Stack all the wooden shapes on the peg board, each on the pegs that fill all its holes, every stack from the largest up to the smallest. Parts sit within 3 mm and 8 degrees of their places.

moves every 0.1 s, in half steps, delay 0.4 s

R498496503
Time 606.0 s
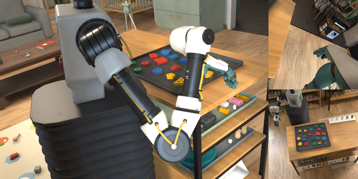C527 R556620465500600501596500527096t515488623i521606624m504606625r487607622l472604602e513628407

hold
Ri501500500r500489501l500498501
R497498501i502500500m501500500r500458494l502476507
Ri502500500m502500500r502437467l506446496
Rm502500500r503450448l507440468
Rl505463455
Rl501490465
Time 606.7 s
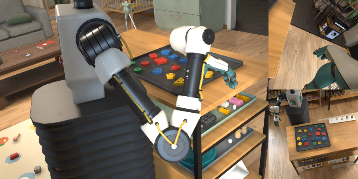C527 R556620466500600501596500527096t515488623i521606624m504606625r487604622l472604603e513629408

Rl500500486
Rr500501495l500501494
hold
hold
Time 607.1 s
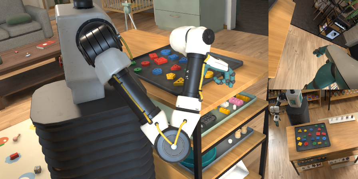C527 R556620465500600501596500527096t515488623i523606624m506606625r490539572l479538570e513628407

R498496503501502498500
R500496504503504499500
R500498504504506500500
R500498504506506501500
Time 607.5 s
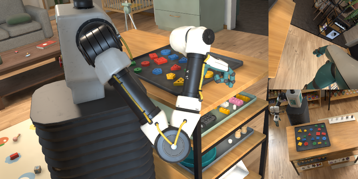C527 R556620465500600501596500527096t515488623i523606624m506606625r490540567l479539560e513628407

R500496504507508500500
R500496504507510500500
R500496504507510500500
R501496505510510499500
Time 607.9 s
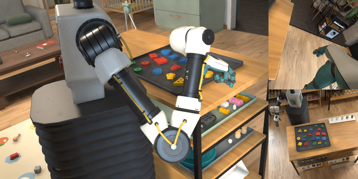C527 R556620466500600503597499525096t515488623i523606624m506606625r490540566l479539560e512629408

R501496505512512500500
R501496505513516501500
R502496508514516499500
R502494508514516499500
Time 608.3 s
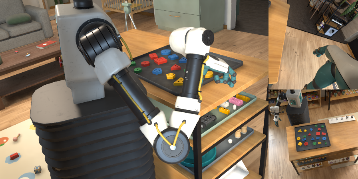C527 R556620467500600509598498518096t515488623i523606624m506606625r490540566l479539560e512629407

R502494508516518500500
R502494508519520500500
R502494508521520501500
R503494507521520501500
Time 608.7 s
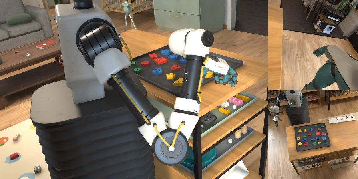C527 R557620468502598518600497507096t515488623i523606624m506606625r490540566l479539560e511628405

R505494508522520502500
R504492509522522502500
R504492509525524501500
R504490509527524502500
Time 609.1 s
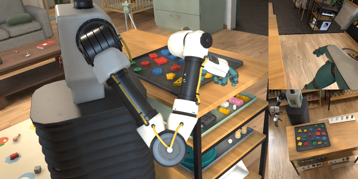C527 R558619470505595532600498492096t515488623i523606624m506606625r490540566l479539560e510628403

R505490508528524503500
R505490508528524503500
R505490508531526502500
R505488508533526503500
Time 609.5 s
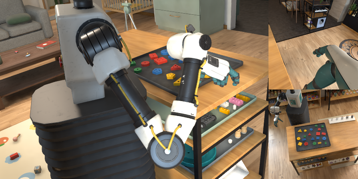C527 R560618472510588546597502476096t515488623i523606624m506606625r490540566l479539560e508628401

R505488508533526503500
R505486508535526504500
R503486507536526505500
R499488509537524508500
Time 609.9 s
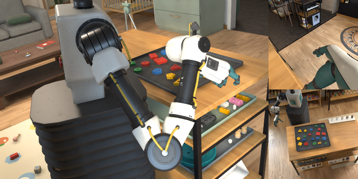C527 R562615474518576562591511460096t515488623i523606624m506606625r490540566l479539560e506627398

R497488512541522510500
R494486518546520513500
R486488524550518518500
R476488532557514525500
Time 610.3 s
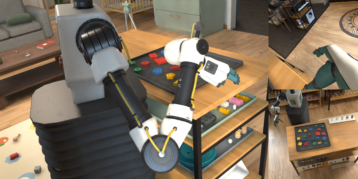C527 R563613475528560575581526448096t515488623i523606624m506606625r490540566l479539560e504626394

R465488544564510533500
R452482553573504546500
R441474560583500556500
R438462558590498565500
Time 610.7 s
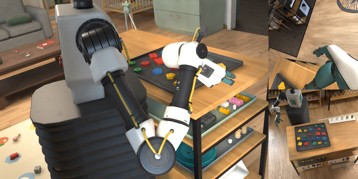C527 R562610479534535587569553451096t515488623i523606624m506606625r490540566l479539560e501625392

R438452549590498572500
R446444536589498578500
R459440522588498583500
R474438508589500590500
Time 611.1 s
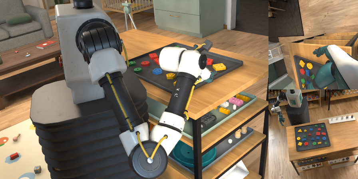C527 R553605489532502595547586482096t515488623i523606624m506606625r490540566l479539560e495629393

R488438493588500594500
R502440480588498594500
R516446470586498590500
R526450460581498583500
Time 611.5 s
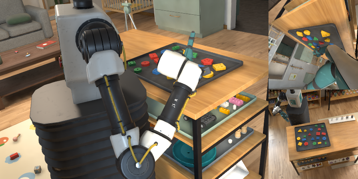C527 R542592496546461580488586549096t515488623i523606624m506606625r490540566l479539560e487634397

R537456450576498573500
R547462444570500562500
R556468440563504551500
R560476438558508544500
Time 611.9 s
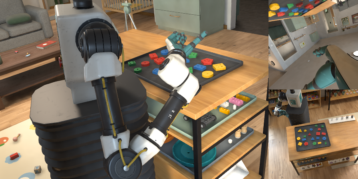C527 R545580490574461554449519584096t515488623i523606624m506606625r490540566l479539560e477637400

R564488438553510541500
R566502439548510540500
R569514443545508541500
R568528447543508544500
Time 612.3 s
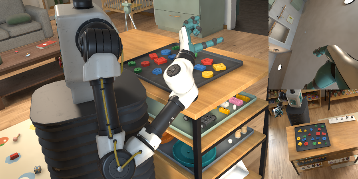C527 R555574477589475539454457577096t515488623i523606624m506606625r490540566l479539560e473638402

R566542455541508545500
R561556464537504547500
R557566474534502548500
R551572484530500548500
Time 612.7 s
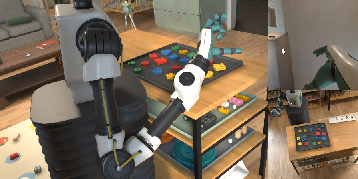C527 R570576463596492529476422557096t515488623i523606624m506606625r490540566l479539560e472640405

R545578494527496549500e505508515
R541580506524492547500e502500520
R532566517519490542500
R528578524515488541500
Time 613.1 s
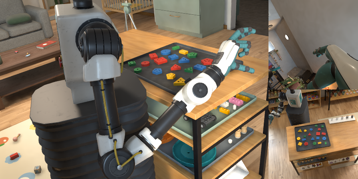C527 R581588456595515528504407537096t515488623i523606624m506606625r490540566l479539560e472641408

R525566529514484536500
R522558534510482534500
R517552538509480531500
R509548543510478529500
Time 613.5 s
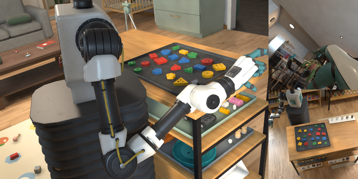C527 R590608457582542539537409521096t515488623i523606624m506606625r490540566l479539560e473642411

R501540545510474527500
R495532548509472524500
R490526548511472521500
R485520549512472519500
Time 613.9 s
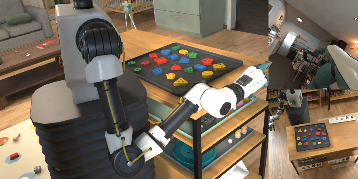C527 R594621465563556553555419520096t515488623i523606624m506606625r490540566l479539560e479643414

R480512549510470518500
R478504550510468515500
R473498549511466513500
R467492552508462510500
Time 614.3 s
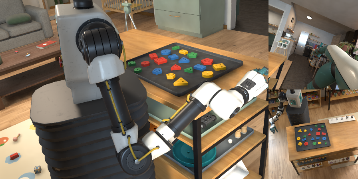C527 R592629476542560568564427525096t515488623i523606624m506606625r490540566l479539560e484642415

R467490548497462505500
R474494536482468499500
R486504520471480494500
R497510505465490493500
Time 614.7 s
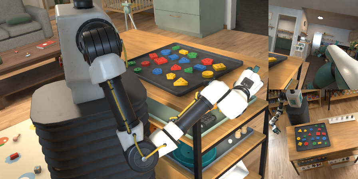C527 R587630487518558580564432535096t515488623i523606624m506606625r490540566l479539560e490642416

R504510493464496495500
R508510486463500496500
R510508483464504497500
R508504482468506499500
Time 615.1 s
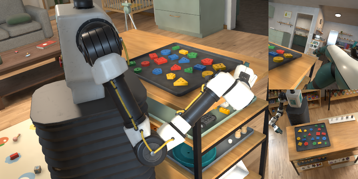C527 R582631493503566575556436554096t515488623i523606624m506606625r490540566l479539560e496641421

R508502479469508501500
R507500476469510501500
R506498474471510502500
R504496474475510504500
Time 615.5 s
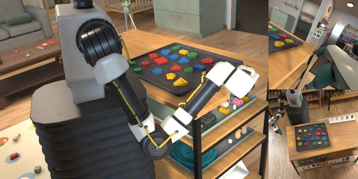C527 R584634489505583556553451569096t515488623i523606624m506606625r490540566l479539560e500641428

R502494473476512505500
R501494475478512506500
R500492477481512505500
R497492477481510505500
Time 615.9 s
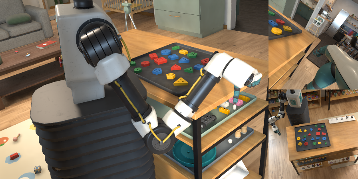C527 R586635483507594534559468574096t515488623i523606624m506606625r490540566l479539560e503640434

R495490476482510503500
R496488479484510504500
R495490481488510505500
R493492484488510505500
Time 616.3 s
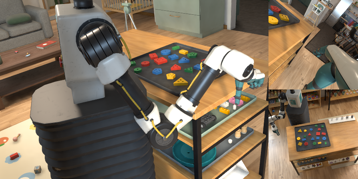C527 R586635477506598520567482572096t515488623i523606624m506606625r490540566l479539560e506639438

R493492484489510503500
R494490487491508504500
R495490488492508505500
R493492491493506503500
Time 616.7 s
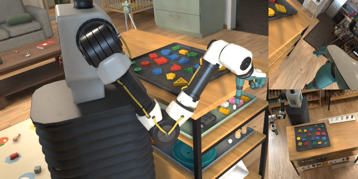C527 R586634472504599510571490569096t515488623i523606624m506606625r490540566l479539560e508639442

R492494493495506501500
R494494494496504502500
hold
R498494499497502501500
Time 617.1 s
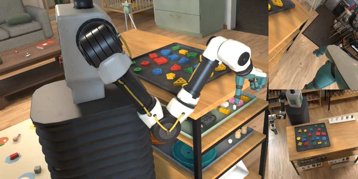C527 R585632468501600503577497564096t515488623i523606624m506606625r490540566l479539560e509638445

hold
hold
hold
hold
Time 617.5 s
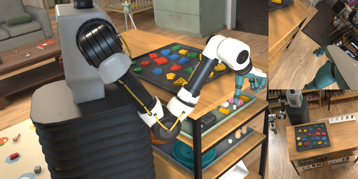C527 R584632467500600501578500562096t515488623i523606624m506606625r490540566l479539560e510637445

hold
R496494502
hold
R496494502
hold
R497496501
hold
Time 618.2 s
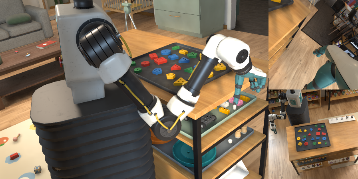C527 R584632467500600500579500562096t515488623i523606624m506606625r490540566l479539560e510637447

B499500504
B497500513
B493500525
B490499536
B487499548
B485498557
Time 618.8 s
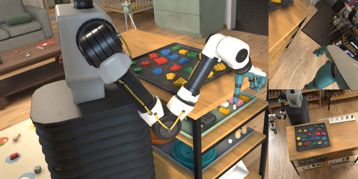C527 R584631467500600500578500562096t515488623i523606624m506606625r490540566l479539560e510637447

B483498565
B481498571
B480498577
B479498579
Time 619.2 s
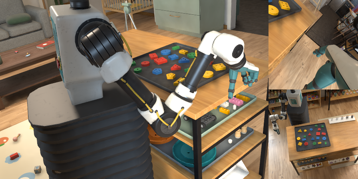C527 R582631477500600500573500568096t515488623i523606624m506606625r490540566l479539560e509637452

B478497581
B479497580
B480498576
B481498571
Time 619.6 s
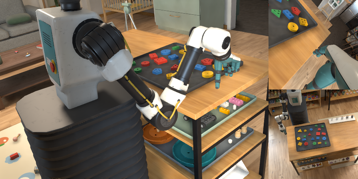C527 R571631503500600500556500583096t515488623i523606624m506606625r490540566l479539560e507637461

B483498565
B485498557
B488499547
B491499535
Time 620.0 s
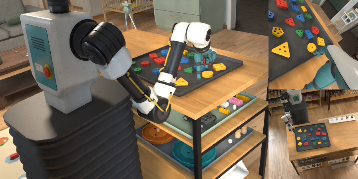C527 R557631524500600500538500593096t515488623i523606624m506606625r490540566l479539560e502637471

B493500524
B496500512
hold
hold
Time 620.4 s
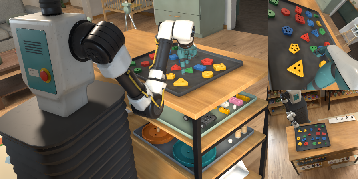C527 R540631541500600500519500598096t515488623i523606624m506606625r490540566l479539560e497637477

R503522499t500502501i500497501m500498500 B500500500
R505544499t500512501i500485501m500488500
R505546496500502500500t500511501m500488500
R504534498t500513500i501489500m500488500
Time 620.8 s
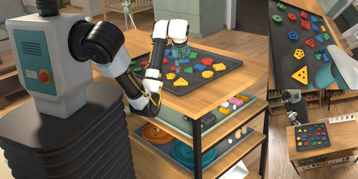C527 R535631544500600500514500599096t515488623i523606624m506606625r490540566l479539560e495637479

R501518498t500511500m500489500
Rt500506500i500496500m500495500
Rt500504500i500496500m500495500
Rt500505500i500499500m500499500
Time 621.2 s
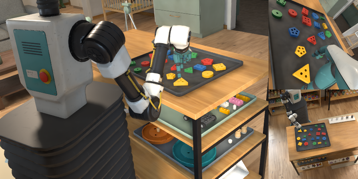C527 R537638544500600500515500599082t515498624i523592626m506596625r490540566l479539560e495639474

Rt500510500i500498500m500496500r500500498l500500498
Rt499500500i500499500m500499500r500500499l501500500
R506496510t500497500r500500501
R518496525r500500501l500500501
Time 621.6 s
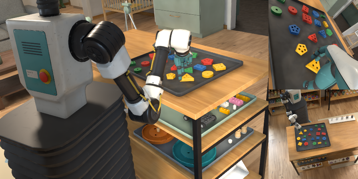C527 R537641544500600500515500599066t515507624i524587626m506588625r490540566l479539560e494640472

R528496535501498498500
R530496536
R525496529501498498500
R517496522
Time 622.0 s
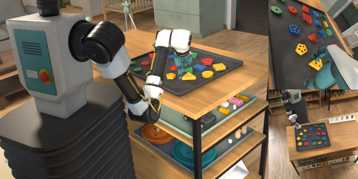C527 R537641545500600500515500599060t515510624i524585626m506585625r490540566l479539559e495640473

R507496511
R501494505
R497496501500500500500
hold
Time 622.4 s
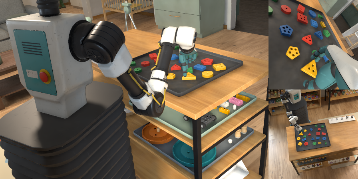C527 R544641552500600500514500599062t515509624i524585626m506585625r490540566l479539560e499636478

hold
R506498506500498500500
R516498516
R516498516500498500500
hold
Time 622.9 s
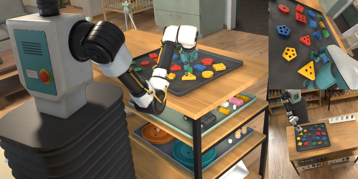C527 R545641553500600500514500599062t515509624i524585626m506585625r490540566l479539560e500635479

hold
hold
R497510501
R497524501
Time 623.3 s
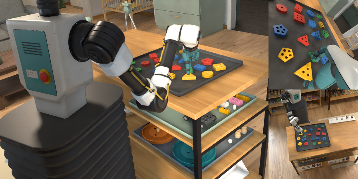C527 R548641556500600500513500599062t515509624i524585626m506585625r490540566l479539560e502634481

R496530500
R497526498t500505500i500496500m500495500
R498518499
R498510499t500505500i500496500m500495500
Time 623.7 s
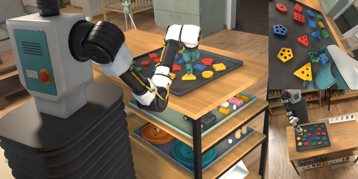C527 R548642556500600500512500599062t515509624i524585626m506585625r490540566l479539560e502634481

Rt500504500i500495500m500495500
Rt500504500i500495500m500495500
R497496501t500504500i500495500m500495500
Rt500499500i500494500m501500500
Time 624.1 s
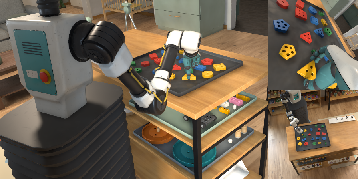C527 R548648556500600500512500599055t515512624i524582626m506582625r490540566l479539560e501635479

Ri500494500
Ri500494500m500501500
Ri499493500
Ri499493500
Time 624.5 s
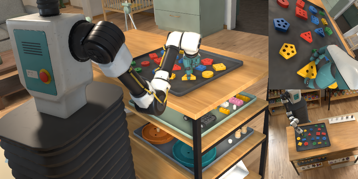C527 R548649556500600500512500599047t515515624i524578626m506577626r490540566l479539560e500636479

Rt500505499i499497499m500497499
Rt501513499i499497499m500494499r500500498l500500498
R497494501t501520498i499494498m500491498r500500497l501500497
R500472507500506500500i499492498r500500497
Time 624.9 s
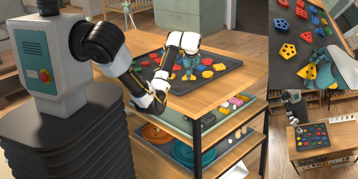C527 R548649556500600500512500599047t515512624i524571626m506577626r490540566l479539560e500635479

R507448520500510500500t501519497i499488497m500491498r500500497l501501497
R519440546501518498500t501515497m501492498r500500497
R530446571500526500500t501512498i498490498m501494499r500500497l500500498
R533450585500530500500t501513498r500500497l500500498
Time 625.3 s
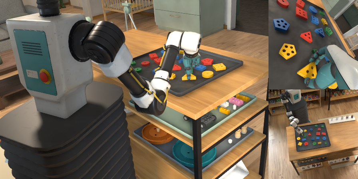C527 R548648556500600500513500599042t515516624i524572626m505575625r490540564l479539557e500635479

R537450587501530498500t502516497i497491498m501493498l500500498
R537452587499528497500t502518497i497490498m501492498r500501497l500501498
R536452584501528498500i497489498l500501498
R532454579501528498500t502518497
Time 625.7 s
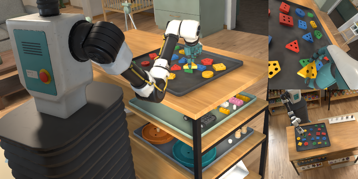C527 R553638568499600500527500596041t514516624i525570625m505574625r490540560l479540555e501629490

R527460567501524498500r499501499l500501499
R519470551501516498500
R511480532501508498500
R505488515r500502499
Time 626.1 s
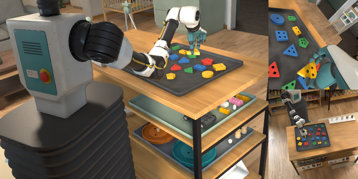C527 R561629586499600500546500589041t514516624i525570626m505574625r491541557l479541552e504613506

Rt502513499i498491498m501494499
R498496499501502498500
hold
Rt502513498
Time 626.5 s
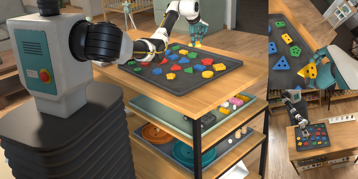C527 R565624595499600500555501584041t514516624i525570626m505574625r490541557l478542551e505599514

B500500501
B501503507
B503507517
B504512530
B506518543
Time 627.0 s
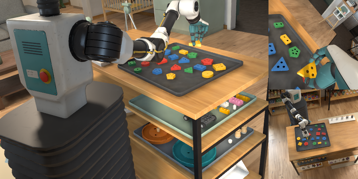C527 R565623596500600500556500583042t515516625i525570626m505574626r490543556l478542551e505598515

B507523555
B508526564
B509529570
B510531575
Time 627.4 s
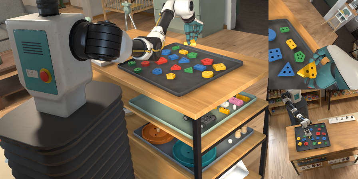C527 R560623601500600500553500585042t515516625i525570626m505574626r490543556l478542551e501598521

B509532578
B509532579
B509532578
B509529572
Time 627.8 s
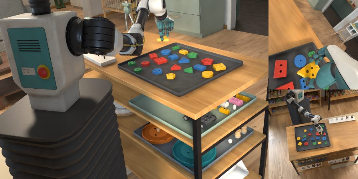C527 R527623629500600500538500593042t515516625i525570626m505574626r490543556l478542551e481598541

B508526565
B507523557
B506519547
B505514535
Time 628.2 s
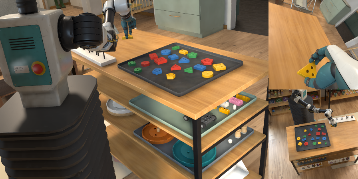C527 R470623660500600500513500599042t515516625i525570626m505574626r490543556l478542551e452598561

B503509522
B502504510
hold
hold
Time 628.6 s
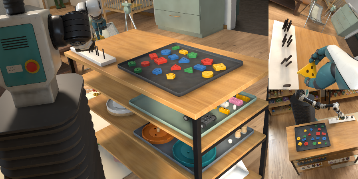C527 R428623671500600500496500600042t515516625i525570626m505574626r490543556l478542551e428598571

hold
hold
hold
hold
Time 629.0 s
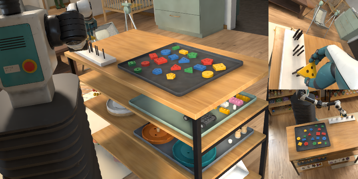C527 R418623673500600500492500600042t515516625i525570626m505574626r490543556l478542551e422598573

hold
R485512498
R472524500500498500500
R475520499
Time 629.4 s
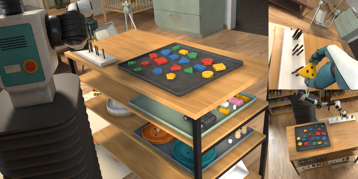C527 R419623673500600500492500600042t515516625i525570626m505574626r490543556l478542551e422598573

hold
hold
hold
R499500497
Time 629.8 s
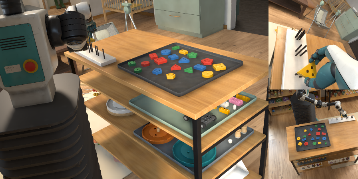C527 R416627673500600500491500600042t515516625i525570626m505574626r490543556l478542551e421599572

R499502497503500499500
R499506497
R499508497
R499508497
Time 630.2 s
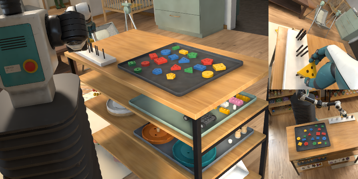C527 R415627673500600500491500600042t515516625i525570626m505574626r490543556l478542551e421599572

R499508497
hold
R499500497t500514498i497491498
hold
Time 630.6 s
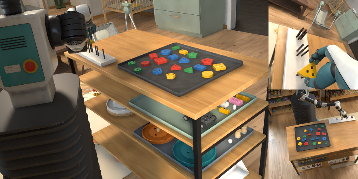C527 R415629673500600501491499600042t515516625i525570626m505574626r490543556l478542551e421600572

hold
R499516497
R499536497
R499548497i497490498m502494498
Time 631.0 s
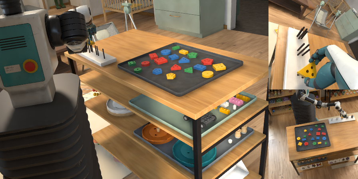C527 R415631673500600501491499600042t515516625i525570626m506574626r490543556l478542551e421600571

R499546497
R499538497m501495498
R499526497t501510499i498493498m501496499
R499512497t500503500i499498500m500498500
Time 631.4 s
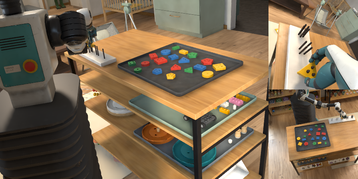C527 R415636673500600501491499600042t515516625i525570626m506574626r490543556l478542551e421602571

R499504497t500499500i500501500m500501500
Rt500497500i500503500m500503500
Rt500495500i500505500m500505500
Rt500489500i500517499m501512500r500498504l501498502
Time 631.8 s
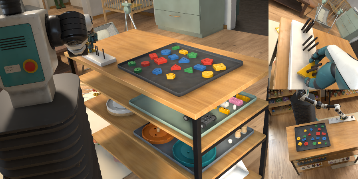C527 R415644673500600501491499600042t515515625i525571626m506574625r490543556l478542551e421604570

Rt500494500i499517499r500499504l501497503
Rt500499500i499508499m501505500r500498507l500498505
Ri499499500
Rr500500503l500500503
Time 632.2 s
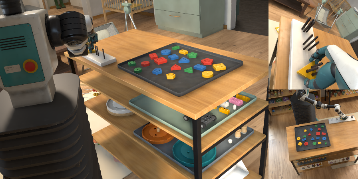C527 R415644673500600501491499600049t515512625i525574626m505577626r490543556l478542551e421604570

Rr500500502
Rr500500502l501500502
hold
R499492497r500500501l500500502
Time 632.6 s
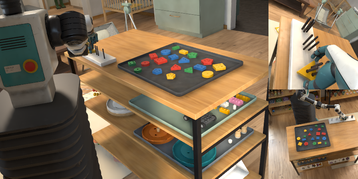C527 R415644673500600501491499600064t515508625i524587625m506586626r490540563l478539556e421604570

R499464497l500500501
R499432497t500499500i500501500m500501500
R507406497
R518404492500502500500
R554430483500506500500
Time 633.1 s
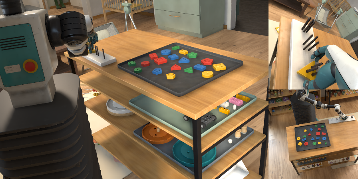C527 R415644673500600501491499600063t515508625i524586626m506586626r490540565l479539559e421604570

R585462474497508501500
R606488470497510501500
R608494471500510500500
R604500469500508500500
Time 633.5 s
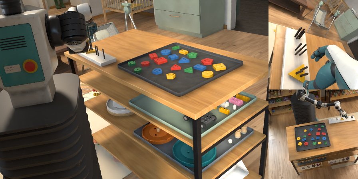C527 R418626673500600502492498600065t515507625i524587626m507587626r490540566l479539559e422601571

R603500468498508499500
R602506470498510499500
R603510471500510500500
R603516471500508500500
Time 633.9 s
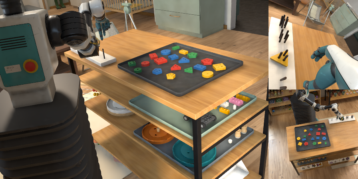C527 R440624667500600501499499600065t515507625i524587626m506587626r490540566l479539559e433606570

R603518471500508500500
R602520470500510500500
R602520470500510500500
R602520470500510500500
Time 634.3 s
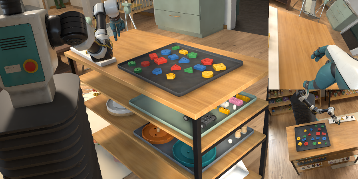C527 R462626661500600501506499600065t515507625i524587626m506587626r490540566l479539559e448611566

R603520471500510500500
R602520470500508500500
R602522470500508500500
R602520470500510500500
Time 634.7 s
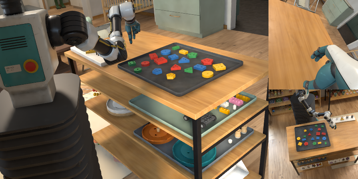C527 R484631656500600500512500599065t515507625i524587626m506587626r490540566l479539559e464614560

R602520470500510500500
R593516472500508500500
R582516476501506498500
R560510482501504498500
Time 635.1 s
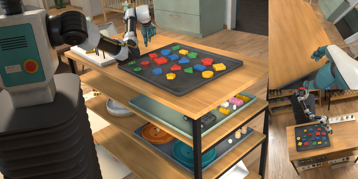C527 R503636651499600500518500598065t515507625i524587626m506587626r490540566l479539559e479612553

R536504486
R516498493
hold
hold
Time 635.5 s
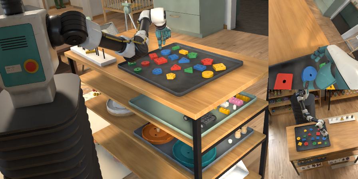C527 R523640645499600500523500597065t515507625i524587626m506587626r490540566l479539559e488608549

R498496496
R498498496
R497510493500502500500
R496522491
R496528491499502497500
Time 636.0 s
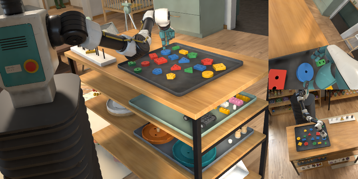C527 R529641644500600500524500597065t515507625i524587626m506587626r490540566l479539559e489606549

R498524496t500503500i500496500m500495500
R497518498500500500500
R498510496t500503500i500496500m500495500
Rt500503500i500495500m500495500
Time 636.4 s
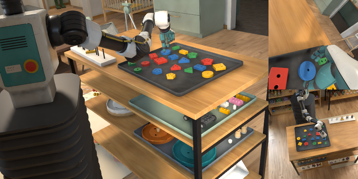C527 R528645643500600500525500597065t515507625i524587626m506587626r490540566l479539559e489608548

Rt500503500i500495500m500494500
Rt500503500i500495500m500494500
Rt500499500i500495500m500500499
Rt500505500i499498500m500497499
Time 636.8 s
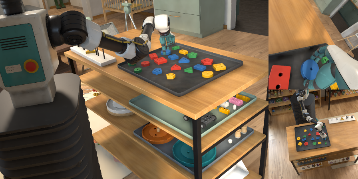C527 R528649643500600500525500597057t515510625i524582626m506582626r490540566l479539559e488609547

Rt501513499i499496499m500494498r500500497l500501498
Rt501520498i499494499m500491498l501500497
Rt501518498i500493499r500500497l501501497
Rt501519498i499491499m500489498r500500497l501501498
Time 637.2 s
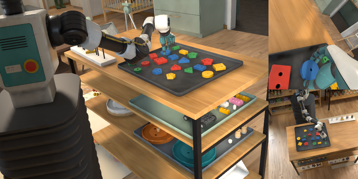C527 R528649643500600500525500597054t515509625i524577626m506579625r490540566l479539559e489609547

R497494498r500500497l500500498
Ri499491499r500500497l500500498
hold
Rr500501497l500501498
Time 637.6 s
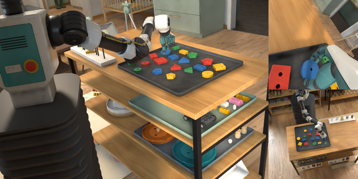C527 R528649643500600500525500597052t515511625i524578625m507578625r490540563l479539557e489609547

hold
R493482496
R481458496500502500500r499501498l500501498
R456444495
R425448493500504500500
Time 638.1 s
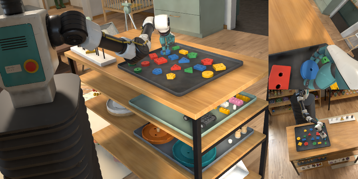C527 R528649643500600500525500597051t515511625i524577625m507577625r490541559l479540554e489609547

R405460492500506500500
R396464492500506500500
R397466493500506500500
R397466493500506500500
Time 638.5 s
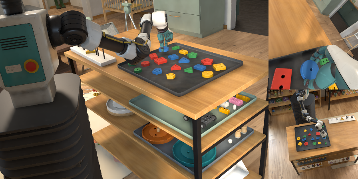C527 R524643643500600500526500597051t515511625i524577625m507577625r490542556l478542551e489610546

R396464494499506502500
R395464493499506502500
R396466492498506499500
R396466492498504499500
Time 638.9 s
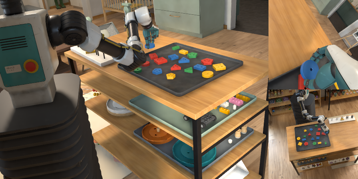C527 R504635641501600500530499595051t515511625i524577625m507577625r490542556l478542551e484617544

R395468493500504500500
R395474493499506502500
R392480494499506502500
R392486494498506499500
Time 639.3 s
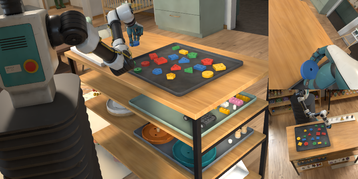C527 R483629640500600500535500594051t515511625i524577625m507577625r490542556l478542551e469623549

R397496493
R407502492500504500500
R431508494500504500500
R458516496
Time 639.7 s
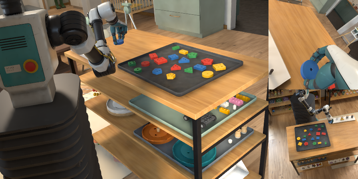C527 R461624639500600500538500592051t515511625i524577625m507577625r490542556l478542551e447625554

R480516498
hold
hold
hold
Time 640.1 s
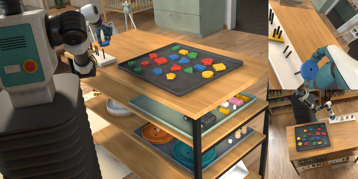C527 R442625638500600500542500591051t515511625i524577625m507577625r490542556l478542551e427625554

hold
hold
R498498499
hold
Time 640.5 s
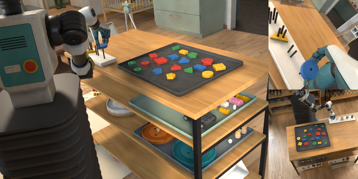C527 R440627638500600500542500591051t515511625i524577625m507577625r490542556l478542551e425626552

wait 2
R498500496
R498504496
R498506496
R499508497
R498508499
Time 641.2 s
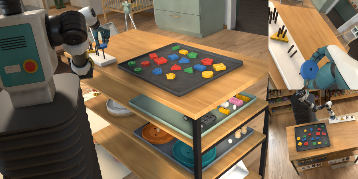C527 R440627638500600500542500591051t515511625i524577625m507577625r490542556l478542551e425626552

R498508499
hold
hold
hold
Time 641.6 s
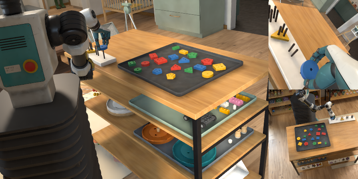C527 R440630638500600499542500591051t515511625i524577625m507577625r490542556l478542551e425627551

R498516496
R498536496
R498550496
R498546499
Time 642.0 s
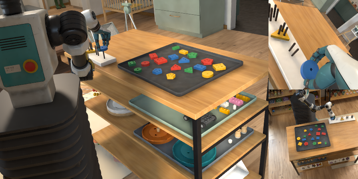C527 R440631638500600500542500591051t515511625i524577625m507577625r490542556l478542551e425628551

R498538496
R498526496t500514498i500494499m499492498r500501500
R498514496t500505500i500498500m500497500
Rt500499500i500501500m500501500r500499500
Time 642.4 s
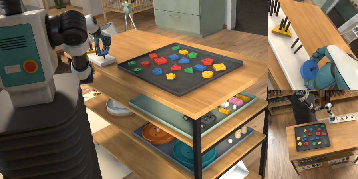C527 R440639638500600500542500591051t515511625i524577626m507578626r490542556l478542551e426630548

Rt500496500i500503500m500503500r500499500
R498498499t500495500i500505500m500504500
Rt500493500i499509500m500509500r500500503l500498504
Rt500497500i499507500m500507500r500499504l500499503
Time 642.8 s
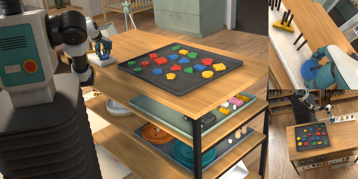C527 R440644638500600500542500591053t515511625i524578626m507579626r490543556l478542551e426632545

Ri500503500r500499507l501498506
Rt500501500l501499504
R499480497t500501500r500500502l500500503
R499450497m500499500r500500502l500500502
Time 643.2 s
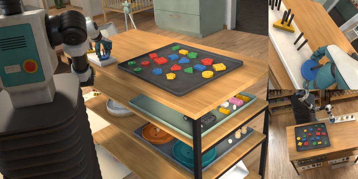C527 R440644638500600499542500591066t515505625i524586626m507586626r490541558l478540553e426632545

R501422498500502500500t500510500i500491500m500495500r500500503l501500502
R504404498500506500500
R524414495500516500500t500503500i500496500m500495500
R557440494500526500500t500503500i500498500m500494500
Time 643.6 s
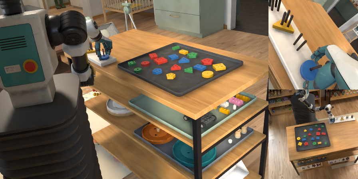C527 R440642638500600499542500591068t515505625i524587626m507588626r490540563l478540558e426632545

R584472492499534502500i500497499m500498499
R597490490500536500500i500498500m500497500
R595502489500538500500t500504499i499497499m500496499r500500499
R592510490500538500500t500500499i500501500m500498500r500499500
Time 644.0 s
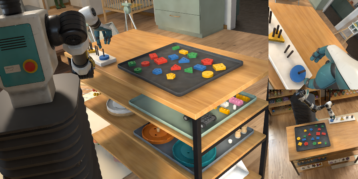C527 R442627638500600500547500588053t515513625i524580626m507583626r490540566l479539559e426626553

R591516491500536500500t500499500r500500501
R589524490501536498500m500501500r500500501
R588528492501536498500
R587532491500536500500
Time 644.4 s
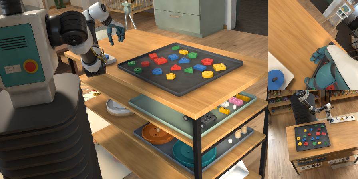C527 R463624636499600500570501571045t515517624i523577625m507577625r490540566l479539559e440625556

R589532490498538499500
R588532489499538497500
R584530492501536498500
R579528493501532498500
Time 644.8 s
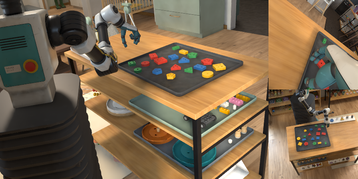C527 R483630635499600500586501551048t515515625i524578625m507578625r490540566l479539559e453624554

R562522493501524498500
R544514493500514500500
R526506495
hold
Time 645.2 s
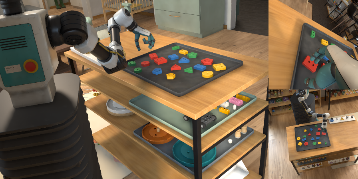C527 R499637633499600500596501529048t515515625i524578625m507578625r490540566l479539559e463622554

hold
hold
hold
R498510499501500498500
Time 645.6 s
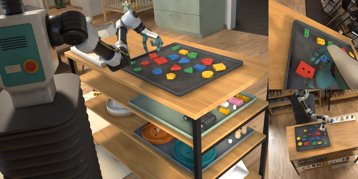C527 R510641633499600500598501517048t515515625i524578625m507578625r490540566l479539559e468619554

R497524498502498497500
R497532498
R497526498t500506500i500495500m500495500
R499518497
R499510497i500495500m500495500
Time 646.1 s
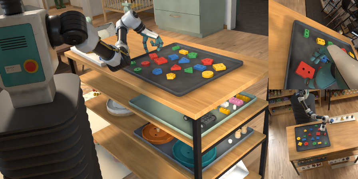C527 R510641633499600500598501517048t515515625i524578625m507578625r490540566l479539559e468619553

Rt500505500i500495500m500495500
Rt500505500i500495500m500495500
Rt500501500i499500500m500499500
Rt501508498i499498499m500498499r500500498l500500499
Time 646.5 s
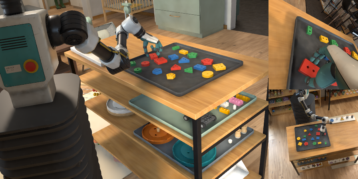C527 R510648633501600500598499518041t515519625i524575625m507574625r490540566l479539559e467622552

Rt501515497i499495499m499495498r500500497l500500497
Rt501518495i499492498m499492497r500500497
R497492498t501516496r500500497l501500497
R486468501500498500500t501517496i499490498m500491497r500500497
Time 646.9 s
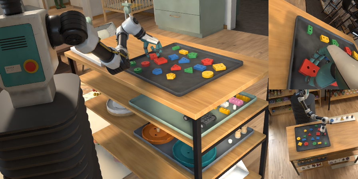C527 R510649633501600500598499518037t515520625i524572625m507572626r490540566l479539559e467622551

R468442507500494500500r500500497l501501498
R440436515500488500500r500500497l500500498
R412442522500486500500
R399448526500484500500m500491498r500501497l500500498
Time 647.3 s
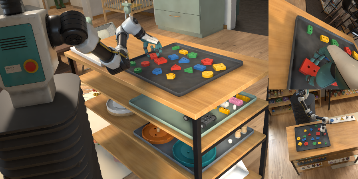C527 R509649633501600500598499518034t515523624i523572625m506572625r490540562l479539556e467622551

R396450527500484500500
R396452527500484500500
R396452527500484500500r500501499l500501499
R396456527500482500500
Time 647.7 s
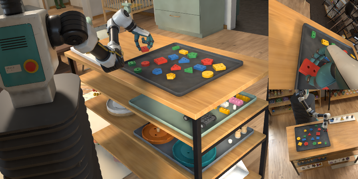C527 R495637637500600500596499526034t515522624i523572625m506571625r490540559l479540554e460621556

R390464528500482500500
R389476527500484500500r499501499l500501499
R388484529502484501500
R388492529502484501500
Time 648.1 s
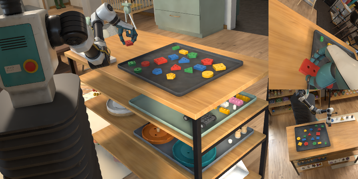C527 R474627643501600500593499538034t515522624i523572625m506571625r490541557l479541552e445618562

R389494527500484500500
R394500526500484500500
R407504524502486501500
R438512514501492503500
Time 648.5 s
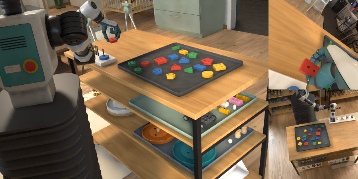C527 R451623649501600501587499549034t515522624i523572625m506571625r490542556l478542551e428613565

R465518507499496502500
R487514502500498500500
hold
hold
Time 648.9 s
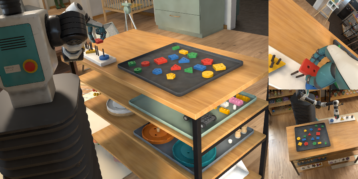C527 R432624654501600501582499557034t515522624i523572625m506571625r490542556l478542551e416608566

hold
R497500493
R497504493500498500500
R497508493
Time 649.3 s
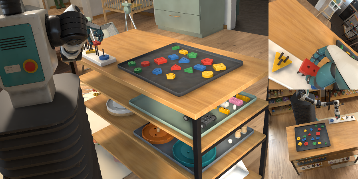C527 R428627655500600500581500558034t515522624i523572625m506571625r490542556l478542551e414607565

R499510497
R498508499
R498508499t500517496i500492499m499491497r500501499
hold
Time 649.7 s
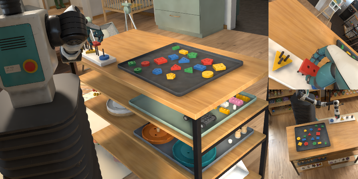C527 R428628655500600500581500559034t515522624i523572625m506571625r490542556l478542551e413608565

hold
R499496497
hold
R499500497
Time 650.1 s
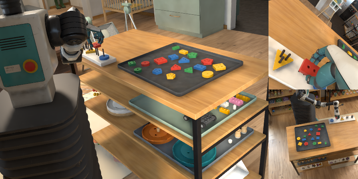C527 R428631655500600500581500559034t514522624i524572625m506571625r490542556l478542551e414609564

R499516497
R499534497
R499546497
R499546497
R499538497
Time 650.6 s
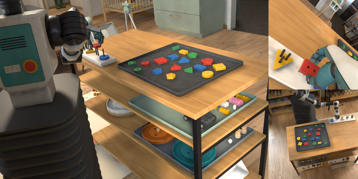C527 R428631655500600500581500559034t514522624i524572625m506571625r490543556l478542551e414609564

R498526496t501513498i499494499m500493498
R499512497t500504499i500498499m500498499
R499504497t500499500i500501500m500501500
Rt500497500i500503500m500503500
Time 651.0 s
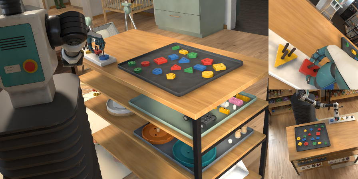C527 R428641655500600500581500559034t514522624i524572625m506571625r490543556l478542551e414612562

Rt500496500i500505500m500505500
Rt500494500i500506500m500506500r500498504l500498504
Rt501496500i500504500m500504500r500499503l500499503
R498494499r500498506l501498506
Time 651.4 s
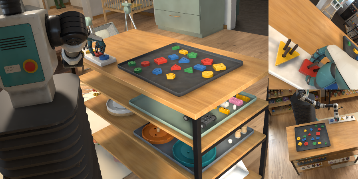C527 R428644655500600500581500559037t514521624i524572625m506572625r490543556l478542551e415614561

R497468498r500499504l501500503
R497434498t500497500i500503500m500503500l500500503
R506406494t500492500i500508500m500508500r500500502l500500502
R519398488501502498500r500500502
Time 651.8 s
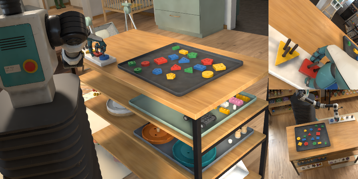C527 R428644655500600500581500559048t515515624i524578625m506578625r490541559l478540554e415614561

R549422476500504500500r500500502
R581460462500506500500r500500502l501500501
R601488451498508499500r500500502
R605494448498508499500
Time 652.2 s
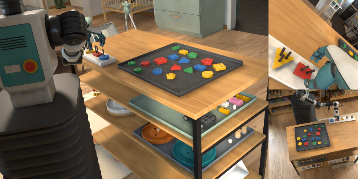C527 R429631654500600501581499559059t515510624i524584625m506584625r490540563l478540558e414611563

R604496450500508500500
R604500450500508500500
R604508450498508499500
R601514451498508499500
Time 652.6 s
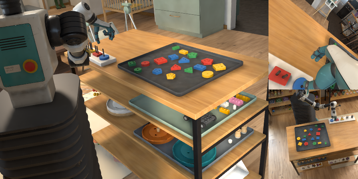C527 R443624648500600501583499556064t515507624i524586625m506586625r490540565l479540559e422614563

R601522451500508500500
R600526452500508500500
R599530451500508500500
R600530450498508499500
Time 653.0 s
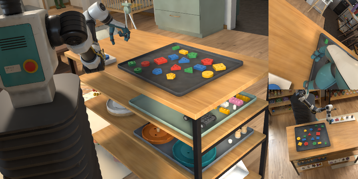C527 R468625636500600500586500551064t515507624i524586625m506586625r490540566l479540559e438621559

R601528451499508497500
R600528452501508498500
R594526456500508500500
R585524459500506500500
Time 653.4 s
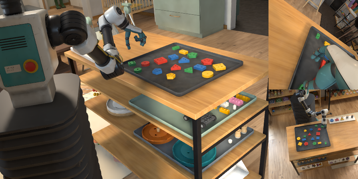C527 R490632627500600500589500546064t515507624i524586625m506586625r490540566l479540559e460627549

R563516468500504500500
R542510476
R521502489
hold
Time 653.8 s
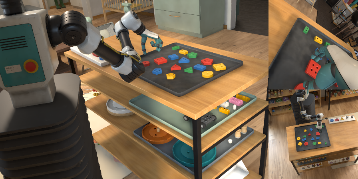C527 R510638617500600500591500541064t515507624i524586625m506586625r490540566l479540559e482625535

hold
R499512497
R500528496
R499534495
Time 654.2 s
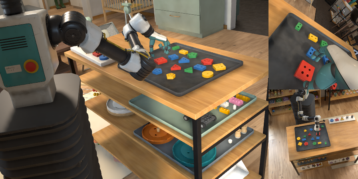C527 R519641614500600500592500540064t515507624i524586625m506586625r490540566l479540559e494619527

R499528497t500505500i500495500m500495500
R498518499
R498510499t500505500i500495500m500495500
Rt500504500i500495500m500495500
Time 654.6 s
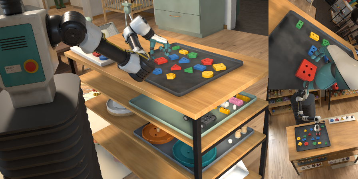C527 R519645613500600500592500540064t515507624i524586625m506586625r490540566l479540559e493620526

Rt500504500i500495500m500495500
Rt500499500i499500500m500499500
Rt500507500i499498500m500498500r500500499
Rt501514499i499495500m500495499r500500497l500500498
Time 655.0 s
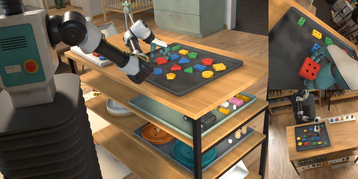C527 R519649614500600500592500540055t515512624i524581625m506582625r490540566l479540559e492622525

Rt501519497i500492499m500492498
R497492498r500500497l501500497
R488472505t501518497i500489498m500490497r500500497
R476450516m500490498r500500497l501500498
R451448536i499490499r500500497l500500498
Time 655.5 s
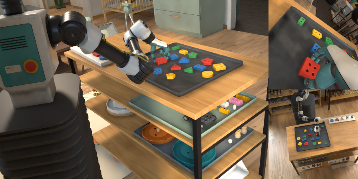C527 R519649613500600500592500540051t515514625i523580626m506579626r490540564l479540558e492622525

R426458554i499491499r500500497l500500498
R413468565
R413470565500498500500r500501498l500501498
R416470564
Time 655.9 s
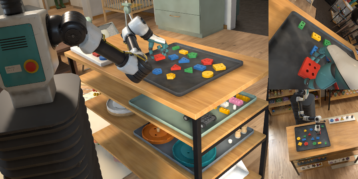C527 R516643616500600500592500539050t515514624i524579625m507579625r490540561l479540555e490622528

R417470562
R414470563r500501499l500501499
R415472561
R416470564503498499500
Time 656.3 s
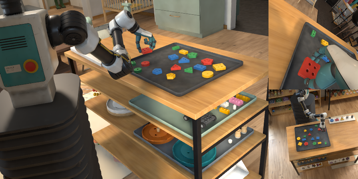C527 R500638628500600500592500540050t515514624i524579625m507579625r490540558l479540553e469625546

R416470564r499501499
R416472564
R416472564
R422472556500498500500
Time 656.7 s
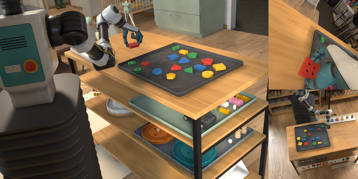C527 R481631643500600500592500540050t515514624i524579625m507579625r490541557l478542552e450619560

R431474550
R449480535
R466486522
R483492509
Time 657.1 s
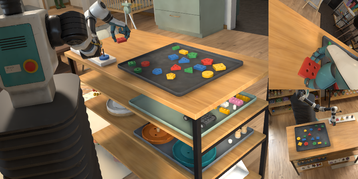C527 R463626657500600500591500541050t515514624i524579625m507579625r490542556l478542551e436607570

hold
hold
hold
B503501504
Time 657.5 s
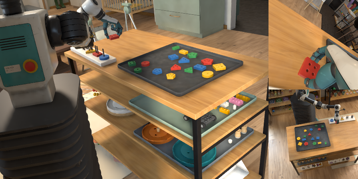C527 R454623664500600500591500542050t515514624i524579625m507579625r490542556l478542551e429596575

B510506514
B520512528
B529517539
B534519546
B534519545
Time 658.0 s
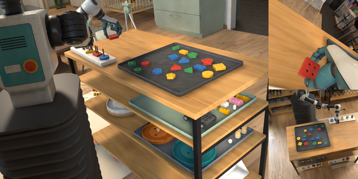C527 R453623664500600500591500542050t515514624i524579625m507579625r490542556l478542551e428595576

B529517539
B520512527
R504490489 B511506512
hold
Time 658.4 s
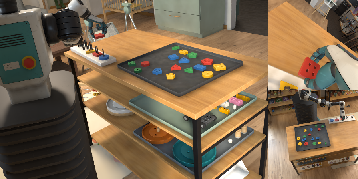C527 R426623679500600500586500551050t515514624i524579625m507579625r490542556l478542551e410595588

hold
hold
hold
hold
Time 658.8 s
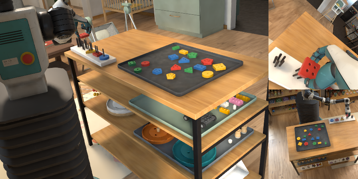C527 R404623689500600500581500558050t515514624i524579625m507579625r490542556l478542551e395595597

hold
hold
R496518502
R496534502498502499500
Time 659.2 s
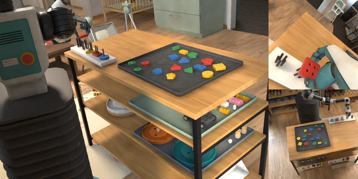C527 R403623689500600500581500558050t515514624i524579625m507579625r490542556l478542551e394594597

R496530502
R498510503
hold
hold
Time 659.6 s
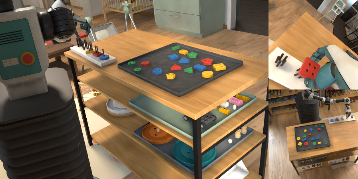C527 R403623689500600501581500558050t515514624i524579625m507579625r490542556l478542551e394594597

hold
hold
R497502505
R496504507
R496504507
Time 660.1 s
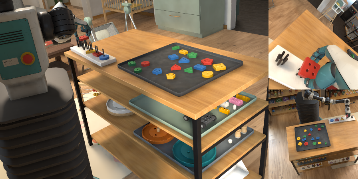C527 R403627689500600500582500558050t515514624i524579625m507579625r490542556l478542551e394595597

R496504502
hold
hold
R497500501
R498502499499500497500
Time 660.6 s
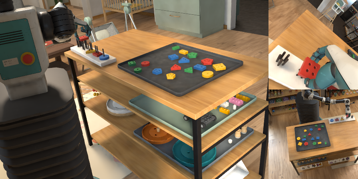C527 R403628690500600500582500558050t515514624i524579625m507579625r490542556l478542551e394594597

R498506499t502518498m499490498r500501499l500500499
R498512499
R497514501
R497512501
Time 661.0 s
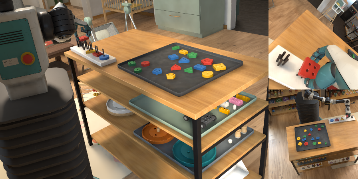C527 R403628689500600500582500557050t515514624i524579625m507579625r490542556l478542551e394594597

R496508502
hold
hold
hold
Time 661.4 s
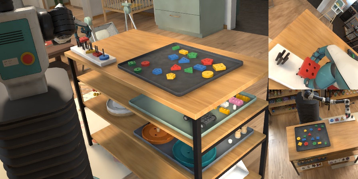C527 R404629689501600500582499558050t516514625i524579625m506578625r490543556l478542551e394596597

hold
R497520501
R497540501
R499552502
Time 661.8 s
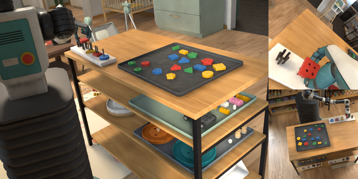C527 R403631689501600499582499558050t516514625i524579625m506578625r490543556l478542551e394596596

R499552502t500519497
R497544501
R496532502t500514498i500493499m500493498
R496518502t500505500i500498500m500498500
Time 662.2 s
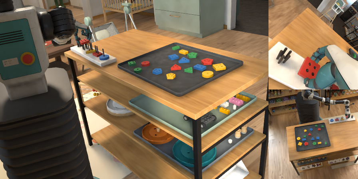C527 R403633689501600500582499558050t516514625i524579625m506579625r490543556l478542551e394597596

Rt500499500i500501500m500501500
Rt501497500i500503500m500503500
Rt501495500i500505500m500505500
Rt500493500i500507500m500507500r500498504l501499504
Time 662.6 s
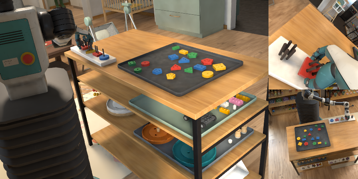C527 R403642689501600500582499558050t516514625i524579625m506579625r490543556l478542551e394598595

Rt499496500i500505500m500505500r500499503l500499503
R499498502r500498507l501498505
R499472502r500499504l500499503
R499442502500498500500t500503500i500497500m500497500r500499506l501499505
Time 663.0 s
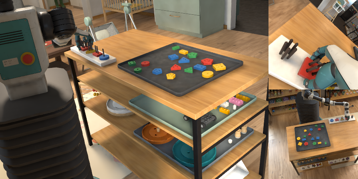C527 R403644689501600500582499558057t516510625i524582625m506582626r490543556l478542551e394598595

R503414502500496500500t500504500i499498500m500498500
R516408500500492500500t500503500i500497500m500498500r500500503
R552428498500486500500t500504500i500497500m500497499r500500501
R587468494499482502500t499500500i500499500m500499500
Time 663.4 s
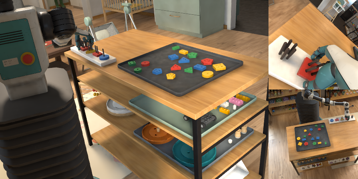C527 R404642689501600499582499557066t515506625i524587625m506587626r490540562l478539556e394599595

R602494493499480502500
R595498493499480502500t500499500
R569500494500486500500
R544500496500492500500
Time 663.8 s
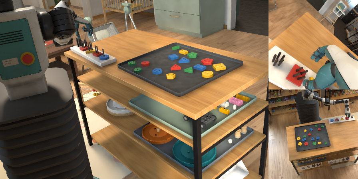C527 R409625688501600500578499562059t515510625i524583625m506584625r490540566l479539559e397598596

R519500500
hold
hold
B499499498
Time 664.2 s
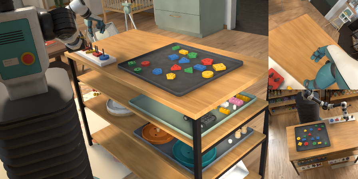C527 R428624687500600500569500572059t515510625i524583625m506584626r490540566l479539559e411606595

B497495491
R500500500 B493490479
B488484467
B483479456
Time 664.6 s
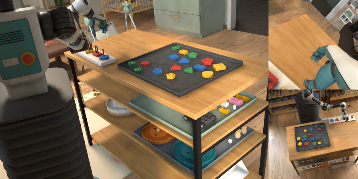C527 R431624687500600500568500573059t515510625i524583625m506584626r490540566l479539559e413607595

B479474447
B475470440
B471466433
B469463427
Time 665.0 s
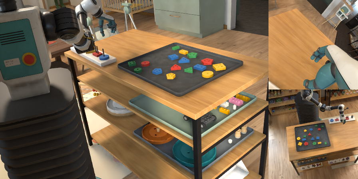C527 R449624681500600500574500568059t515510625i524583625m506584626r490540566l479539559e424607591

B469462424
B468462422
B469463422
B471465426
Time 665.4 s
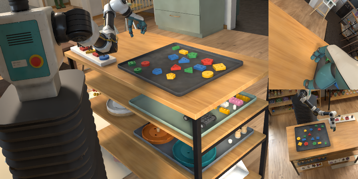C527 R490624663500600499583500555059t515510625i524583625m506584626r490540566l479539559e455608576

B473467431
B475470437
B478473444
B482477453
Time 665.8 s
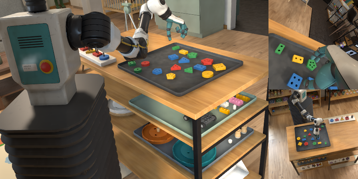C527 R549624619499600500595501532059t515510625i524583625m506584626r490540566l479539559e488608549

B487483465
B492489477
B496494488
hold
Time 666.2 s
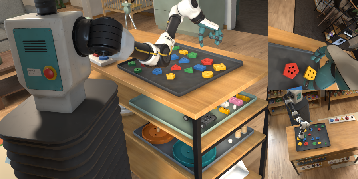C527 R581624581499600500599501515059t515510625i524583625m506584626r490540566l479539559e510607521

hold
hold
hold
R495520501
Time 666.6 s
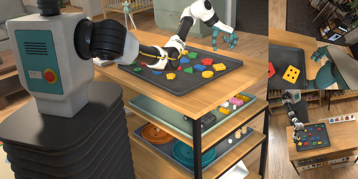C527 R591624567500600500600500509059t515510625i524583625m506584626r490540566l479539559e518607509

R490546508500498500500
R486566515
R489562514501498498500
R489552510501498498500
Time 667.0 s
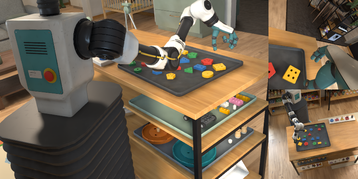C527 R591624568500600500600500509059t515510625i524583625m506584626r490540566l479539559e518607509

R493532508
R495512504
hold
hold
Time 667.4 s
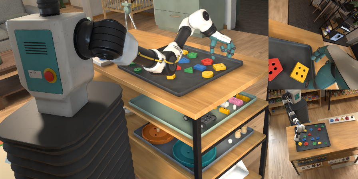C527 R589638571500600500599500510059t515510625i524583625m506584626r490540566l479539559e515611508

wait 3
R496492495
R497490493
R497492493
hold
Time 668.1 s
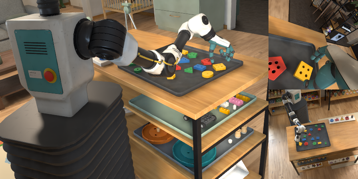C527 R588641572500600500599500511059t515510625i524583625m506584626r490540566l479539559e514612508

hold
hold
R494512506
R491530511500498500500
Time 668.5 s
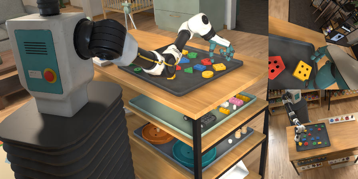C527 R588640571500600500599500511059t515510625i524583625m506584626r490540566l479539559e514613507

R490536508
R495528501t500504500i500495500m500495500
R498518499
R499510497t500504500i500495500m500495500
Rt500504500i500495500m500494500
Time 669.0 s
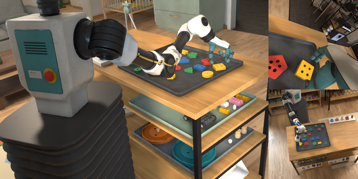C527 R588644572500600500599500511059t515510625i524583625m506584626r490540566l479539559e513613508

Rt500504500i500495500
Rt500504500i500495500m500494500
Ri500499500m500498499
Rt500511498i500497499m500496498r500500498l500500499
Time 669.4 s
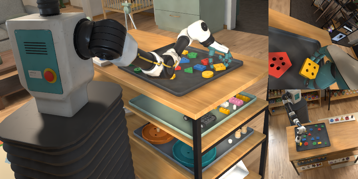C527 R587649572500600500599500512051t515513625i524579625m506579626r490540566l479539559e513614507

Rt501518497i499494499m500493498r500500497l500500497
R496490500t501518497i499492499m500492498r500500497l501500497
R490466506500504500500t501518497i499490499m500490498r500500497
R480436514500510500500r500500497l501501498
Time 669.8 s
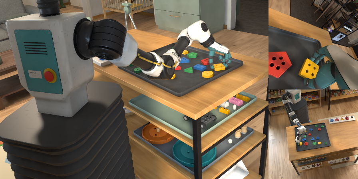C527 R587649572500600500599500512046t515514625i524575626m506575626r490540566l479539559e513614507

R463418531500516500500l500500498
R446416545500522500500i499491498r500500497l500500498
R440422550500522500500l500500498
R445430546500522500500r500501497l500501498
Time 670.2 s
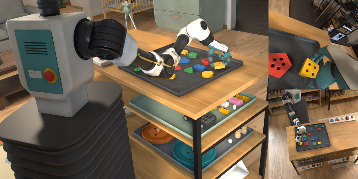C527 R586645573500600500600500510044t515516624i524575626m507575625r490540562l479539556e512614508

R456446535498516499500
R472464520498508499500
R485482510r500501499l500501499
hold
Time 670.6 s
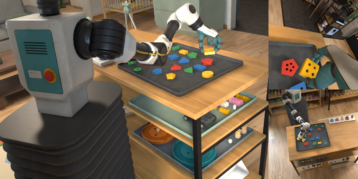C527 R576629582500600500600500495044t515516624i524575625m507575626r490540559l479540553e508604518

R497496498
Rr499501499l500501499
hold
B502503506
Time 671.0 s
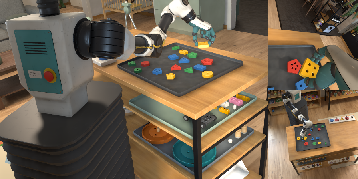C527 R571623586500600500599500489044t515516624i524575625m507575626r490541557l478541552e504597524

B506509517
B511515530
B515521541
B519527552
B522532561
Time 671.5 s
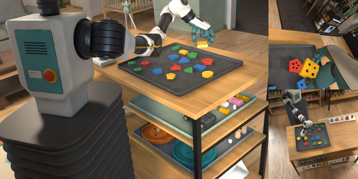C527 R570623588500600500600500491044t515516624i524575625m507575626r490542556l478542551e504597524

B524536569
B525539575
B526541578
B527541579
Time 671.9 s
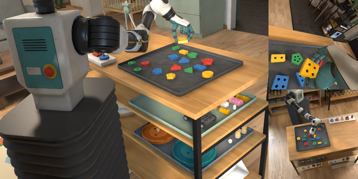C527 R545624616500600500600500504044t515516624i524575625m507575626r490542556l478542551e490596541

B527541578
B526540576
B524537571
R499494495502502501500 B522533565
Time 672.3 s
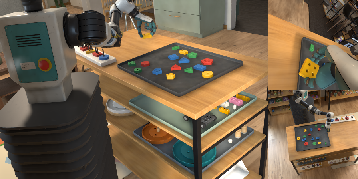C527 R504623649500600500597500523044t515516624i524575625m507575626r490542556l478542551e461597568

B519529555
B516524546
B513518534
B510512521
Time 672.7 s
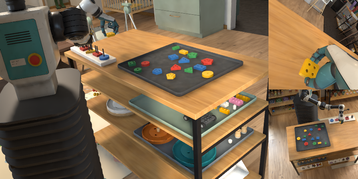C527 R442623680500600500589500546044t515516624i524575625m507575626r490542556l478542551e425597588

B506506509
hold
hold
hold
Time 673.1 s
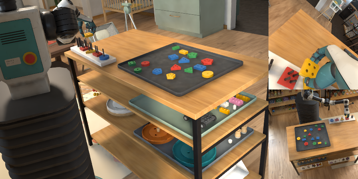C527 R410623688500600500583500556044t515516624i524575625m507575626r490542556l478542551e400596597

Rt502518497r500501500
hold
hold
hold
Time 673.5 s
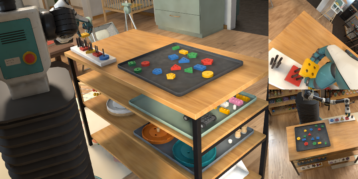C527 R407623689500600500582500557044t515516624i524575625m507575626r490542556l478542551e396596598

R485518502
R475534504500498500500
R477530503
hold
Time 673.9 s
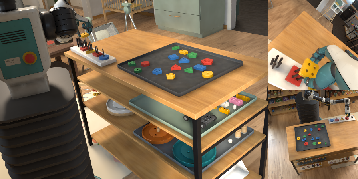C527 R407623689500600500582500557044t516516624i524575625m507575626r490543556l478542551e396595598

hold
R499502502
hold
R498504503499498497500
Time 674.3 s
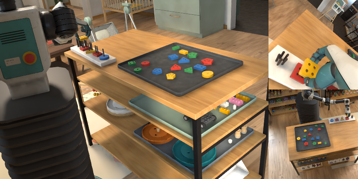C527 R404627689500600500582500557044t516516624i524575625m507575626r490543556l478542551e394596597

R498506503
R498510503
R499512502
R499514502
R497514501
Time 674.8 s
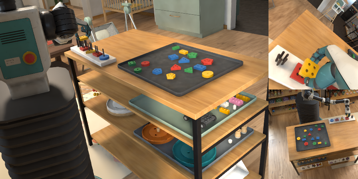C527 R404627689500600500582500558044t516516624i524575625m507575626r490543556l478542551e395596597

R496510502
hold
hold
hold
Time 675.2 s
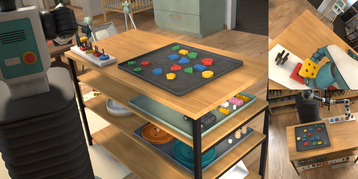C527 R404630689501600500581499558044t516516624i524575625m507575626r490543556l478542551e395597597

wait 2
R496502502
R494506506t500518497i500491499
hold
R496504507
R497502505
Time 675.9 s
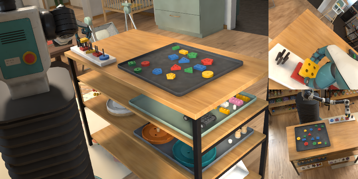C527 R404631689501600500581499558044t516516625i524575625m507575626r490543556l478542551e395597596

hold
hold
R497524505
R495544504
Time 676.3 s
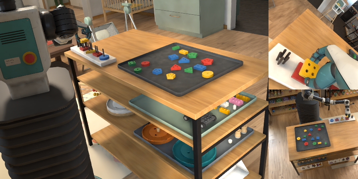C527 R404631689501600500581499558044t515516624i524574626m507575625r490543556l478542551e395597597

R496552502
R497538505t502514498i499494499m499493498
R498522503t501505500i500498500m500498500
R496508502t500499500i500501500m500501500
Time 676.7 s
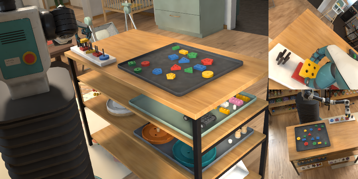C527 R404631689501600500581499558044t515515624i524574626m507574625r490543556l478542551e395597597

Rt500497500i500503500m500503500
Rt500496500i500505500m500505500
Rt501493500i500509500m500509500r500499502l501498503
Rt501497500i500507500m500507500r500498506l500499503
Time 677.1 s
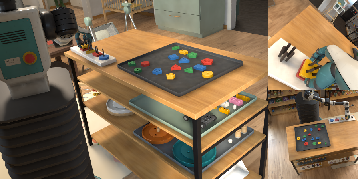C527 R404641689501600500581499558045t514515625i524574626m506575626r490543556l478542551e395599596

Rm500503500r500499504l501498505
Rt500501500l500499503
Rr500500502
Ri500499500l500500502
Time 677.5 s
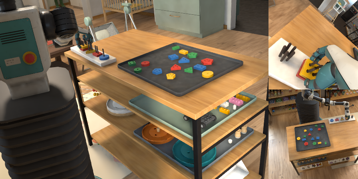C527 R403641690501600500581499558056t514510625i524580626m506581626r490542557l478542551e395599596

Rr500500502
Rr500500502
R498496503r500500502l501500502
R498472503r500500502
R501444503500498500500t500504500i500495500m500494500r500499502l501499502
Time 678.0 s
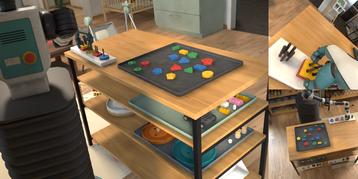C527 R403641689501600500581499558060t515509625i524584626m506584626r490541562l478540556e395599596

R512424500500492500500
R531422495500486500500t500505500i500495500m500494500
R560448489500478500500t500504500i500496500
R586478484498472499500t500504500
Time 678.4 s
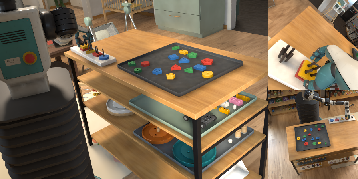C527 R404637690501600500581499558059t515509625i524583626m506583626r490541565l479540559e395598596

R600498480498468499500t500501499m500498499
R600500480500468500500t500506499i499496499m500496499r500500499l500501499
R598510479500468500500t500501500i499500500m500500499r501500500
R597520481500468500500i500501500m500501500r500500501
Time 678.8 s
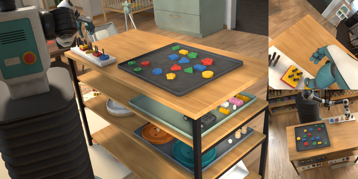C527 R410624688500600501575499566048t515514625i524577626m506577626r490540566l479539560e399601596

R591540484498468499500r500500501l500500501
R581554485498470499500
R566562486499472502500
R556558489499476502500
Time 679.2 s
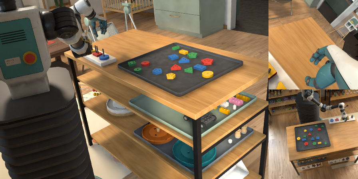C527 R435625683500600501556499583042t515518624i523575625m506575625r490540566l479539559e417613592

R539544493500486500500
R524530495500494500500
R510516499
hold
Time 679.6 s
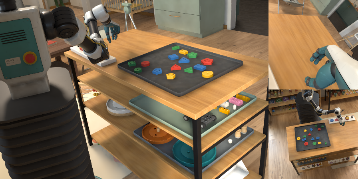C527 R451636680500600500536500593044t515517624i524576626m506576625r490540566l479539560e438619585

hold
hold
B499499497
B494496489
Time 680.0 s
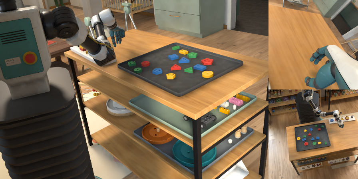C527 R456641679500600500532500595044t515517624i524576626m506576625r490540566l479539560e445621581

B487491478
B479486466
B473482455
B467479447
B462475440
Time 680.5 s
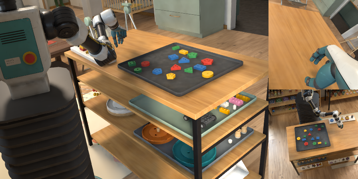C527 R459641678500600499533500594044t515517624i524576626m506576625r490540566l479539560e447621580

B459474436
B458474434
B458474434
B461475437
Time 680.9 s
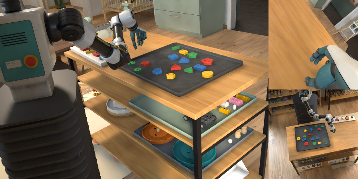C527 R495642655500600499547501588044t515517624i524576626m506576625r490540566l479539560e468620562

B465478442
B470481449
B475484458
B482488470
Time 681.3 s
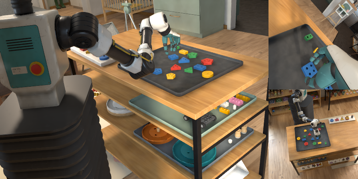C527 R538642616500600500563500578044t515517624i524576626m506576625r490540566l479539560e493620530

B489492482
hold
hold
hold
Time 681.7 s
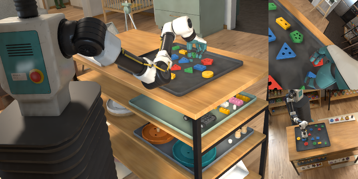C527 R563642584500600500573500568044t515517624i524576626m506576625r490540566l479539560e507620503

hold
hold
hold
hold
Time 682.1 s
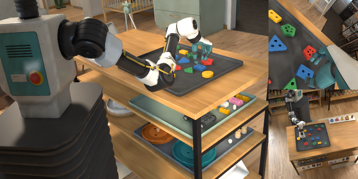C527 R566642579500600500575501566044t515517624i524576626m506576625r490540566l479539560e510620497

hold
R492508493
R489520487501502498500
R491526488
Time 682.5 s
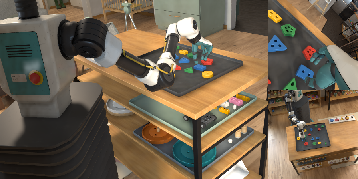C527 R566642579500600500575501566044t515517624i524576626m506576625r490540566l479539560e510620497

R494524494t500506500i500495500m500495500
R497518498
R498512499i500495500m500495500
Rt500504500i500494500m500495500
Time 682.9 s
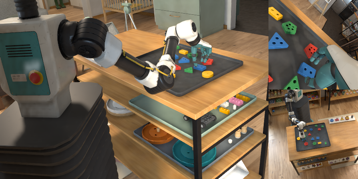C527 R565645577500600500575500566044t515517624i524576626m506576625r490540566l479539560e509622495

Rt500504500i500495500m500495500
Rt500499500i500497500m500500501
Rt500507498i499498499m500498499r500500499l500500499
Rt501514497i499495499m500495498r500500497l500500497
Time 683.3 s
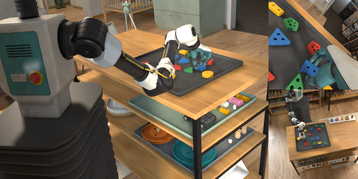C527 R565649577500600500575500566033t515523624i524571626m506570625r490540566l479539560e508624494

Rt502519495i499492498m500493497l501500497
Rt502517496r500500497
Rt502517496i499490497m499491497r500500497l501501498
R498494496r500500497l501500498
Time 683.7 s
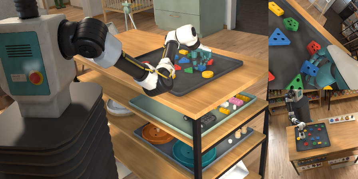C527 R565649577500600500575500566030t515524624i524568626m506569625r490540566l478539559e508624494

R497492493r500500497l500500498
R497492493i499491498r500500497l500500498
hold
Rr500501497l500501498
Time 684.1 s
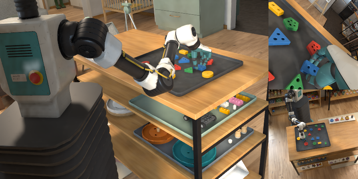C527 R565649577500600500575500566028t515525624i524568625m506568625r490540562l479540556e508624494

hold
hold
R487472506500502500500r499501499l500501498
R471450518500506500500
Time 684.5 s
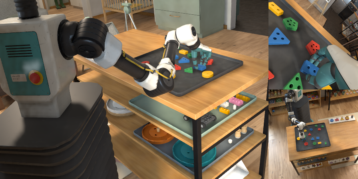C527 R565648577500600500575500566028t515525624i524568625m506568625r490540559l479540554e509624493

R445446537500512500500
R424460553500516500500m500492498r500502499
R413468560500516500500
R413472560500516500500
R413472560500516500500
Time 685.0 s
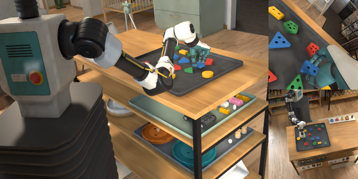C527 R562644578500600500576500564028t515525624i524568625m506568625r490541557l478542551e508623496

R413472560498516499500
R410470561498518499500
R412470562500518500500
R412470562500516500500
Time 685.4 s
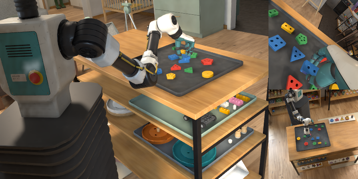C527 R546637590500600500583500555028t515525624i524568625m506568626r490543556l478542551e493622511

R413472560500516500500
R413472560500516500500
R413472560500516500500
R419472554501516498500
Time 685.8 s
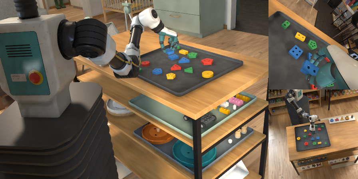C527 R530633602500600500589500545028t515525624i524568625m506568626r490543556l478542551e477616525

R430476547503514499500
R446480536
R466486522
R483492509500500500500
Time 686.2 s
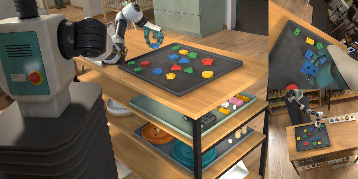C527 R510627616500600499594500533028t515525624i524568625m506568626r490543556l478542551e465603535

hold
hold
hold
hold
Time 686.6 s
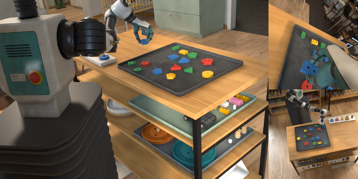C527 R499623624500600500596500527028t515525624i524568625m506568626r490543556l478542551e459592540

hold
R498498496
hold
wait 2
B501501504
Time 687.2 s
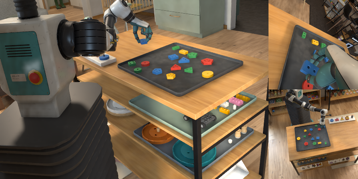C527 R498623625500600500596500527028t515525624i524568625m506568626r490543556l478542551e459591540

B504504516
B507508534
B510511550
B513514561
B514516567
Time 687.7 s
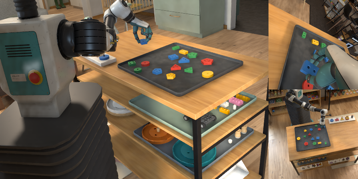C527 R498623625500600500596500527028t515525624i524568625m506568626r490543556l478542551e458592540

B514516567
B512514560
B510511549
B507507533
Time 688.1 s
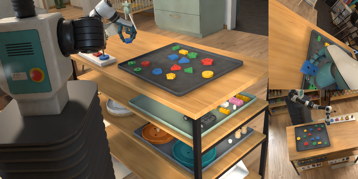C527 R477623637500600500593500538028t515525624i524568625m506568626r490543556l478542551e444591550

B503503516
hold
hold
hold
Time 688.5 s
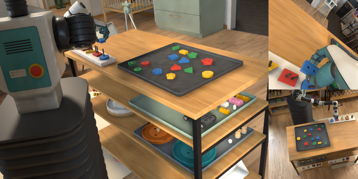C527 R434623653500600500583500555028t515525624i524568625m506568626r490543556l478542551e423592560

hold
Rt501517495
hold
hold
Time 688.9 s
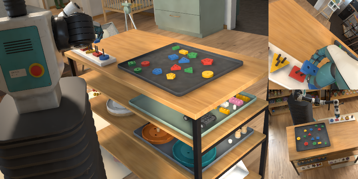C527 R429623654500600500582500558028t515525624i524568625m506568626r490543556l478542551e420592562

hold
R499496497
hold
R495502497
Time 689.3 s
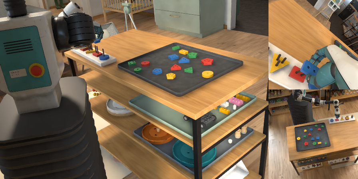C527 R429623655500600500582500558028t515525624i524568625m506568626r490543556l478542551e420591562

R489514498
R488520497
R492510498501498498500
hold
R499496497500500500500
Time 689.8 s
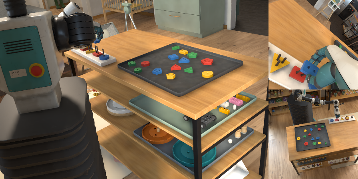C527 R429624655500600500582500558028t515525624i524568625m506568626r490543556l478542551e420591562

hold
hold
R498498499
R498500499499500497500
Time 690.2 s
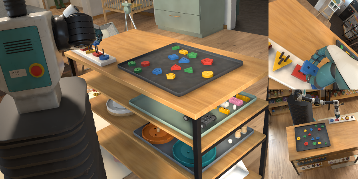C527 R427627655501600500581499558028t515525624i524568625m506568626r490543556l478542551e419592561

R499504497
R498508496
R498510496
R499508497
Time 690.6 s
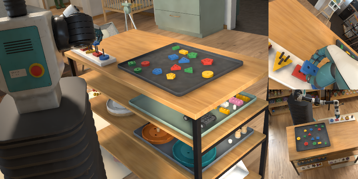C527 R427627655501600500581500558028t515525624i524568625m506568626r490543556l478542551e419592561

R499504497
hold
hold
hold
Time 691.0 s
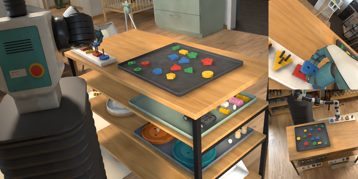C527 R427629655502600500581499558028t515525624i524568625m506568626r490543556l478542551e419592561

R498512496
R498528496
R498538496
R497534498
R497526498
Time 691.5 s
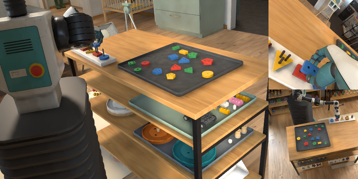C527 R427630655502600500581499558028t514525624i524568625m506568626r490543556l478542551e419592561

R498518496t502513497i499493498m500494497
R498508496t501504499i500497499m500498499
R497504498t500499500i500501500m500501500
Rt500497500i500503500m500503500
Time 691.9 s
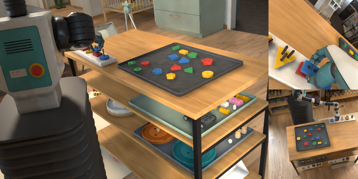C527 R427637655502600499582499558028t514525624i524568625m506568626r490543556l478542551e420593561

R498496496t500495500i500505500m500505500
Rt500493500i500507500m500508500r500498504l500499504
Rt500496500i500505500m500505500r500499503l500499503
Rm500502500r500498506l501498505
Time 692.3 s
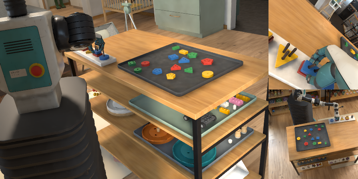C527 R427640655502600500581499558031t514523624i524570626m506570626r490543556l478542551e420594561

Rr500499504l500500503
Ri500499500m500499500r500500504l500500503
Rr500500502l500500503
R499496497r500500502l500500502
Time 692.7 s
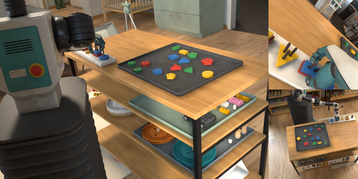C527 R427640655502600500581499558044t514518624i524576626m507577626r490542559l478541554e420594561

Rr500500502
R499490497r500500502l501500501
R499462497
R502432497t501495501i500505500m500505500r500499501
R520418491502492501500l500499501
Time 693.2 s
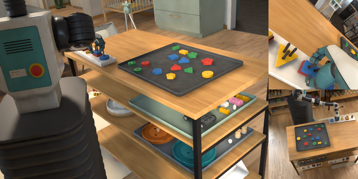C527 R427640655502600499581499558043t514518624i524576626m506576625r490541564l478540558e420594561

R539426481500482500500
R566452474500472500500t500499500
R591474468500466500500
R608494464500464500500
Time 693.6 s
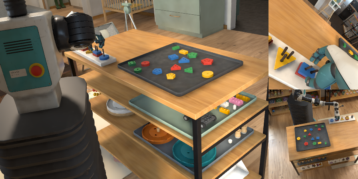C527 R427634655502600500581499558045t515517624i524577626m507577626r490541566l479540559e420593561

R610496463500462500500
R608500464500462500500
R608504464500462500500
R609510462500462500500
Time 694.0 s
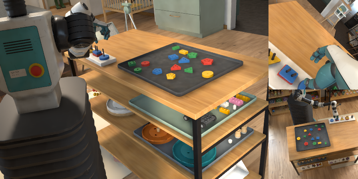C527 R440624651501600500570499572052t515513625i524580626m507581626r490540566l478539560e427604558

R608516464500462500500
R608520464500462500500
R605522464499462502500
R603522463499464502500
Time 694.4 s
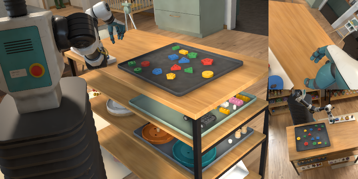C527 R464625644501600501547499588052t515513625i524580625m507581626r490540566l478539560e446616553

R606522463499464502500
R605522464500462500500
R605522464502462501500
R605522464501464503500
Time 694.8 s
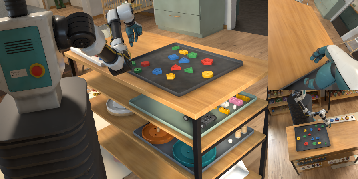C527 R484629637501600501525499597052t515513625i524580625m506581626r490540566l478539560e473620543

R606522463501464503500
R599520466502466501500
R591520468500468500500
R570514476500478500500
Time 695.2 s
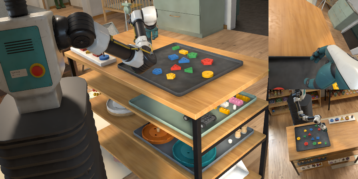C527 R509635629501600500494500600052t515513625i524580625m506581626r490540566l478539560e498613531

R544508484
R523502488
hold
hold
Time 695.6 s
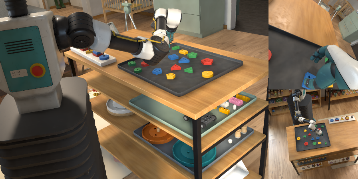C527 R530640623500600500469500595052t515513625i524580625m506581626r490540566l478539560e509603527

hold
hold
hold
hold
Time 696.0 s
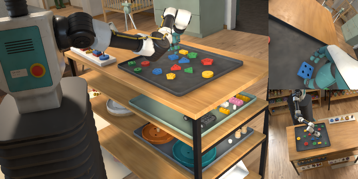C527 R537642621500600500465500594052t515513625i524580625m506581626r490540566l478539560e510600529

R497494498
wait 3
R497510498
R497522498
R497528498
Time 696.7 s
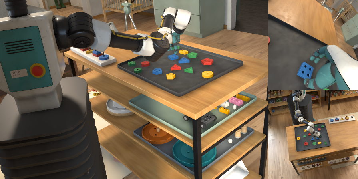C527 R537641621500600500466500594052t515513625i524580625m506581626r490540566l478539560e510600529

R497526498t500505500i500495500m500495500
R497520498
R499508497t500505500i500495500m500495500
R499500497t500505500i500494500m500495500
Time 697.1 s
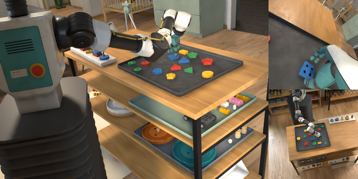C527 R537644621500600500466500594052t515513625i524580625m506581626r490540566l478539560e509601529

Ri500494500m500495500
Rt500500499i500499500m500498500
Rt500507499i499497499m500498499r500500499l500500499
Rt501515497i499495499m500495498r500500497l501500497
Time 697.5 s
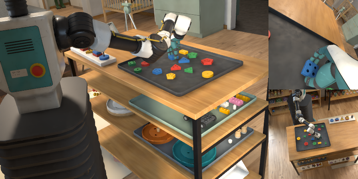C527 R537649621500600500466500594042t515518625i524575626m506575626r490540566l478539560e508603530

Rt501519496i499492498m500492497
R496492495r500500497l501501497
R494472499500508500500t501518496i499490498m499491497r500500497l501500497
R491446504500516500500m499491498r500500497l501500498
R489422507500522500500r500500497l500500498
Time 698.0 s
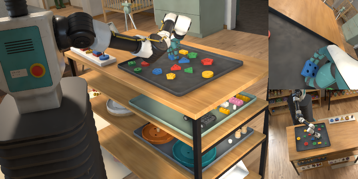C527 R537649621500600500466500594040t515519624i524573625m507573625r490540566l478539559e507603530

R485412510500526500500
R487412511500526500500r500501497l500500498
R488424509500522500500
R491446504500514500500r500501498l500501498
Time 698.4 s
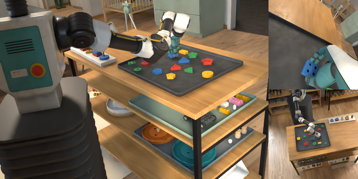C527 R536644622500600500471500596038t515520624i524573625m506573625r490540561l479539555e509602528

R492464502500508500500
R496480500500504500500
Rr499501499l500501499
hold
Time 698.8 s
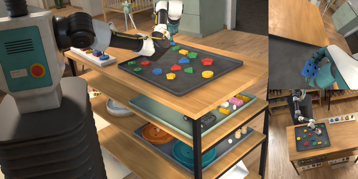C527 R534629624500600500486500599038t515520624i524573625m506573625r490540559l479540553e510600529

hold
Rr500502499 B501501503
B506504513
B512509528
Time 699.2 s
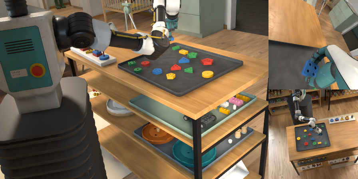C527 R533623625500600500492500600038t515520624i524573625m506573625r490541557l478541551e510599530

B517515542
B522519554
B526523564
B529525571
R499496497 B530527575
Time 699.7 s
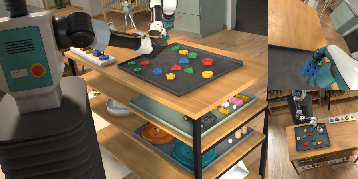C527 R526623631499600500488500599038t515520624i524573625m506573625r490543556l478541551e506599536

B530526575
B529526573
B527524568
B523521559
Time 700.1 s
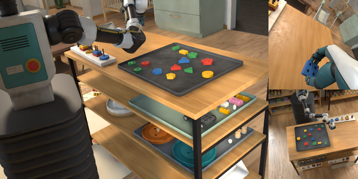C527 R483624660500600500470500595038t515520624i524573625m506573625r490543556l478541551e482599562

B519516547
B514511534
R505496496502500501500 B508506519
hold
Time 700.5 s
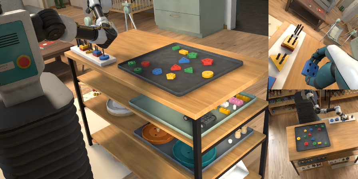C527 R435624681500600500453500588038t515520624i524573625m506573625r490543556l478541551e449599586

hold
hold
hold
hold
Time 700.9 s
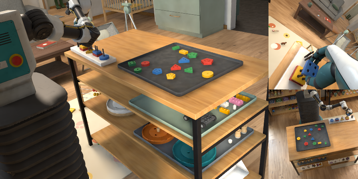C527 R401623690500600500442500582038t515520624i524573625m506573625r490543556l478541551e431599596

hold
hold
hold
R510510492500502500500
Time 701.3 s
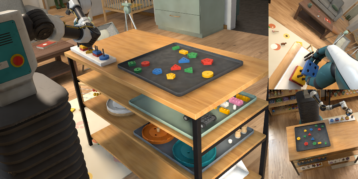C527 R401623690500600500442500581038t515520624i524573625m506573625r490543556l478541551e431599596

R513524489500504500500
R511520490
hold
hold
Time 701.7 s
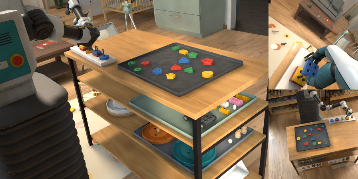C527 R401623690500600500442500581038t515520624i524573625m506573625r490543556l478541551e430599596

R499496497
hold
R500500496503500499500
R500502496
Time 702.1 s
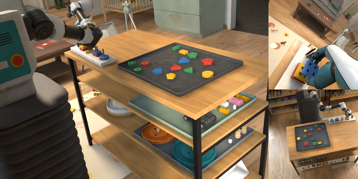C527 R403627689500600500443500582038t515520624i524573625m506573625r490543556l478541551e434600594

R499504497
R499506497
R499508497
R502508497
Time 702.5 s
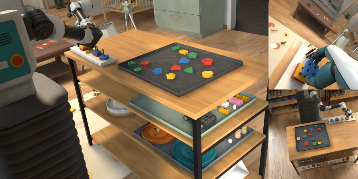C527 R403627689500600500443500582038t515520624i524573625m506573625r490543556l478541551e434600594

R499504497
hold
hold
hold
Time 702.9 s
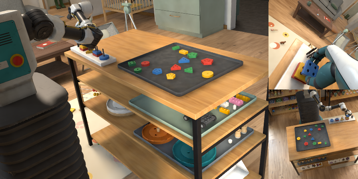C527 R403630689500600501443499582038t515520624i524573625m506573625r490543556l478541551e434601593

R500510496t502517496m500491497
R500524496
R500528496
R501518498t501513498i499493499m500494498
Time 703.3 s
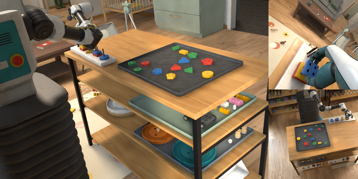C527 R403631689500600501443499582038t515520624i524573625m506573625r490543556l478541551e434601593

R499510497t500505500i500498500m500498500
Rt500499500i500501500m500501500
Rt500497500i500503500m500503500
Rt500496500i500505500m500505500
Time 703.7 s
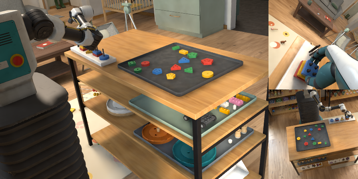C527 R403636689500600501443499582038t515520624i524572625m506573625r490543556l478541551e434603592

Rt500494500i500507500m500507500r500498504l500500503
Rt500496500i500505500m500505500r500499503l500499503
Rt500498500r500498507l501498506
Rr500500504l500499504
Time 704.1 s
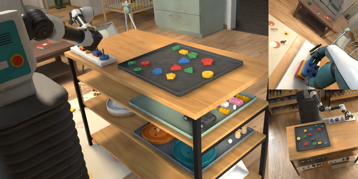C527 R403637689500600501443499582043t515517624i524575625m507575625r490543556l478541551e433603592

Rr500500504l500500503
Rr500500502l500500502
Rr500500502
hold
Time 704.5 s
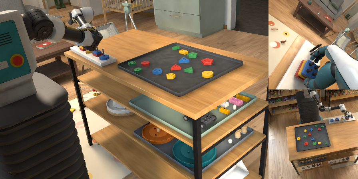C527 R403637689500600501443499582053t515513624i524581625m507581625r490541561l478540556e433603592

R500492496r500499501l501500501
R500474496r500499501
R502452497t500499500i500501500m500501500
R514436492500498500500r500500501
R527432486i500501500
R540452480498498499500
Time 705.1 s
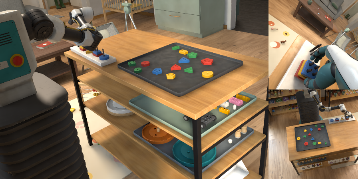C527 R403637689500600501443499582053t515512624i524581625m507581625r490541565l478540558e434603592

R547476476498496499500
R540492480
R528494484
R512494491
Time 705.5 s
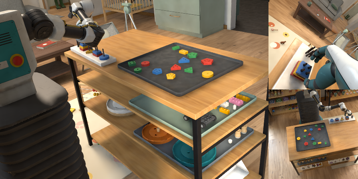C527 R405628688500600501443499582055t515512624i524581625m507582625r490540566l479540559e438597592

hold
R499496497
hold
hold
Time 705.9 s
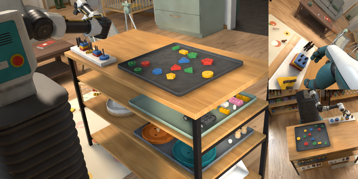C527 R414624684501600500441500581055t515512624i524582625m507582625r490540566l479540559e449588589

R500496496
B500499497
B499498489
B498496477
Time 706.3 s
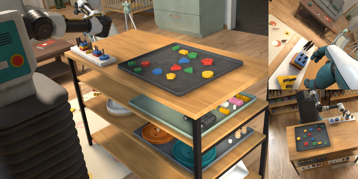C527 R414623684501600500441500581055t515512624i524582625m507582625r490540566l479540559e449587589

B497493465
B496490453
B494489443
B493487434
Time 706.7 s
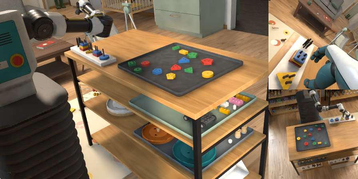C527 R417623684501600500442500582055t515512624i524582625m507582625r490540566l479540559e451587588

B493486428
B493485422
B492485421
B492485421
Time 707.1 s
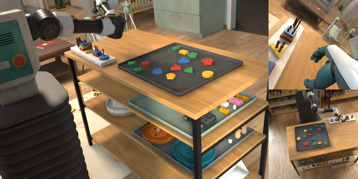C527 R451624675501600500455500589055t515512624i524582625m507582625r490540566l479540559e467587577

B492485423
B493486426
B493487433
R497496498500500500500 B494489441
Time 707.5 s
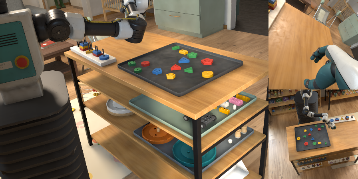C527 R491624656501600500474500597055t515512624i524582625m507582625r490540566l479540559e490587554

B495490450
B496492460
B498495472
B499498485
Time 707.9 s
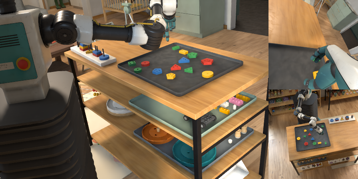C527 R534623623500600500498500600055t515512624i524582625m507582625r490540566l479540559e507587527

hold
hold
hold
hold
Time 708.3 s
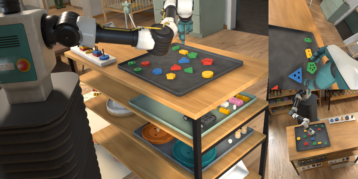C527 R550623605500600500508500600055t515512624i524582625m507582625r490540566l479540559e513587511

hold
R498496496
hold
hold
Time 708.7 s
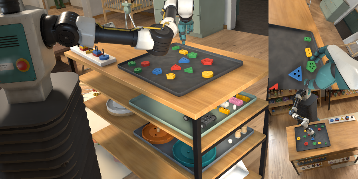C527 R550623605500600500508500600055t515512624i524582625m507582625r490540566l479540559e514587510

R497522498
R496550500
R495568501
R495566501
R495552501500498500500
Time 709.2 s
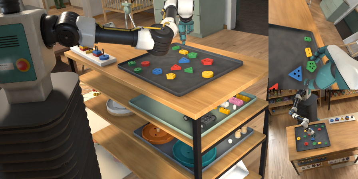C527 R550623605500600500508500600055t515512624i524582625m507582625r490540566l479540559e514587510

R496532500
R497512498
R498502496
hold
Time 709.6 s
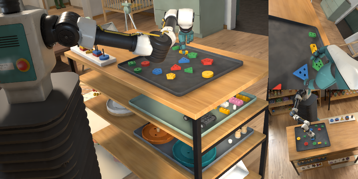C527 R549636606500600500508500600055t515512624i524582625m507582625r490540566l479540559e511594511

hold
R497510498
R498524499
R498530499
R498526499503500499500t500505500i500495500m500495500
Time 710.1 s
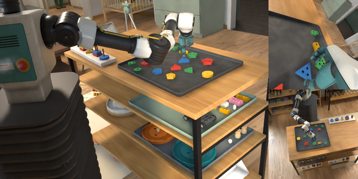C527 R549641606500600500508500600055t515512624i524582625m507582625r490540566l479540559e510597512

R497518498
R498510496t500505500i500495500m500495500
Rt500504500i500495500m500495500
Rt500504500i500495500m500495500
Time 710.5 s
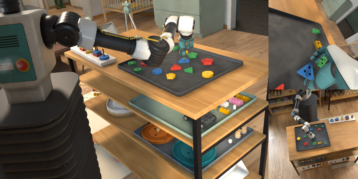C527 R549645606500600500508500600055t515512624i524582625m507582625r490540566l479540559e508600513

Rt500504500i500495500m500495500
Rt500499500i499500500m500495500
Rm500494500
Rt500507499i499496499m500497499r500500499
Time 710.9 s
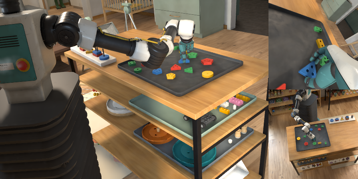C527 R549649606500600501508499600044t515517624i524576625m507576625r490540566l479540559e508601513

Rt501515498i500492499m500497498r500500497l500500498
Rt501516498
Ri499493499m500495498r500500497l501500497
Ri498493499m500492498r500500497
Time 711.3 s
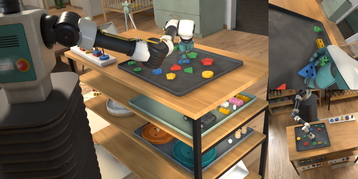C527 R549649606500600501508499600042t515515625i523574626m506570626r490540566l479540559e508601513

R494492499t501513497i498492498r500500497l501500498
R485470502m500492498r500500497l500500498
R471450510t501514497r500500497l500500498
R443448526500498500500t501515497l500500498
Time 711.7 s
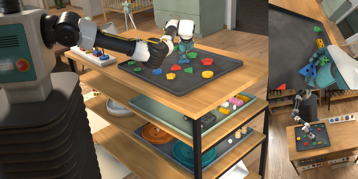C527 R549649606500600501508499600037t515520625i525572626m506572625r490540563l479540557e508601513

R417462539500496500500t501516497r500501497l500501498
R404472548500496500500i498492499l500501498
R402474547500496500500t501518496i498491498m500492497
R402474547500496500500m500491497r499501499l500501499
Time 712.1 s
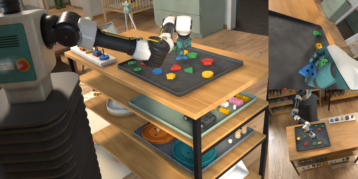C527 R547644607500600501508499600037t515519624i524571625m506571625r490540560l479540554e509600512

R404476545500496500500
R400476548500496500500r500502499
R400474548500496500500
R401474549500496500500
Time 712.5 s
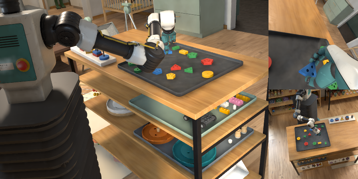C527 R528638617500600501505499600037t515520624i524571625m506571625r490541557l479541552e503607518

R402476547
R402476547500496500500
R402474547500496500500
R404474545500496500500
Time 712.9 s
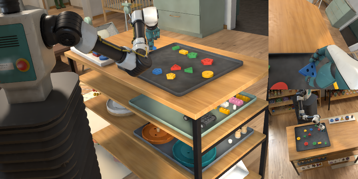C527 R506633628500600501502499600036t515520624i524571625m505570625r490543556l478542551e490617531

R401476546500496500500
R402476547
R402478547500496500500
R401482546
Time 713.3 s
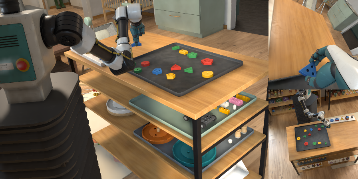C527 R486629638500600501500499600036t515520624i524571625m505570625r490543556l478542551e472621546

R402486547501496498500
R401490549501496498500t500518497i498490498m501492498r499500500
R400494548
R400496548500496500500
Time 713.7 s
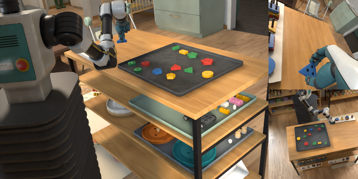C527 R465625648499600500497500600036t515520624i524571625m505570625r490543556l478542551e452619558

R401496546
R402496547501496498500
R401498546
R411500540502498501500
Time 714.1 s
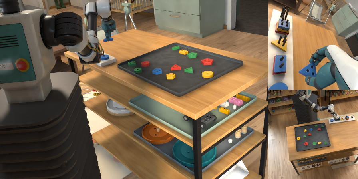C527 R445624659500600500495500600036t514520624i524571625m505571625r490543556l478542551e435613565

R426506535502498501500
R451512524
R473516510
R490512501
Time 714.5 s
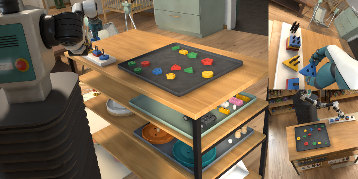C527 R424624669501600500492500600036t514520625i524571625m506571625r490543556l478542551e422604570

hold
hold
hold
hold
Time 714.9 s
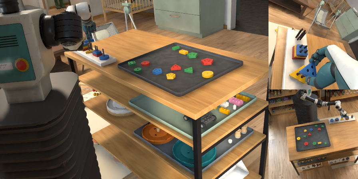C527 R415627673500600500491500600036t514520625i524571625m506571625r490543556l478542551e417598572

hold
R499498497
hold
hold
Rt502518496
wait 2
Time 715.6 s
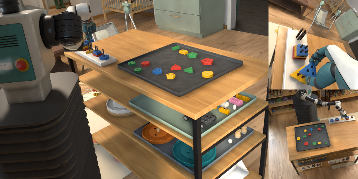C527 R415628673500600500491500600036t514520625i524571625m506571625r490543556l478542551e417598572

R498498496500502500500
R498502496
R498506496
R498508496
R498510496
R498506499
R498500499
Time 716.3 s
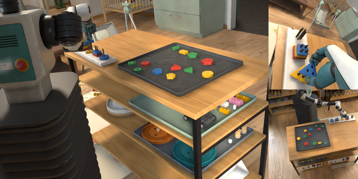C527 R415628673500600500492500600036t514520624i524571625m506571625r490543556l478542551e417598572

hold
hold
hold
R499512497
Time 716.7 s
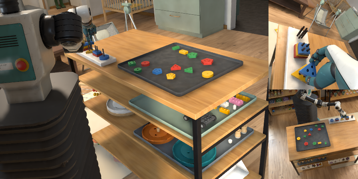C527 R415631673500600500492500600036t514520624i524571625m506571625r490543556l478542551e417599571

R499526497
R499536497
R498534499
R499528497
R499518497t502513497i498492498m501494498
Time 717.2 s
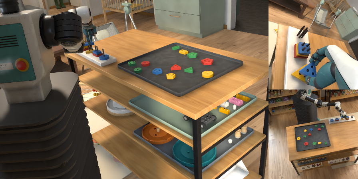C527 R415633673500600500492500600036t514520625i524571625m506571625r490543556l478542551e417600571

R498508499t500505499i499497499m500498499
R497502498t500499500i500501500m500501500
Rt500497500i500503500m500504500
Rt500496500i500505500m500505500
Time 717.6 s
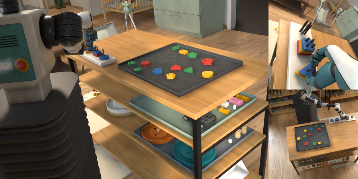C527 R415640673500600500492500600036t515520625i524571625m506571625r490543556l478542551e417602570

Rt500491500i499511500m501512500r500498504l500499501
Rt500494500i499510500r500499504l501498505
R499496497t500497500i500505500m501505500r500498507l500499504
Rl500499503
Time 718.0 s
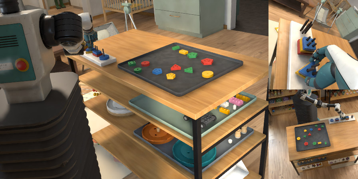C527 R415641673500600500492500600042t515517624i525574625m505573625r490543556l478542551e417602570

Ri500499500m500499500r500501503l500500502
Rr500500502
Rr500500502l501500502
hold
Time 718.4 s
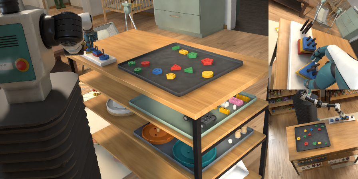C527 R415641673500600500492500600058t515511624i524583625m506583625r490541561l478540555e417602570

Rr500500501l500500502
hold
R497490498l500500501
R497464498
R500432496500502500500t500497500i500503500m500503500
R516416489502508501500
R537418478500514500500i500502500m500502500
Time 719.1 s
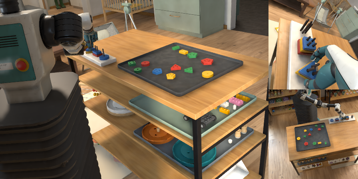C527 R415641673500600500492500600057t515511624i524582625m506583625r490541566l478540559e417602570

R566448463500520500500
R589476453500524500500
R599496447498526499500
R601498448498528499500
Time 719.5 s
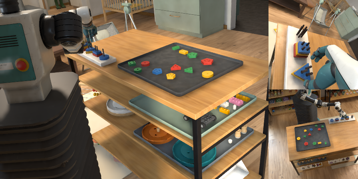C527 R416632673500600500493500600059t515510624i524584625m506584625r490541566l478539559e417600571

R598498449498528499500
R599498447498528499500
R598498449500526500500
R599502447500526500500
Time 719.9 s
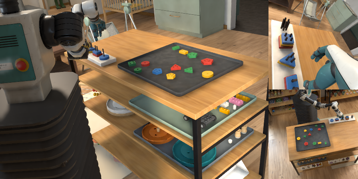C527 R434623664500600501511499599062t515508624i524585625m506585625r490541566l478539559e423608568

R598504449498526499500
R598508449498526499500
R595508449500526500500
R596510448500528500500
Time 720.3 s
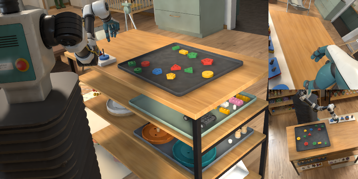C527 R455624653500600501530499595062t515508624i524585625m506585625r490541566l478539559e433616563

R596512448498528499500
R596512448498526499500
R596512448500526500500
R598510449500526500500
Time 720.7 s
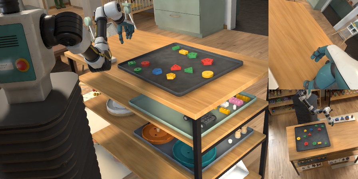C527 R475626643500600501548499588062t515508624i524585625m506585625r490541566l478539559e448622557

R598512449500528500500
R595510449501528498500
R596512448501526498500
R595510449500526500500
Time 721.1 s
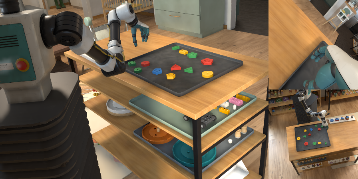C527 R496629632500600501564500577062t515508624i524585625m506585625r490541566l478539559e464624548

R598512449500528500500
R598512449498528499500
R596512448498526499500
R596510448500526500500
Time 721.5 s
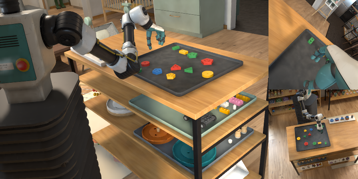C527 R517632622500600501578499563062t515508624i524585625m506585625r490541566l478539559e479622537

R596510448501526498500
R596510448501526498500
R596510448501526498500
R595510449500526500500
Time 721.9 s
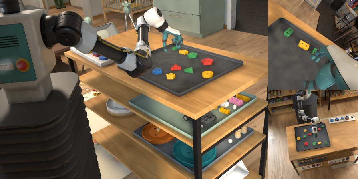C527 R535635613500600500587500548062t515508624i524585625m506585625r490541566l478539559e492616528

R586510453500522500500
R573508459501516498500
R552504471499510497500
R533500480
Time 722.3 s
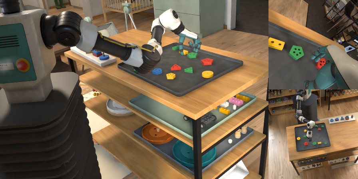C527 R559639601500600501596500529062t515508624i524585625m506585625r490541566l478539559e500610523

R513498489
hold
hold
hold
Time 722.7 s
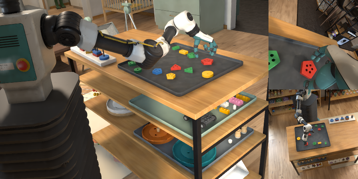C527 R574641594500600501598500517062t515508624i524585625m506585625r490541566l478539559e502605524

hold
hold
R494496499
hold
hold
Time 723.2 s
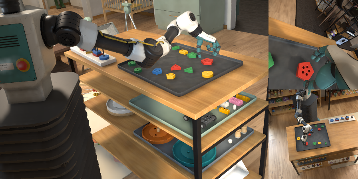C527 R577642592500600500599500516062t515508624i524585625m506585625r490541566l478539559e502605524

hold
R498508499500498500500
R498520499
R498528499
R499524497500500500500t500505500i500495500m500495500
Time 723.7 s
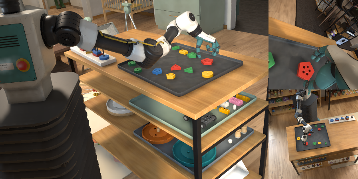C527 R577642592500600500599500516062t515508624i524585625m506585625r490541566l478539559e502605524

R497518498
R497508498t500505500i500495500m500495500
R498502496t500504500i500495500m500495500
Rt500504500i500495500m500495500
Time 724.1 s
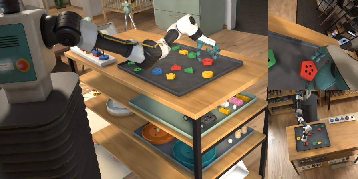C527 R577647593500600500599500517062t515508624i524585625m506585625r490541566l478539559e501606525

Rt500499500i500499500m500499500
Rt501507499i499498499m500498499
Rt501514498i499495499m500495498r500500497l501500498
Rt501519497i499492499m500493498
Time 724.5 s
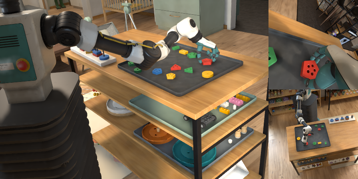C527 R577649593500600500598500517051t515513624i524579626m506579625r490541566l478539559e500607525

R496490500t501516497r500500497l501501497
R493466503500496500500t501517497i499490499m500491498r500500497
R490438513500492500500l501500498
R482418531500486500500t501517498r500500497l500500498
R471414548500482500500
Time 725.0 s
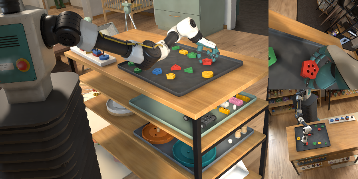C527 R577649593500600500598500517048t515515624i524578625m506578625r490541564l479539558e500607525

R467418555500480500500r500501497l500500498
R468430551500482500500
R476446537500486500500r500501498l500501498
R484464523502492501500
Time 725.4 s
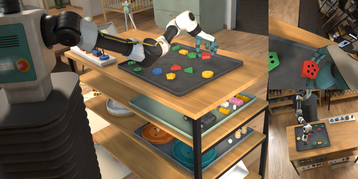C527 R576641595500600500598500521047t515515624i524578625m506578625r490540561l479540555e501605527

R492480509
Rt501518497r500501499l500501499
hold
hold
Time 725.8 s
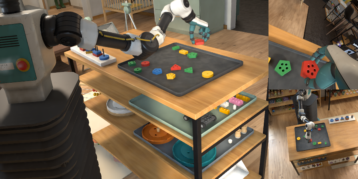C527 R569625607500600500594500535047t515515624i524577625m506577625r490541558l478540553e499601537

B500500502
B501501509
B502503520
B503505531
B503507541
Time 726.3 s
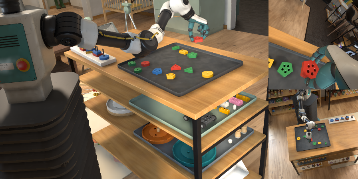C527 R569623608499600500593500536047t515515624i524577625m506577625r490542556l478542551e498600538

B504508550
B505509559
B506510566
B506511572
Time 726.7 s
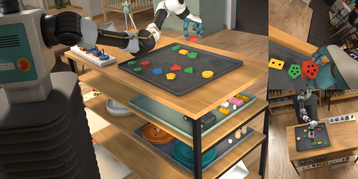C527 R564623616499600501592501540047t515515624i524577625m506577625r490542556l478542551e494600545

B506512577
B506513580
B506513581
B506513582
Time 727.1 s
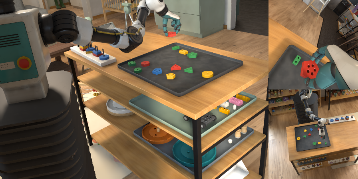C527 R538623643499600500585500553047t515515624i524577625m506577625r490542556l478542551e480600564

B507513581
B507512579
B506511574
B505511568
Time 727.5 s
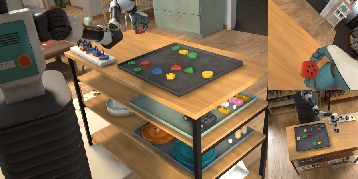C527 R489623679499600500568501573047t515515624i524577625m506577625r490542556l478542551e456600585

B505510561
B504508553
B503506544
B503505534
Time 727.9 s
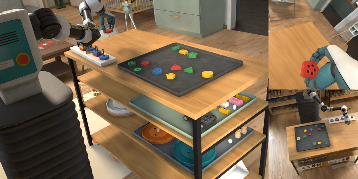C527 R437623700499600500550501587047t515515624i524577625m506577625r490542556l478542551e427600601

B502504523
B501502512
hold
hold
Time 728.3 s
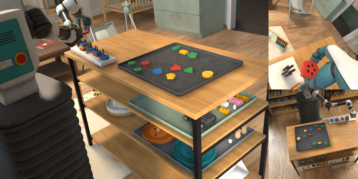C527 R400623706499600500535500594047t515515624i524577625m506577625r490542556l478542551e406600607

hold
hold
hold
R505510491500502500500
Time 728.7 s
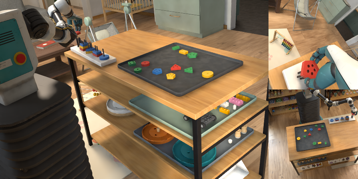C527 R389623707499600500531500595047t515515624i524577625m506577625r490542556l478542551e399600608

R512524488501504498500
R512520491
hold
R500496496
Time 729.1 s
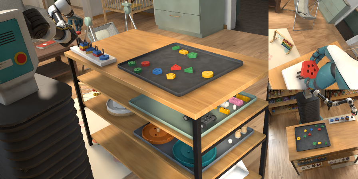C527 R390623707499600500531500595047t515515624i524577625m506577625r490542556l478542551e399600608

hold
R500496496
hold
R499498497501500503500
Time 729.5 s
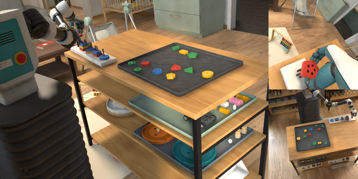C527 R392627706500600500533500595047t515515624i524577625m506577625r490542556l478542551e402602607

R499500497
R500504496
R500506496
R500508496
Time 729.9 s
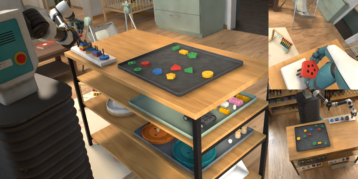C527 R391627706500600500532500595047t515515624i524577625m506577625r490542556l478542551e402602607

R500508496
hold
hold
hold
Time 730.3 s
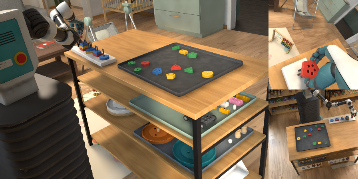C527 R391629706499600500532500595047t515515624i524577625m506577625r490542556l478542551e403603606

R499514497
R499534497
R500548496
R500548496
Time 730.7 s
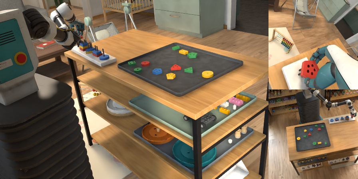C527 R391631706499600500533500595047t515515624i524577625m506577625r490542556l478542551e403603606

R500536496
R500524496t501513498i499493499m500494499r500501499
R500512496t500505500i500498500m500498500r500501500
Rt500499500i500501500m500501500r500499500
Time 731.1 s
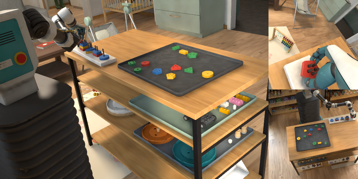C527 R391637706499600500532500595047t515515624i524577625m506577625r490542556l478542551e403605605

R499498497t500497500i500503500m500503500r500499500
Rt500495500i500505500m500505500
Rt500493500i500507500m500507500r500499504l501498502
Rt500496500i500505500m500505500l500499503
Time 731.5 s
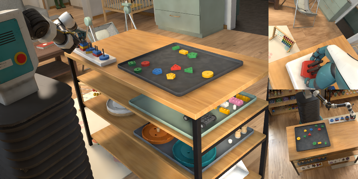C527 R391644706499600500533500595049t514514624i524578625m506578625r490543556l478542551e402607604

Ri499502500m500502500r500499507l500498505
hold
Rr500500504
Rl501500502
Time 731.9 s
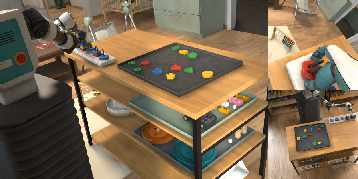C527 R391644706499600500532500595061t514508624i524585625m506584625r490541558l478541552e402607604

Rr500500502
Rt501501500l500500502
R500490496l500500502
R500470496
R500444496t500506500i500494500m500494500
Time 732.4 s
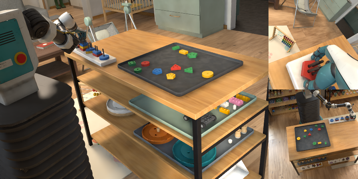C527 R391644706499600500532500595063t514508624i523585625m506585625r490541564l478539557e402607604

R502420497t500512500i500488500m500488500
R504410498500496500500t500511500i500488500m500489500
R517422507500488500500t500504500i500499500m500499500
R532446517499482497500t500502500i500498500m500498500
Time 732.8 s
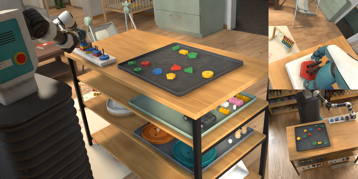C527 R391641706499600500532500595062t515509624i523585625m506585625r490541566l478539559e402607604

R535472519498484499500t500502500i500497500m500498500
R528486512500488500500t500509499i500492499m500493499r500500498l500500498
R514494504t500503500i500498500m500499500r499500500l501500500
Rt500499500i500501500r500500501
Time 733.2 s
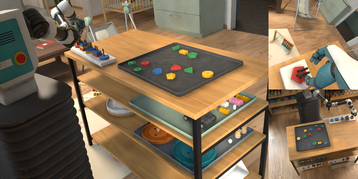C527 R393625708499600500527500596042t515519624i523575626m506576625r490541566l479539559e404601607

hold
hold
hold
B499499494
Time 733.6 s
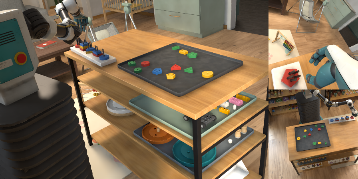C527 R398623711500600500520500598032t515524624i523570625m506571625r490540565l479539559e405597609

B498497483
B496495470
B494493458
B493491447
B492489438
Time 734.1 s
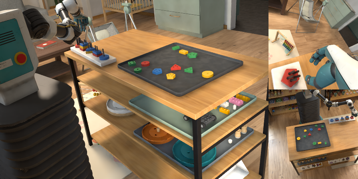C527 R398623711500600500520500598036t515521624i523572625m506573625r490541566l479539559e406597609

B490488431
B489487425
B489487422
B489487421
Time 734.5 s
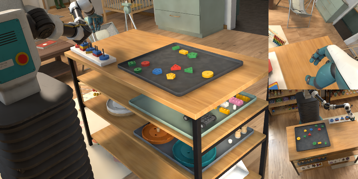C527 R428623706500600500532500595036t515521624i523572625m506573625r490541566l479539559e423597604

B489487421
B490488425
B490488431
B491489439
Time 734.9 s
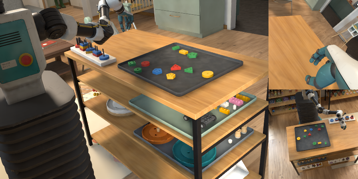C527 R472623692500600500549500587036t515521624i523572625m506573625r490541566l479539559e452597591

B493491447
B495493458
B496495470
B498497482
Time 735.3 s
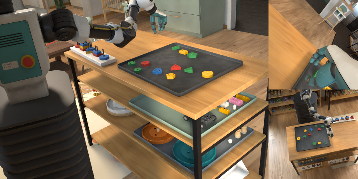C527 R521623664500600500567500574036t515521624i523572625m506573625r490541566l479539559e478597571

hold
hold
hold
hold
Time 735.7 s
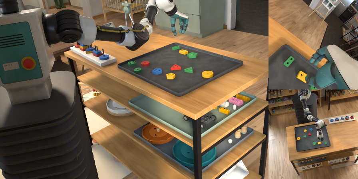C527 R550623640500600500578500563036t515521624i523572625m506573625r490541566l479539559e491597557

hold
R500522493
R502548489
R504566489500502500500
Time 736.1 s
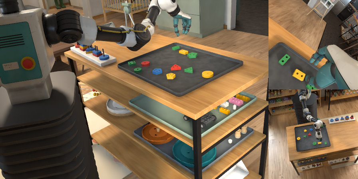C527 R552623638500600500579500562036t515521624i523572625m506573625r490541566l479539559e492597555

R506564490
R502552492
R500534493
R499514495
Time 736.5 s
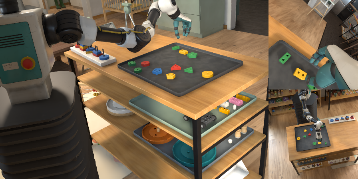C527 R552627637500600500579500562036t515521624i523572625m506573625r490541566l479539559e492599554

hold
hold
hold
hold
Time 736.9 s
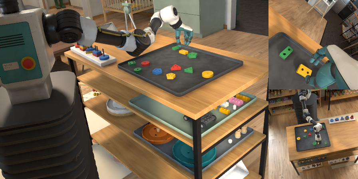C527 R553640636500600500579500561036t515521624i523572625m506573625r490541566l479539559e491602552

hold
R499494495
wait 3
R495510497
R494526499
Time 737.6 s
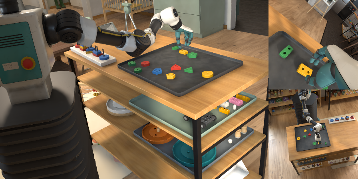C527 R554641636500600500579500561036t515521624i523572625m506573625r490541566l479539559e491602552

R494532499
R497526498501500498500t500505500i500495500m500495500
R497518498
R498510496t500505500i500495500m500495500
Rt500504500i500495500m500495500
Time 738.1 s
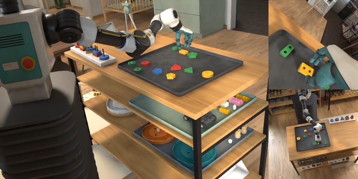C527 R553643635500600500579500561036t515521624i523572625m506573625r490541566l479539559e490603552

Rt500504500i500495500m500495500
Rt500501500i500499500m500499500
Rt500507498i500498499m500498499r500500499l500500499
Rt501514496i499495498m500495498r500500497l500500497
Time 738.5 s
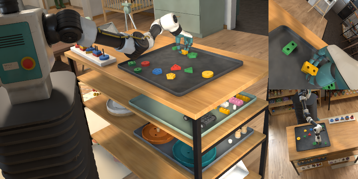C527 R553649636500600500579500561027t515526624i523567625m506568625r490541566l479539559e489605552

Rt501518495i499492498m500493497
R495492497i499492498r500500497l500500497
R485470498i499491498m500491497r499500497l500500498
R469448501l501501498
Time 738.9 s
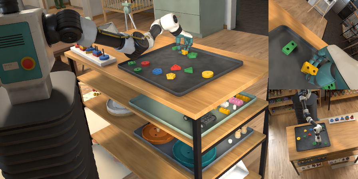C527 R553649636500600500579500561025t515526625i524565626m506566626r490541566l479539559e489605552

R439446505500502500500t502516495r500500497l501501498
R408462510
R391470515i499491497m499492497r500501497l500500498
R390474514
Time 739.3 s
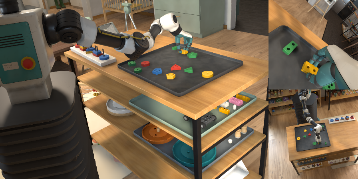C527 R552648636500600500579500561023t515528624i524565625m507566625r490540562l479540556e489605552

R391474515500502500500r500501497l500500498
R391474515
R390472516499502502500
R390474516499502502500r499501499l500501499
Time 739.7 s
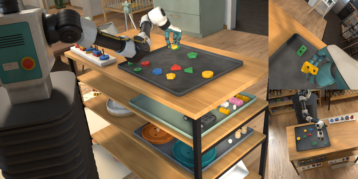C527 R536639638501600500580499560022t515528624i524565626m507565625r490541559l479540553e489609548

R390474516
R391474515500502500500
R391474515
R394474514
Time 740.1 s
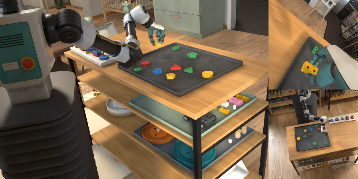C527 R514634642501600501581499559022t515528624i524565625m506565625r490541557l479540551e479616552

R393472516499502502500
R394474514
R391478515500502500500
R392482513
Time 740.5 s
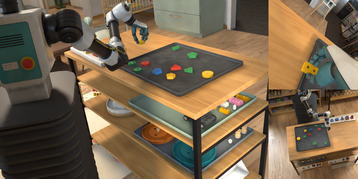C527 R491630645501600501581499558022t515528624i524565625m506565625r490542556l478541551e462621560

R391484515500502500500
R391490515
R391494515
R391498515500502500500
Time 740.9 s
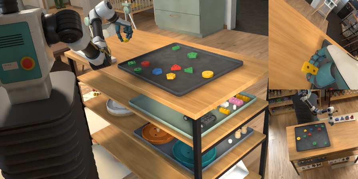C527 R469625648500600501582499557022t515528624i524565625m506565625r490542556l478541551e442621567

R401500514
R417506511
R445512507
R471518502
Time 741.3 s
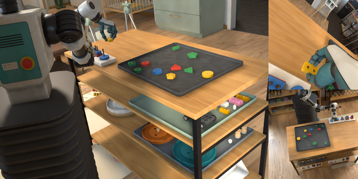C527 R449623651500600500583499556022t515528624i524565625m506565625r490542556l478541551e423618570

R489512498
hold
hold
hold
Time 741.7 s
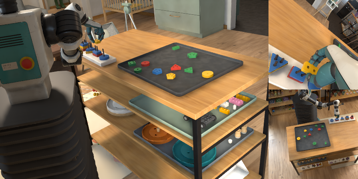C527 R429625654501600500583499555022t515528624i524565625m506565625r490542556l478541551e411614570

hold
R498498499
hold
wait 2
R498498499
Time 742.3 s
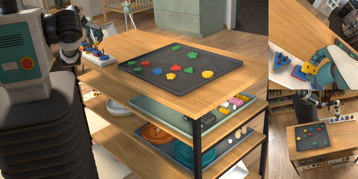C527 R428627655500600500583499555022t515528624i524565625m506565625r490542556l478541551e410615569

R497502498
R498506496
R498508496
R498508499
R498508499
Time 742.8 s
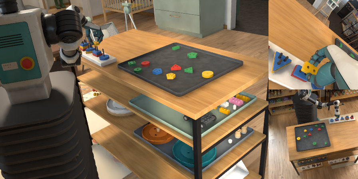C527 R428628655500600500583500555022t515528624i524565625m506565625r490542556l478541551e410615569

R499504497
R499500497
hold
hold
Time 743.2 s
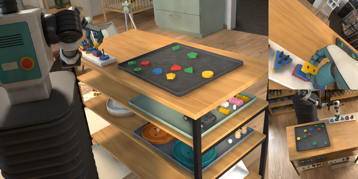C527 R428630655500600500583500555022t515528624i524565625m506565625r490542556l478541551e410616568

R499512497
R499526497
R499530497
R498520499t502513497i499494498m500494497r500501500
R498510499t501504499i500498499m500498499
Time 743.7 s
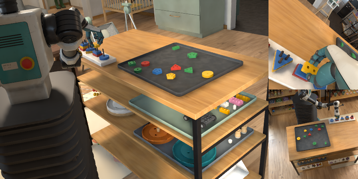C527 R428631655500600500583500555022t515528624i524565625m506565625r490542556l478541551e410616568

R498504499t500499500i500501500m500501500r500499500
Rt500497500i500503500m500503500r500499500
Rt500496500i500505500m500505500
R499496497t500494500i500507500m500506500r500500503l500500503
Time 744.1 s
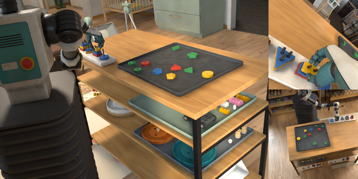C527 R428637655500600500583500555023t515527624i524565625m506565625r490543556l478541551e411618566

Rt500497500i500505500r500499504l500499503
R498490496t500495500i500506500m500506500r500499507l501498506
R498462496t500490500i500510500m500511500l500499504
R504434498m500509500r500500504l500500503
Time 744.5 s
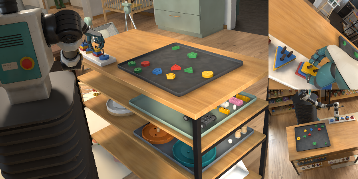C527 R428637655500600500583500555029t515524624i524568625m506568625r490542556l478541551e411618566

R531428491500502500500r500500502l500500502
R565442480500506500500r500500502
R594466474500510500500
R605486472500510500500l501500501
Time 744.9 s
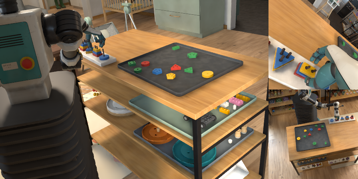C527 R428635655500600500583499555045t515517624i524577625m507577625r490541563l478540556e411618567

R609496469498510499500
R607498468500510500500
R604500469500510500500l500499501
R606506470500510500500
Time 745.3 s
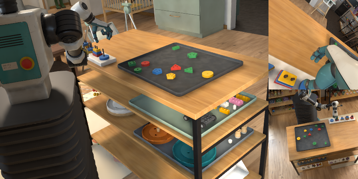C527 R443623651500600501586499551056t515511624i524582625m507582625r490541565l478540558e418617570

R606510470500510500500
R606512470500510500500
R607514468498510499500
R606516470498510499500
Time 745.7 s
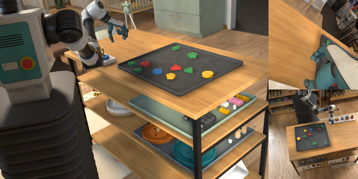C527 R463624646500600501589500546056t515511624i524582625m507582625r490541566l479539559e436620568

R606516470501510498500
R606514470501510498500
R606514470501508498500
R606514470500510500500
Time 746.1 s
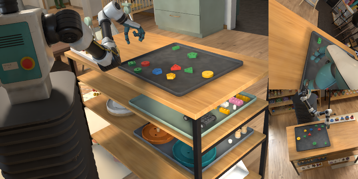C527 R489628639500600500592500539056t515511624i524582625m507582625r490541566l479539560e456622562

R603514471500510500500
R603514471500510500500
R606514470501510498500
R606514470501510498500
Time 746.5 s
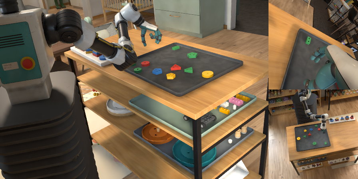C527 R512632634500600500595500532056t515511624i524582625m507582625r490541566l479539560e475618554

R607514468501510498500
R604514469501508498500
R596514471501508498500
R582512476500506500500
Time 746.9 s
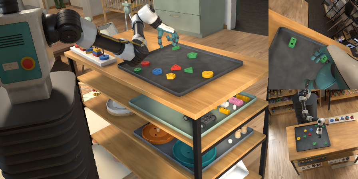C527 R534636628500600499597500525056t515511624i524582625m507582625r490541566l479539560e488612547

R560506482501504498500
R538502487501502498500
R516500493
R502496497
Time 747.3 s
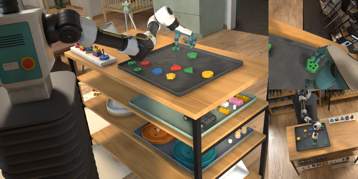C527 R553640623500600500598500520056t515511624i524582625m507582625r490541566l479539560e494605545

hold
hold
hold
hold
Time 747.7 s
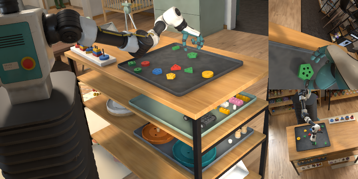C527 R563641621499600500598501518056t515511624i524582625m507582625r490541566l479539560e494602548

hold
R496496495
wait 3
R497508493
R496522491
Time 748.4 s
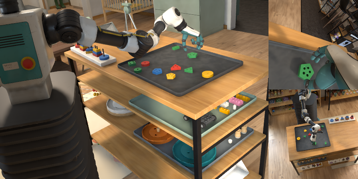C527 R563641621500600500598500518056t515511624i524582625m507582625r490541566l479539560e494602548

R495530492
R496528495t500505500i500495500m500495500
R497518498
R498508496t500505500i500495500m500495500
Rt500504500i500495500m500495500
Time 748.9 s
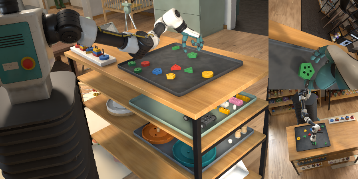C527 R563644620500600500598500518056t515511624i524582625m507582625r490541566l479539560e494603547

Rt500504500i500495500m500495500
Rt500499500i499500500m499500500
Rt500507499i499499500m500499499l500501499
Rt501514498i499495499m500496498r500500497l501500497
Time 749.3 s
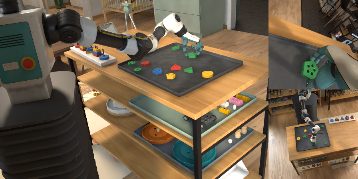C527 R563649620500600500598500518047t515515624i524577625m506577625r490541566l479539560e493605547

Rt501518497i499492499m500492498l501500497
R497490498r500500497l501501497
R495470501501496498500t501516497i499490498m500491498r500500497l501501497
R488446509501490498500
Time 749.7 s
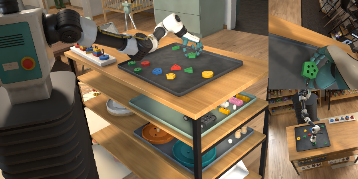C527 R563649620500600500598500518046t515515624i524576625m506576625r490541566l479539560e493605547

R470432527500480500500r500500497l500500498
R453432544500472500500t501517497i499491499l500500498
R444434555502468501500r500501497l500500498
R445438558502468501500
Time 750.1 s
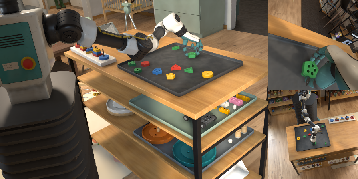C527 R562648620500600500598500518042t515518624i524575625m506575625r490541562l479540556e493605547

R451442552500470500500r500501498l500501498
R456450543500476500500
R466462531500484500500
R477474519500490500500r499501499l500501499
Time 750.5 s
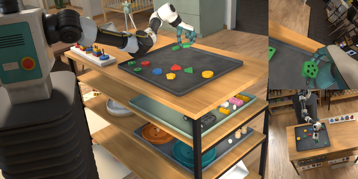C527 R555634629500600500593500536042t515518624i524575625m506574625r490541559l479540553e493602549

R489486507
hold
hold
hold
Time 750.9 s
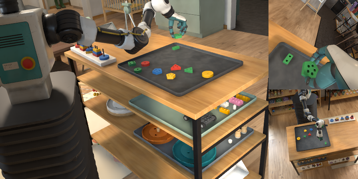C527 R546625639500600500586500552042t515518624i524575625m506574625r490541557l479541551e488600557

B500501503
B501502511
R497494498 B503505524
B505507537
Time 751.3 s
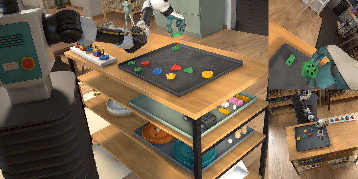C527 R544623640500600500584500553042t515518624i524575625m506574625r490542556l478542551e487600558

B506510549
B507512559
B508514566
B509515574
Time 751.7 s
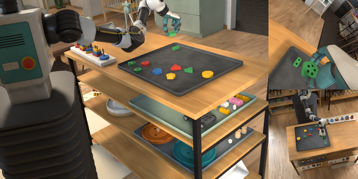C527 R536623648500600500582500557042t515518624i524575625m506574625r490542556l478542551e484600562

B509516578
B509516579
B509516578
B508515575
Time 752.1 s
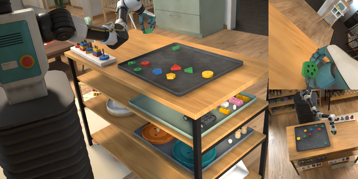C527 R506623670500600500572500569042t515518624i524575625m506574625r490542556l478542551e466600578

B507514569
B507513562
B507511554
B505508542
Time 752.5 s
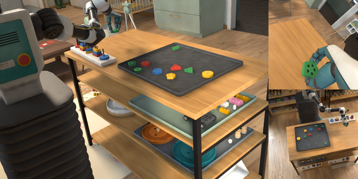C527 R448623697500600500552500585042t515518624i524575625m506574625r490542556l478542551e437600596

B503506530
B502503516
hold
hold
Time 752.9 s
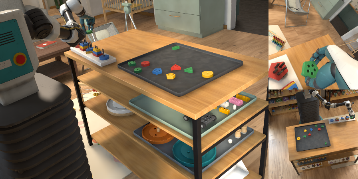C527 R406623705500600500537500593042t515518624i524575625m506574625r490542556l478542551e411600605

hold
hold
hold
R489506496
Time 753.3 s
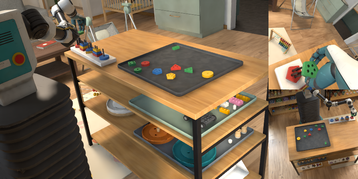C527 R396623707500600500533500594042t515518624i524575625m506574625r490542556l478542551e402600607

R480516495500498500500
R478518494
R482510494
R489504496
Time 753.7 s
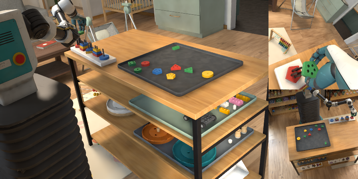C527 R396623707500600500533500594042t515518624i524575625m506574625r490542556l478542551e402600607

hold
R500496496
hold
Rt500517497m500493499r500501500
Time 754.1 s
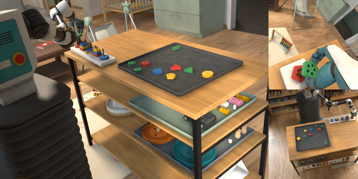C527 R392627706500600500532500595042t515518624i524575625m506574625r490542556l478542551e400602606

R502498497499500502500
R502500497
R502504497
R500506496
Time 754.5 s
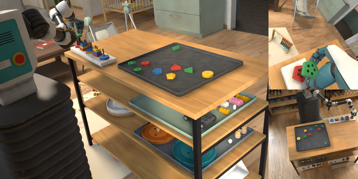C527 R391627706500600500532500595042t515518624i524575625m506574625r490542556l478542551e400602606

R500508496
R499508497502498501500
hold
R502500497500500500500
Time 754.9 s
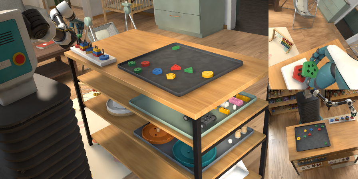C527 R392628706499600499532501595042t514518624i524575625m506575625r490543556l478542550e400602606

hold
Rt502517497
R500498496
R500510496
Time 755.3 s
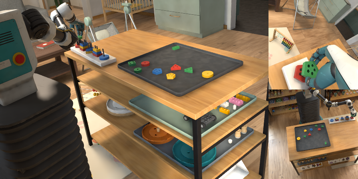C527 R391631706499600500531500595042t514518624i524575625m506575625r490543556l478542550e400603606

R500524496
R500532496
R502532497
R502526497
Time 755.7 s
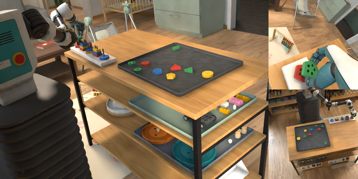C527 R391631706499600500532501595042t515518624i524575625m506575625r490543556l478542550e400603606

R500516496t501513498i499493499m500494499
R500506496t500504500i500498500m500498500
R500502496t500499500i500501500m500501500
Rt500497500i500503500m500503500
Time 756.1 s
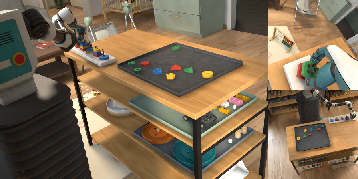C527 R391638706499600500531501595042t515518624i524575625m506574625r490543556l478542550e400605604

Rt500495500i500505500m500505500
Rt500494500i499507500m500508500r500498503l500499503
R499494497t500496500i499505500m500505500r500499503
Rr500498507l501498506
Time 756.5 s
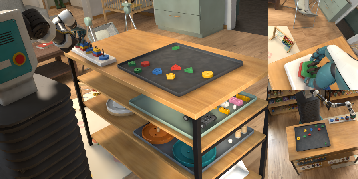C527 R391641706499600500532501595045t515516624i525576626m506575626r490543556l478542550e400606604

R499490497r500500504l501499503
R500468496i500499500r500500504
R503438495t500499500i500501500m500501500r500500502l500500502
R514416492500506500500r500500502
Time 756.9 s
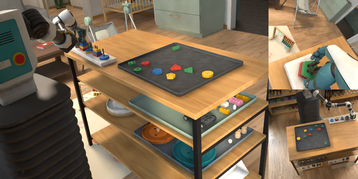C527 R392641706499600500532501595057t515511624i524583626m506582626r490542559l478541553e400606604

R533416487500512500500r500500502
R562442478500516500500l500500502
R586472472500520500500r500499501
R592490471500520500500
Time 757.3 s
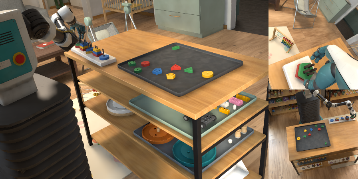C527 R392633706499600500532500595058t515510624i524583626m506583626r490541564l478540557e401604605

R584494473500518500500l501500501
R560496477500514500500
R537494485500508500500
R517494491
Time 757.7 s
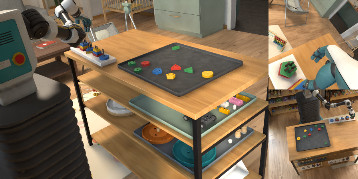C527 R406623702499600500544500590059t515510624i524584626m506583626r490541566l478539559e411600605

R506496494
hold
hold
hold
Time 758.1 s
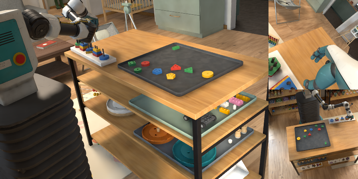C527 R417623699500600500551500586059t515510624i524584626m506583626r490540566l479539560e427595601

B500500495
B500500487
B500500477
B500500467
B500500458
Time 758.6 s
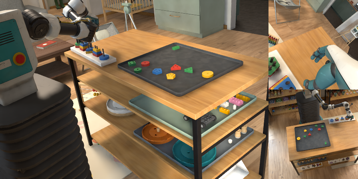C527 R417623699499600500551500586059t515510624i524584626m506583626r490540566l479539560e428594601

B499499450
B499499443
B500500435
B500500428
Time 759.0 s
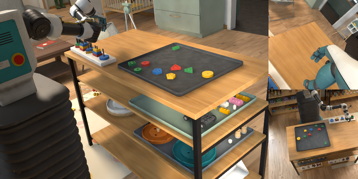C527 R433623694500600500557500582059t515510624i524584626m506583626r490540566l479539560e435594597

B499499424
B499499420
B500500418
B500500416
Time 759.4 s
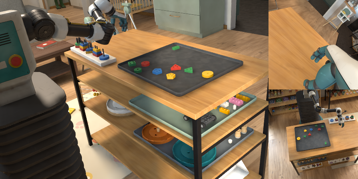C527 R467624680499600500571500571059t515510624i524584626m506583626r490540566l479539560e451594584

B501500416
B502500417
B501500420
B500500424
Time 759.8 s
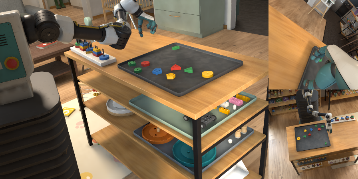C527 R504624655499600500584501555059t515510624i524584626m506583626r490540566l479539560e470594562

B499500429
B498499434
B498498440
B499499448
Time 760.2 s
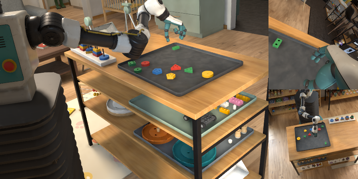C527 R543623612500600501595500530059t515510624i524584626m506583626r490540566l479539560e483595536

B499499457
B499500465
B500500475
B500500485
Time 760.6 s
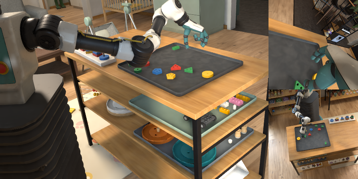C527 R562623576500600501599500511059t515510624i524584626m506583626r490540566l479539560e490595512

hold
hold
hold
hold
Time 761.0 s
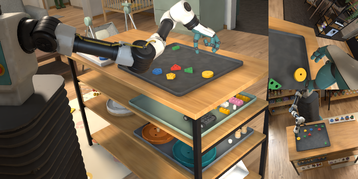C527 R568623559500600501600500503059t515510624i524584626m506583626r490540566l479539560e491595499

hold
R497504501500500500500
R497526501
R497554498
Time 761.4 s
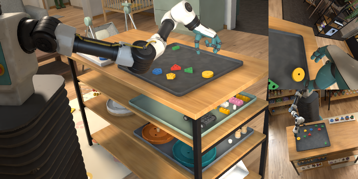C527 R569623557500600501600500502059t515510624i524584626m506583626r490540566l479539560e491595498

R497574498498502499500
R498574496
R497560498
R496542500
R495522501
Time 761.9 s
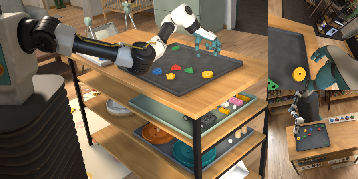C527 R569626557500600501600500502059t515510624i524584626m506583626r490540566l479539560e491596496

R495508501499500502500
hold
hold
hold
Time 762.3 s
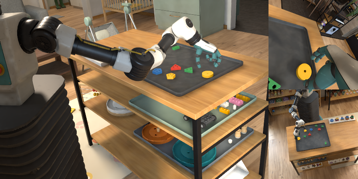C527 R570640556501600501600499501059t515510624i524584626m506583626r490540566l479539560e488601496

hold
R495502504
R496506507
hold
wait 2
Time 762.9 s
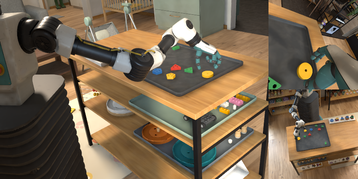C527 R570641556500600500600500501059t515510624i524584626m506583626r490540566l479539560e488602496

R496514500
R496526500498500499500
R496534500
R496530502t500505500i500496500m500495500
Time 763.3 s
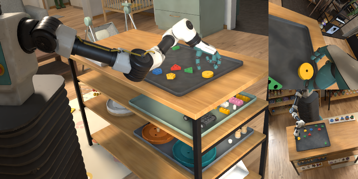C527 R570642556500600500600500501059t515510624i524584626m506583626r490540566l479539560e488603497

R495524501
R495516501t500505500i500496500m500494500
Rt500504500i500495500m500494500
Rt500504500i500495500m500494500
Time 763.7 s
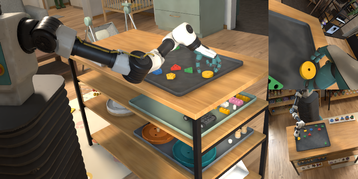C527 R570646556500600500600500501059t515510624i524584626m506583626r490540566l479539560e487605498

Rt500499500i500495500m500500499
Rt500503500i500498500m500498499
Rt500511499i500496499m500495498r500500498l500500498
Rt501518497i499494498m500492498r500500497
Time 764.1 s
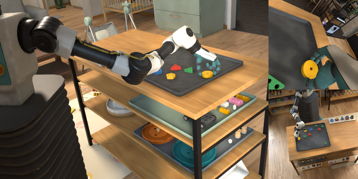C527 R570649556500600500600500501048t515514624i524578626m506577626r490540566l479539560e486606498

R493496503t501519497i499492499m500491498r500500497l501500497
R483476509500494500500i499491499m500490498r500500497
R470456519500488500500r500500497l501500498
R444456536500480500500t501518497r500500497l500500498
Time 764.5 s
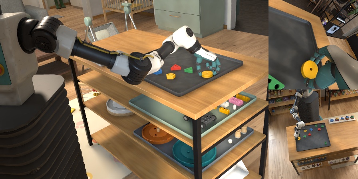C527 R570649556500600500600500501046t515515625i524576626m506575625r490540565l479539559e486606498

R417472553500474500500r500500497l500500498
R403482561499472502500
R403486566499470502500r500501497l500501498
R401490569499468502500
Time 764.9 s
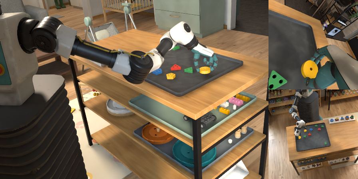C527 R567644557501600500600499504045t515516624i524576626m506575625r490540562l479539556e487604495

R402490572499468502500
R404490571499470502500r500501499l500501498
R405490569499470502500
R405490567499470502500
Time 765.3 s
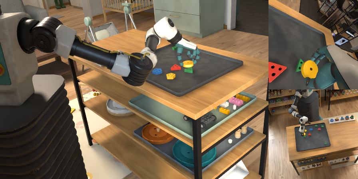C527 R547638570501600500596499526045t515516624i524576626m506575625r490540558l479540553e487604492

R406488565500470500500r499501499
R405488567498470499500
R406488565498472499500
R406488565500472500500
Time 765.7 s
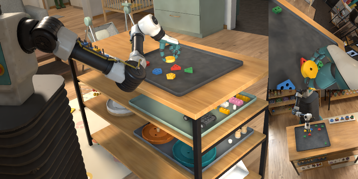C527 R529635581501600500590499544045t515516624i524576626m506575625r490541557l478541551e480615500

R406488565500470500500
R406488565500470500500
R407488563500472500500
R406488565500472500500
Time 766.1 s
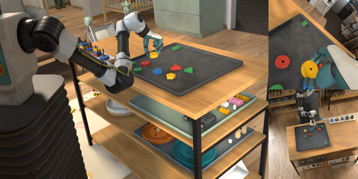C527 R507631595501600500577499564045t515516624i524576626m506575625r490542556l478541551e466625515

R406488565500470500500
R406488565500470500500
R405488562500470500500
R405490562500472500500
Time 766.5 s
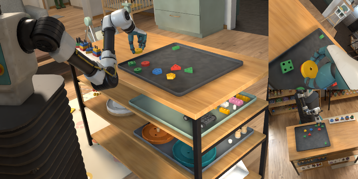C527 R490628605500600500564499577045t515516624i524576626m506575625r490542556l478541551e450629530

R404492564500472500500
R407496563500472500500
R408500562502472501500
R414508558501476503500
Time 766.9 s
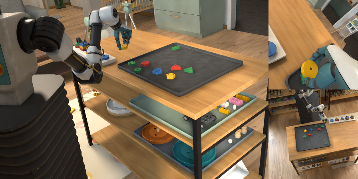C527 R471625618501600500545500589045t515516624i524576626m506575625r490542556l478541551e432628543

R427512549500480500500
R452520534500488500500
R473524519
R489520510
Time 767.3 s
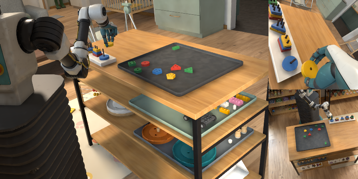C527 R448623632501600501523499597045t515516624i524576626m506575625r490542556l478541551e416623552

hold
hold
hold
hold
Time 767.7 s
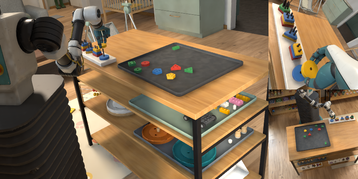C527 R439627637500600500516500599045t515516624i524576626m506575625r490542556l478541551e409620554

hold
R500506504
hold
R500506504
Rt502518497r500501499
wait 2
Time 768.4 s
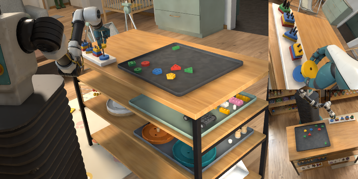C527 R439627638500600500516499599045t515516624i524576626m506575625r490542556l478541551e409620554

R501508503
R501512503500502500500
R501514503
R498514503
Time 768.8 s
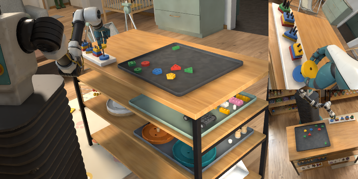C527 R440627638500600500516500599045t516516624i524576626m506575625r490543556l478541551e409620554

R500516504
R500518504
hold
hold
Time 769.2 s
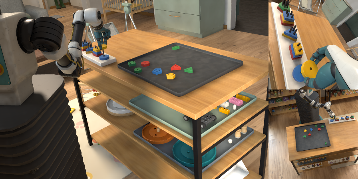C527 R440628638500600501517499599045t516516624i524576626m506575625r490543556l478541551e409621553

hold
R498518503
R498534503
R498542503
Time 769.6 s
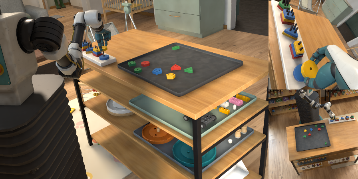C527 R440631638500600500517499599045t516516624i524576626m506575625r490543556l478541551e409622552

R498540503
R498534503
R498526503t500514498i499493499m500493498
R498516503t500505500i500498500m500498500
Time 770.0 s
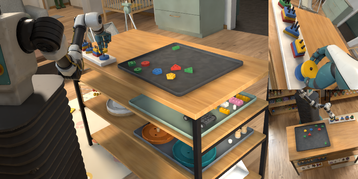C527 R440634638500600500517500599045t516516624i524576626m506575625r490543556l478541551e409623551

Rt500499500i500501500m500501500
Rt500497500i500503500m500503500
Rt500495500i500505500m500505500
Rt500493500i500507500m500509500r500498504l500500503
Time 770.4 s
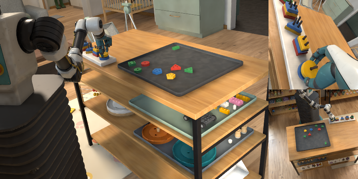C527 R440640638500600500517499599045t516516624i524576626m506575625r490543556l478541551e409625549

Rt499496500m500507500r500499504l500499503
Rt499499500m500503500r500498507l501498506
R498490503l501499503
R500462504r500500504l500500503
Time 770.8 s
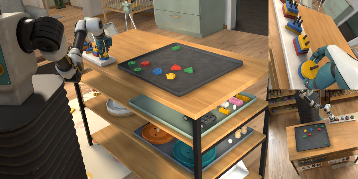C527 R440641638500600501517499599054t516511625i524581626m506579626r490543556l478541551e409625549

R507434500t500505500i500496500m500495500r500500504l500499503
R524424491r500500503
R548438477497498501500i500496500
R574466462497496501500i500499500
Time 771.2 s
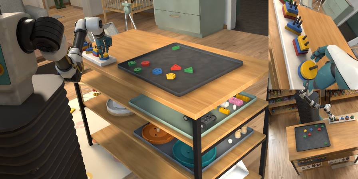C527 R440639637500600500517499599061t515509625i524585626m506584626r490540563l478540556e409625549

R590492454t500507499i499496499m500496499r500500498l501501499
R594508451500498500500t500501500i500499500m500498500r500500499l501500500
R593514453500496500500i500499500m500501500r500500501
R593518453r500500501l500500501
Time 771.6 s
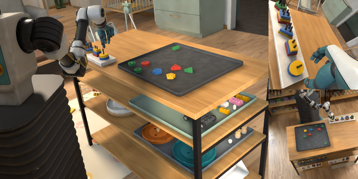C527 R447624634500600500516500599052t515513625i524581626m506580626r490540566l478539559e414621553

R594522451499498502500
R594524451500496500500
R593526453500496500500
R593526453
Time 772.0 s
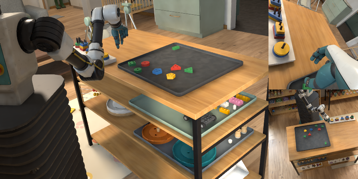C527 R468625623501600500513500599049t515515625i524579625m506578625r490540566l479539559e434625546

R590526454500498500500
R590526454500496500500
R592526455500496500500
R595526454500496500500
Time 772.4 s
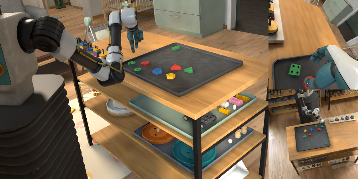C527 R485629613500600500511500599050t515514625i524579625m506580625r490540566l479539560e457625531

R593526453
R594526451500496500500
R590526454
R580524459
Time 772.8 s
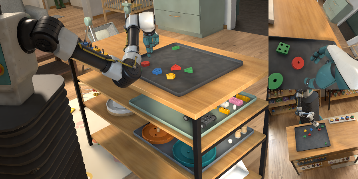C527 R507634601500600500509500600050t515514625i524579625m506580625r490540566l479539560e475617513

R563520468498498499500
R544514477
R525510489
hold
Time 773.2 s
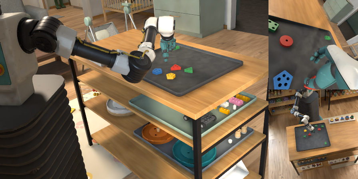C527 R527639590500600500506500600050t515514625i524579625m506580625r490540566l479539560e486606501

hold
hold
hold
R493516503500498500500
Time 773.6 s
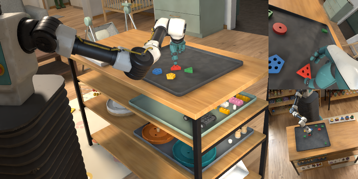C527 R536641585500600500506500600050t515514625i524579625m506580625r490540566l479539560e488602499

R493530503
R493538503
R495534504t500505500i500495500m500495500
R496524502
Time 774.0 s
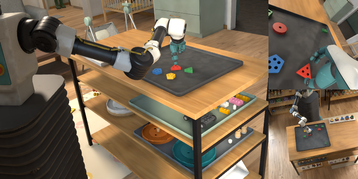C527 R536641586500600500506500600050t515514625i524579625m506580625r490540566l479539560e488602499

R496514502t500505500i500495500m500495500
R496508502t500505500i500495500m500495500
Rt500505500i500495500m500495500
Rt500505500i500495500m500495500
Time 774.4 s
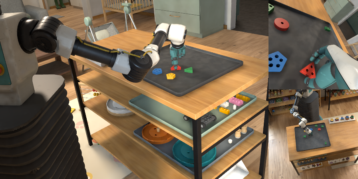C527 R536648586500600500505500600048t515515625i524578625m506578625r490540566l479539560e487604499

Rt500500499i500494500m501500500
Ri500494500
Ri499493500
Rt500501500i499492499
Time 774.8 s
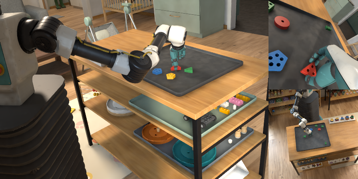C527 R536649586500600500505500600036t515521625i524571626m506572626r490540566l479539560e486605500

Rt500501500i499492499
Rt500501500i500492499
Rt501506499i499497499m500497499
R493498503t502514498i499496498m500494498r500500497l500500498
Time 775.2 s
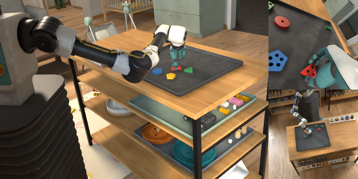C527 R536649586500600500505500600035t515519624i524566626m507572626r490540566l479539560e486605500

R485476510t502520496i498493497m499491497l501500497
R473456519500498500500t502517497i499493498m499492498r500500497
R447454538t501512498m500495499r500500497l501501497
R424466557499498502500r500500497
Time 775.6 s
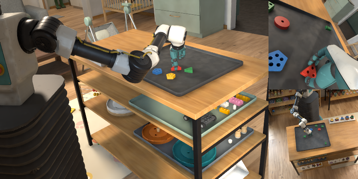C527 R536649586500600500505500600034t514518624i524562626m507572625r490540566l479539560e486605500

R411476568499496502500r500500497l500500498
R410480570t502511498r500500497l500500498
R411480568l500500498
R409480567498496499500r500501497l500501498
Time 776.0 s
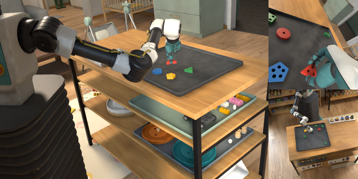C527 R528641591500600501504499600030t514521624i525563626m505570625r490540562l479540556e486604500

R409480567l500501498
R411482568500496500500
R411482568
R412482566i497492497r500501499l500501499
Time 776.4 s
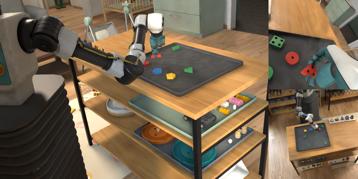C527 R513636602500600500503500600030t514521624i525563626m506570625r490540559l479540553e478614513

R411480568498498499500
R413480569498496499500
R413480569m501496499r499502499
R412482566500498500500
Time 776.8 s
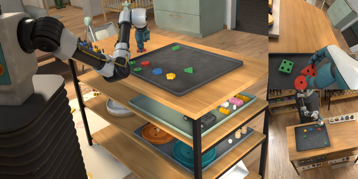C527 R494631615500600500501500600030t514521624i525563626m506570625r490541557l478541552e463620530

R412486566500498500500
R412490566500498500500
R411494568500498500500
R411500568500498500500
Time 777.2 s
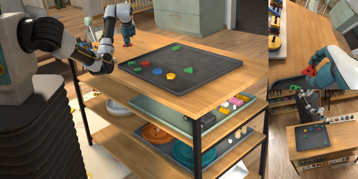C527 R473626630500600500499500600031t514521624i524563626m506570625r490543556l478542551e445619547

R411504568500498500500
R411504568500498500500t502512498i498491498
R411504568501498498500
R410504570503498499500t502514497i498490497m501495498
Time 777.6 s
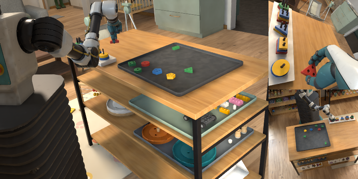C527 R455623643500600499497501600031t514521624i524563626m506570625r489543556l478542551e429613558

R409504571502498501500t502516497i498489496m501494498
R413504572t503517496
R421508567502498501500
R431514561
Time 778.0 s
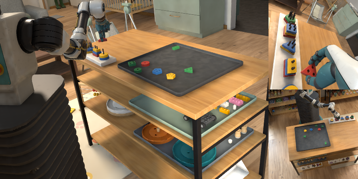C527 R439623655500600499495501600031t514521624i524564626m506570625r489543556l478542551e416605565

R455520545
R478524529
R492520518
Rt503511498i498491498m500496499
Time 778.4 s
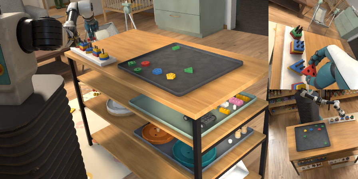C527 R419624670500600500493500600030t514521624i524563626m506570625r489543556l478542551e408591571

hold
hold
R500508512500502500500t502511498
R504512514
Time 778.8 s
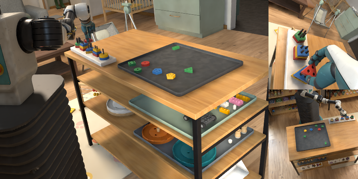C527 R414627673500600500493500600030t514521624i524563626m506570625r489543556l478542551e406583573

R502516513498502499500
R502516513
R497518512
R499518513
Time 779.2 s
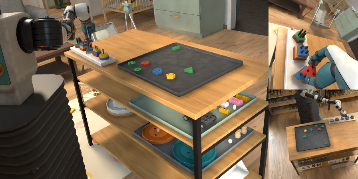C527 R414627673500600501493499600031t515521624i525563626m506570625r489543556l478542551e406584573

R497514512
hold
hold
hold
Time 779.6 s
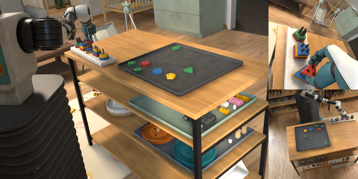C527 R415630673500600500494500600031t515521624i525563626m506570625r489543556l478542551e406584573

R499520513
R499534513
R499538513500500500500
R499530513t501508499i498493498m501497500
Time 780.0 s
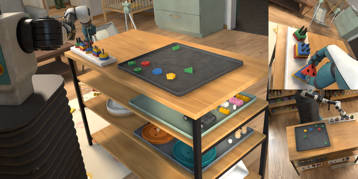C527 R415631673500600500494500600031t515521624i525563626m506570625r489543556l478542551e406584573

R499520513t500503500i499498500m500499500
Rt500499500i500501500m500501500
Rt500497500i500503500m500503500
R498506515t500495500i500505500m500505500
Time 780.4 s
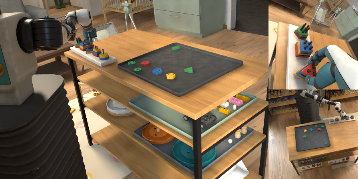C527 R415635673500600500494500600031t515521624i525563626m506570625r489543556l478542551e406584573

R498506515t501491500i500514499m500511500r500498504l501498504
Rt501496500i500517498m501510499l500499503
Ri499510499m501503500r500498507l501498506
Ri499502500r500499504l500499503
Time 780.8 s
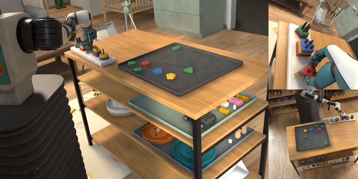C527 R415637673500600501494500600036t514519624i525566626m506572626r489543556l478542551e406585573

Rt500501500i499498500r500500504l500500503
Ri500498500r500500502l500500502
Rr500500502
Rr500500502
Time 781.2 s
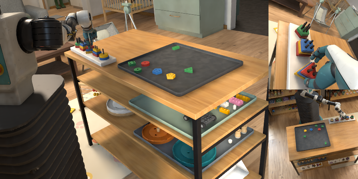C527 R415637673500600500494500600053t515514624i524582625m506581625r490541562l478540556e406585573

Rl501500501
Rr500499501
R498500515t500498500i500502500m500501500
R499472513
R503442511500502500500t500499500i500501500
R524438491498510499500m500501500
R549452464497518501500
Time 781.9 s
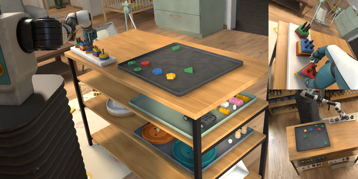C527 R415637673500600500494500600050t515514624i524579625m506579626r490541566l479539559e406585573

R572476445497524501500
R584492436498526499500
R589504432498526499500
R590504430498526499500
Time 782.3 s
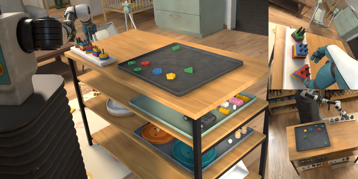C527 R417627672501600501497499600053t515513624i524581625m507580626r490540566l479539559e406587572

R592504431498528499500
R592504431497528501500
R591506433497526501500
R592506431498526499500
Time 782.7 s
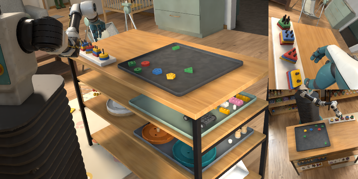C527 R433623658500600501514499599053t515513624i524581625m507581626r490540566l479539559e409604565

R589514432498526499500
R588524434498528499500
R586534437498526499500
R583542438498526499500
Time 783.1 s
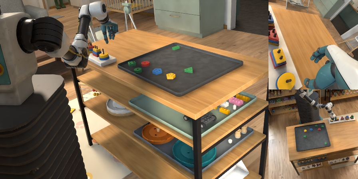C527 R453623643500600500533500594053t515513624i524581625m507581626r490540566l479539559e418614559

R582546437498526499500
R582548437498526499500
R577544441500526500500
R568540447500522500500
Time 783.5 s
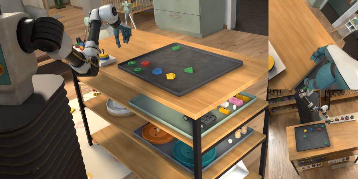C527 R472627629500600500550500586053t515513624i524581625m507581626r490540566l479539559e430623550

R553532462500514500500
R535522476498506499500
R515514490
hold
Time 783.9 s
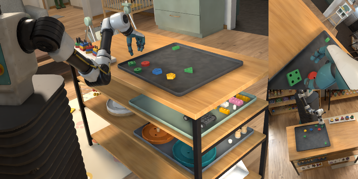C527 R489636615500600500566500576053t515513624i524581625m507581626r490540566l479539559e443629536

hold
R500504504
hold
R500518504500500500500
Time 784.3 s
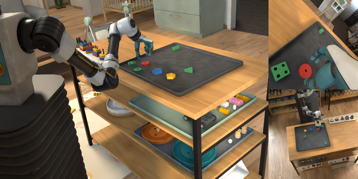C527 R497640608500600499570500571053t515513624i524581625m507581626r490540566l479539559e450630529

R500536504502500501500
R500544504
R500536504t500504500i500496500m500496500
R497528505t500505500i500495500m500495500
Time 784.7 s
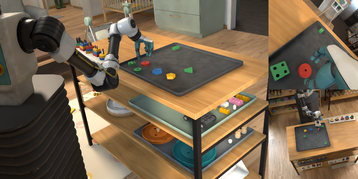C527 R498640608501600499570500571053t515513624i524581625m507581626r490540566l479539559e450630529

R497520505t500505500i500495500m500495500
Rt500504500i500495500m500495500
R498506503t500504500i500495500m500495500
Rt500499500i499500500m500498500
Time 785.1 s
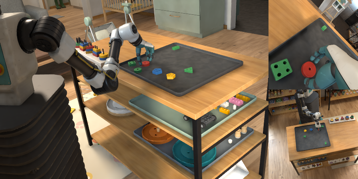C527 R498648608500600500570500571049t515515624i524579625m507579626r490540566l479539559e449632526

Rt500506499i499498500m500498499
Rt501513498i499495499m500495498r500500497l500500498
Rt501518496i499492498m500493497
R498502503t501517497m500492498r500500497l501500497
R491482507500498500500t501517497i499491499m499491498r500500497
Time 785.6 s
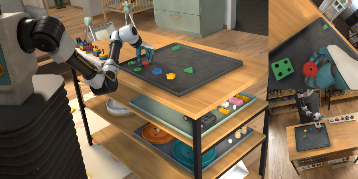C527 R498649608500600500570500571041t515518625i524574625m506574626r490540566l479539559e449632526

R481456512500492500500l501501498
R457442526500484500500r500500497l500500498
R431448538500478500500
R416452548500474500500r500501497l500500498
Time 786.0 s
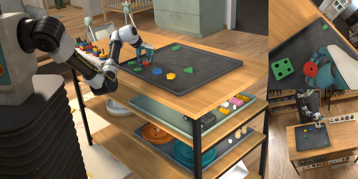C527 R498649608500600500570500571039t515520624i523574625m506574625r490540563l479539556e449632526

R413456548498474499500
R412456550498474499500
R412458550500474500500r500501498l500501498
R412464550499474502500
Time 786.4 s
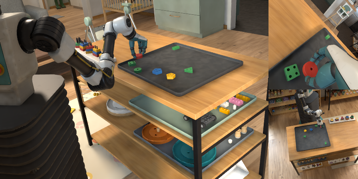C527 R487637613500600500561500579039t515519624i523573626m506573625r490540560l479540554e445630532

R408472550499472502500
R405482551500472500500t500517497r500502499l500501499
R407494552500474500500
R412504550502476501500
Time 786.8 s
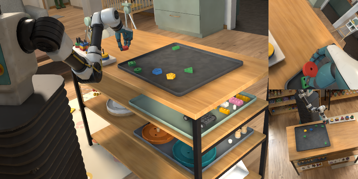C527 R469627623500600500544500590039t515519624i523573626m506573625r490541557l478541552e432627544

R421512544502480501500
R444520532500486500500
R467524520499492502500
R488520509
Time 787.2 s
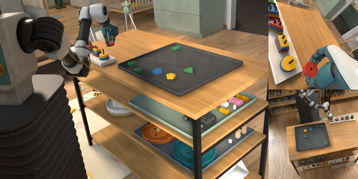C527 R450623633500600500526500597039t514519624i523573626m506573625r490543556l478542551e418622553

R497512505
hold
hold
R496506502
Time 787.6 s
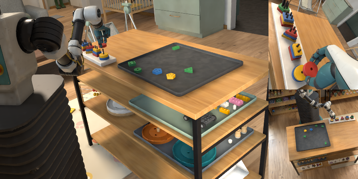C527 R440627638500600499517501599039t514519624i523573626m506573625r490543556l478542551e410620554

R496512502500502500500
R496514502
R498516503
R500516504
R501516503
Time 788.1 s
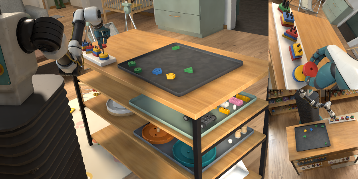C527 R440627638500600500517500599039t514519624i523573626m506573625r490543556l478542551e410620554

R499512502
R498508503
hold
hold
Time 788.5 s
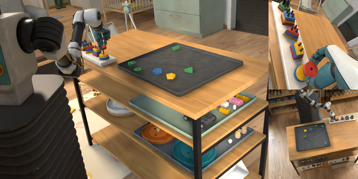C527 R439630638500600500517500598039t514519624i523573626m506573625r490543556l478542551e409621553

R498518503
R498534503
R498538503
R500528504t502513498i500494499m500494499
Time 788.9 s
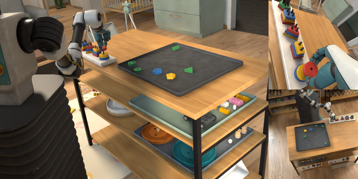C527 R440631638500600500517500598039t514519624i523573626m506573625r490543556l478542551e409622552

R500518504t501505500i500498500m500498500
R498510503t500499500i500501500m500501500
R498506503t500497500i499503500m500503500
Rt500495500i500505500m500505500
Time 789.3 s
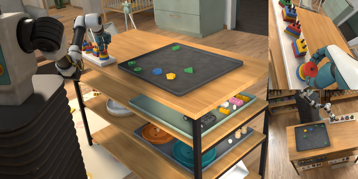C527 R439636638500600500517500598039t514519624i523573626m506573625r490543556l478542551e409623551

Rt500494500i500507500m500507500r500498504l501498504
Rt500496500i500505500m500505500r500499504l500499503
Rt501499500r500498507l501498505
Rm501500500l500499503
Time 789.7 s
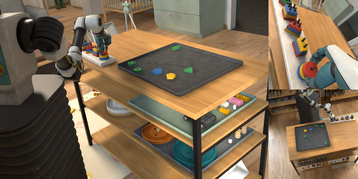C527 R440637638500600500517500598044t514517625i523576626m506576626r490543556l478542551e409624550

Rr500500503
Rr500500502l500500502
Rr500500502
Rl501500502
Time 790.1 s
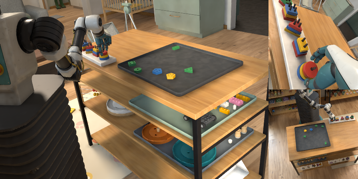C527 R440637638500600500517500598054t514512625i523581626m506581626r490541561l478540554e409624550

R498498503m500499500r500500501l501500502
R498470503t500505499i500498499m500497499
R503442499t500503500i500497500r500500501l500500501
R524436479500496500500t500506499m500496499r499500500
R548450454500494500500t500499500i501500500m500500501
R568474433500492500500t500499500i500499499
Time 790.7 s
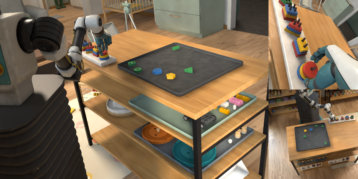C527 R440637638500600500517500598054t515513625i523581626m507581626r490540565l479539558e409624550

R574498426498492499500i500499500
R578516423498492499500r501500500
R577526425499492502500m500499499
R573536427499492502500
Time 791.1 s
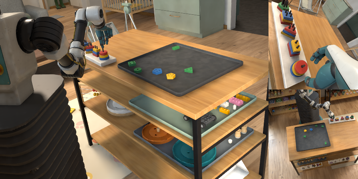C527 R445625633500600501515499599046t515518624i523579626m507577625r490540566l479539560e414622552

R572544429500490500500
R570548432500490500500
R569548434500492500500
R564546438500492500500
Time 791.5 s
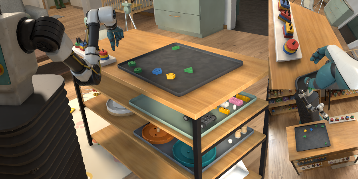C527 R461626616500600500509500600047t515516624i523578626m507578626r490540566l479539560e434630540

R555542447500494500500
R540532463499496502500
R526522480
R511514497
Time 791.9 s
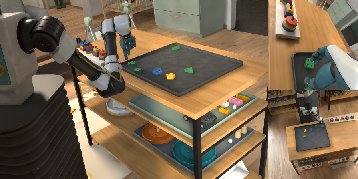C527 R477635600501600500503500600047t515516624i523578626m507577625r490540566l479539560e460630514

hold
hold
hold
R499522509501498498500
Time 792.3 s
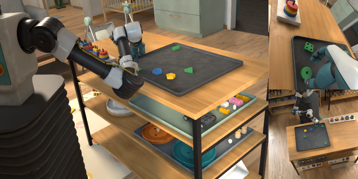C527 R487641590500600500499500600047t515516624i523578626m507577625r490540566l479539560e478618494

R499538509499498497500
R499544509
R497538510t500505500i500495500m500496500
R498528508
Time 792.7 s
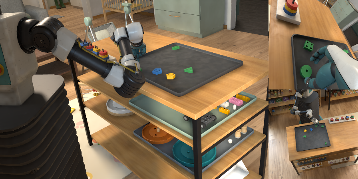C527 R487641589500600500500500600047t515516624i523578626m507577625r490540566l479539560e479617492

R496518507i500494500m500496500
R496510507t500504500i500494500m500496500
Ri500494500m500496500
Rt500499500i500500499m500496500
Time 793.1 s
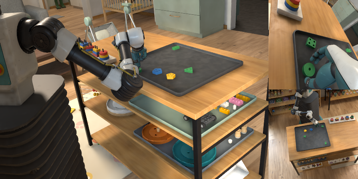C527 R488648589500600500499500600045t515517624i523576626m507577625r490540566l479539560e475620492

Rt500501500i500498499m499500500
Rt500508499i500495499m500498499r500500499l500500499
Rt501515498i499492499m500496499r500500497l500500497
R495502509t501517496i499491498m500494498l501500497
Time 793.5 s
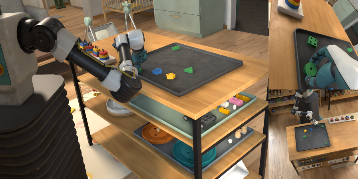C527 R488649589501600500499500600036t515520624i524570626m507571625r490540566l479539560e475621492

R488478516500500500500i499490498m500493498r500500497
R479454527500502500500t502516497m500492498r499500497l501501498
R459446550500506500500l500500498
R439450568498508499500t503516497i498490498r500500497l500500498
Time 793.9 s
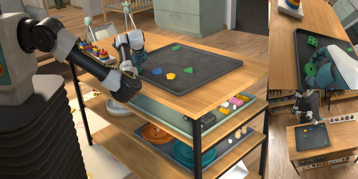C527 R488649589501600500499500600034t515521624i524570625m506570625r491540565l479539558e475621492

R428456578498508499500t503518496l500500498
R427458580499508497500r500501497l500501498
R428458578499508497500l500501498
R428458578500508500500r500501498l500501498
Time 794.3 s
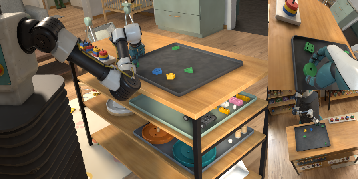C527 R484641593500600501501499600033t514521624i524569626m506569625r490540561l479540555e471624500

R425464579500508500500
R424474581499508497500
R422484581499508497500r499501499l500501499
R422494581500508500500
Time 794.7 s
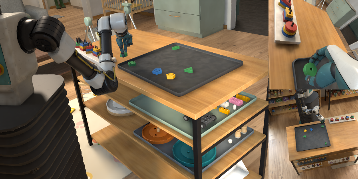C527 R471632607500600500506500600033t515521624i524569626m506569625r490541558l479540553e446632529

R427504576500508500500
R437512567500506500500
R458520547501504498500
R476526528
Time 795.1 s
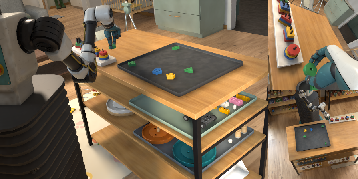C527 R456624622501600499511500599033t515521624i524569626m506569625r490541557l478541551e423625548

R491520511502502501500
hold
hold
hold
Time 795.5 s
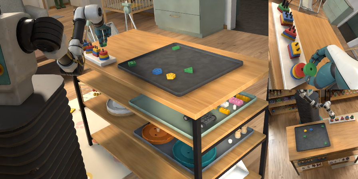C527 R441625637501600499516501599033t515521624i524569626m506569625r490542556l478542551e410619555

R496508502
R496512502
R496516502
R498516503
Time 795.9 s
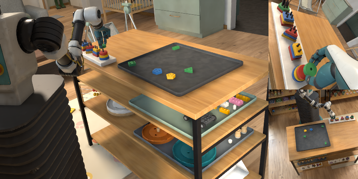C527 R440627638501600500517500599033t515521624i524569626m506569625r490542556l478542551e409620554

R498516503
R500516504
hold
hold
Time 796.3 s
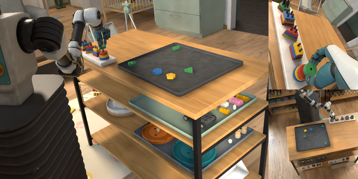C527 R440628638501600500517500599033t515521624i524569626m506569625r490542556l478542551e409621553

Rt503518496r500501500
hold
R498506503
R498514503
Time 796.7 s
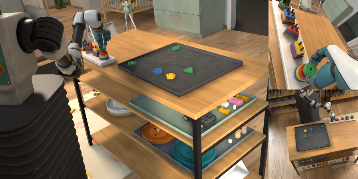C527 R440631638501600500517500599033t515521624i524569626m506569625r490542556l478542551e409622553

R498522503t502514497i499492498m499495498
R498520503t501505499i500497499m500498499
R498512503t500499500i500501500m500501500
Rt500497500i500503500m501503500
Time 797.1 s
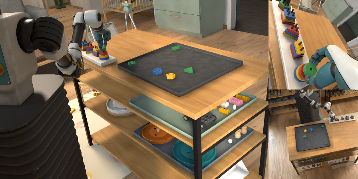C527 R440631638501600500517500599033t516521624i524569626m506569625r490543556l478542551e409622552

Rt500495500i500505500m500505500
Rt500494500i500509500m500508500r500498503l501498504
Rt500497500i500506500m500506500r500497504l500499503
Rm500503500r500498506l501498506
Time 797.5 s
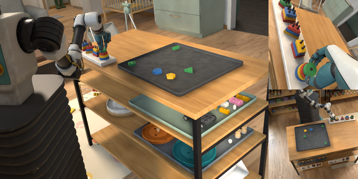C527 R440634638501600500517500599034t516520624i524570626m506570625r490543556l478542551e409623551

Rt500501500l500499503
Ri499499500l500500503
Rr500500502l500500502
Rr500500502
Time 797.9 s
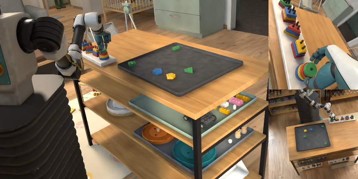C527 R440634638501600500517500599049t516515625i524578626m506578625r490541559l478540553e409623551

Rr500500502
R500500504t499499500i500502500m500501500r500500502l501500501
R502474501500502500500
R510448494500506500500
R537448473500514500500t500499500m500501500l500500501
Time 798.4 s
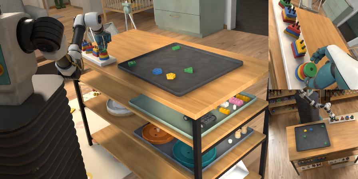C527 R440634638501600500517500599048t516515624i523578626m506578625r490540564l478539558e409623551

R565472450499520502500
R582492437499522502500
R585504434500522500500
R583514435498524499500
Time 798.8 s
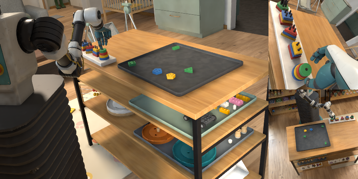C527 R441628637501600500518500598050t515515624i523579626m506579625r490540566l479539559e409621553

R580520436497524501500
R579526437499524502500
R582530437500524500500
R582532437500522500500
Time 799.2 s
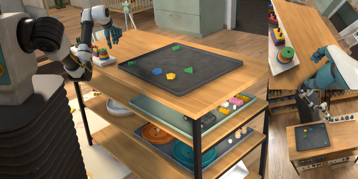C527 R459624622500600500535499594051t515514624i523579626m506580625r490540566l478539560e421626548

R581532439500522500500
R581532439500524500500
R580532440498524499500
R580530443501522498500
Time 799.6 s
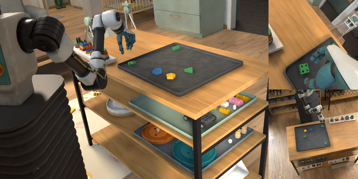C527 R476629608500600500551500586051t515514624i523579626m506580625r490540566l478539560e437632536

R580532443501522498500
R574530446500522500500
R563526456500518500500
R547520472498510499500
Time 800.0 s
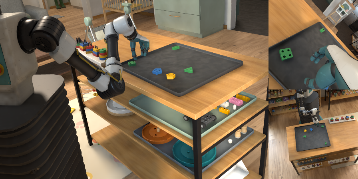C527 R494635594499600500564501577051t515514624i523579626m506580625r490540566l478539560e457631516

R529516487
R512512500
hold
hold
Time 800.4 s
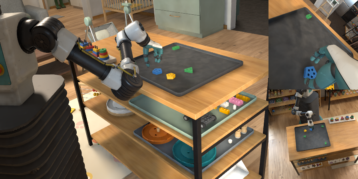C527 R509640582499600500574500567051t515514624i523579626m506580625r490540566l478539560e476620494

hold
R498520511501502498500
R499534509
R498540508
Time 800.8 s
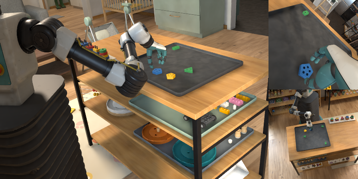C527 R512641580499600500575500567051t515514624i523579626m506580625r490540566l478539560e481614488

R497536510498500499500t500505500i500495500m500495500
R497528510
R497520510t500505500i500494500m500495500
R498512508t500504500i500494500m500495500
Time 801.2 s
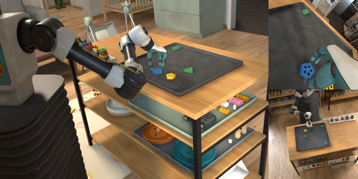C527 R512645579500600501575500566051t515514624i523579626m506580625r490540566l478539560e479615488

Rt500504500i500494500m500495500
Rt500501500i500498500m499500500
Rt501508498i500496498m500498499r500500499l500500499
Rt501515497i499494498m500496498r500500497l501500497
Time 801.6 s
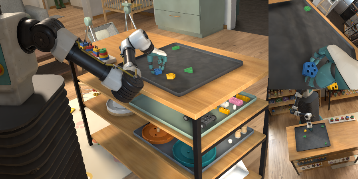C527 R512649580500600500575500566041t515519625i523574626m506574625r490540566l478539560e476619488

Rt501516497i499493498m500494498
R496500511r500500497l501501497
R491478523i499491498m500493498r500500497l501500498
R483458536l500500498
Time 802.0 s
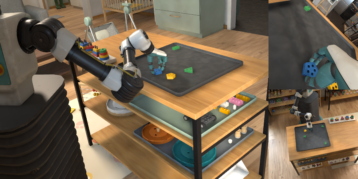C527 R512649579500600500575500566038t515520624i524572625m506573625r490540565l478539559e476619488

R472458560t501515497r500500497l500500498
R462470580t501516497l500500498
R454480594t501517496i499491498m500493498r500501497l500501498
R450480600l500501498
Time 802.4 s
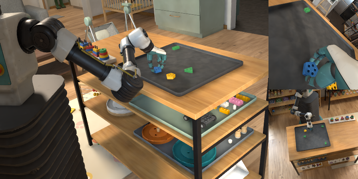C527 R512647580500600500575500566037t515521624i524572625m506573625r490540562l479540556e476620490

R449480602t502517496r500501498l500501498
R449478605r500501498
R448478604499498497500
R449478602
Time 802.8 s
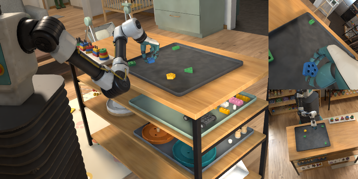C527 R505639594499600500575500566037t515521624i524572625m506572625r490540559l479540553e462629513

R449480602r500502499l500501499
R449480602
R449480602502500501500
R449478602502498501500
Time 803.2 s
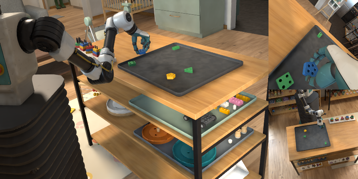C527 R494634615500600500575500566036t515521624i524572625m506572625r490541556l478541551e444626539

R452480597
R456484590
R465488570
R477492551
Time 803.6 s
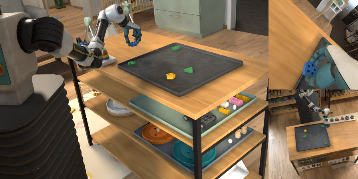C527 R484629636500600500574500567036t515521624i524572625m506572625r490543556l478542550e433614556

R488498528
hold
hold
hold
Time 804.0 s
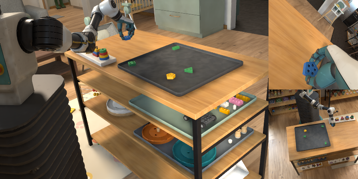C527 R474624654500600500574500568036t515521624i524572625m506572625r490543555l478542550e427599567

B501499505
R499504506 B505497516
B509494532
B513492546
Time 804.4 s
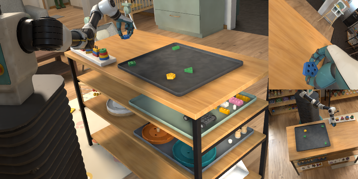C527 R473624656500600500574500567036t515521624i524572625m506572625r490543555l478542550e426595569

B516490558
B519488566
B521487572
B521487574
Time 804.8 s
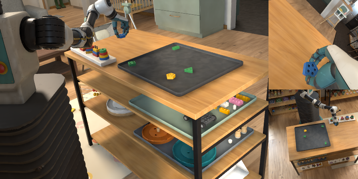C527 R464623665500600500569500572036t515521624i524572625m506572625r490543555l478542550e424595573

Ri498490498 B520488573
B519489568
B517489560
B514491548
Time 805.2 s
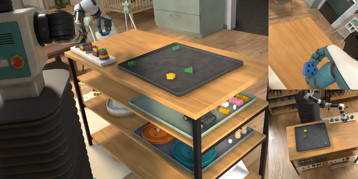C527 R435624688500600500554500584036t515521624i524572625m506572625r490543555l478542550e414595589

B510494534
B505497519
hold
hold
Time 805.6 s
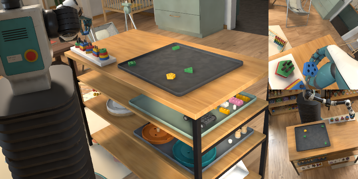C527 R402624704500600500537500593036t515521624i524572625m506572625r490543555l478542550e399595603

hold
hold
hold
hold
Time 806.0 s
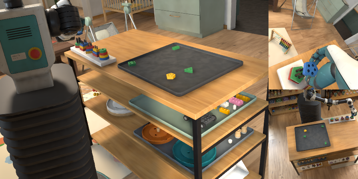C527 R394624707500600500532500595036t515521624i524572625m506572625r490543555l478542550e394595607

hold
hold
R484518500500498500500
R475530499500496500500
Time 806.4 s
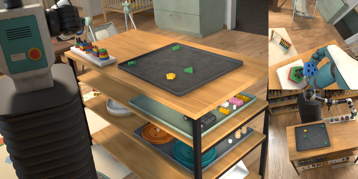C527 R394624707500600500532500595036t515521624i524572625m506572625r490543555l478542550e395595607

R479526499500496500500
R491510504
hold
hold
R498508503498500499500
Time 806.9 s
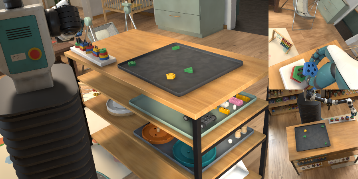C527 R392626706500600500531500595036t515521624i524572625m506572625r490543555l478542550e394596606

R497512505
R497516505
R497516505
R498516503
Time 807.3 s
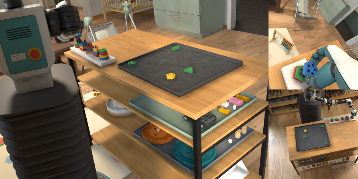C527 R391627706500600501530499595036t515521624i524572625m506572625r490543555l478542550e393597606

R496516502
hold
hold
R497504505
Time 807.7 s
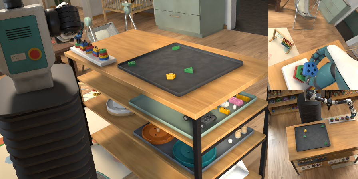C527 R391630706500600500530500595036t515521624i524572625m506572625r490543555l478542550e394597606

hold
R497506505
R497518505
R497532505
R496536502
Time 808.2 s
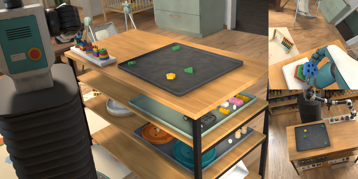C527 R391631706500600500530500595036t515521624i524572625m506572625r490543555l478542550e394598606

R498528503t501513498i498492499m501494499
R497518505t500504500i499497500m500498500
R497510505t500499500i500501500m500501500
Rt500497500i500503500m500503500
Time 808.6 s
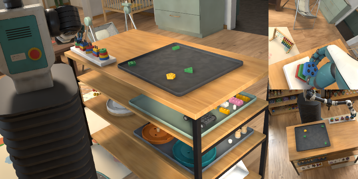C527 R391635706500600500530500595036t515521624i524572625m506572625r490543555l478542550e394598606

Rt500496500i500505500m500505500
Rt500495500i500507500m500507500r500498504l500498503
Ri500505500m500504500
Rt500498500i500502500r500498507l501498506
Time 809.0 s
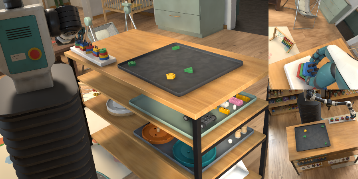C527 R391637706500600500530500595040t515519625i524573626m506574625r490543555l478542550e394599605

Rl501499503
hold
R495506504r500500502l500500502
Rr500500502
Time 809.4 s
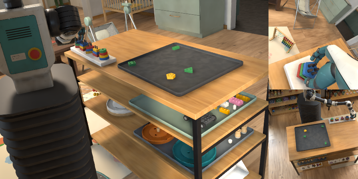C527 R391637706500600500530500595050t515514624i524579626m506580625r490541559l478540553e394599605

hold
Rr500500502l500500502
hold
R497488505
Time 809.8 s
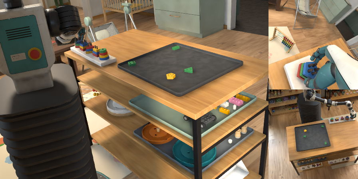C527 R391637706500600500530500595051t515514624i524579626m506580625r490540564l478539557e394599605

R497460505
R502440492500506500500t500503500i500499500m500499500l501500500
R512438468499518502500t501509499i500496499m500496499r500500498l501500499
R523456442497526501500t500503500i500498500m500499500r499500500l501500500
R533478422498532499500t500508499i500495500m500496500r500500498l500500499
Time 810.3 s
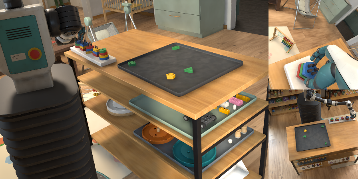C527 R391637706500600500530500595051t515514624i524579626m506580625r490540566l478539559e394599605

R535498414498532499500t500497500i500500501m500500501r500500501l500500501
R533506417498530499500i500501500
R526506436498524499500
R517506456498516499500
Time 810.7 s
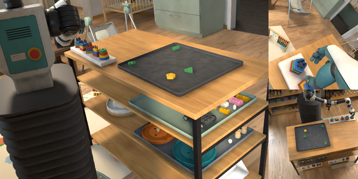C527 R395623698500600500542500591043t515519624i524577625m506578625r490540565l479539559e393603603

R508504475
hold
hold
hold
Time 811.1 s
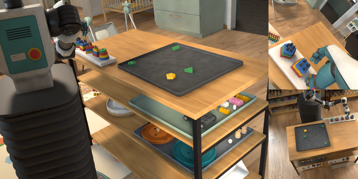C527 R401623683500600501558500582045t515517624i524577625m506577625r490540566l479539560e393615595

B499500498
R499504502 B497499490
B493498480
B489497469
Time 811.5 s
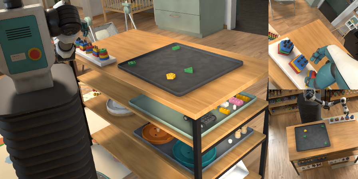C527 R403623679500600500560500580046t515517624i524577625m506577626r490540566l479539560e393617593

B485497458
B482496449
B479496440
B476495433
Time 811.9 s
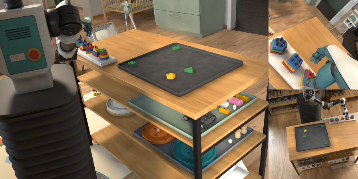C527 R411623677500600500563500577046t515517624i524577625m506577626r490540566l479539560e397617591

B474495427
B473495423
B472495419
B472496417
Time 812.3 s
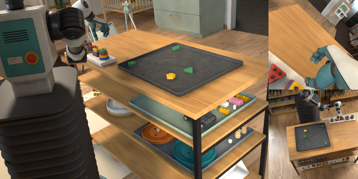C527 R440623663500600500575500566046t515517624i524577625m506577626r490540566l479539560e411617582

B473496417
B473495420
B473494425
B474494428
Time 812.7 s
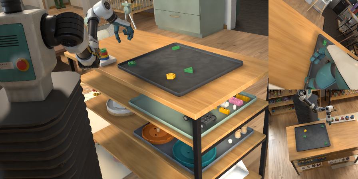C527 R476624635500600500588500548046t515517624i524577625m506577626r490540566l479539560e432617562

B476494435
B479495442
B483496452
B486497460
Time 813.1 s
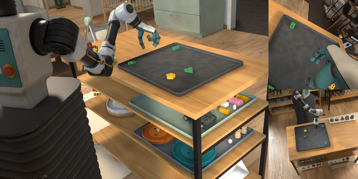C527 R509624599500600500597500526046t515517624i524577625m506577626r490540566l479539560e449618537

B490498471
B493498481
hold
hold
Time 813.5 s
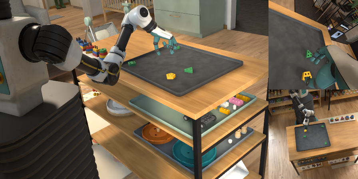C527 R525624569500600500599500510046t515517624i524577625m506577626r490540566l479539560e457618516

hold
hold
hold
R497496498
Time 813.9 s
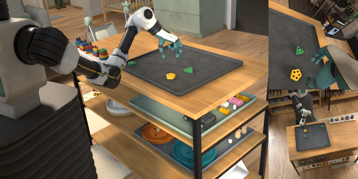C527 R529624560500600500600500505046t515517624i524577625m506577626r490540566l479539560e459618509

hold
hold
R496522500
R493546500
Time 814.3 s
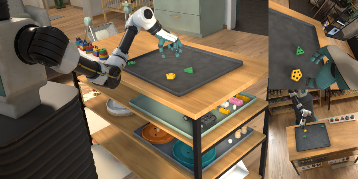C527 R528624561500600500600500505046t515517624i524577625m506577626r490540566l479539560e459618509

R490564501
R490562501
R490550501
R493532500501498498500
R496514500
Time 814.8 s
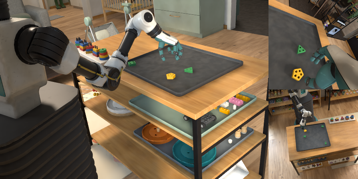C527 R528629561500600500600500506046t515517624i524577625m506577626r490540566l479539560e457620507

R497504498500500500500
hold
hold
hold
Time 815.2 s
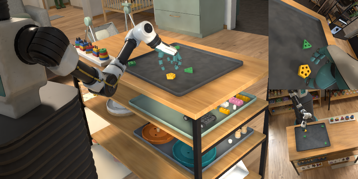C527 R527640561500600500600500506046t515517624i524577625m506577626r490540566l479539560e454625504

hold
R497492498
R496490495
R496490495
hold
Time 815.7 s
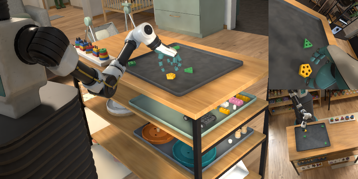C527 R527641561500600500600500506046t515517624i524577625m506577626r490540566l479539560e454625504

hold
R498496499
hold
R499504502
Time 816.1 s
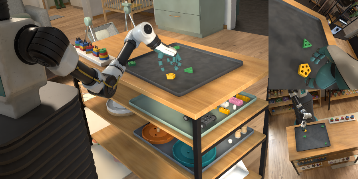C527 R526640561500600500600500506046t515517624i524577625m506577626r490540566l479539560e454625504

R500522504
R500534504
R499534502
R498524499t500505500i500495500m500495500
R498516499
R497506501i500495500m500495500
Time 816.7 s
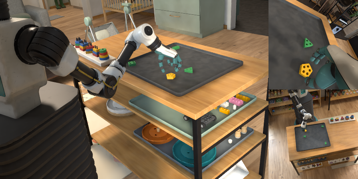C527 R527644561500600500600500506046t515517624i524577625m506577626r490540566l479539560e454625504

R497500501t500504500i500495500m500495500
Ri500495500m500495500
Rt500498500i500499500m500494500
Rt500505499i500498499m500498499r500500499l500500499
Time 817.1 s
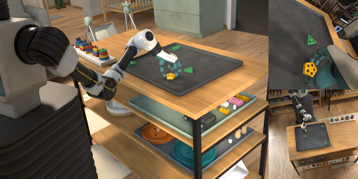C527 R527649561500600500600500506037t515521624i524573625m506573626r490540566l479539560e453627502

Rt501513498i499495499m500496498r500500497l500500497
Rm500497498
R499484502500496500500i499495499m500496498r500500497l501500497
R502460508500494500500t500512498i499492499m500493498r500500497l501501498
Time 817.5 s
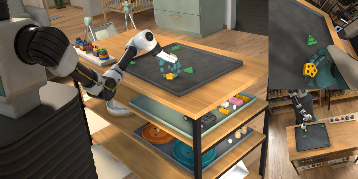C527 R527649561500600500600500506034t515520624i524570626m506568626r490540566l479539560e453627502

R512440523500488500500i499492498r500500497l501501498
R525434545500480500500t501513497r500500497l500500498
R536434561500474500500t501514497r500500497l500500498
R543434569500472500500t501515496l500500498
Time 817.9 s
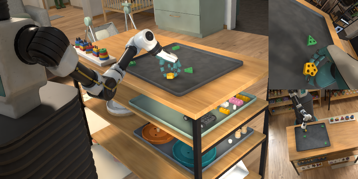C527 R527647562500600500600500508032t516523624i524570625m506569625r490540563l479539556e453627502

R541440568501472498500t501517496i499492498m500493498r500501497l500501498
R536446561501476498500i499491498m500492497l500501498
R527456549501480498500
R519466535501488498500r499501499l500501499
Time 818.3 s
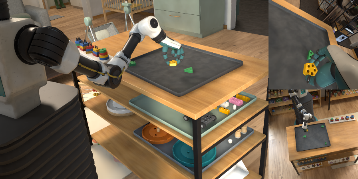C527 R533635572499600500597501522031t515523624i524569625m506569625r490540559l479540553e459618509

R511478521503494499500
hold
Rt502517496r500502499
hold
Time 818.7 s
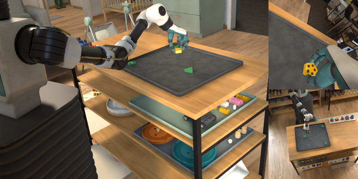C527 R541625584500600499593500538031t515523624i524569625m506569625r491541557l478541551e467602517

hold
B501500502
B503501509
B506502519
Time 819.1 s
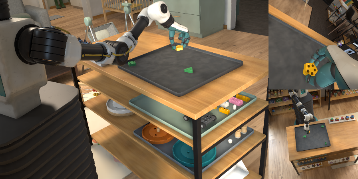C527 R542623586500600500592500539031t515523624i524569625m506569625r490543556l478542551e469598518

B510503530
B514504540
B517505550
R497496501498500499500 B519505558
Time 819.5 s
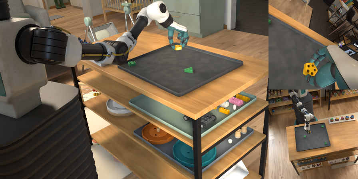C527 R540623589500600501591500541031t515523624i524569625m506568625r490543556l478542551e468598519

B522506566
B524508571
B525509577
B526509580
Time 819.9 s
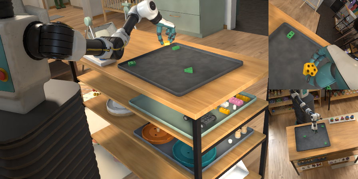C527 R528624610500600500587500550031t515523624i524569625m506568625r490543556l478542551e464598534

B527509582
B527509581
B527509580
B527509577
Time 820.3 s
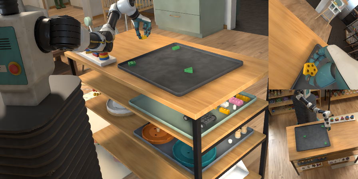C527 R494624651500600500572500569031t515523624i524569625m506568625r490543556l478542551e451598558

B526509572
B524509567
R487506506 B521507560
B517505552
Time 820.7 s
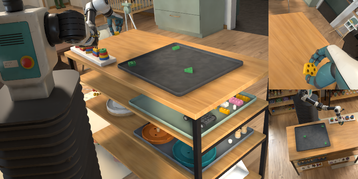C527 R452622681500600500554500584031t515523624i524569625m506568625r490543556l478542551e430598582

B513504544
B509502535
B506501523
B503500512
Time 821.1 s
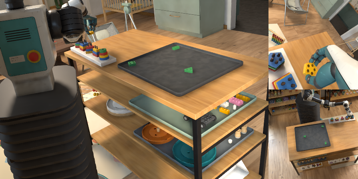C527 R415623698500600500539500592031t515523624i524569625m506568625r490543556l478542551e406596599

hold
hold
hold
hold
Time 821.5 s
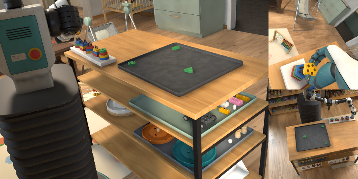C527 R391622705500600500529500596031t515523624i524569625m506568625r490543556l478542551e394597606

hold
hold
hold
R495504504
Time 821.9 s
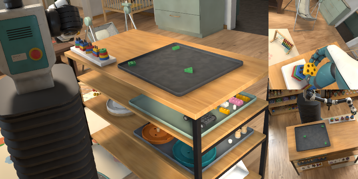C527 R391622705500600500528500596031t515523624i524569625m506568625r490543556l478542551e393596606

R499520509500502500500
R502536513499506502500m500493498
R503532511
R499514509500502500500
hold
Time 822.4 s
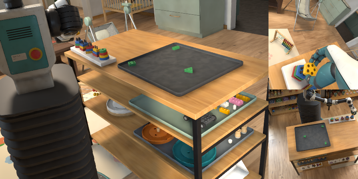C527 R391623705500600500528500596031t515523624i524569625m506568625r490543556l478542551e393596606

hold
hold
hold
R495506504
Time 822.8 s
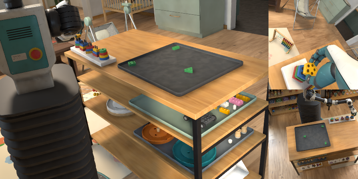C527 R391627706500600500531500595031t515523624i524569625m506569625r490543556l478542551e394596606

R494510506
R493512508
R495508509
R496506507
R497504505
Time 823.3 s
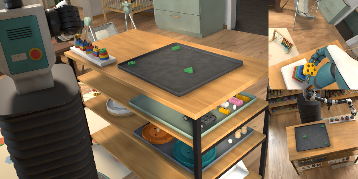C527 R391627706500600500530500595031t515523624i524569625m506569625r490543556l478542551e394596606

hold
hold
R499504502
R500504500499502502500
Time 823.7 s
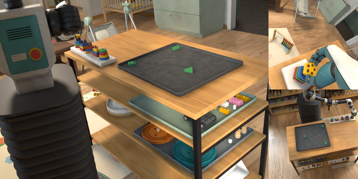C527 R391628707500600500530500595031t515523624i524569625m506569625r490543556l478542551e394595607

R500504500
hold
R495508504
R495512504
R495514504
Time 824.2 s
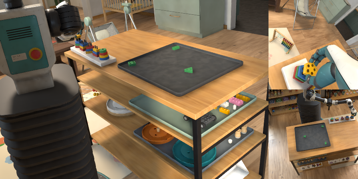C527 R391628706499600500531500595031t515523624i524569625m506569625r490543556l478542551e394596606

R498516503
R498514503
hold
hold
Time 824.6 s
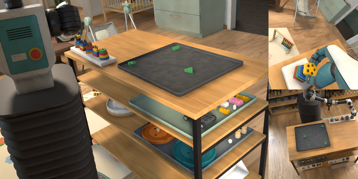C527 R391629706499600500531500595031t515523624i524569625m506569625r490543556l478542551e394596606

R495514504
R497524505t501513497i499493499m500495499
R498522503t500504499i500498499m500498499
R497510505t500499500i500501500m500501500
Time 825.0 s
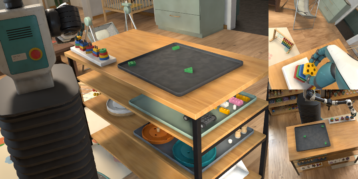C527 R391631706499600500531500595031t515523624i524569625m506569625r490543556l478542551e394597606

Rt500497500i500503500m500503500
R495504504t500495500i500505500m500505500
Rt500494500i500507500m500508500r500498504l500498504
Rt500497500i500505500m500505500l500499503
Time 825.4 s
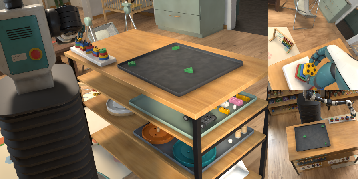C527 R391633706499600500531501595032t515523624i524569625m506569626r490543556l478542551e394598606

Rr500498507l501498506
Rr500499504l500500503
Rr500500504l500500503
Rr500500502l500500502
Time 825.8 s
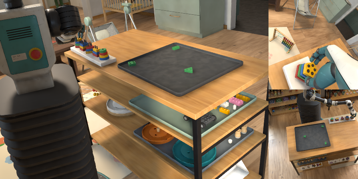C527 R391634706499600500531500595045t515517624i524576625m506576626r490542558l478541553e394598606

Rr500500502
Rr500500502
R498500503t500501500i499499500m500499500l501499501
R498478503498498499500
R503456499498494499500r500499501
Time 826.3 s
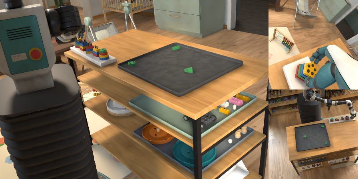C527 R391634706499600500531500595046t515517624i524577625m506577626r490541564l478540558e394598606

R524452484500486500500
R547470463500476500500
R565484450499470497500
R570494444499468497500
R570502444498468499500
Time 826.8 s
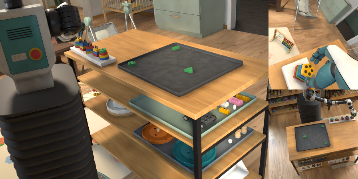C527 R392628706499600500529501596044t515517624i523576625m506576626r490540566l479539559e394597606

R565504450498472499500
R547502463498480499500
R529504475498486499500
R514504488
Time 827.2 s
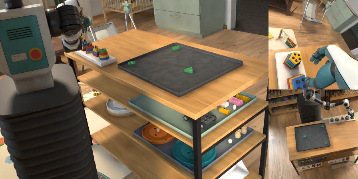C527 R404623696500600500511500599044t515517624i523576625m506576626r490540566l479539559e404610602

hold
hold
hold
B499500499
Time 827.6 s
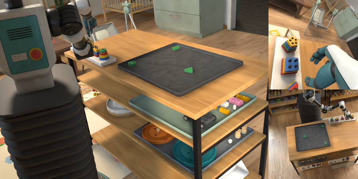C527 R416623688501600500495500600044t515517624i523576625m506576626r490540566l479539559e417618598

B496497492
B490494480
B483490468
B476486456
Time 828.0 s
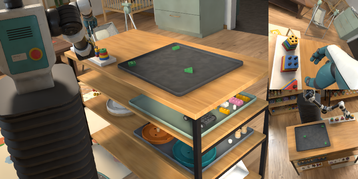C527 R416623687501600500494500600044t515517624i523576625m506576626r490540566l479539559e418618597

B471483445
B467482436
B464480428
R511500497501500503500 B461479424
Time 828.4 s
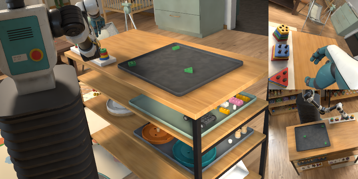C527 R432623680501600499501501600044t515517624i523576625m506576626r490540566l479539559e426618592

B458477422
B457476421
B458477424
B460478427
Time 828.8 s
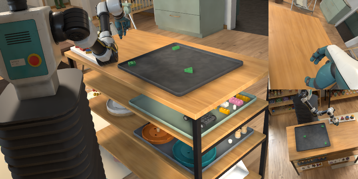C527 R474624657502600499520501598044t515517624i523576625m506576626r490540566l479539559e454619571

B464480433
B469483441
B474486450
R497498501 B480488461
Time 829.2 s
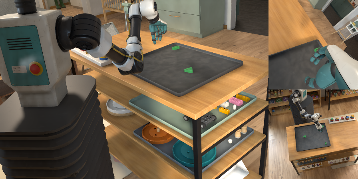C527 R521624616500600499542501591044t515517624i523576625m506576626r490540566l479539559e481619537

B486491474
B492495486
hold
hold
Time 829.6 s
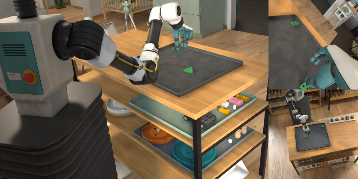C527 R546624582500600500556500583044t515517624i523576625m506576626r490540566l479539559e495619509

hold
hold
hold
hold
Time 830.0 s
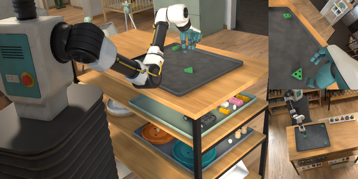C527 R551624573500600500559500581044t515517624i523576625m506576626r490540566l479539559e498619500

hold
hold
R499522497
R499546495
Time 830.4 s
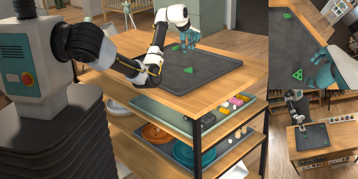C527 R551624574500600499559501581044t515517624i523576625m506576626r490540566l479539559e498619500

R501564491
R500560493
R499550495
R498532496503500499500
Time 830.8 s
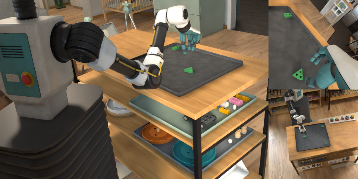C527 R551628573500600499559501581044t515517624i523576625m506576626r490540566l479539559e498620499

R499514497
hold
hold
hold
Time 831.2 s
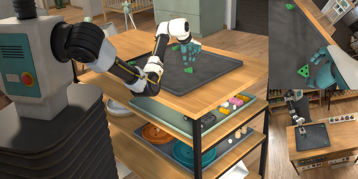C527 R551639572500600499559501581044t515517624i523576625m506576626r490540566l479539559e496625494

hold
R497496498
R495494497
R496490495
R497490493
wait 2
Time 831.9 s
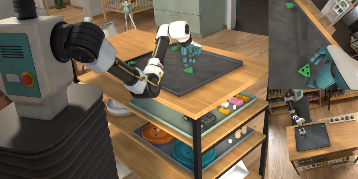C527 R552641572500600500559500581044t515517624i523576625m506576626r490540566l479539559e496626492

hold
R499512506
R498530511
R499536506
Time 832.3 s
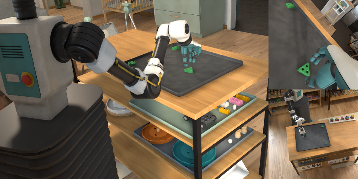C527 R551640571500600500559500581044t515517624i523576625m506576626r490540566l479539559e497626492

R499528502t500505500i500495500m500495500
R498518499
R498510499i500495500m500494500
R498504499t500504500i500495500m500494500
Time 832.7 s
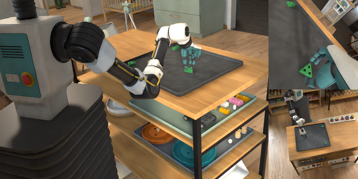C527 R551645573500600500559500581044t515517624i523576625m506576626r490540566l479539559e496626492

Ri500495500m500494500
Rt500504500i500495500m500494500
Rt500499500i501500500m500494500
Ri500501500m501494499
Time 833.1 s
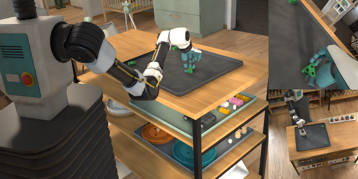C527 R552649573500600500559500581034t515522624i523571625m506570626r490540566l479539559e495627491

Rm501493499
Rt500504499i499497499m500498499
Rt500512498i499494499m499497499r500501498l500501499
Rt501519496i499491498m499495497r500500497l500500497
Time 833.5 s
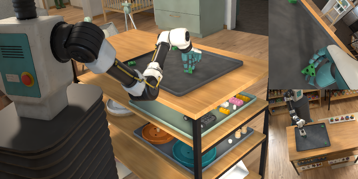C527 R552649573500600500559500581029t515523625i524568626m506565626r490540566l479539559e495628491

Rt501519496i499491498m500493497r500500497
R497490501t500512497i499494498m500494497r500500497l501500497
R496466511498502499500t500511498r500500497
R494442526498506499500r500500497l501501498
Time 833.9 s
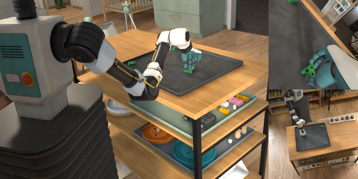C527 R552649573500600500559500581027t515523624i524567625m506562626r490540565l479539559e495628491

R491432558500508500500i499494499r500500497l500500498
R488436583500510500500l500500498
R486438599500512500500r500501497l500500498
R485440600501512498500t500513497l500501498
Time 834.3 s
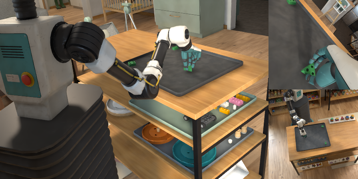C527 R551645575500600500560500580025t516524624i524566625m505562625r490540561l479539555e495627493

R486442594501512498500t500515496i499492498m500493497
R488450583501510498500t500517496m500492497r499501499l500501499
R491462562501508498500i498492498l500501499
R493474540r500501499
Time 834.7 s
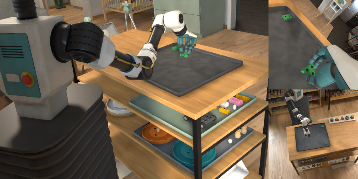C527 R549633592499600499566501575025t516524624i524566625m505562625r490541558l479540553e491614510

R497486517r500501499
R497492505t500510497i499494498m501495498
Rr500501499
hold
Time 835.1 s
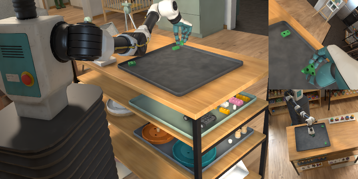C527 R548625607500600499570501571024t515525624i525566625m505562625r490541557l478541551e488594524

hold
B500499505
B501496515
B503493527
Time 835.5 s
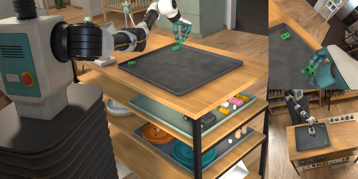C527 R547623610500600500571500571025t515525624i525566625m506562625r490543556l478541551e488589526

B504491537
B505488547
B506486556
B506484564
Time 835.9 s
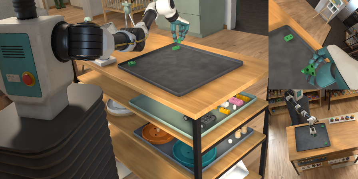C527 R544623613500600500569500573025t515525624i525566625m506562625r490543556l478541551e488590527

B507483570
B508481576
B509480580
B509480581
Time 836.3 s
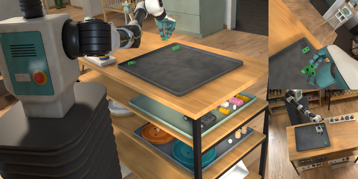C527 R529623629500600500559500580025t515525624i525566625m506562625r490543556l478541551e483589537

B509480582
B508481580
B508482577
B508482573
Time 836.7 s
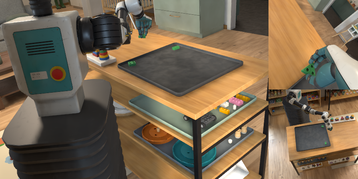C527 R494624653500600500538500593025t515525624i525566625m506562625r490543556l478541551e474589551

B507483567
B506485559
B505488551
B504490542
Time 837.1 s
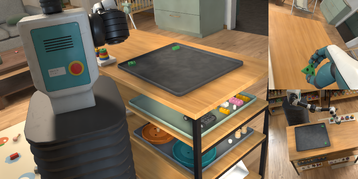C527 R460623667500600500518500598025t515525624i525566625m506562625r490543556l478541551e460590564

B503492533
B502494522
B501497510
hold
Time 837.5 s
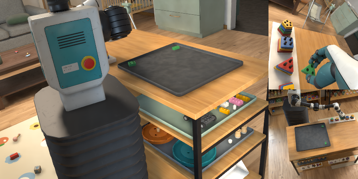C527 R427624673500600500498500600025t515525624i525566625m506562625r490543556l478541551e447590571

hold
hold
hold
hold
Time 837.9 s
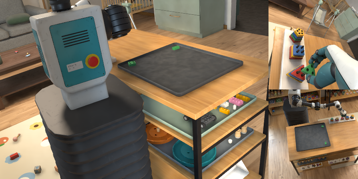C527 R418624673501600500493500600025t515525624i525566625m506562625r490543556l478541551e442590573

R491512495500498500500
R486526492502496501500
R486522492
hold
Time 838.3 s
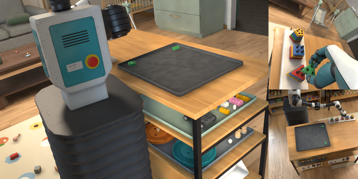C527 R418623673500600500493500600025t515525624i525566625m506562625r490543556l478541551e443590573

R499494497
hold
hold
R500496496
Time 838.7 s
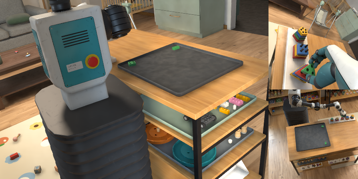C527 R416628673500600500491500600025t515525624i525566625m506562625r490543556l478541551e442592572

R500498496500498500500
R500500496499496497500
R500502496
R499504497500498500500
R499506497
R502508497
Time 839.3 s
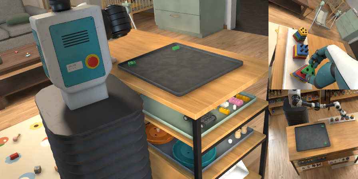C527 R416628673500600500490500600025t515525624i525566625m506562625r490543556l478541551e442592572

R500506496
hold
hold
hold
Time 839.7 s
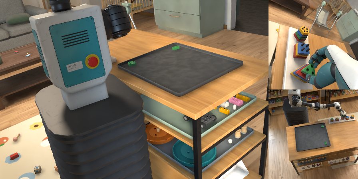C527 R416630673501600500489500599025t515525624i525566625m506562625r490543556l478541551e442591573

hold
R500508496
R500516496t501508498i499496499
R500514496t500503500i500499500m500498500
R499504497t500499500i500501500m500501500
Rt499497500i500503500m500504500
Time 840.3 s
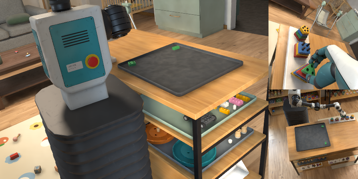C527 R416631673500600500489500599025t515525624i525566625m506562625r490543556l478541551e442592572

Rt499495500i500505500m500506500
Rt499492500i499509500m500515500r500500503l500500503
Rt500495500r500499504l500499503
Rt500499500i499504500m500507500r500498507l501498506
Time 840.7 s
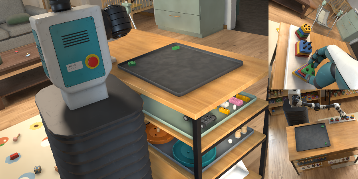C527 R416634673500600500489500599026t516523624i525567625m506562626r490543556l478541551e443593572

Ri499500500r500499504l500499504
Rm500499500r499501503l500500503
R499494495r500500502l500500502
Rr500500502
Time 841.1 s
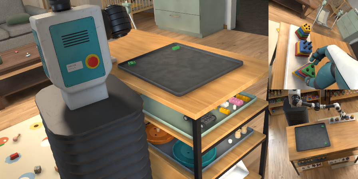C527 R416634673500600500489500599044t515516624i525576625m506576625r490542558l478541553e443593572

hold
Rr500499501l500500501
Rr500499501
R503478495t500505500i500495500m500495500r500499501
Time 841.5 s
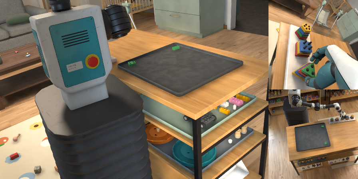C527 R416634673500600500489500599044t515518624i524576625m506577625r490542563l478540557e442593572

R508448495500498500500
R532438493500496500500i500496500m500495500r500500501
R568450487500492500500t499500500i500501500m500499500
R599478482500490500500t500505499i500498500m500497499r500500499l501500500
R611488482500490500500t500502500m500499500r499500500l501499501
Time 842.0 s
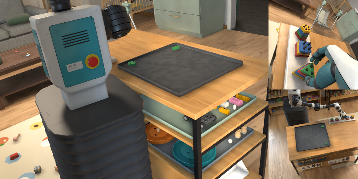C527 R416631672500600500489500599039t515520624i524573625m506574626r490540565l478540559e443593572

R612496483500490500500t500505499m500497499r500500499l501500500
R611500482498490499500t500498500i500501500m501500500r500500501
R610506484498488499500t500504500i500498500m500497500r500500499
R610508484500488500500t500497501i500501500m500501501r500500501
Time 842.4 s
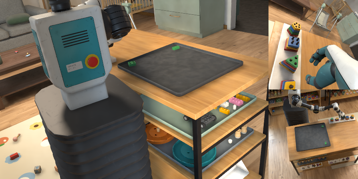C527 R431623670500600501483499599032t515524624i524571625m506570625r490540566l479540559e451600573

R610512484500490500500t500503500i500498500m500499500r500500499
R608516483499490502500t500498500i500501500m500502500r500500501l500499501
R608516483499490502500t500499500m500501500
R611516482500490500500
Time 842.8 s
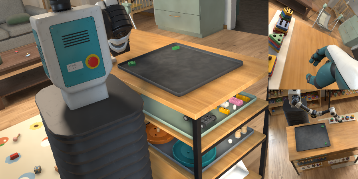C527 R455625668501600501475500597028t515526624i524569625m506568625r490540566l479540559e469608572

R610516484500490500500
R611516482500488500500
R608516483500490500500
R608516483500490500500
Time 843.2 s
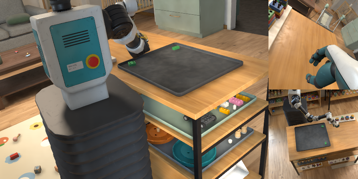C527 R475628665500600500469500595030t515525624i524570625m506569625r490540566l479539560e491611569

R608516483500490500500
R611516482500490500500
R609516481500490500500
R608516483500490500500
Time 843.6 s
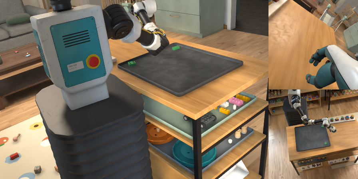C527 R498632662501600500462500592030t515524624i524570625m506569625r490540567l479539560e513608564

R602514484500490500500
R593512485500492500500
R574510486500494500500
R551506488
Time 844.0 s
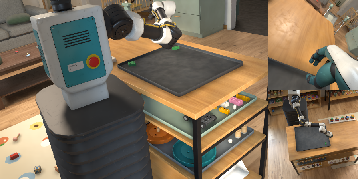C527 R524637659500600500454500589030t515524624i524570625m506569625r490540567l479539560e526600559

R527502490
hold
hold
hold
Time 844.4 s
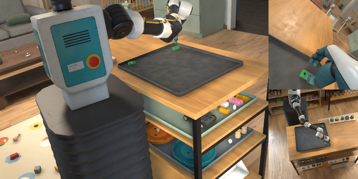C527 R541640657500600500450500586030t515524624i524570625m506569625r490540567l479539560e527593562

hold
hold
hold
R495496492
hold
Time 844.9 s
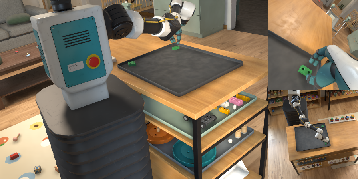C527 R545641656500600500449500586030t515524624i524570625m506569625r490540567l479539560e526591564

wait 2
R497508493
R497522493
R497530493
R499526495t500504500i500496500m500495500
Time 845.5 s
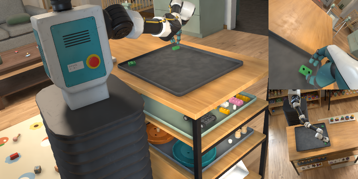C527 R545641656500600500449500586030t515524624i524570625m506569625r490540567l479539560e527592563

R497518493
R497508493t500504500i500496500m500495500
Rt500503500i500496500m500495500
Rt500503500i500496500m500495500
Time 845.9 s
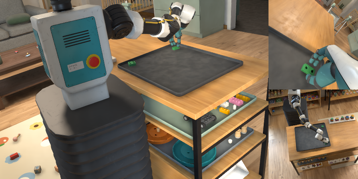C527 R545647656500600500449500586030t515525624i524570625m506569625r490540567l479539560e525593564

Rt500503500i500495500m500497500
R497496493t500499500i500497500m500500499
Rt500506498i500498499m500496498r500500499l500501499
Rt501513496i499496498m500493497r500500497l501500497
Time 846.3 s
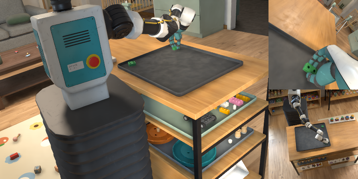C527 R545649656500600500449500586020t515529624i524564625m506563626r490540567l479539560e523593565

R497492493t502519495i499494498m500491497l501500497
R490474494502506501500t502517495i499493498r500500497l501500497
R478456494502510501500t501516495r500500497l501500497
R463452492500516500500m499491496r500500497
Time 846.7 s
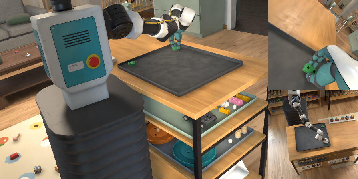C527 R545649656500600500449500586018t515529624i524562625m506561625r490540566l479539559e523593565

R441460493500522500500r500500497l500500498
R424472495500526500500
R408474494499530502500r500501497l500500498
R398472495499536502500
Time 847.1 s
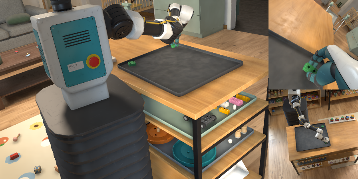C527 R542644656500600500454500589017t516531624i524563625m507562625r490540562l479539555e528594561

R391472496500538500500
R388474496502538501500r500501498l500501499
R393472497502538501500
R390470498500540500500
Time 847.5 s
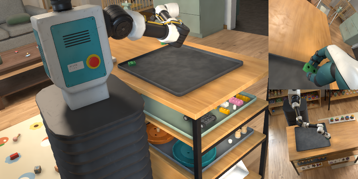C527 R526638656500600500472500596016t516531624i524563625m507561625r490540559l479539553e534597553

R392470499500540500500r499501499l500501499
R390472498500538500500
R391474496498538499500
R391472496498538499500
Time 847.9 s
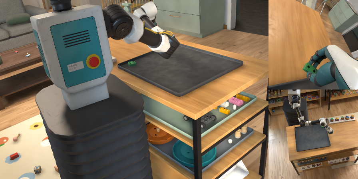C527 R503633655500600501500499600016t516531624i524563625m507561625r491541557l479540552e523609555

R391474496498538499500
R391476496498538499500
R388480496498538499500
R388482496501538498500
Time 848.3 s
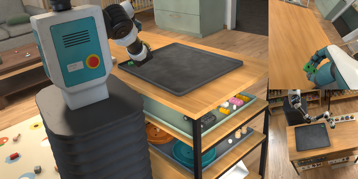C527 R483629655499600501524499597016t516531624i524563625m507561625r490542556l478541551e493620562

R388488496501538498500
R391492496500538500500
R397498497500534500500
R407504496500530500500
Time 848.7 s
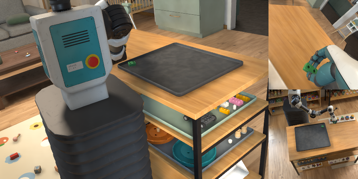C527 R457624655499600500553501585016t516531624i524563625m507561625r490542556l478541551e464616566

R432510497500520500500
R463516496
R486514496
hold
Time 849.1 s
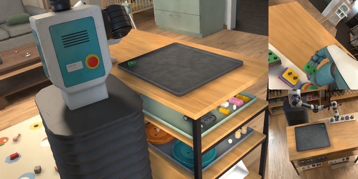C527 R438623654500600500572500570016t516531624i524563625m507561625r490542556l478541551e443605566

hold
hold
hold
hold
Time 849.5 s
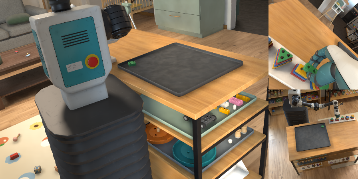C527 R428627654500600500578500563016t516531624i524563625m507561625r490542556l478541551e437600566

R503496499500502500500
hold
R503496499
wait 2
R497500498501498498500
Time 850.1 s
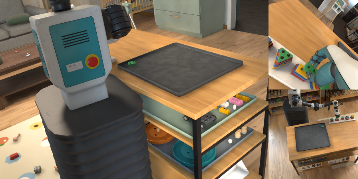C527 R428627654499600500578500563016t516531624i524563625m507561625r490542556l478541551e437600566

R496506500
R496510500
R497508498
R499508497
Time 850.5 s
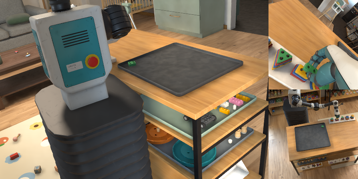C527 R428627655499600500578501562016t516531624i524563625m507561625r490542556l478541551e437599566

R500508496
R500504496
hold
R499496497
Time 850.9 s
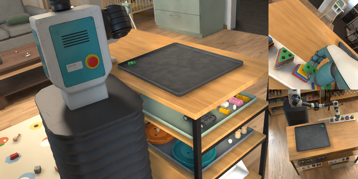C527 R428629655500600500578500563016t516531624i524563625m507561625r490542556l478541551e437600566

hold
R499498497
R499506497
R499514497t500512497i499494498m499494498r500501500l500501500
R499512497t500504499i500498499m500498499
Rt500499500i500501500m500501500r500499500l500499500
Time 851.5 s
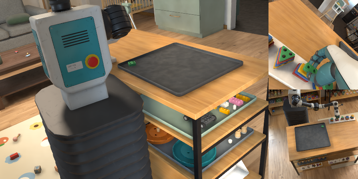C527 R428631655500600500578500563016t516531624i524563625m507561625r490542556l478541551e437600565

Rt500497500i500504500m500503500r500499500l500499500
Rt500495500i500505500m500505500
Rt500494500i500505500m500507500r500500503l500500503
Rt500497500m500505500r500499503l501499503
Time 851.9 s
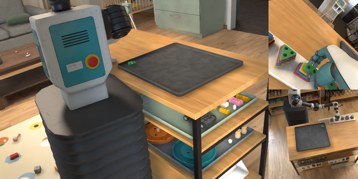C527 R428634655500600500578500563018t515530624i524563625m506562625r490543556l478542551e437601565

Rr500499507l501499506
hold
Rr500500504l501499504
Rr500500502l500500502
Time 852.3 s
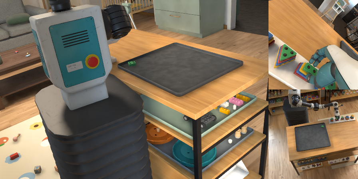C527 R428634655500600500578500563030t515524624i524568625m506568625r490541558l478541553e437601565

Rr500500502l500500502
Rr500500502
R501492498t500494500i500507500m500506500
R503468499500496500500t500492500i500508500m500508500
R508442507500492500500
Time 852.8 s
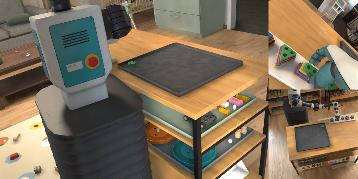C527 R428634655500600500578500563031t515524624i524569625m506570625r490540564l479539558e437601565

R526442534500482500500
R547462563500472500500
R563482579500468500500
R571492577502466501500
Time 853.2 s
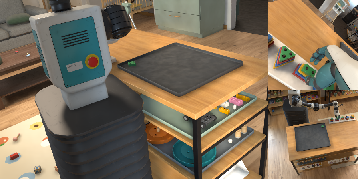C527 R428630655500600500576500565043t515518624i524576625m506576626r490540566l478539560e437601565

R583506544502466501500
R590518509502466501500
R584526476503470499500
R576524454501472498500
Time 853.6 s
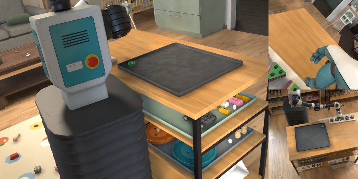C527 R438624669500600500563500578046t515516624i524577625m506578626r490540566l478539560e443593572

R564524438500472500500
R560522426500470500500
R554522416500468500500
R551522407500466500500
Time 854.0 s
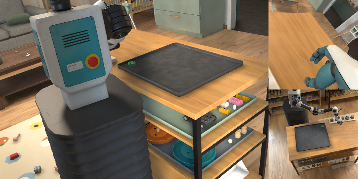C527 R456628670500600501543499590046t515516624i524577625m506578626r490540566l478539560e457603573

R544518403499466502500
R534516399497468501500
R526516397497468501500
R523516395499468502500
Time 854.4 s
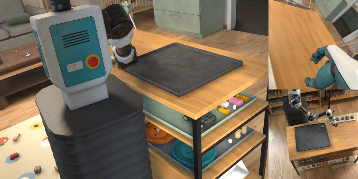C527 R468633655501600501522499598046t515516624i524577625m506578626r490540566l478539560e476621563

R519512405499470502500
R514508425497476501500
R511506442497482501500
R507506453499488502500
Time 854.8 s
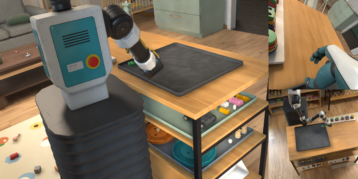C527 R476638634501600501498499600046t515516624i524577625m506578626r490540566l478539560e504629548

R503502467
R503500479e563366516
R498500485499500502500e545362529
R493500491e521410524
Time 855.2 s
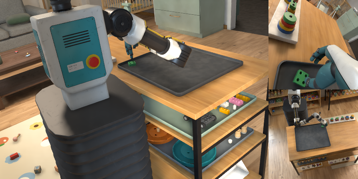C527 R479640620501600501482499598046t515516624i524577625m506578626r490540566l478539560e534614537

Re504472509
hold
hold
R498498499
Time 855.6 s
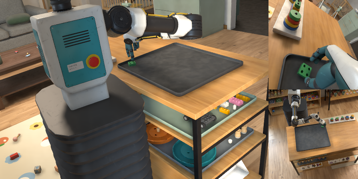C527 R480641614501600501480499598046t515516624i524577625m506578626r490540566l478539560e548587539

hold
R502504501e491562480
R502514501e473616463
R497522501e465618465
R497526498
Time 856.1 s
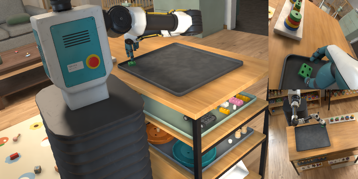C527 R479641614500600500480500598046t515516624i524577625m506578626r490540566l478539560e549584540

R498526499t500505500i500496500m500495500
R498520499t500506500i500495500
R498512499i500495500m500495500
R498504499t500504500i500495500m500495500
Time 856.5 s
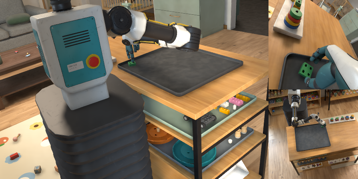C527 R480644614500600500480500598046t515516624i524577625m506578626r490540566l478539560e544601534

Rt500503500i500496500m500494500
Rt500499500i499500500m500499500
R497498498498500499500t500506499i499498500m500498499r500500499l501500499
Rt501514497i499495499m500495498r500500497l501500497
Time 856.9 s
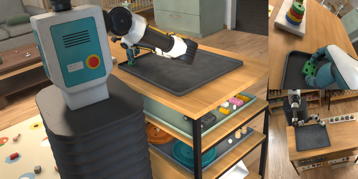C527 R480649614500600500480500598037t515521624i524573625m506573626r490540566l478539560e540611531

R498498499500500500500t501518496i499492498m500493497
Rt501516496m500493497r500500497l501500497
Rt501517496i499491498m499491497r500500497l501500498
Rl501500498
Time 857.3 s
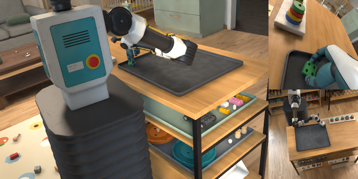C527 R480649614500600500480500598035t515521624i523571625m506571626r490540566l478539560e539612531

Rr500500497l500500498
R496498500l500500498
hold
R496498500r500501497l500501498
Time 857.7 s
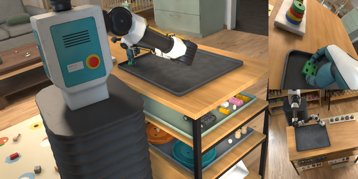C527 R480649614500600500480500598032t515523624i523570625m506570625r490540561l479539556e540611531

hold
hold
hold
R501470510i500492498m500492498r499501499l500501499
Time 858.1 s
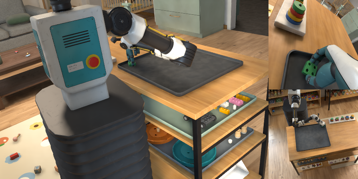C527 R480649614500600500480500598032t515523624i523570625m506570625r490540559l479539553e539612531

R504444525
R512436554500496500500
R522448580500496500500r500502499
R526450597500496500500
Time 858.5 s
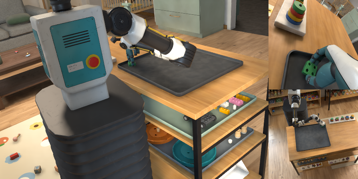C527 R480649614500600500480500598032t515523624i523570625m506570625r490541557l479540552e538613531

R522454599500496500500
R524454598
R523454595503496499500
R522456588503496499500
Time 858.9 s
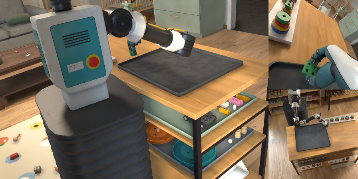C527 R483637627500600500478500597032t515523624i524570625m506570625r490542556l478541551e539605540

R520462579501496498500
R516470559
R509480536
R505488515
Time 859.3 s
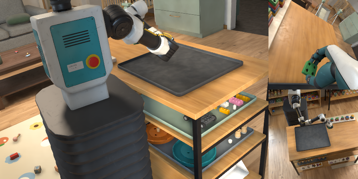C527 R488628648499600499475500597032t515523624i524570625m506570625r490543556l478541551e522612553

hold
R499496497503500499500
hold
hold
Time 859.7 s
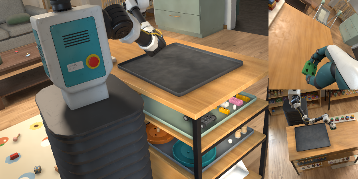C527 R491624659500600499473501596032t515523624i524570625m506570625r490543556l478541551e509609565

hold
hold
R500496496
R502496497
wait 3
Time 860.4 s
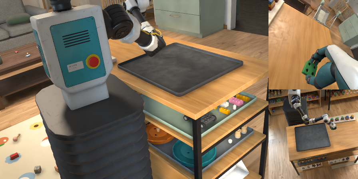C527 R491624660500600500473500596032t515523624i524570625m506570625r490543556l478541551e509609565

B503500504
B510500516
B520501533
B529502549
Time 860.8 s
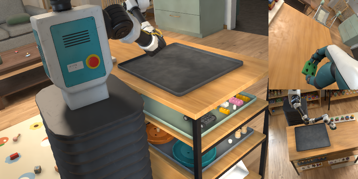C527 R492624660500600500473500596032t515523624i524570625m506570625r490543556l478541551e509609565

B537503560
B541503567
B542504568
B538503564
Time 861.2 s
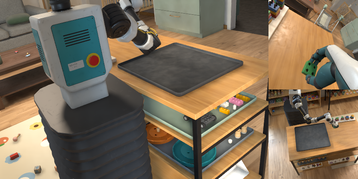C527 R482623665500600501469499595032t515523624i524570625m506570625r490543556l478541551e503609571

B533503556
R504492493 B524502541
B514501524
hold
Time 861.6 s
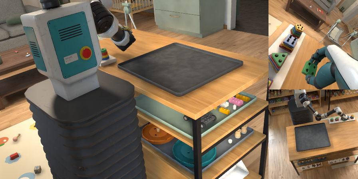C527 R435624684500600500452500588032t515523624i524570625m506570625r490543556l478541551e474609595

hold
hold
hold
hold
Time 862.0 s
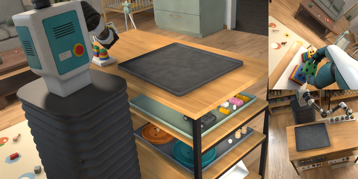C527 R402624690501600500441500581032t515523624i524570625m506570625r490543556l478541551e454609607

hold
hold
hold
hold
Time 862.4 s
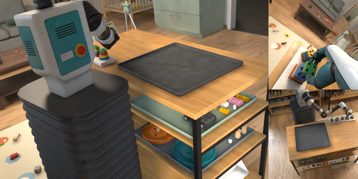C527 R403623689500600500441500581032t515523624i524570625m506570625r490543556l478541551e453609607

hold
R505512496500502500500
R508526495500504500500
R507520497
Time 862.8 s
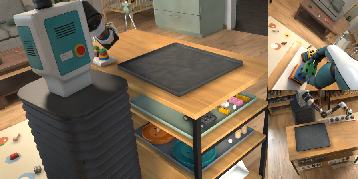C527 R402623690500600500441500581032t515523624i524570625m506570625r490543556l478541551e453609607

hold
hold
hold
R499498495501500498500
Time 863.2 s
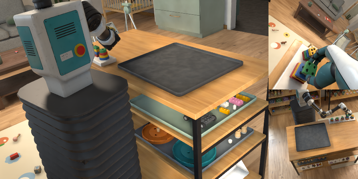C527 R404627689500600500442500582032t515523624i524570625m506570625r490543556l478541551e454610606

R498502496
R498506496
R499506497
R502508497
R502508497t503517496i499492498
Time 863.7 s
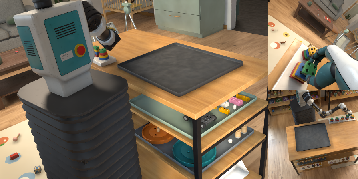C527 R404628689501600500442500582032t515523624i524570625m506570625r490543556l478541551e454610606

hold
R499500497
hold
hold
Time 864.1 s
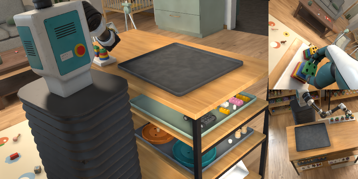C527 R403630689501600500442500582032t515523624i524570625m506570625r490543556l478541551e454611605

R499504497
R499512497t500513497i499494499m500494498
R500512496t500504499i500498499m500498499
Rt500499500i500501500m500501500
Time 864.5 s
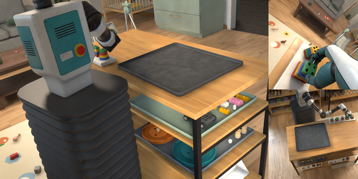C527 R403631689501600500442500582032t516523624i524570625m506570625r490543556l478541551e454612605

Rt500497500i500503500m500503500
R499496497t501495500i500505500m500505500
Rt500494500i500506500m500507500r500498504l500500503
Rt499496500m500505500l500499503
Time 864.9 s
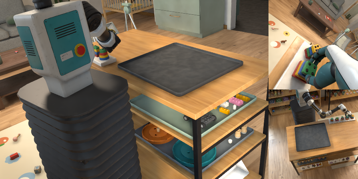C527 R403633689501600500442500582032t516523624i523570625m506570625r490543556l478541551e454613604

Rr500498507l501498506
Rt499500500r500500504l500499503
Rr500500502l500500503
Rr500500502l500500502
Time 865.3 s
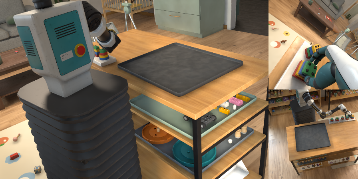C527 R403634689501600500442500582043t516517624i524575625m506575625r490542557l478541552e454613604

hold
Rr500500502
R502490497t500494500i500506500m500506500r500500502l501500501
R500466496t500484500i500517500m500516500
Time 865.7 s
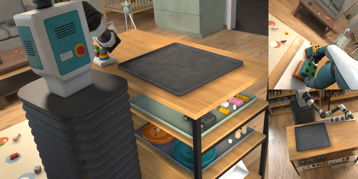C527 R403634689501600500442500582047t515516624i524578625m506578625r490541563l478540558e454613604

R502436489m500515500
R505418468t500490500
R512414444
R515422432
R515434432
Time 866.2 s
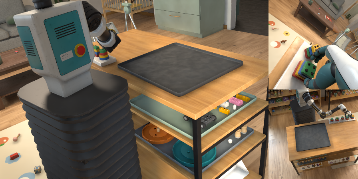C527 R404633689501600500442500582054t515513624i524581625m506582625r490541565l479540559e455612605

R509454445
R505470464
R502484480
hold
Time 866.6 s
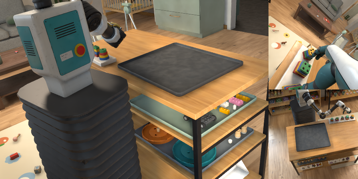C527 R405617682501600501442500582080t515499624i524594625m506594625r490541566l479540559e464607606

R499496497
hold
hold
hold
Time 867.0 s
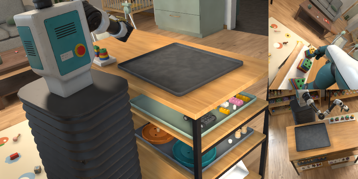C527 R407609672501600501442500582080t515499624i524594625m506594625r490541566l479540559e473601606

hold
hold
hold
hold
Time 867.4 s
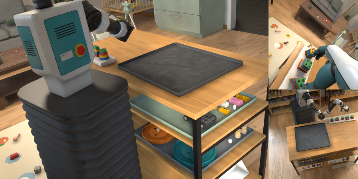C527 R407609672501600500442500582080t515499624i524594625m506594625r490541566l479540559e473601606

hold
hold
hold
hold
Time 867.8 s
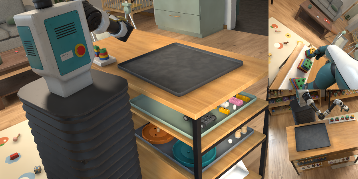C527 R407608672501600500442500582080t515499624i524594625m506594625r490541566l479540559e473601606

hold
hold
hold
hold
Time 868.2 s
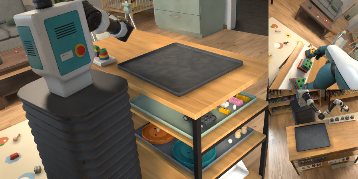C527 R407608672501600500442500582080t515499624i524594625m506594625r490541566l479540559e473601606

done
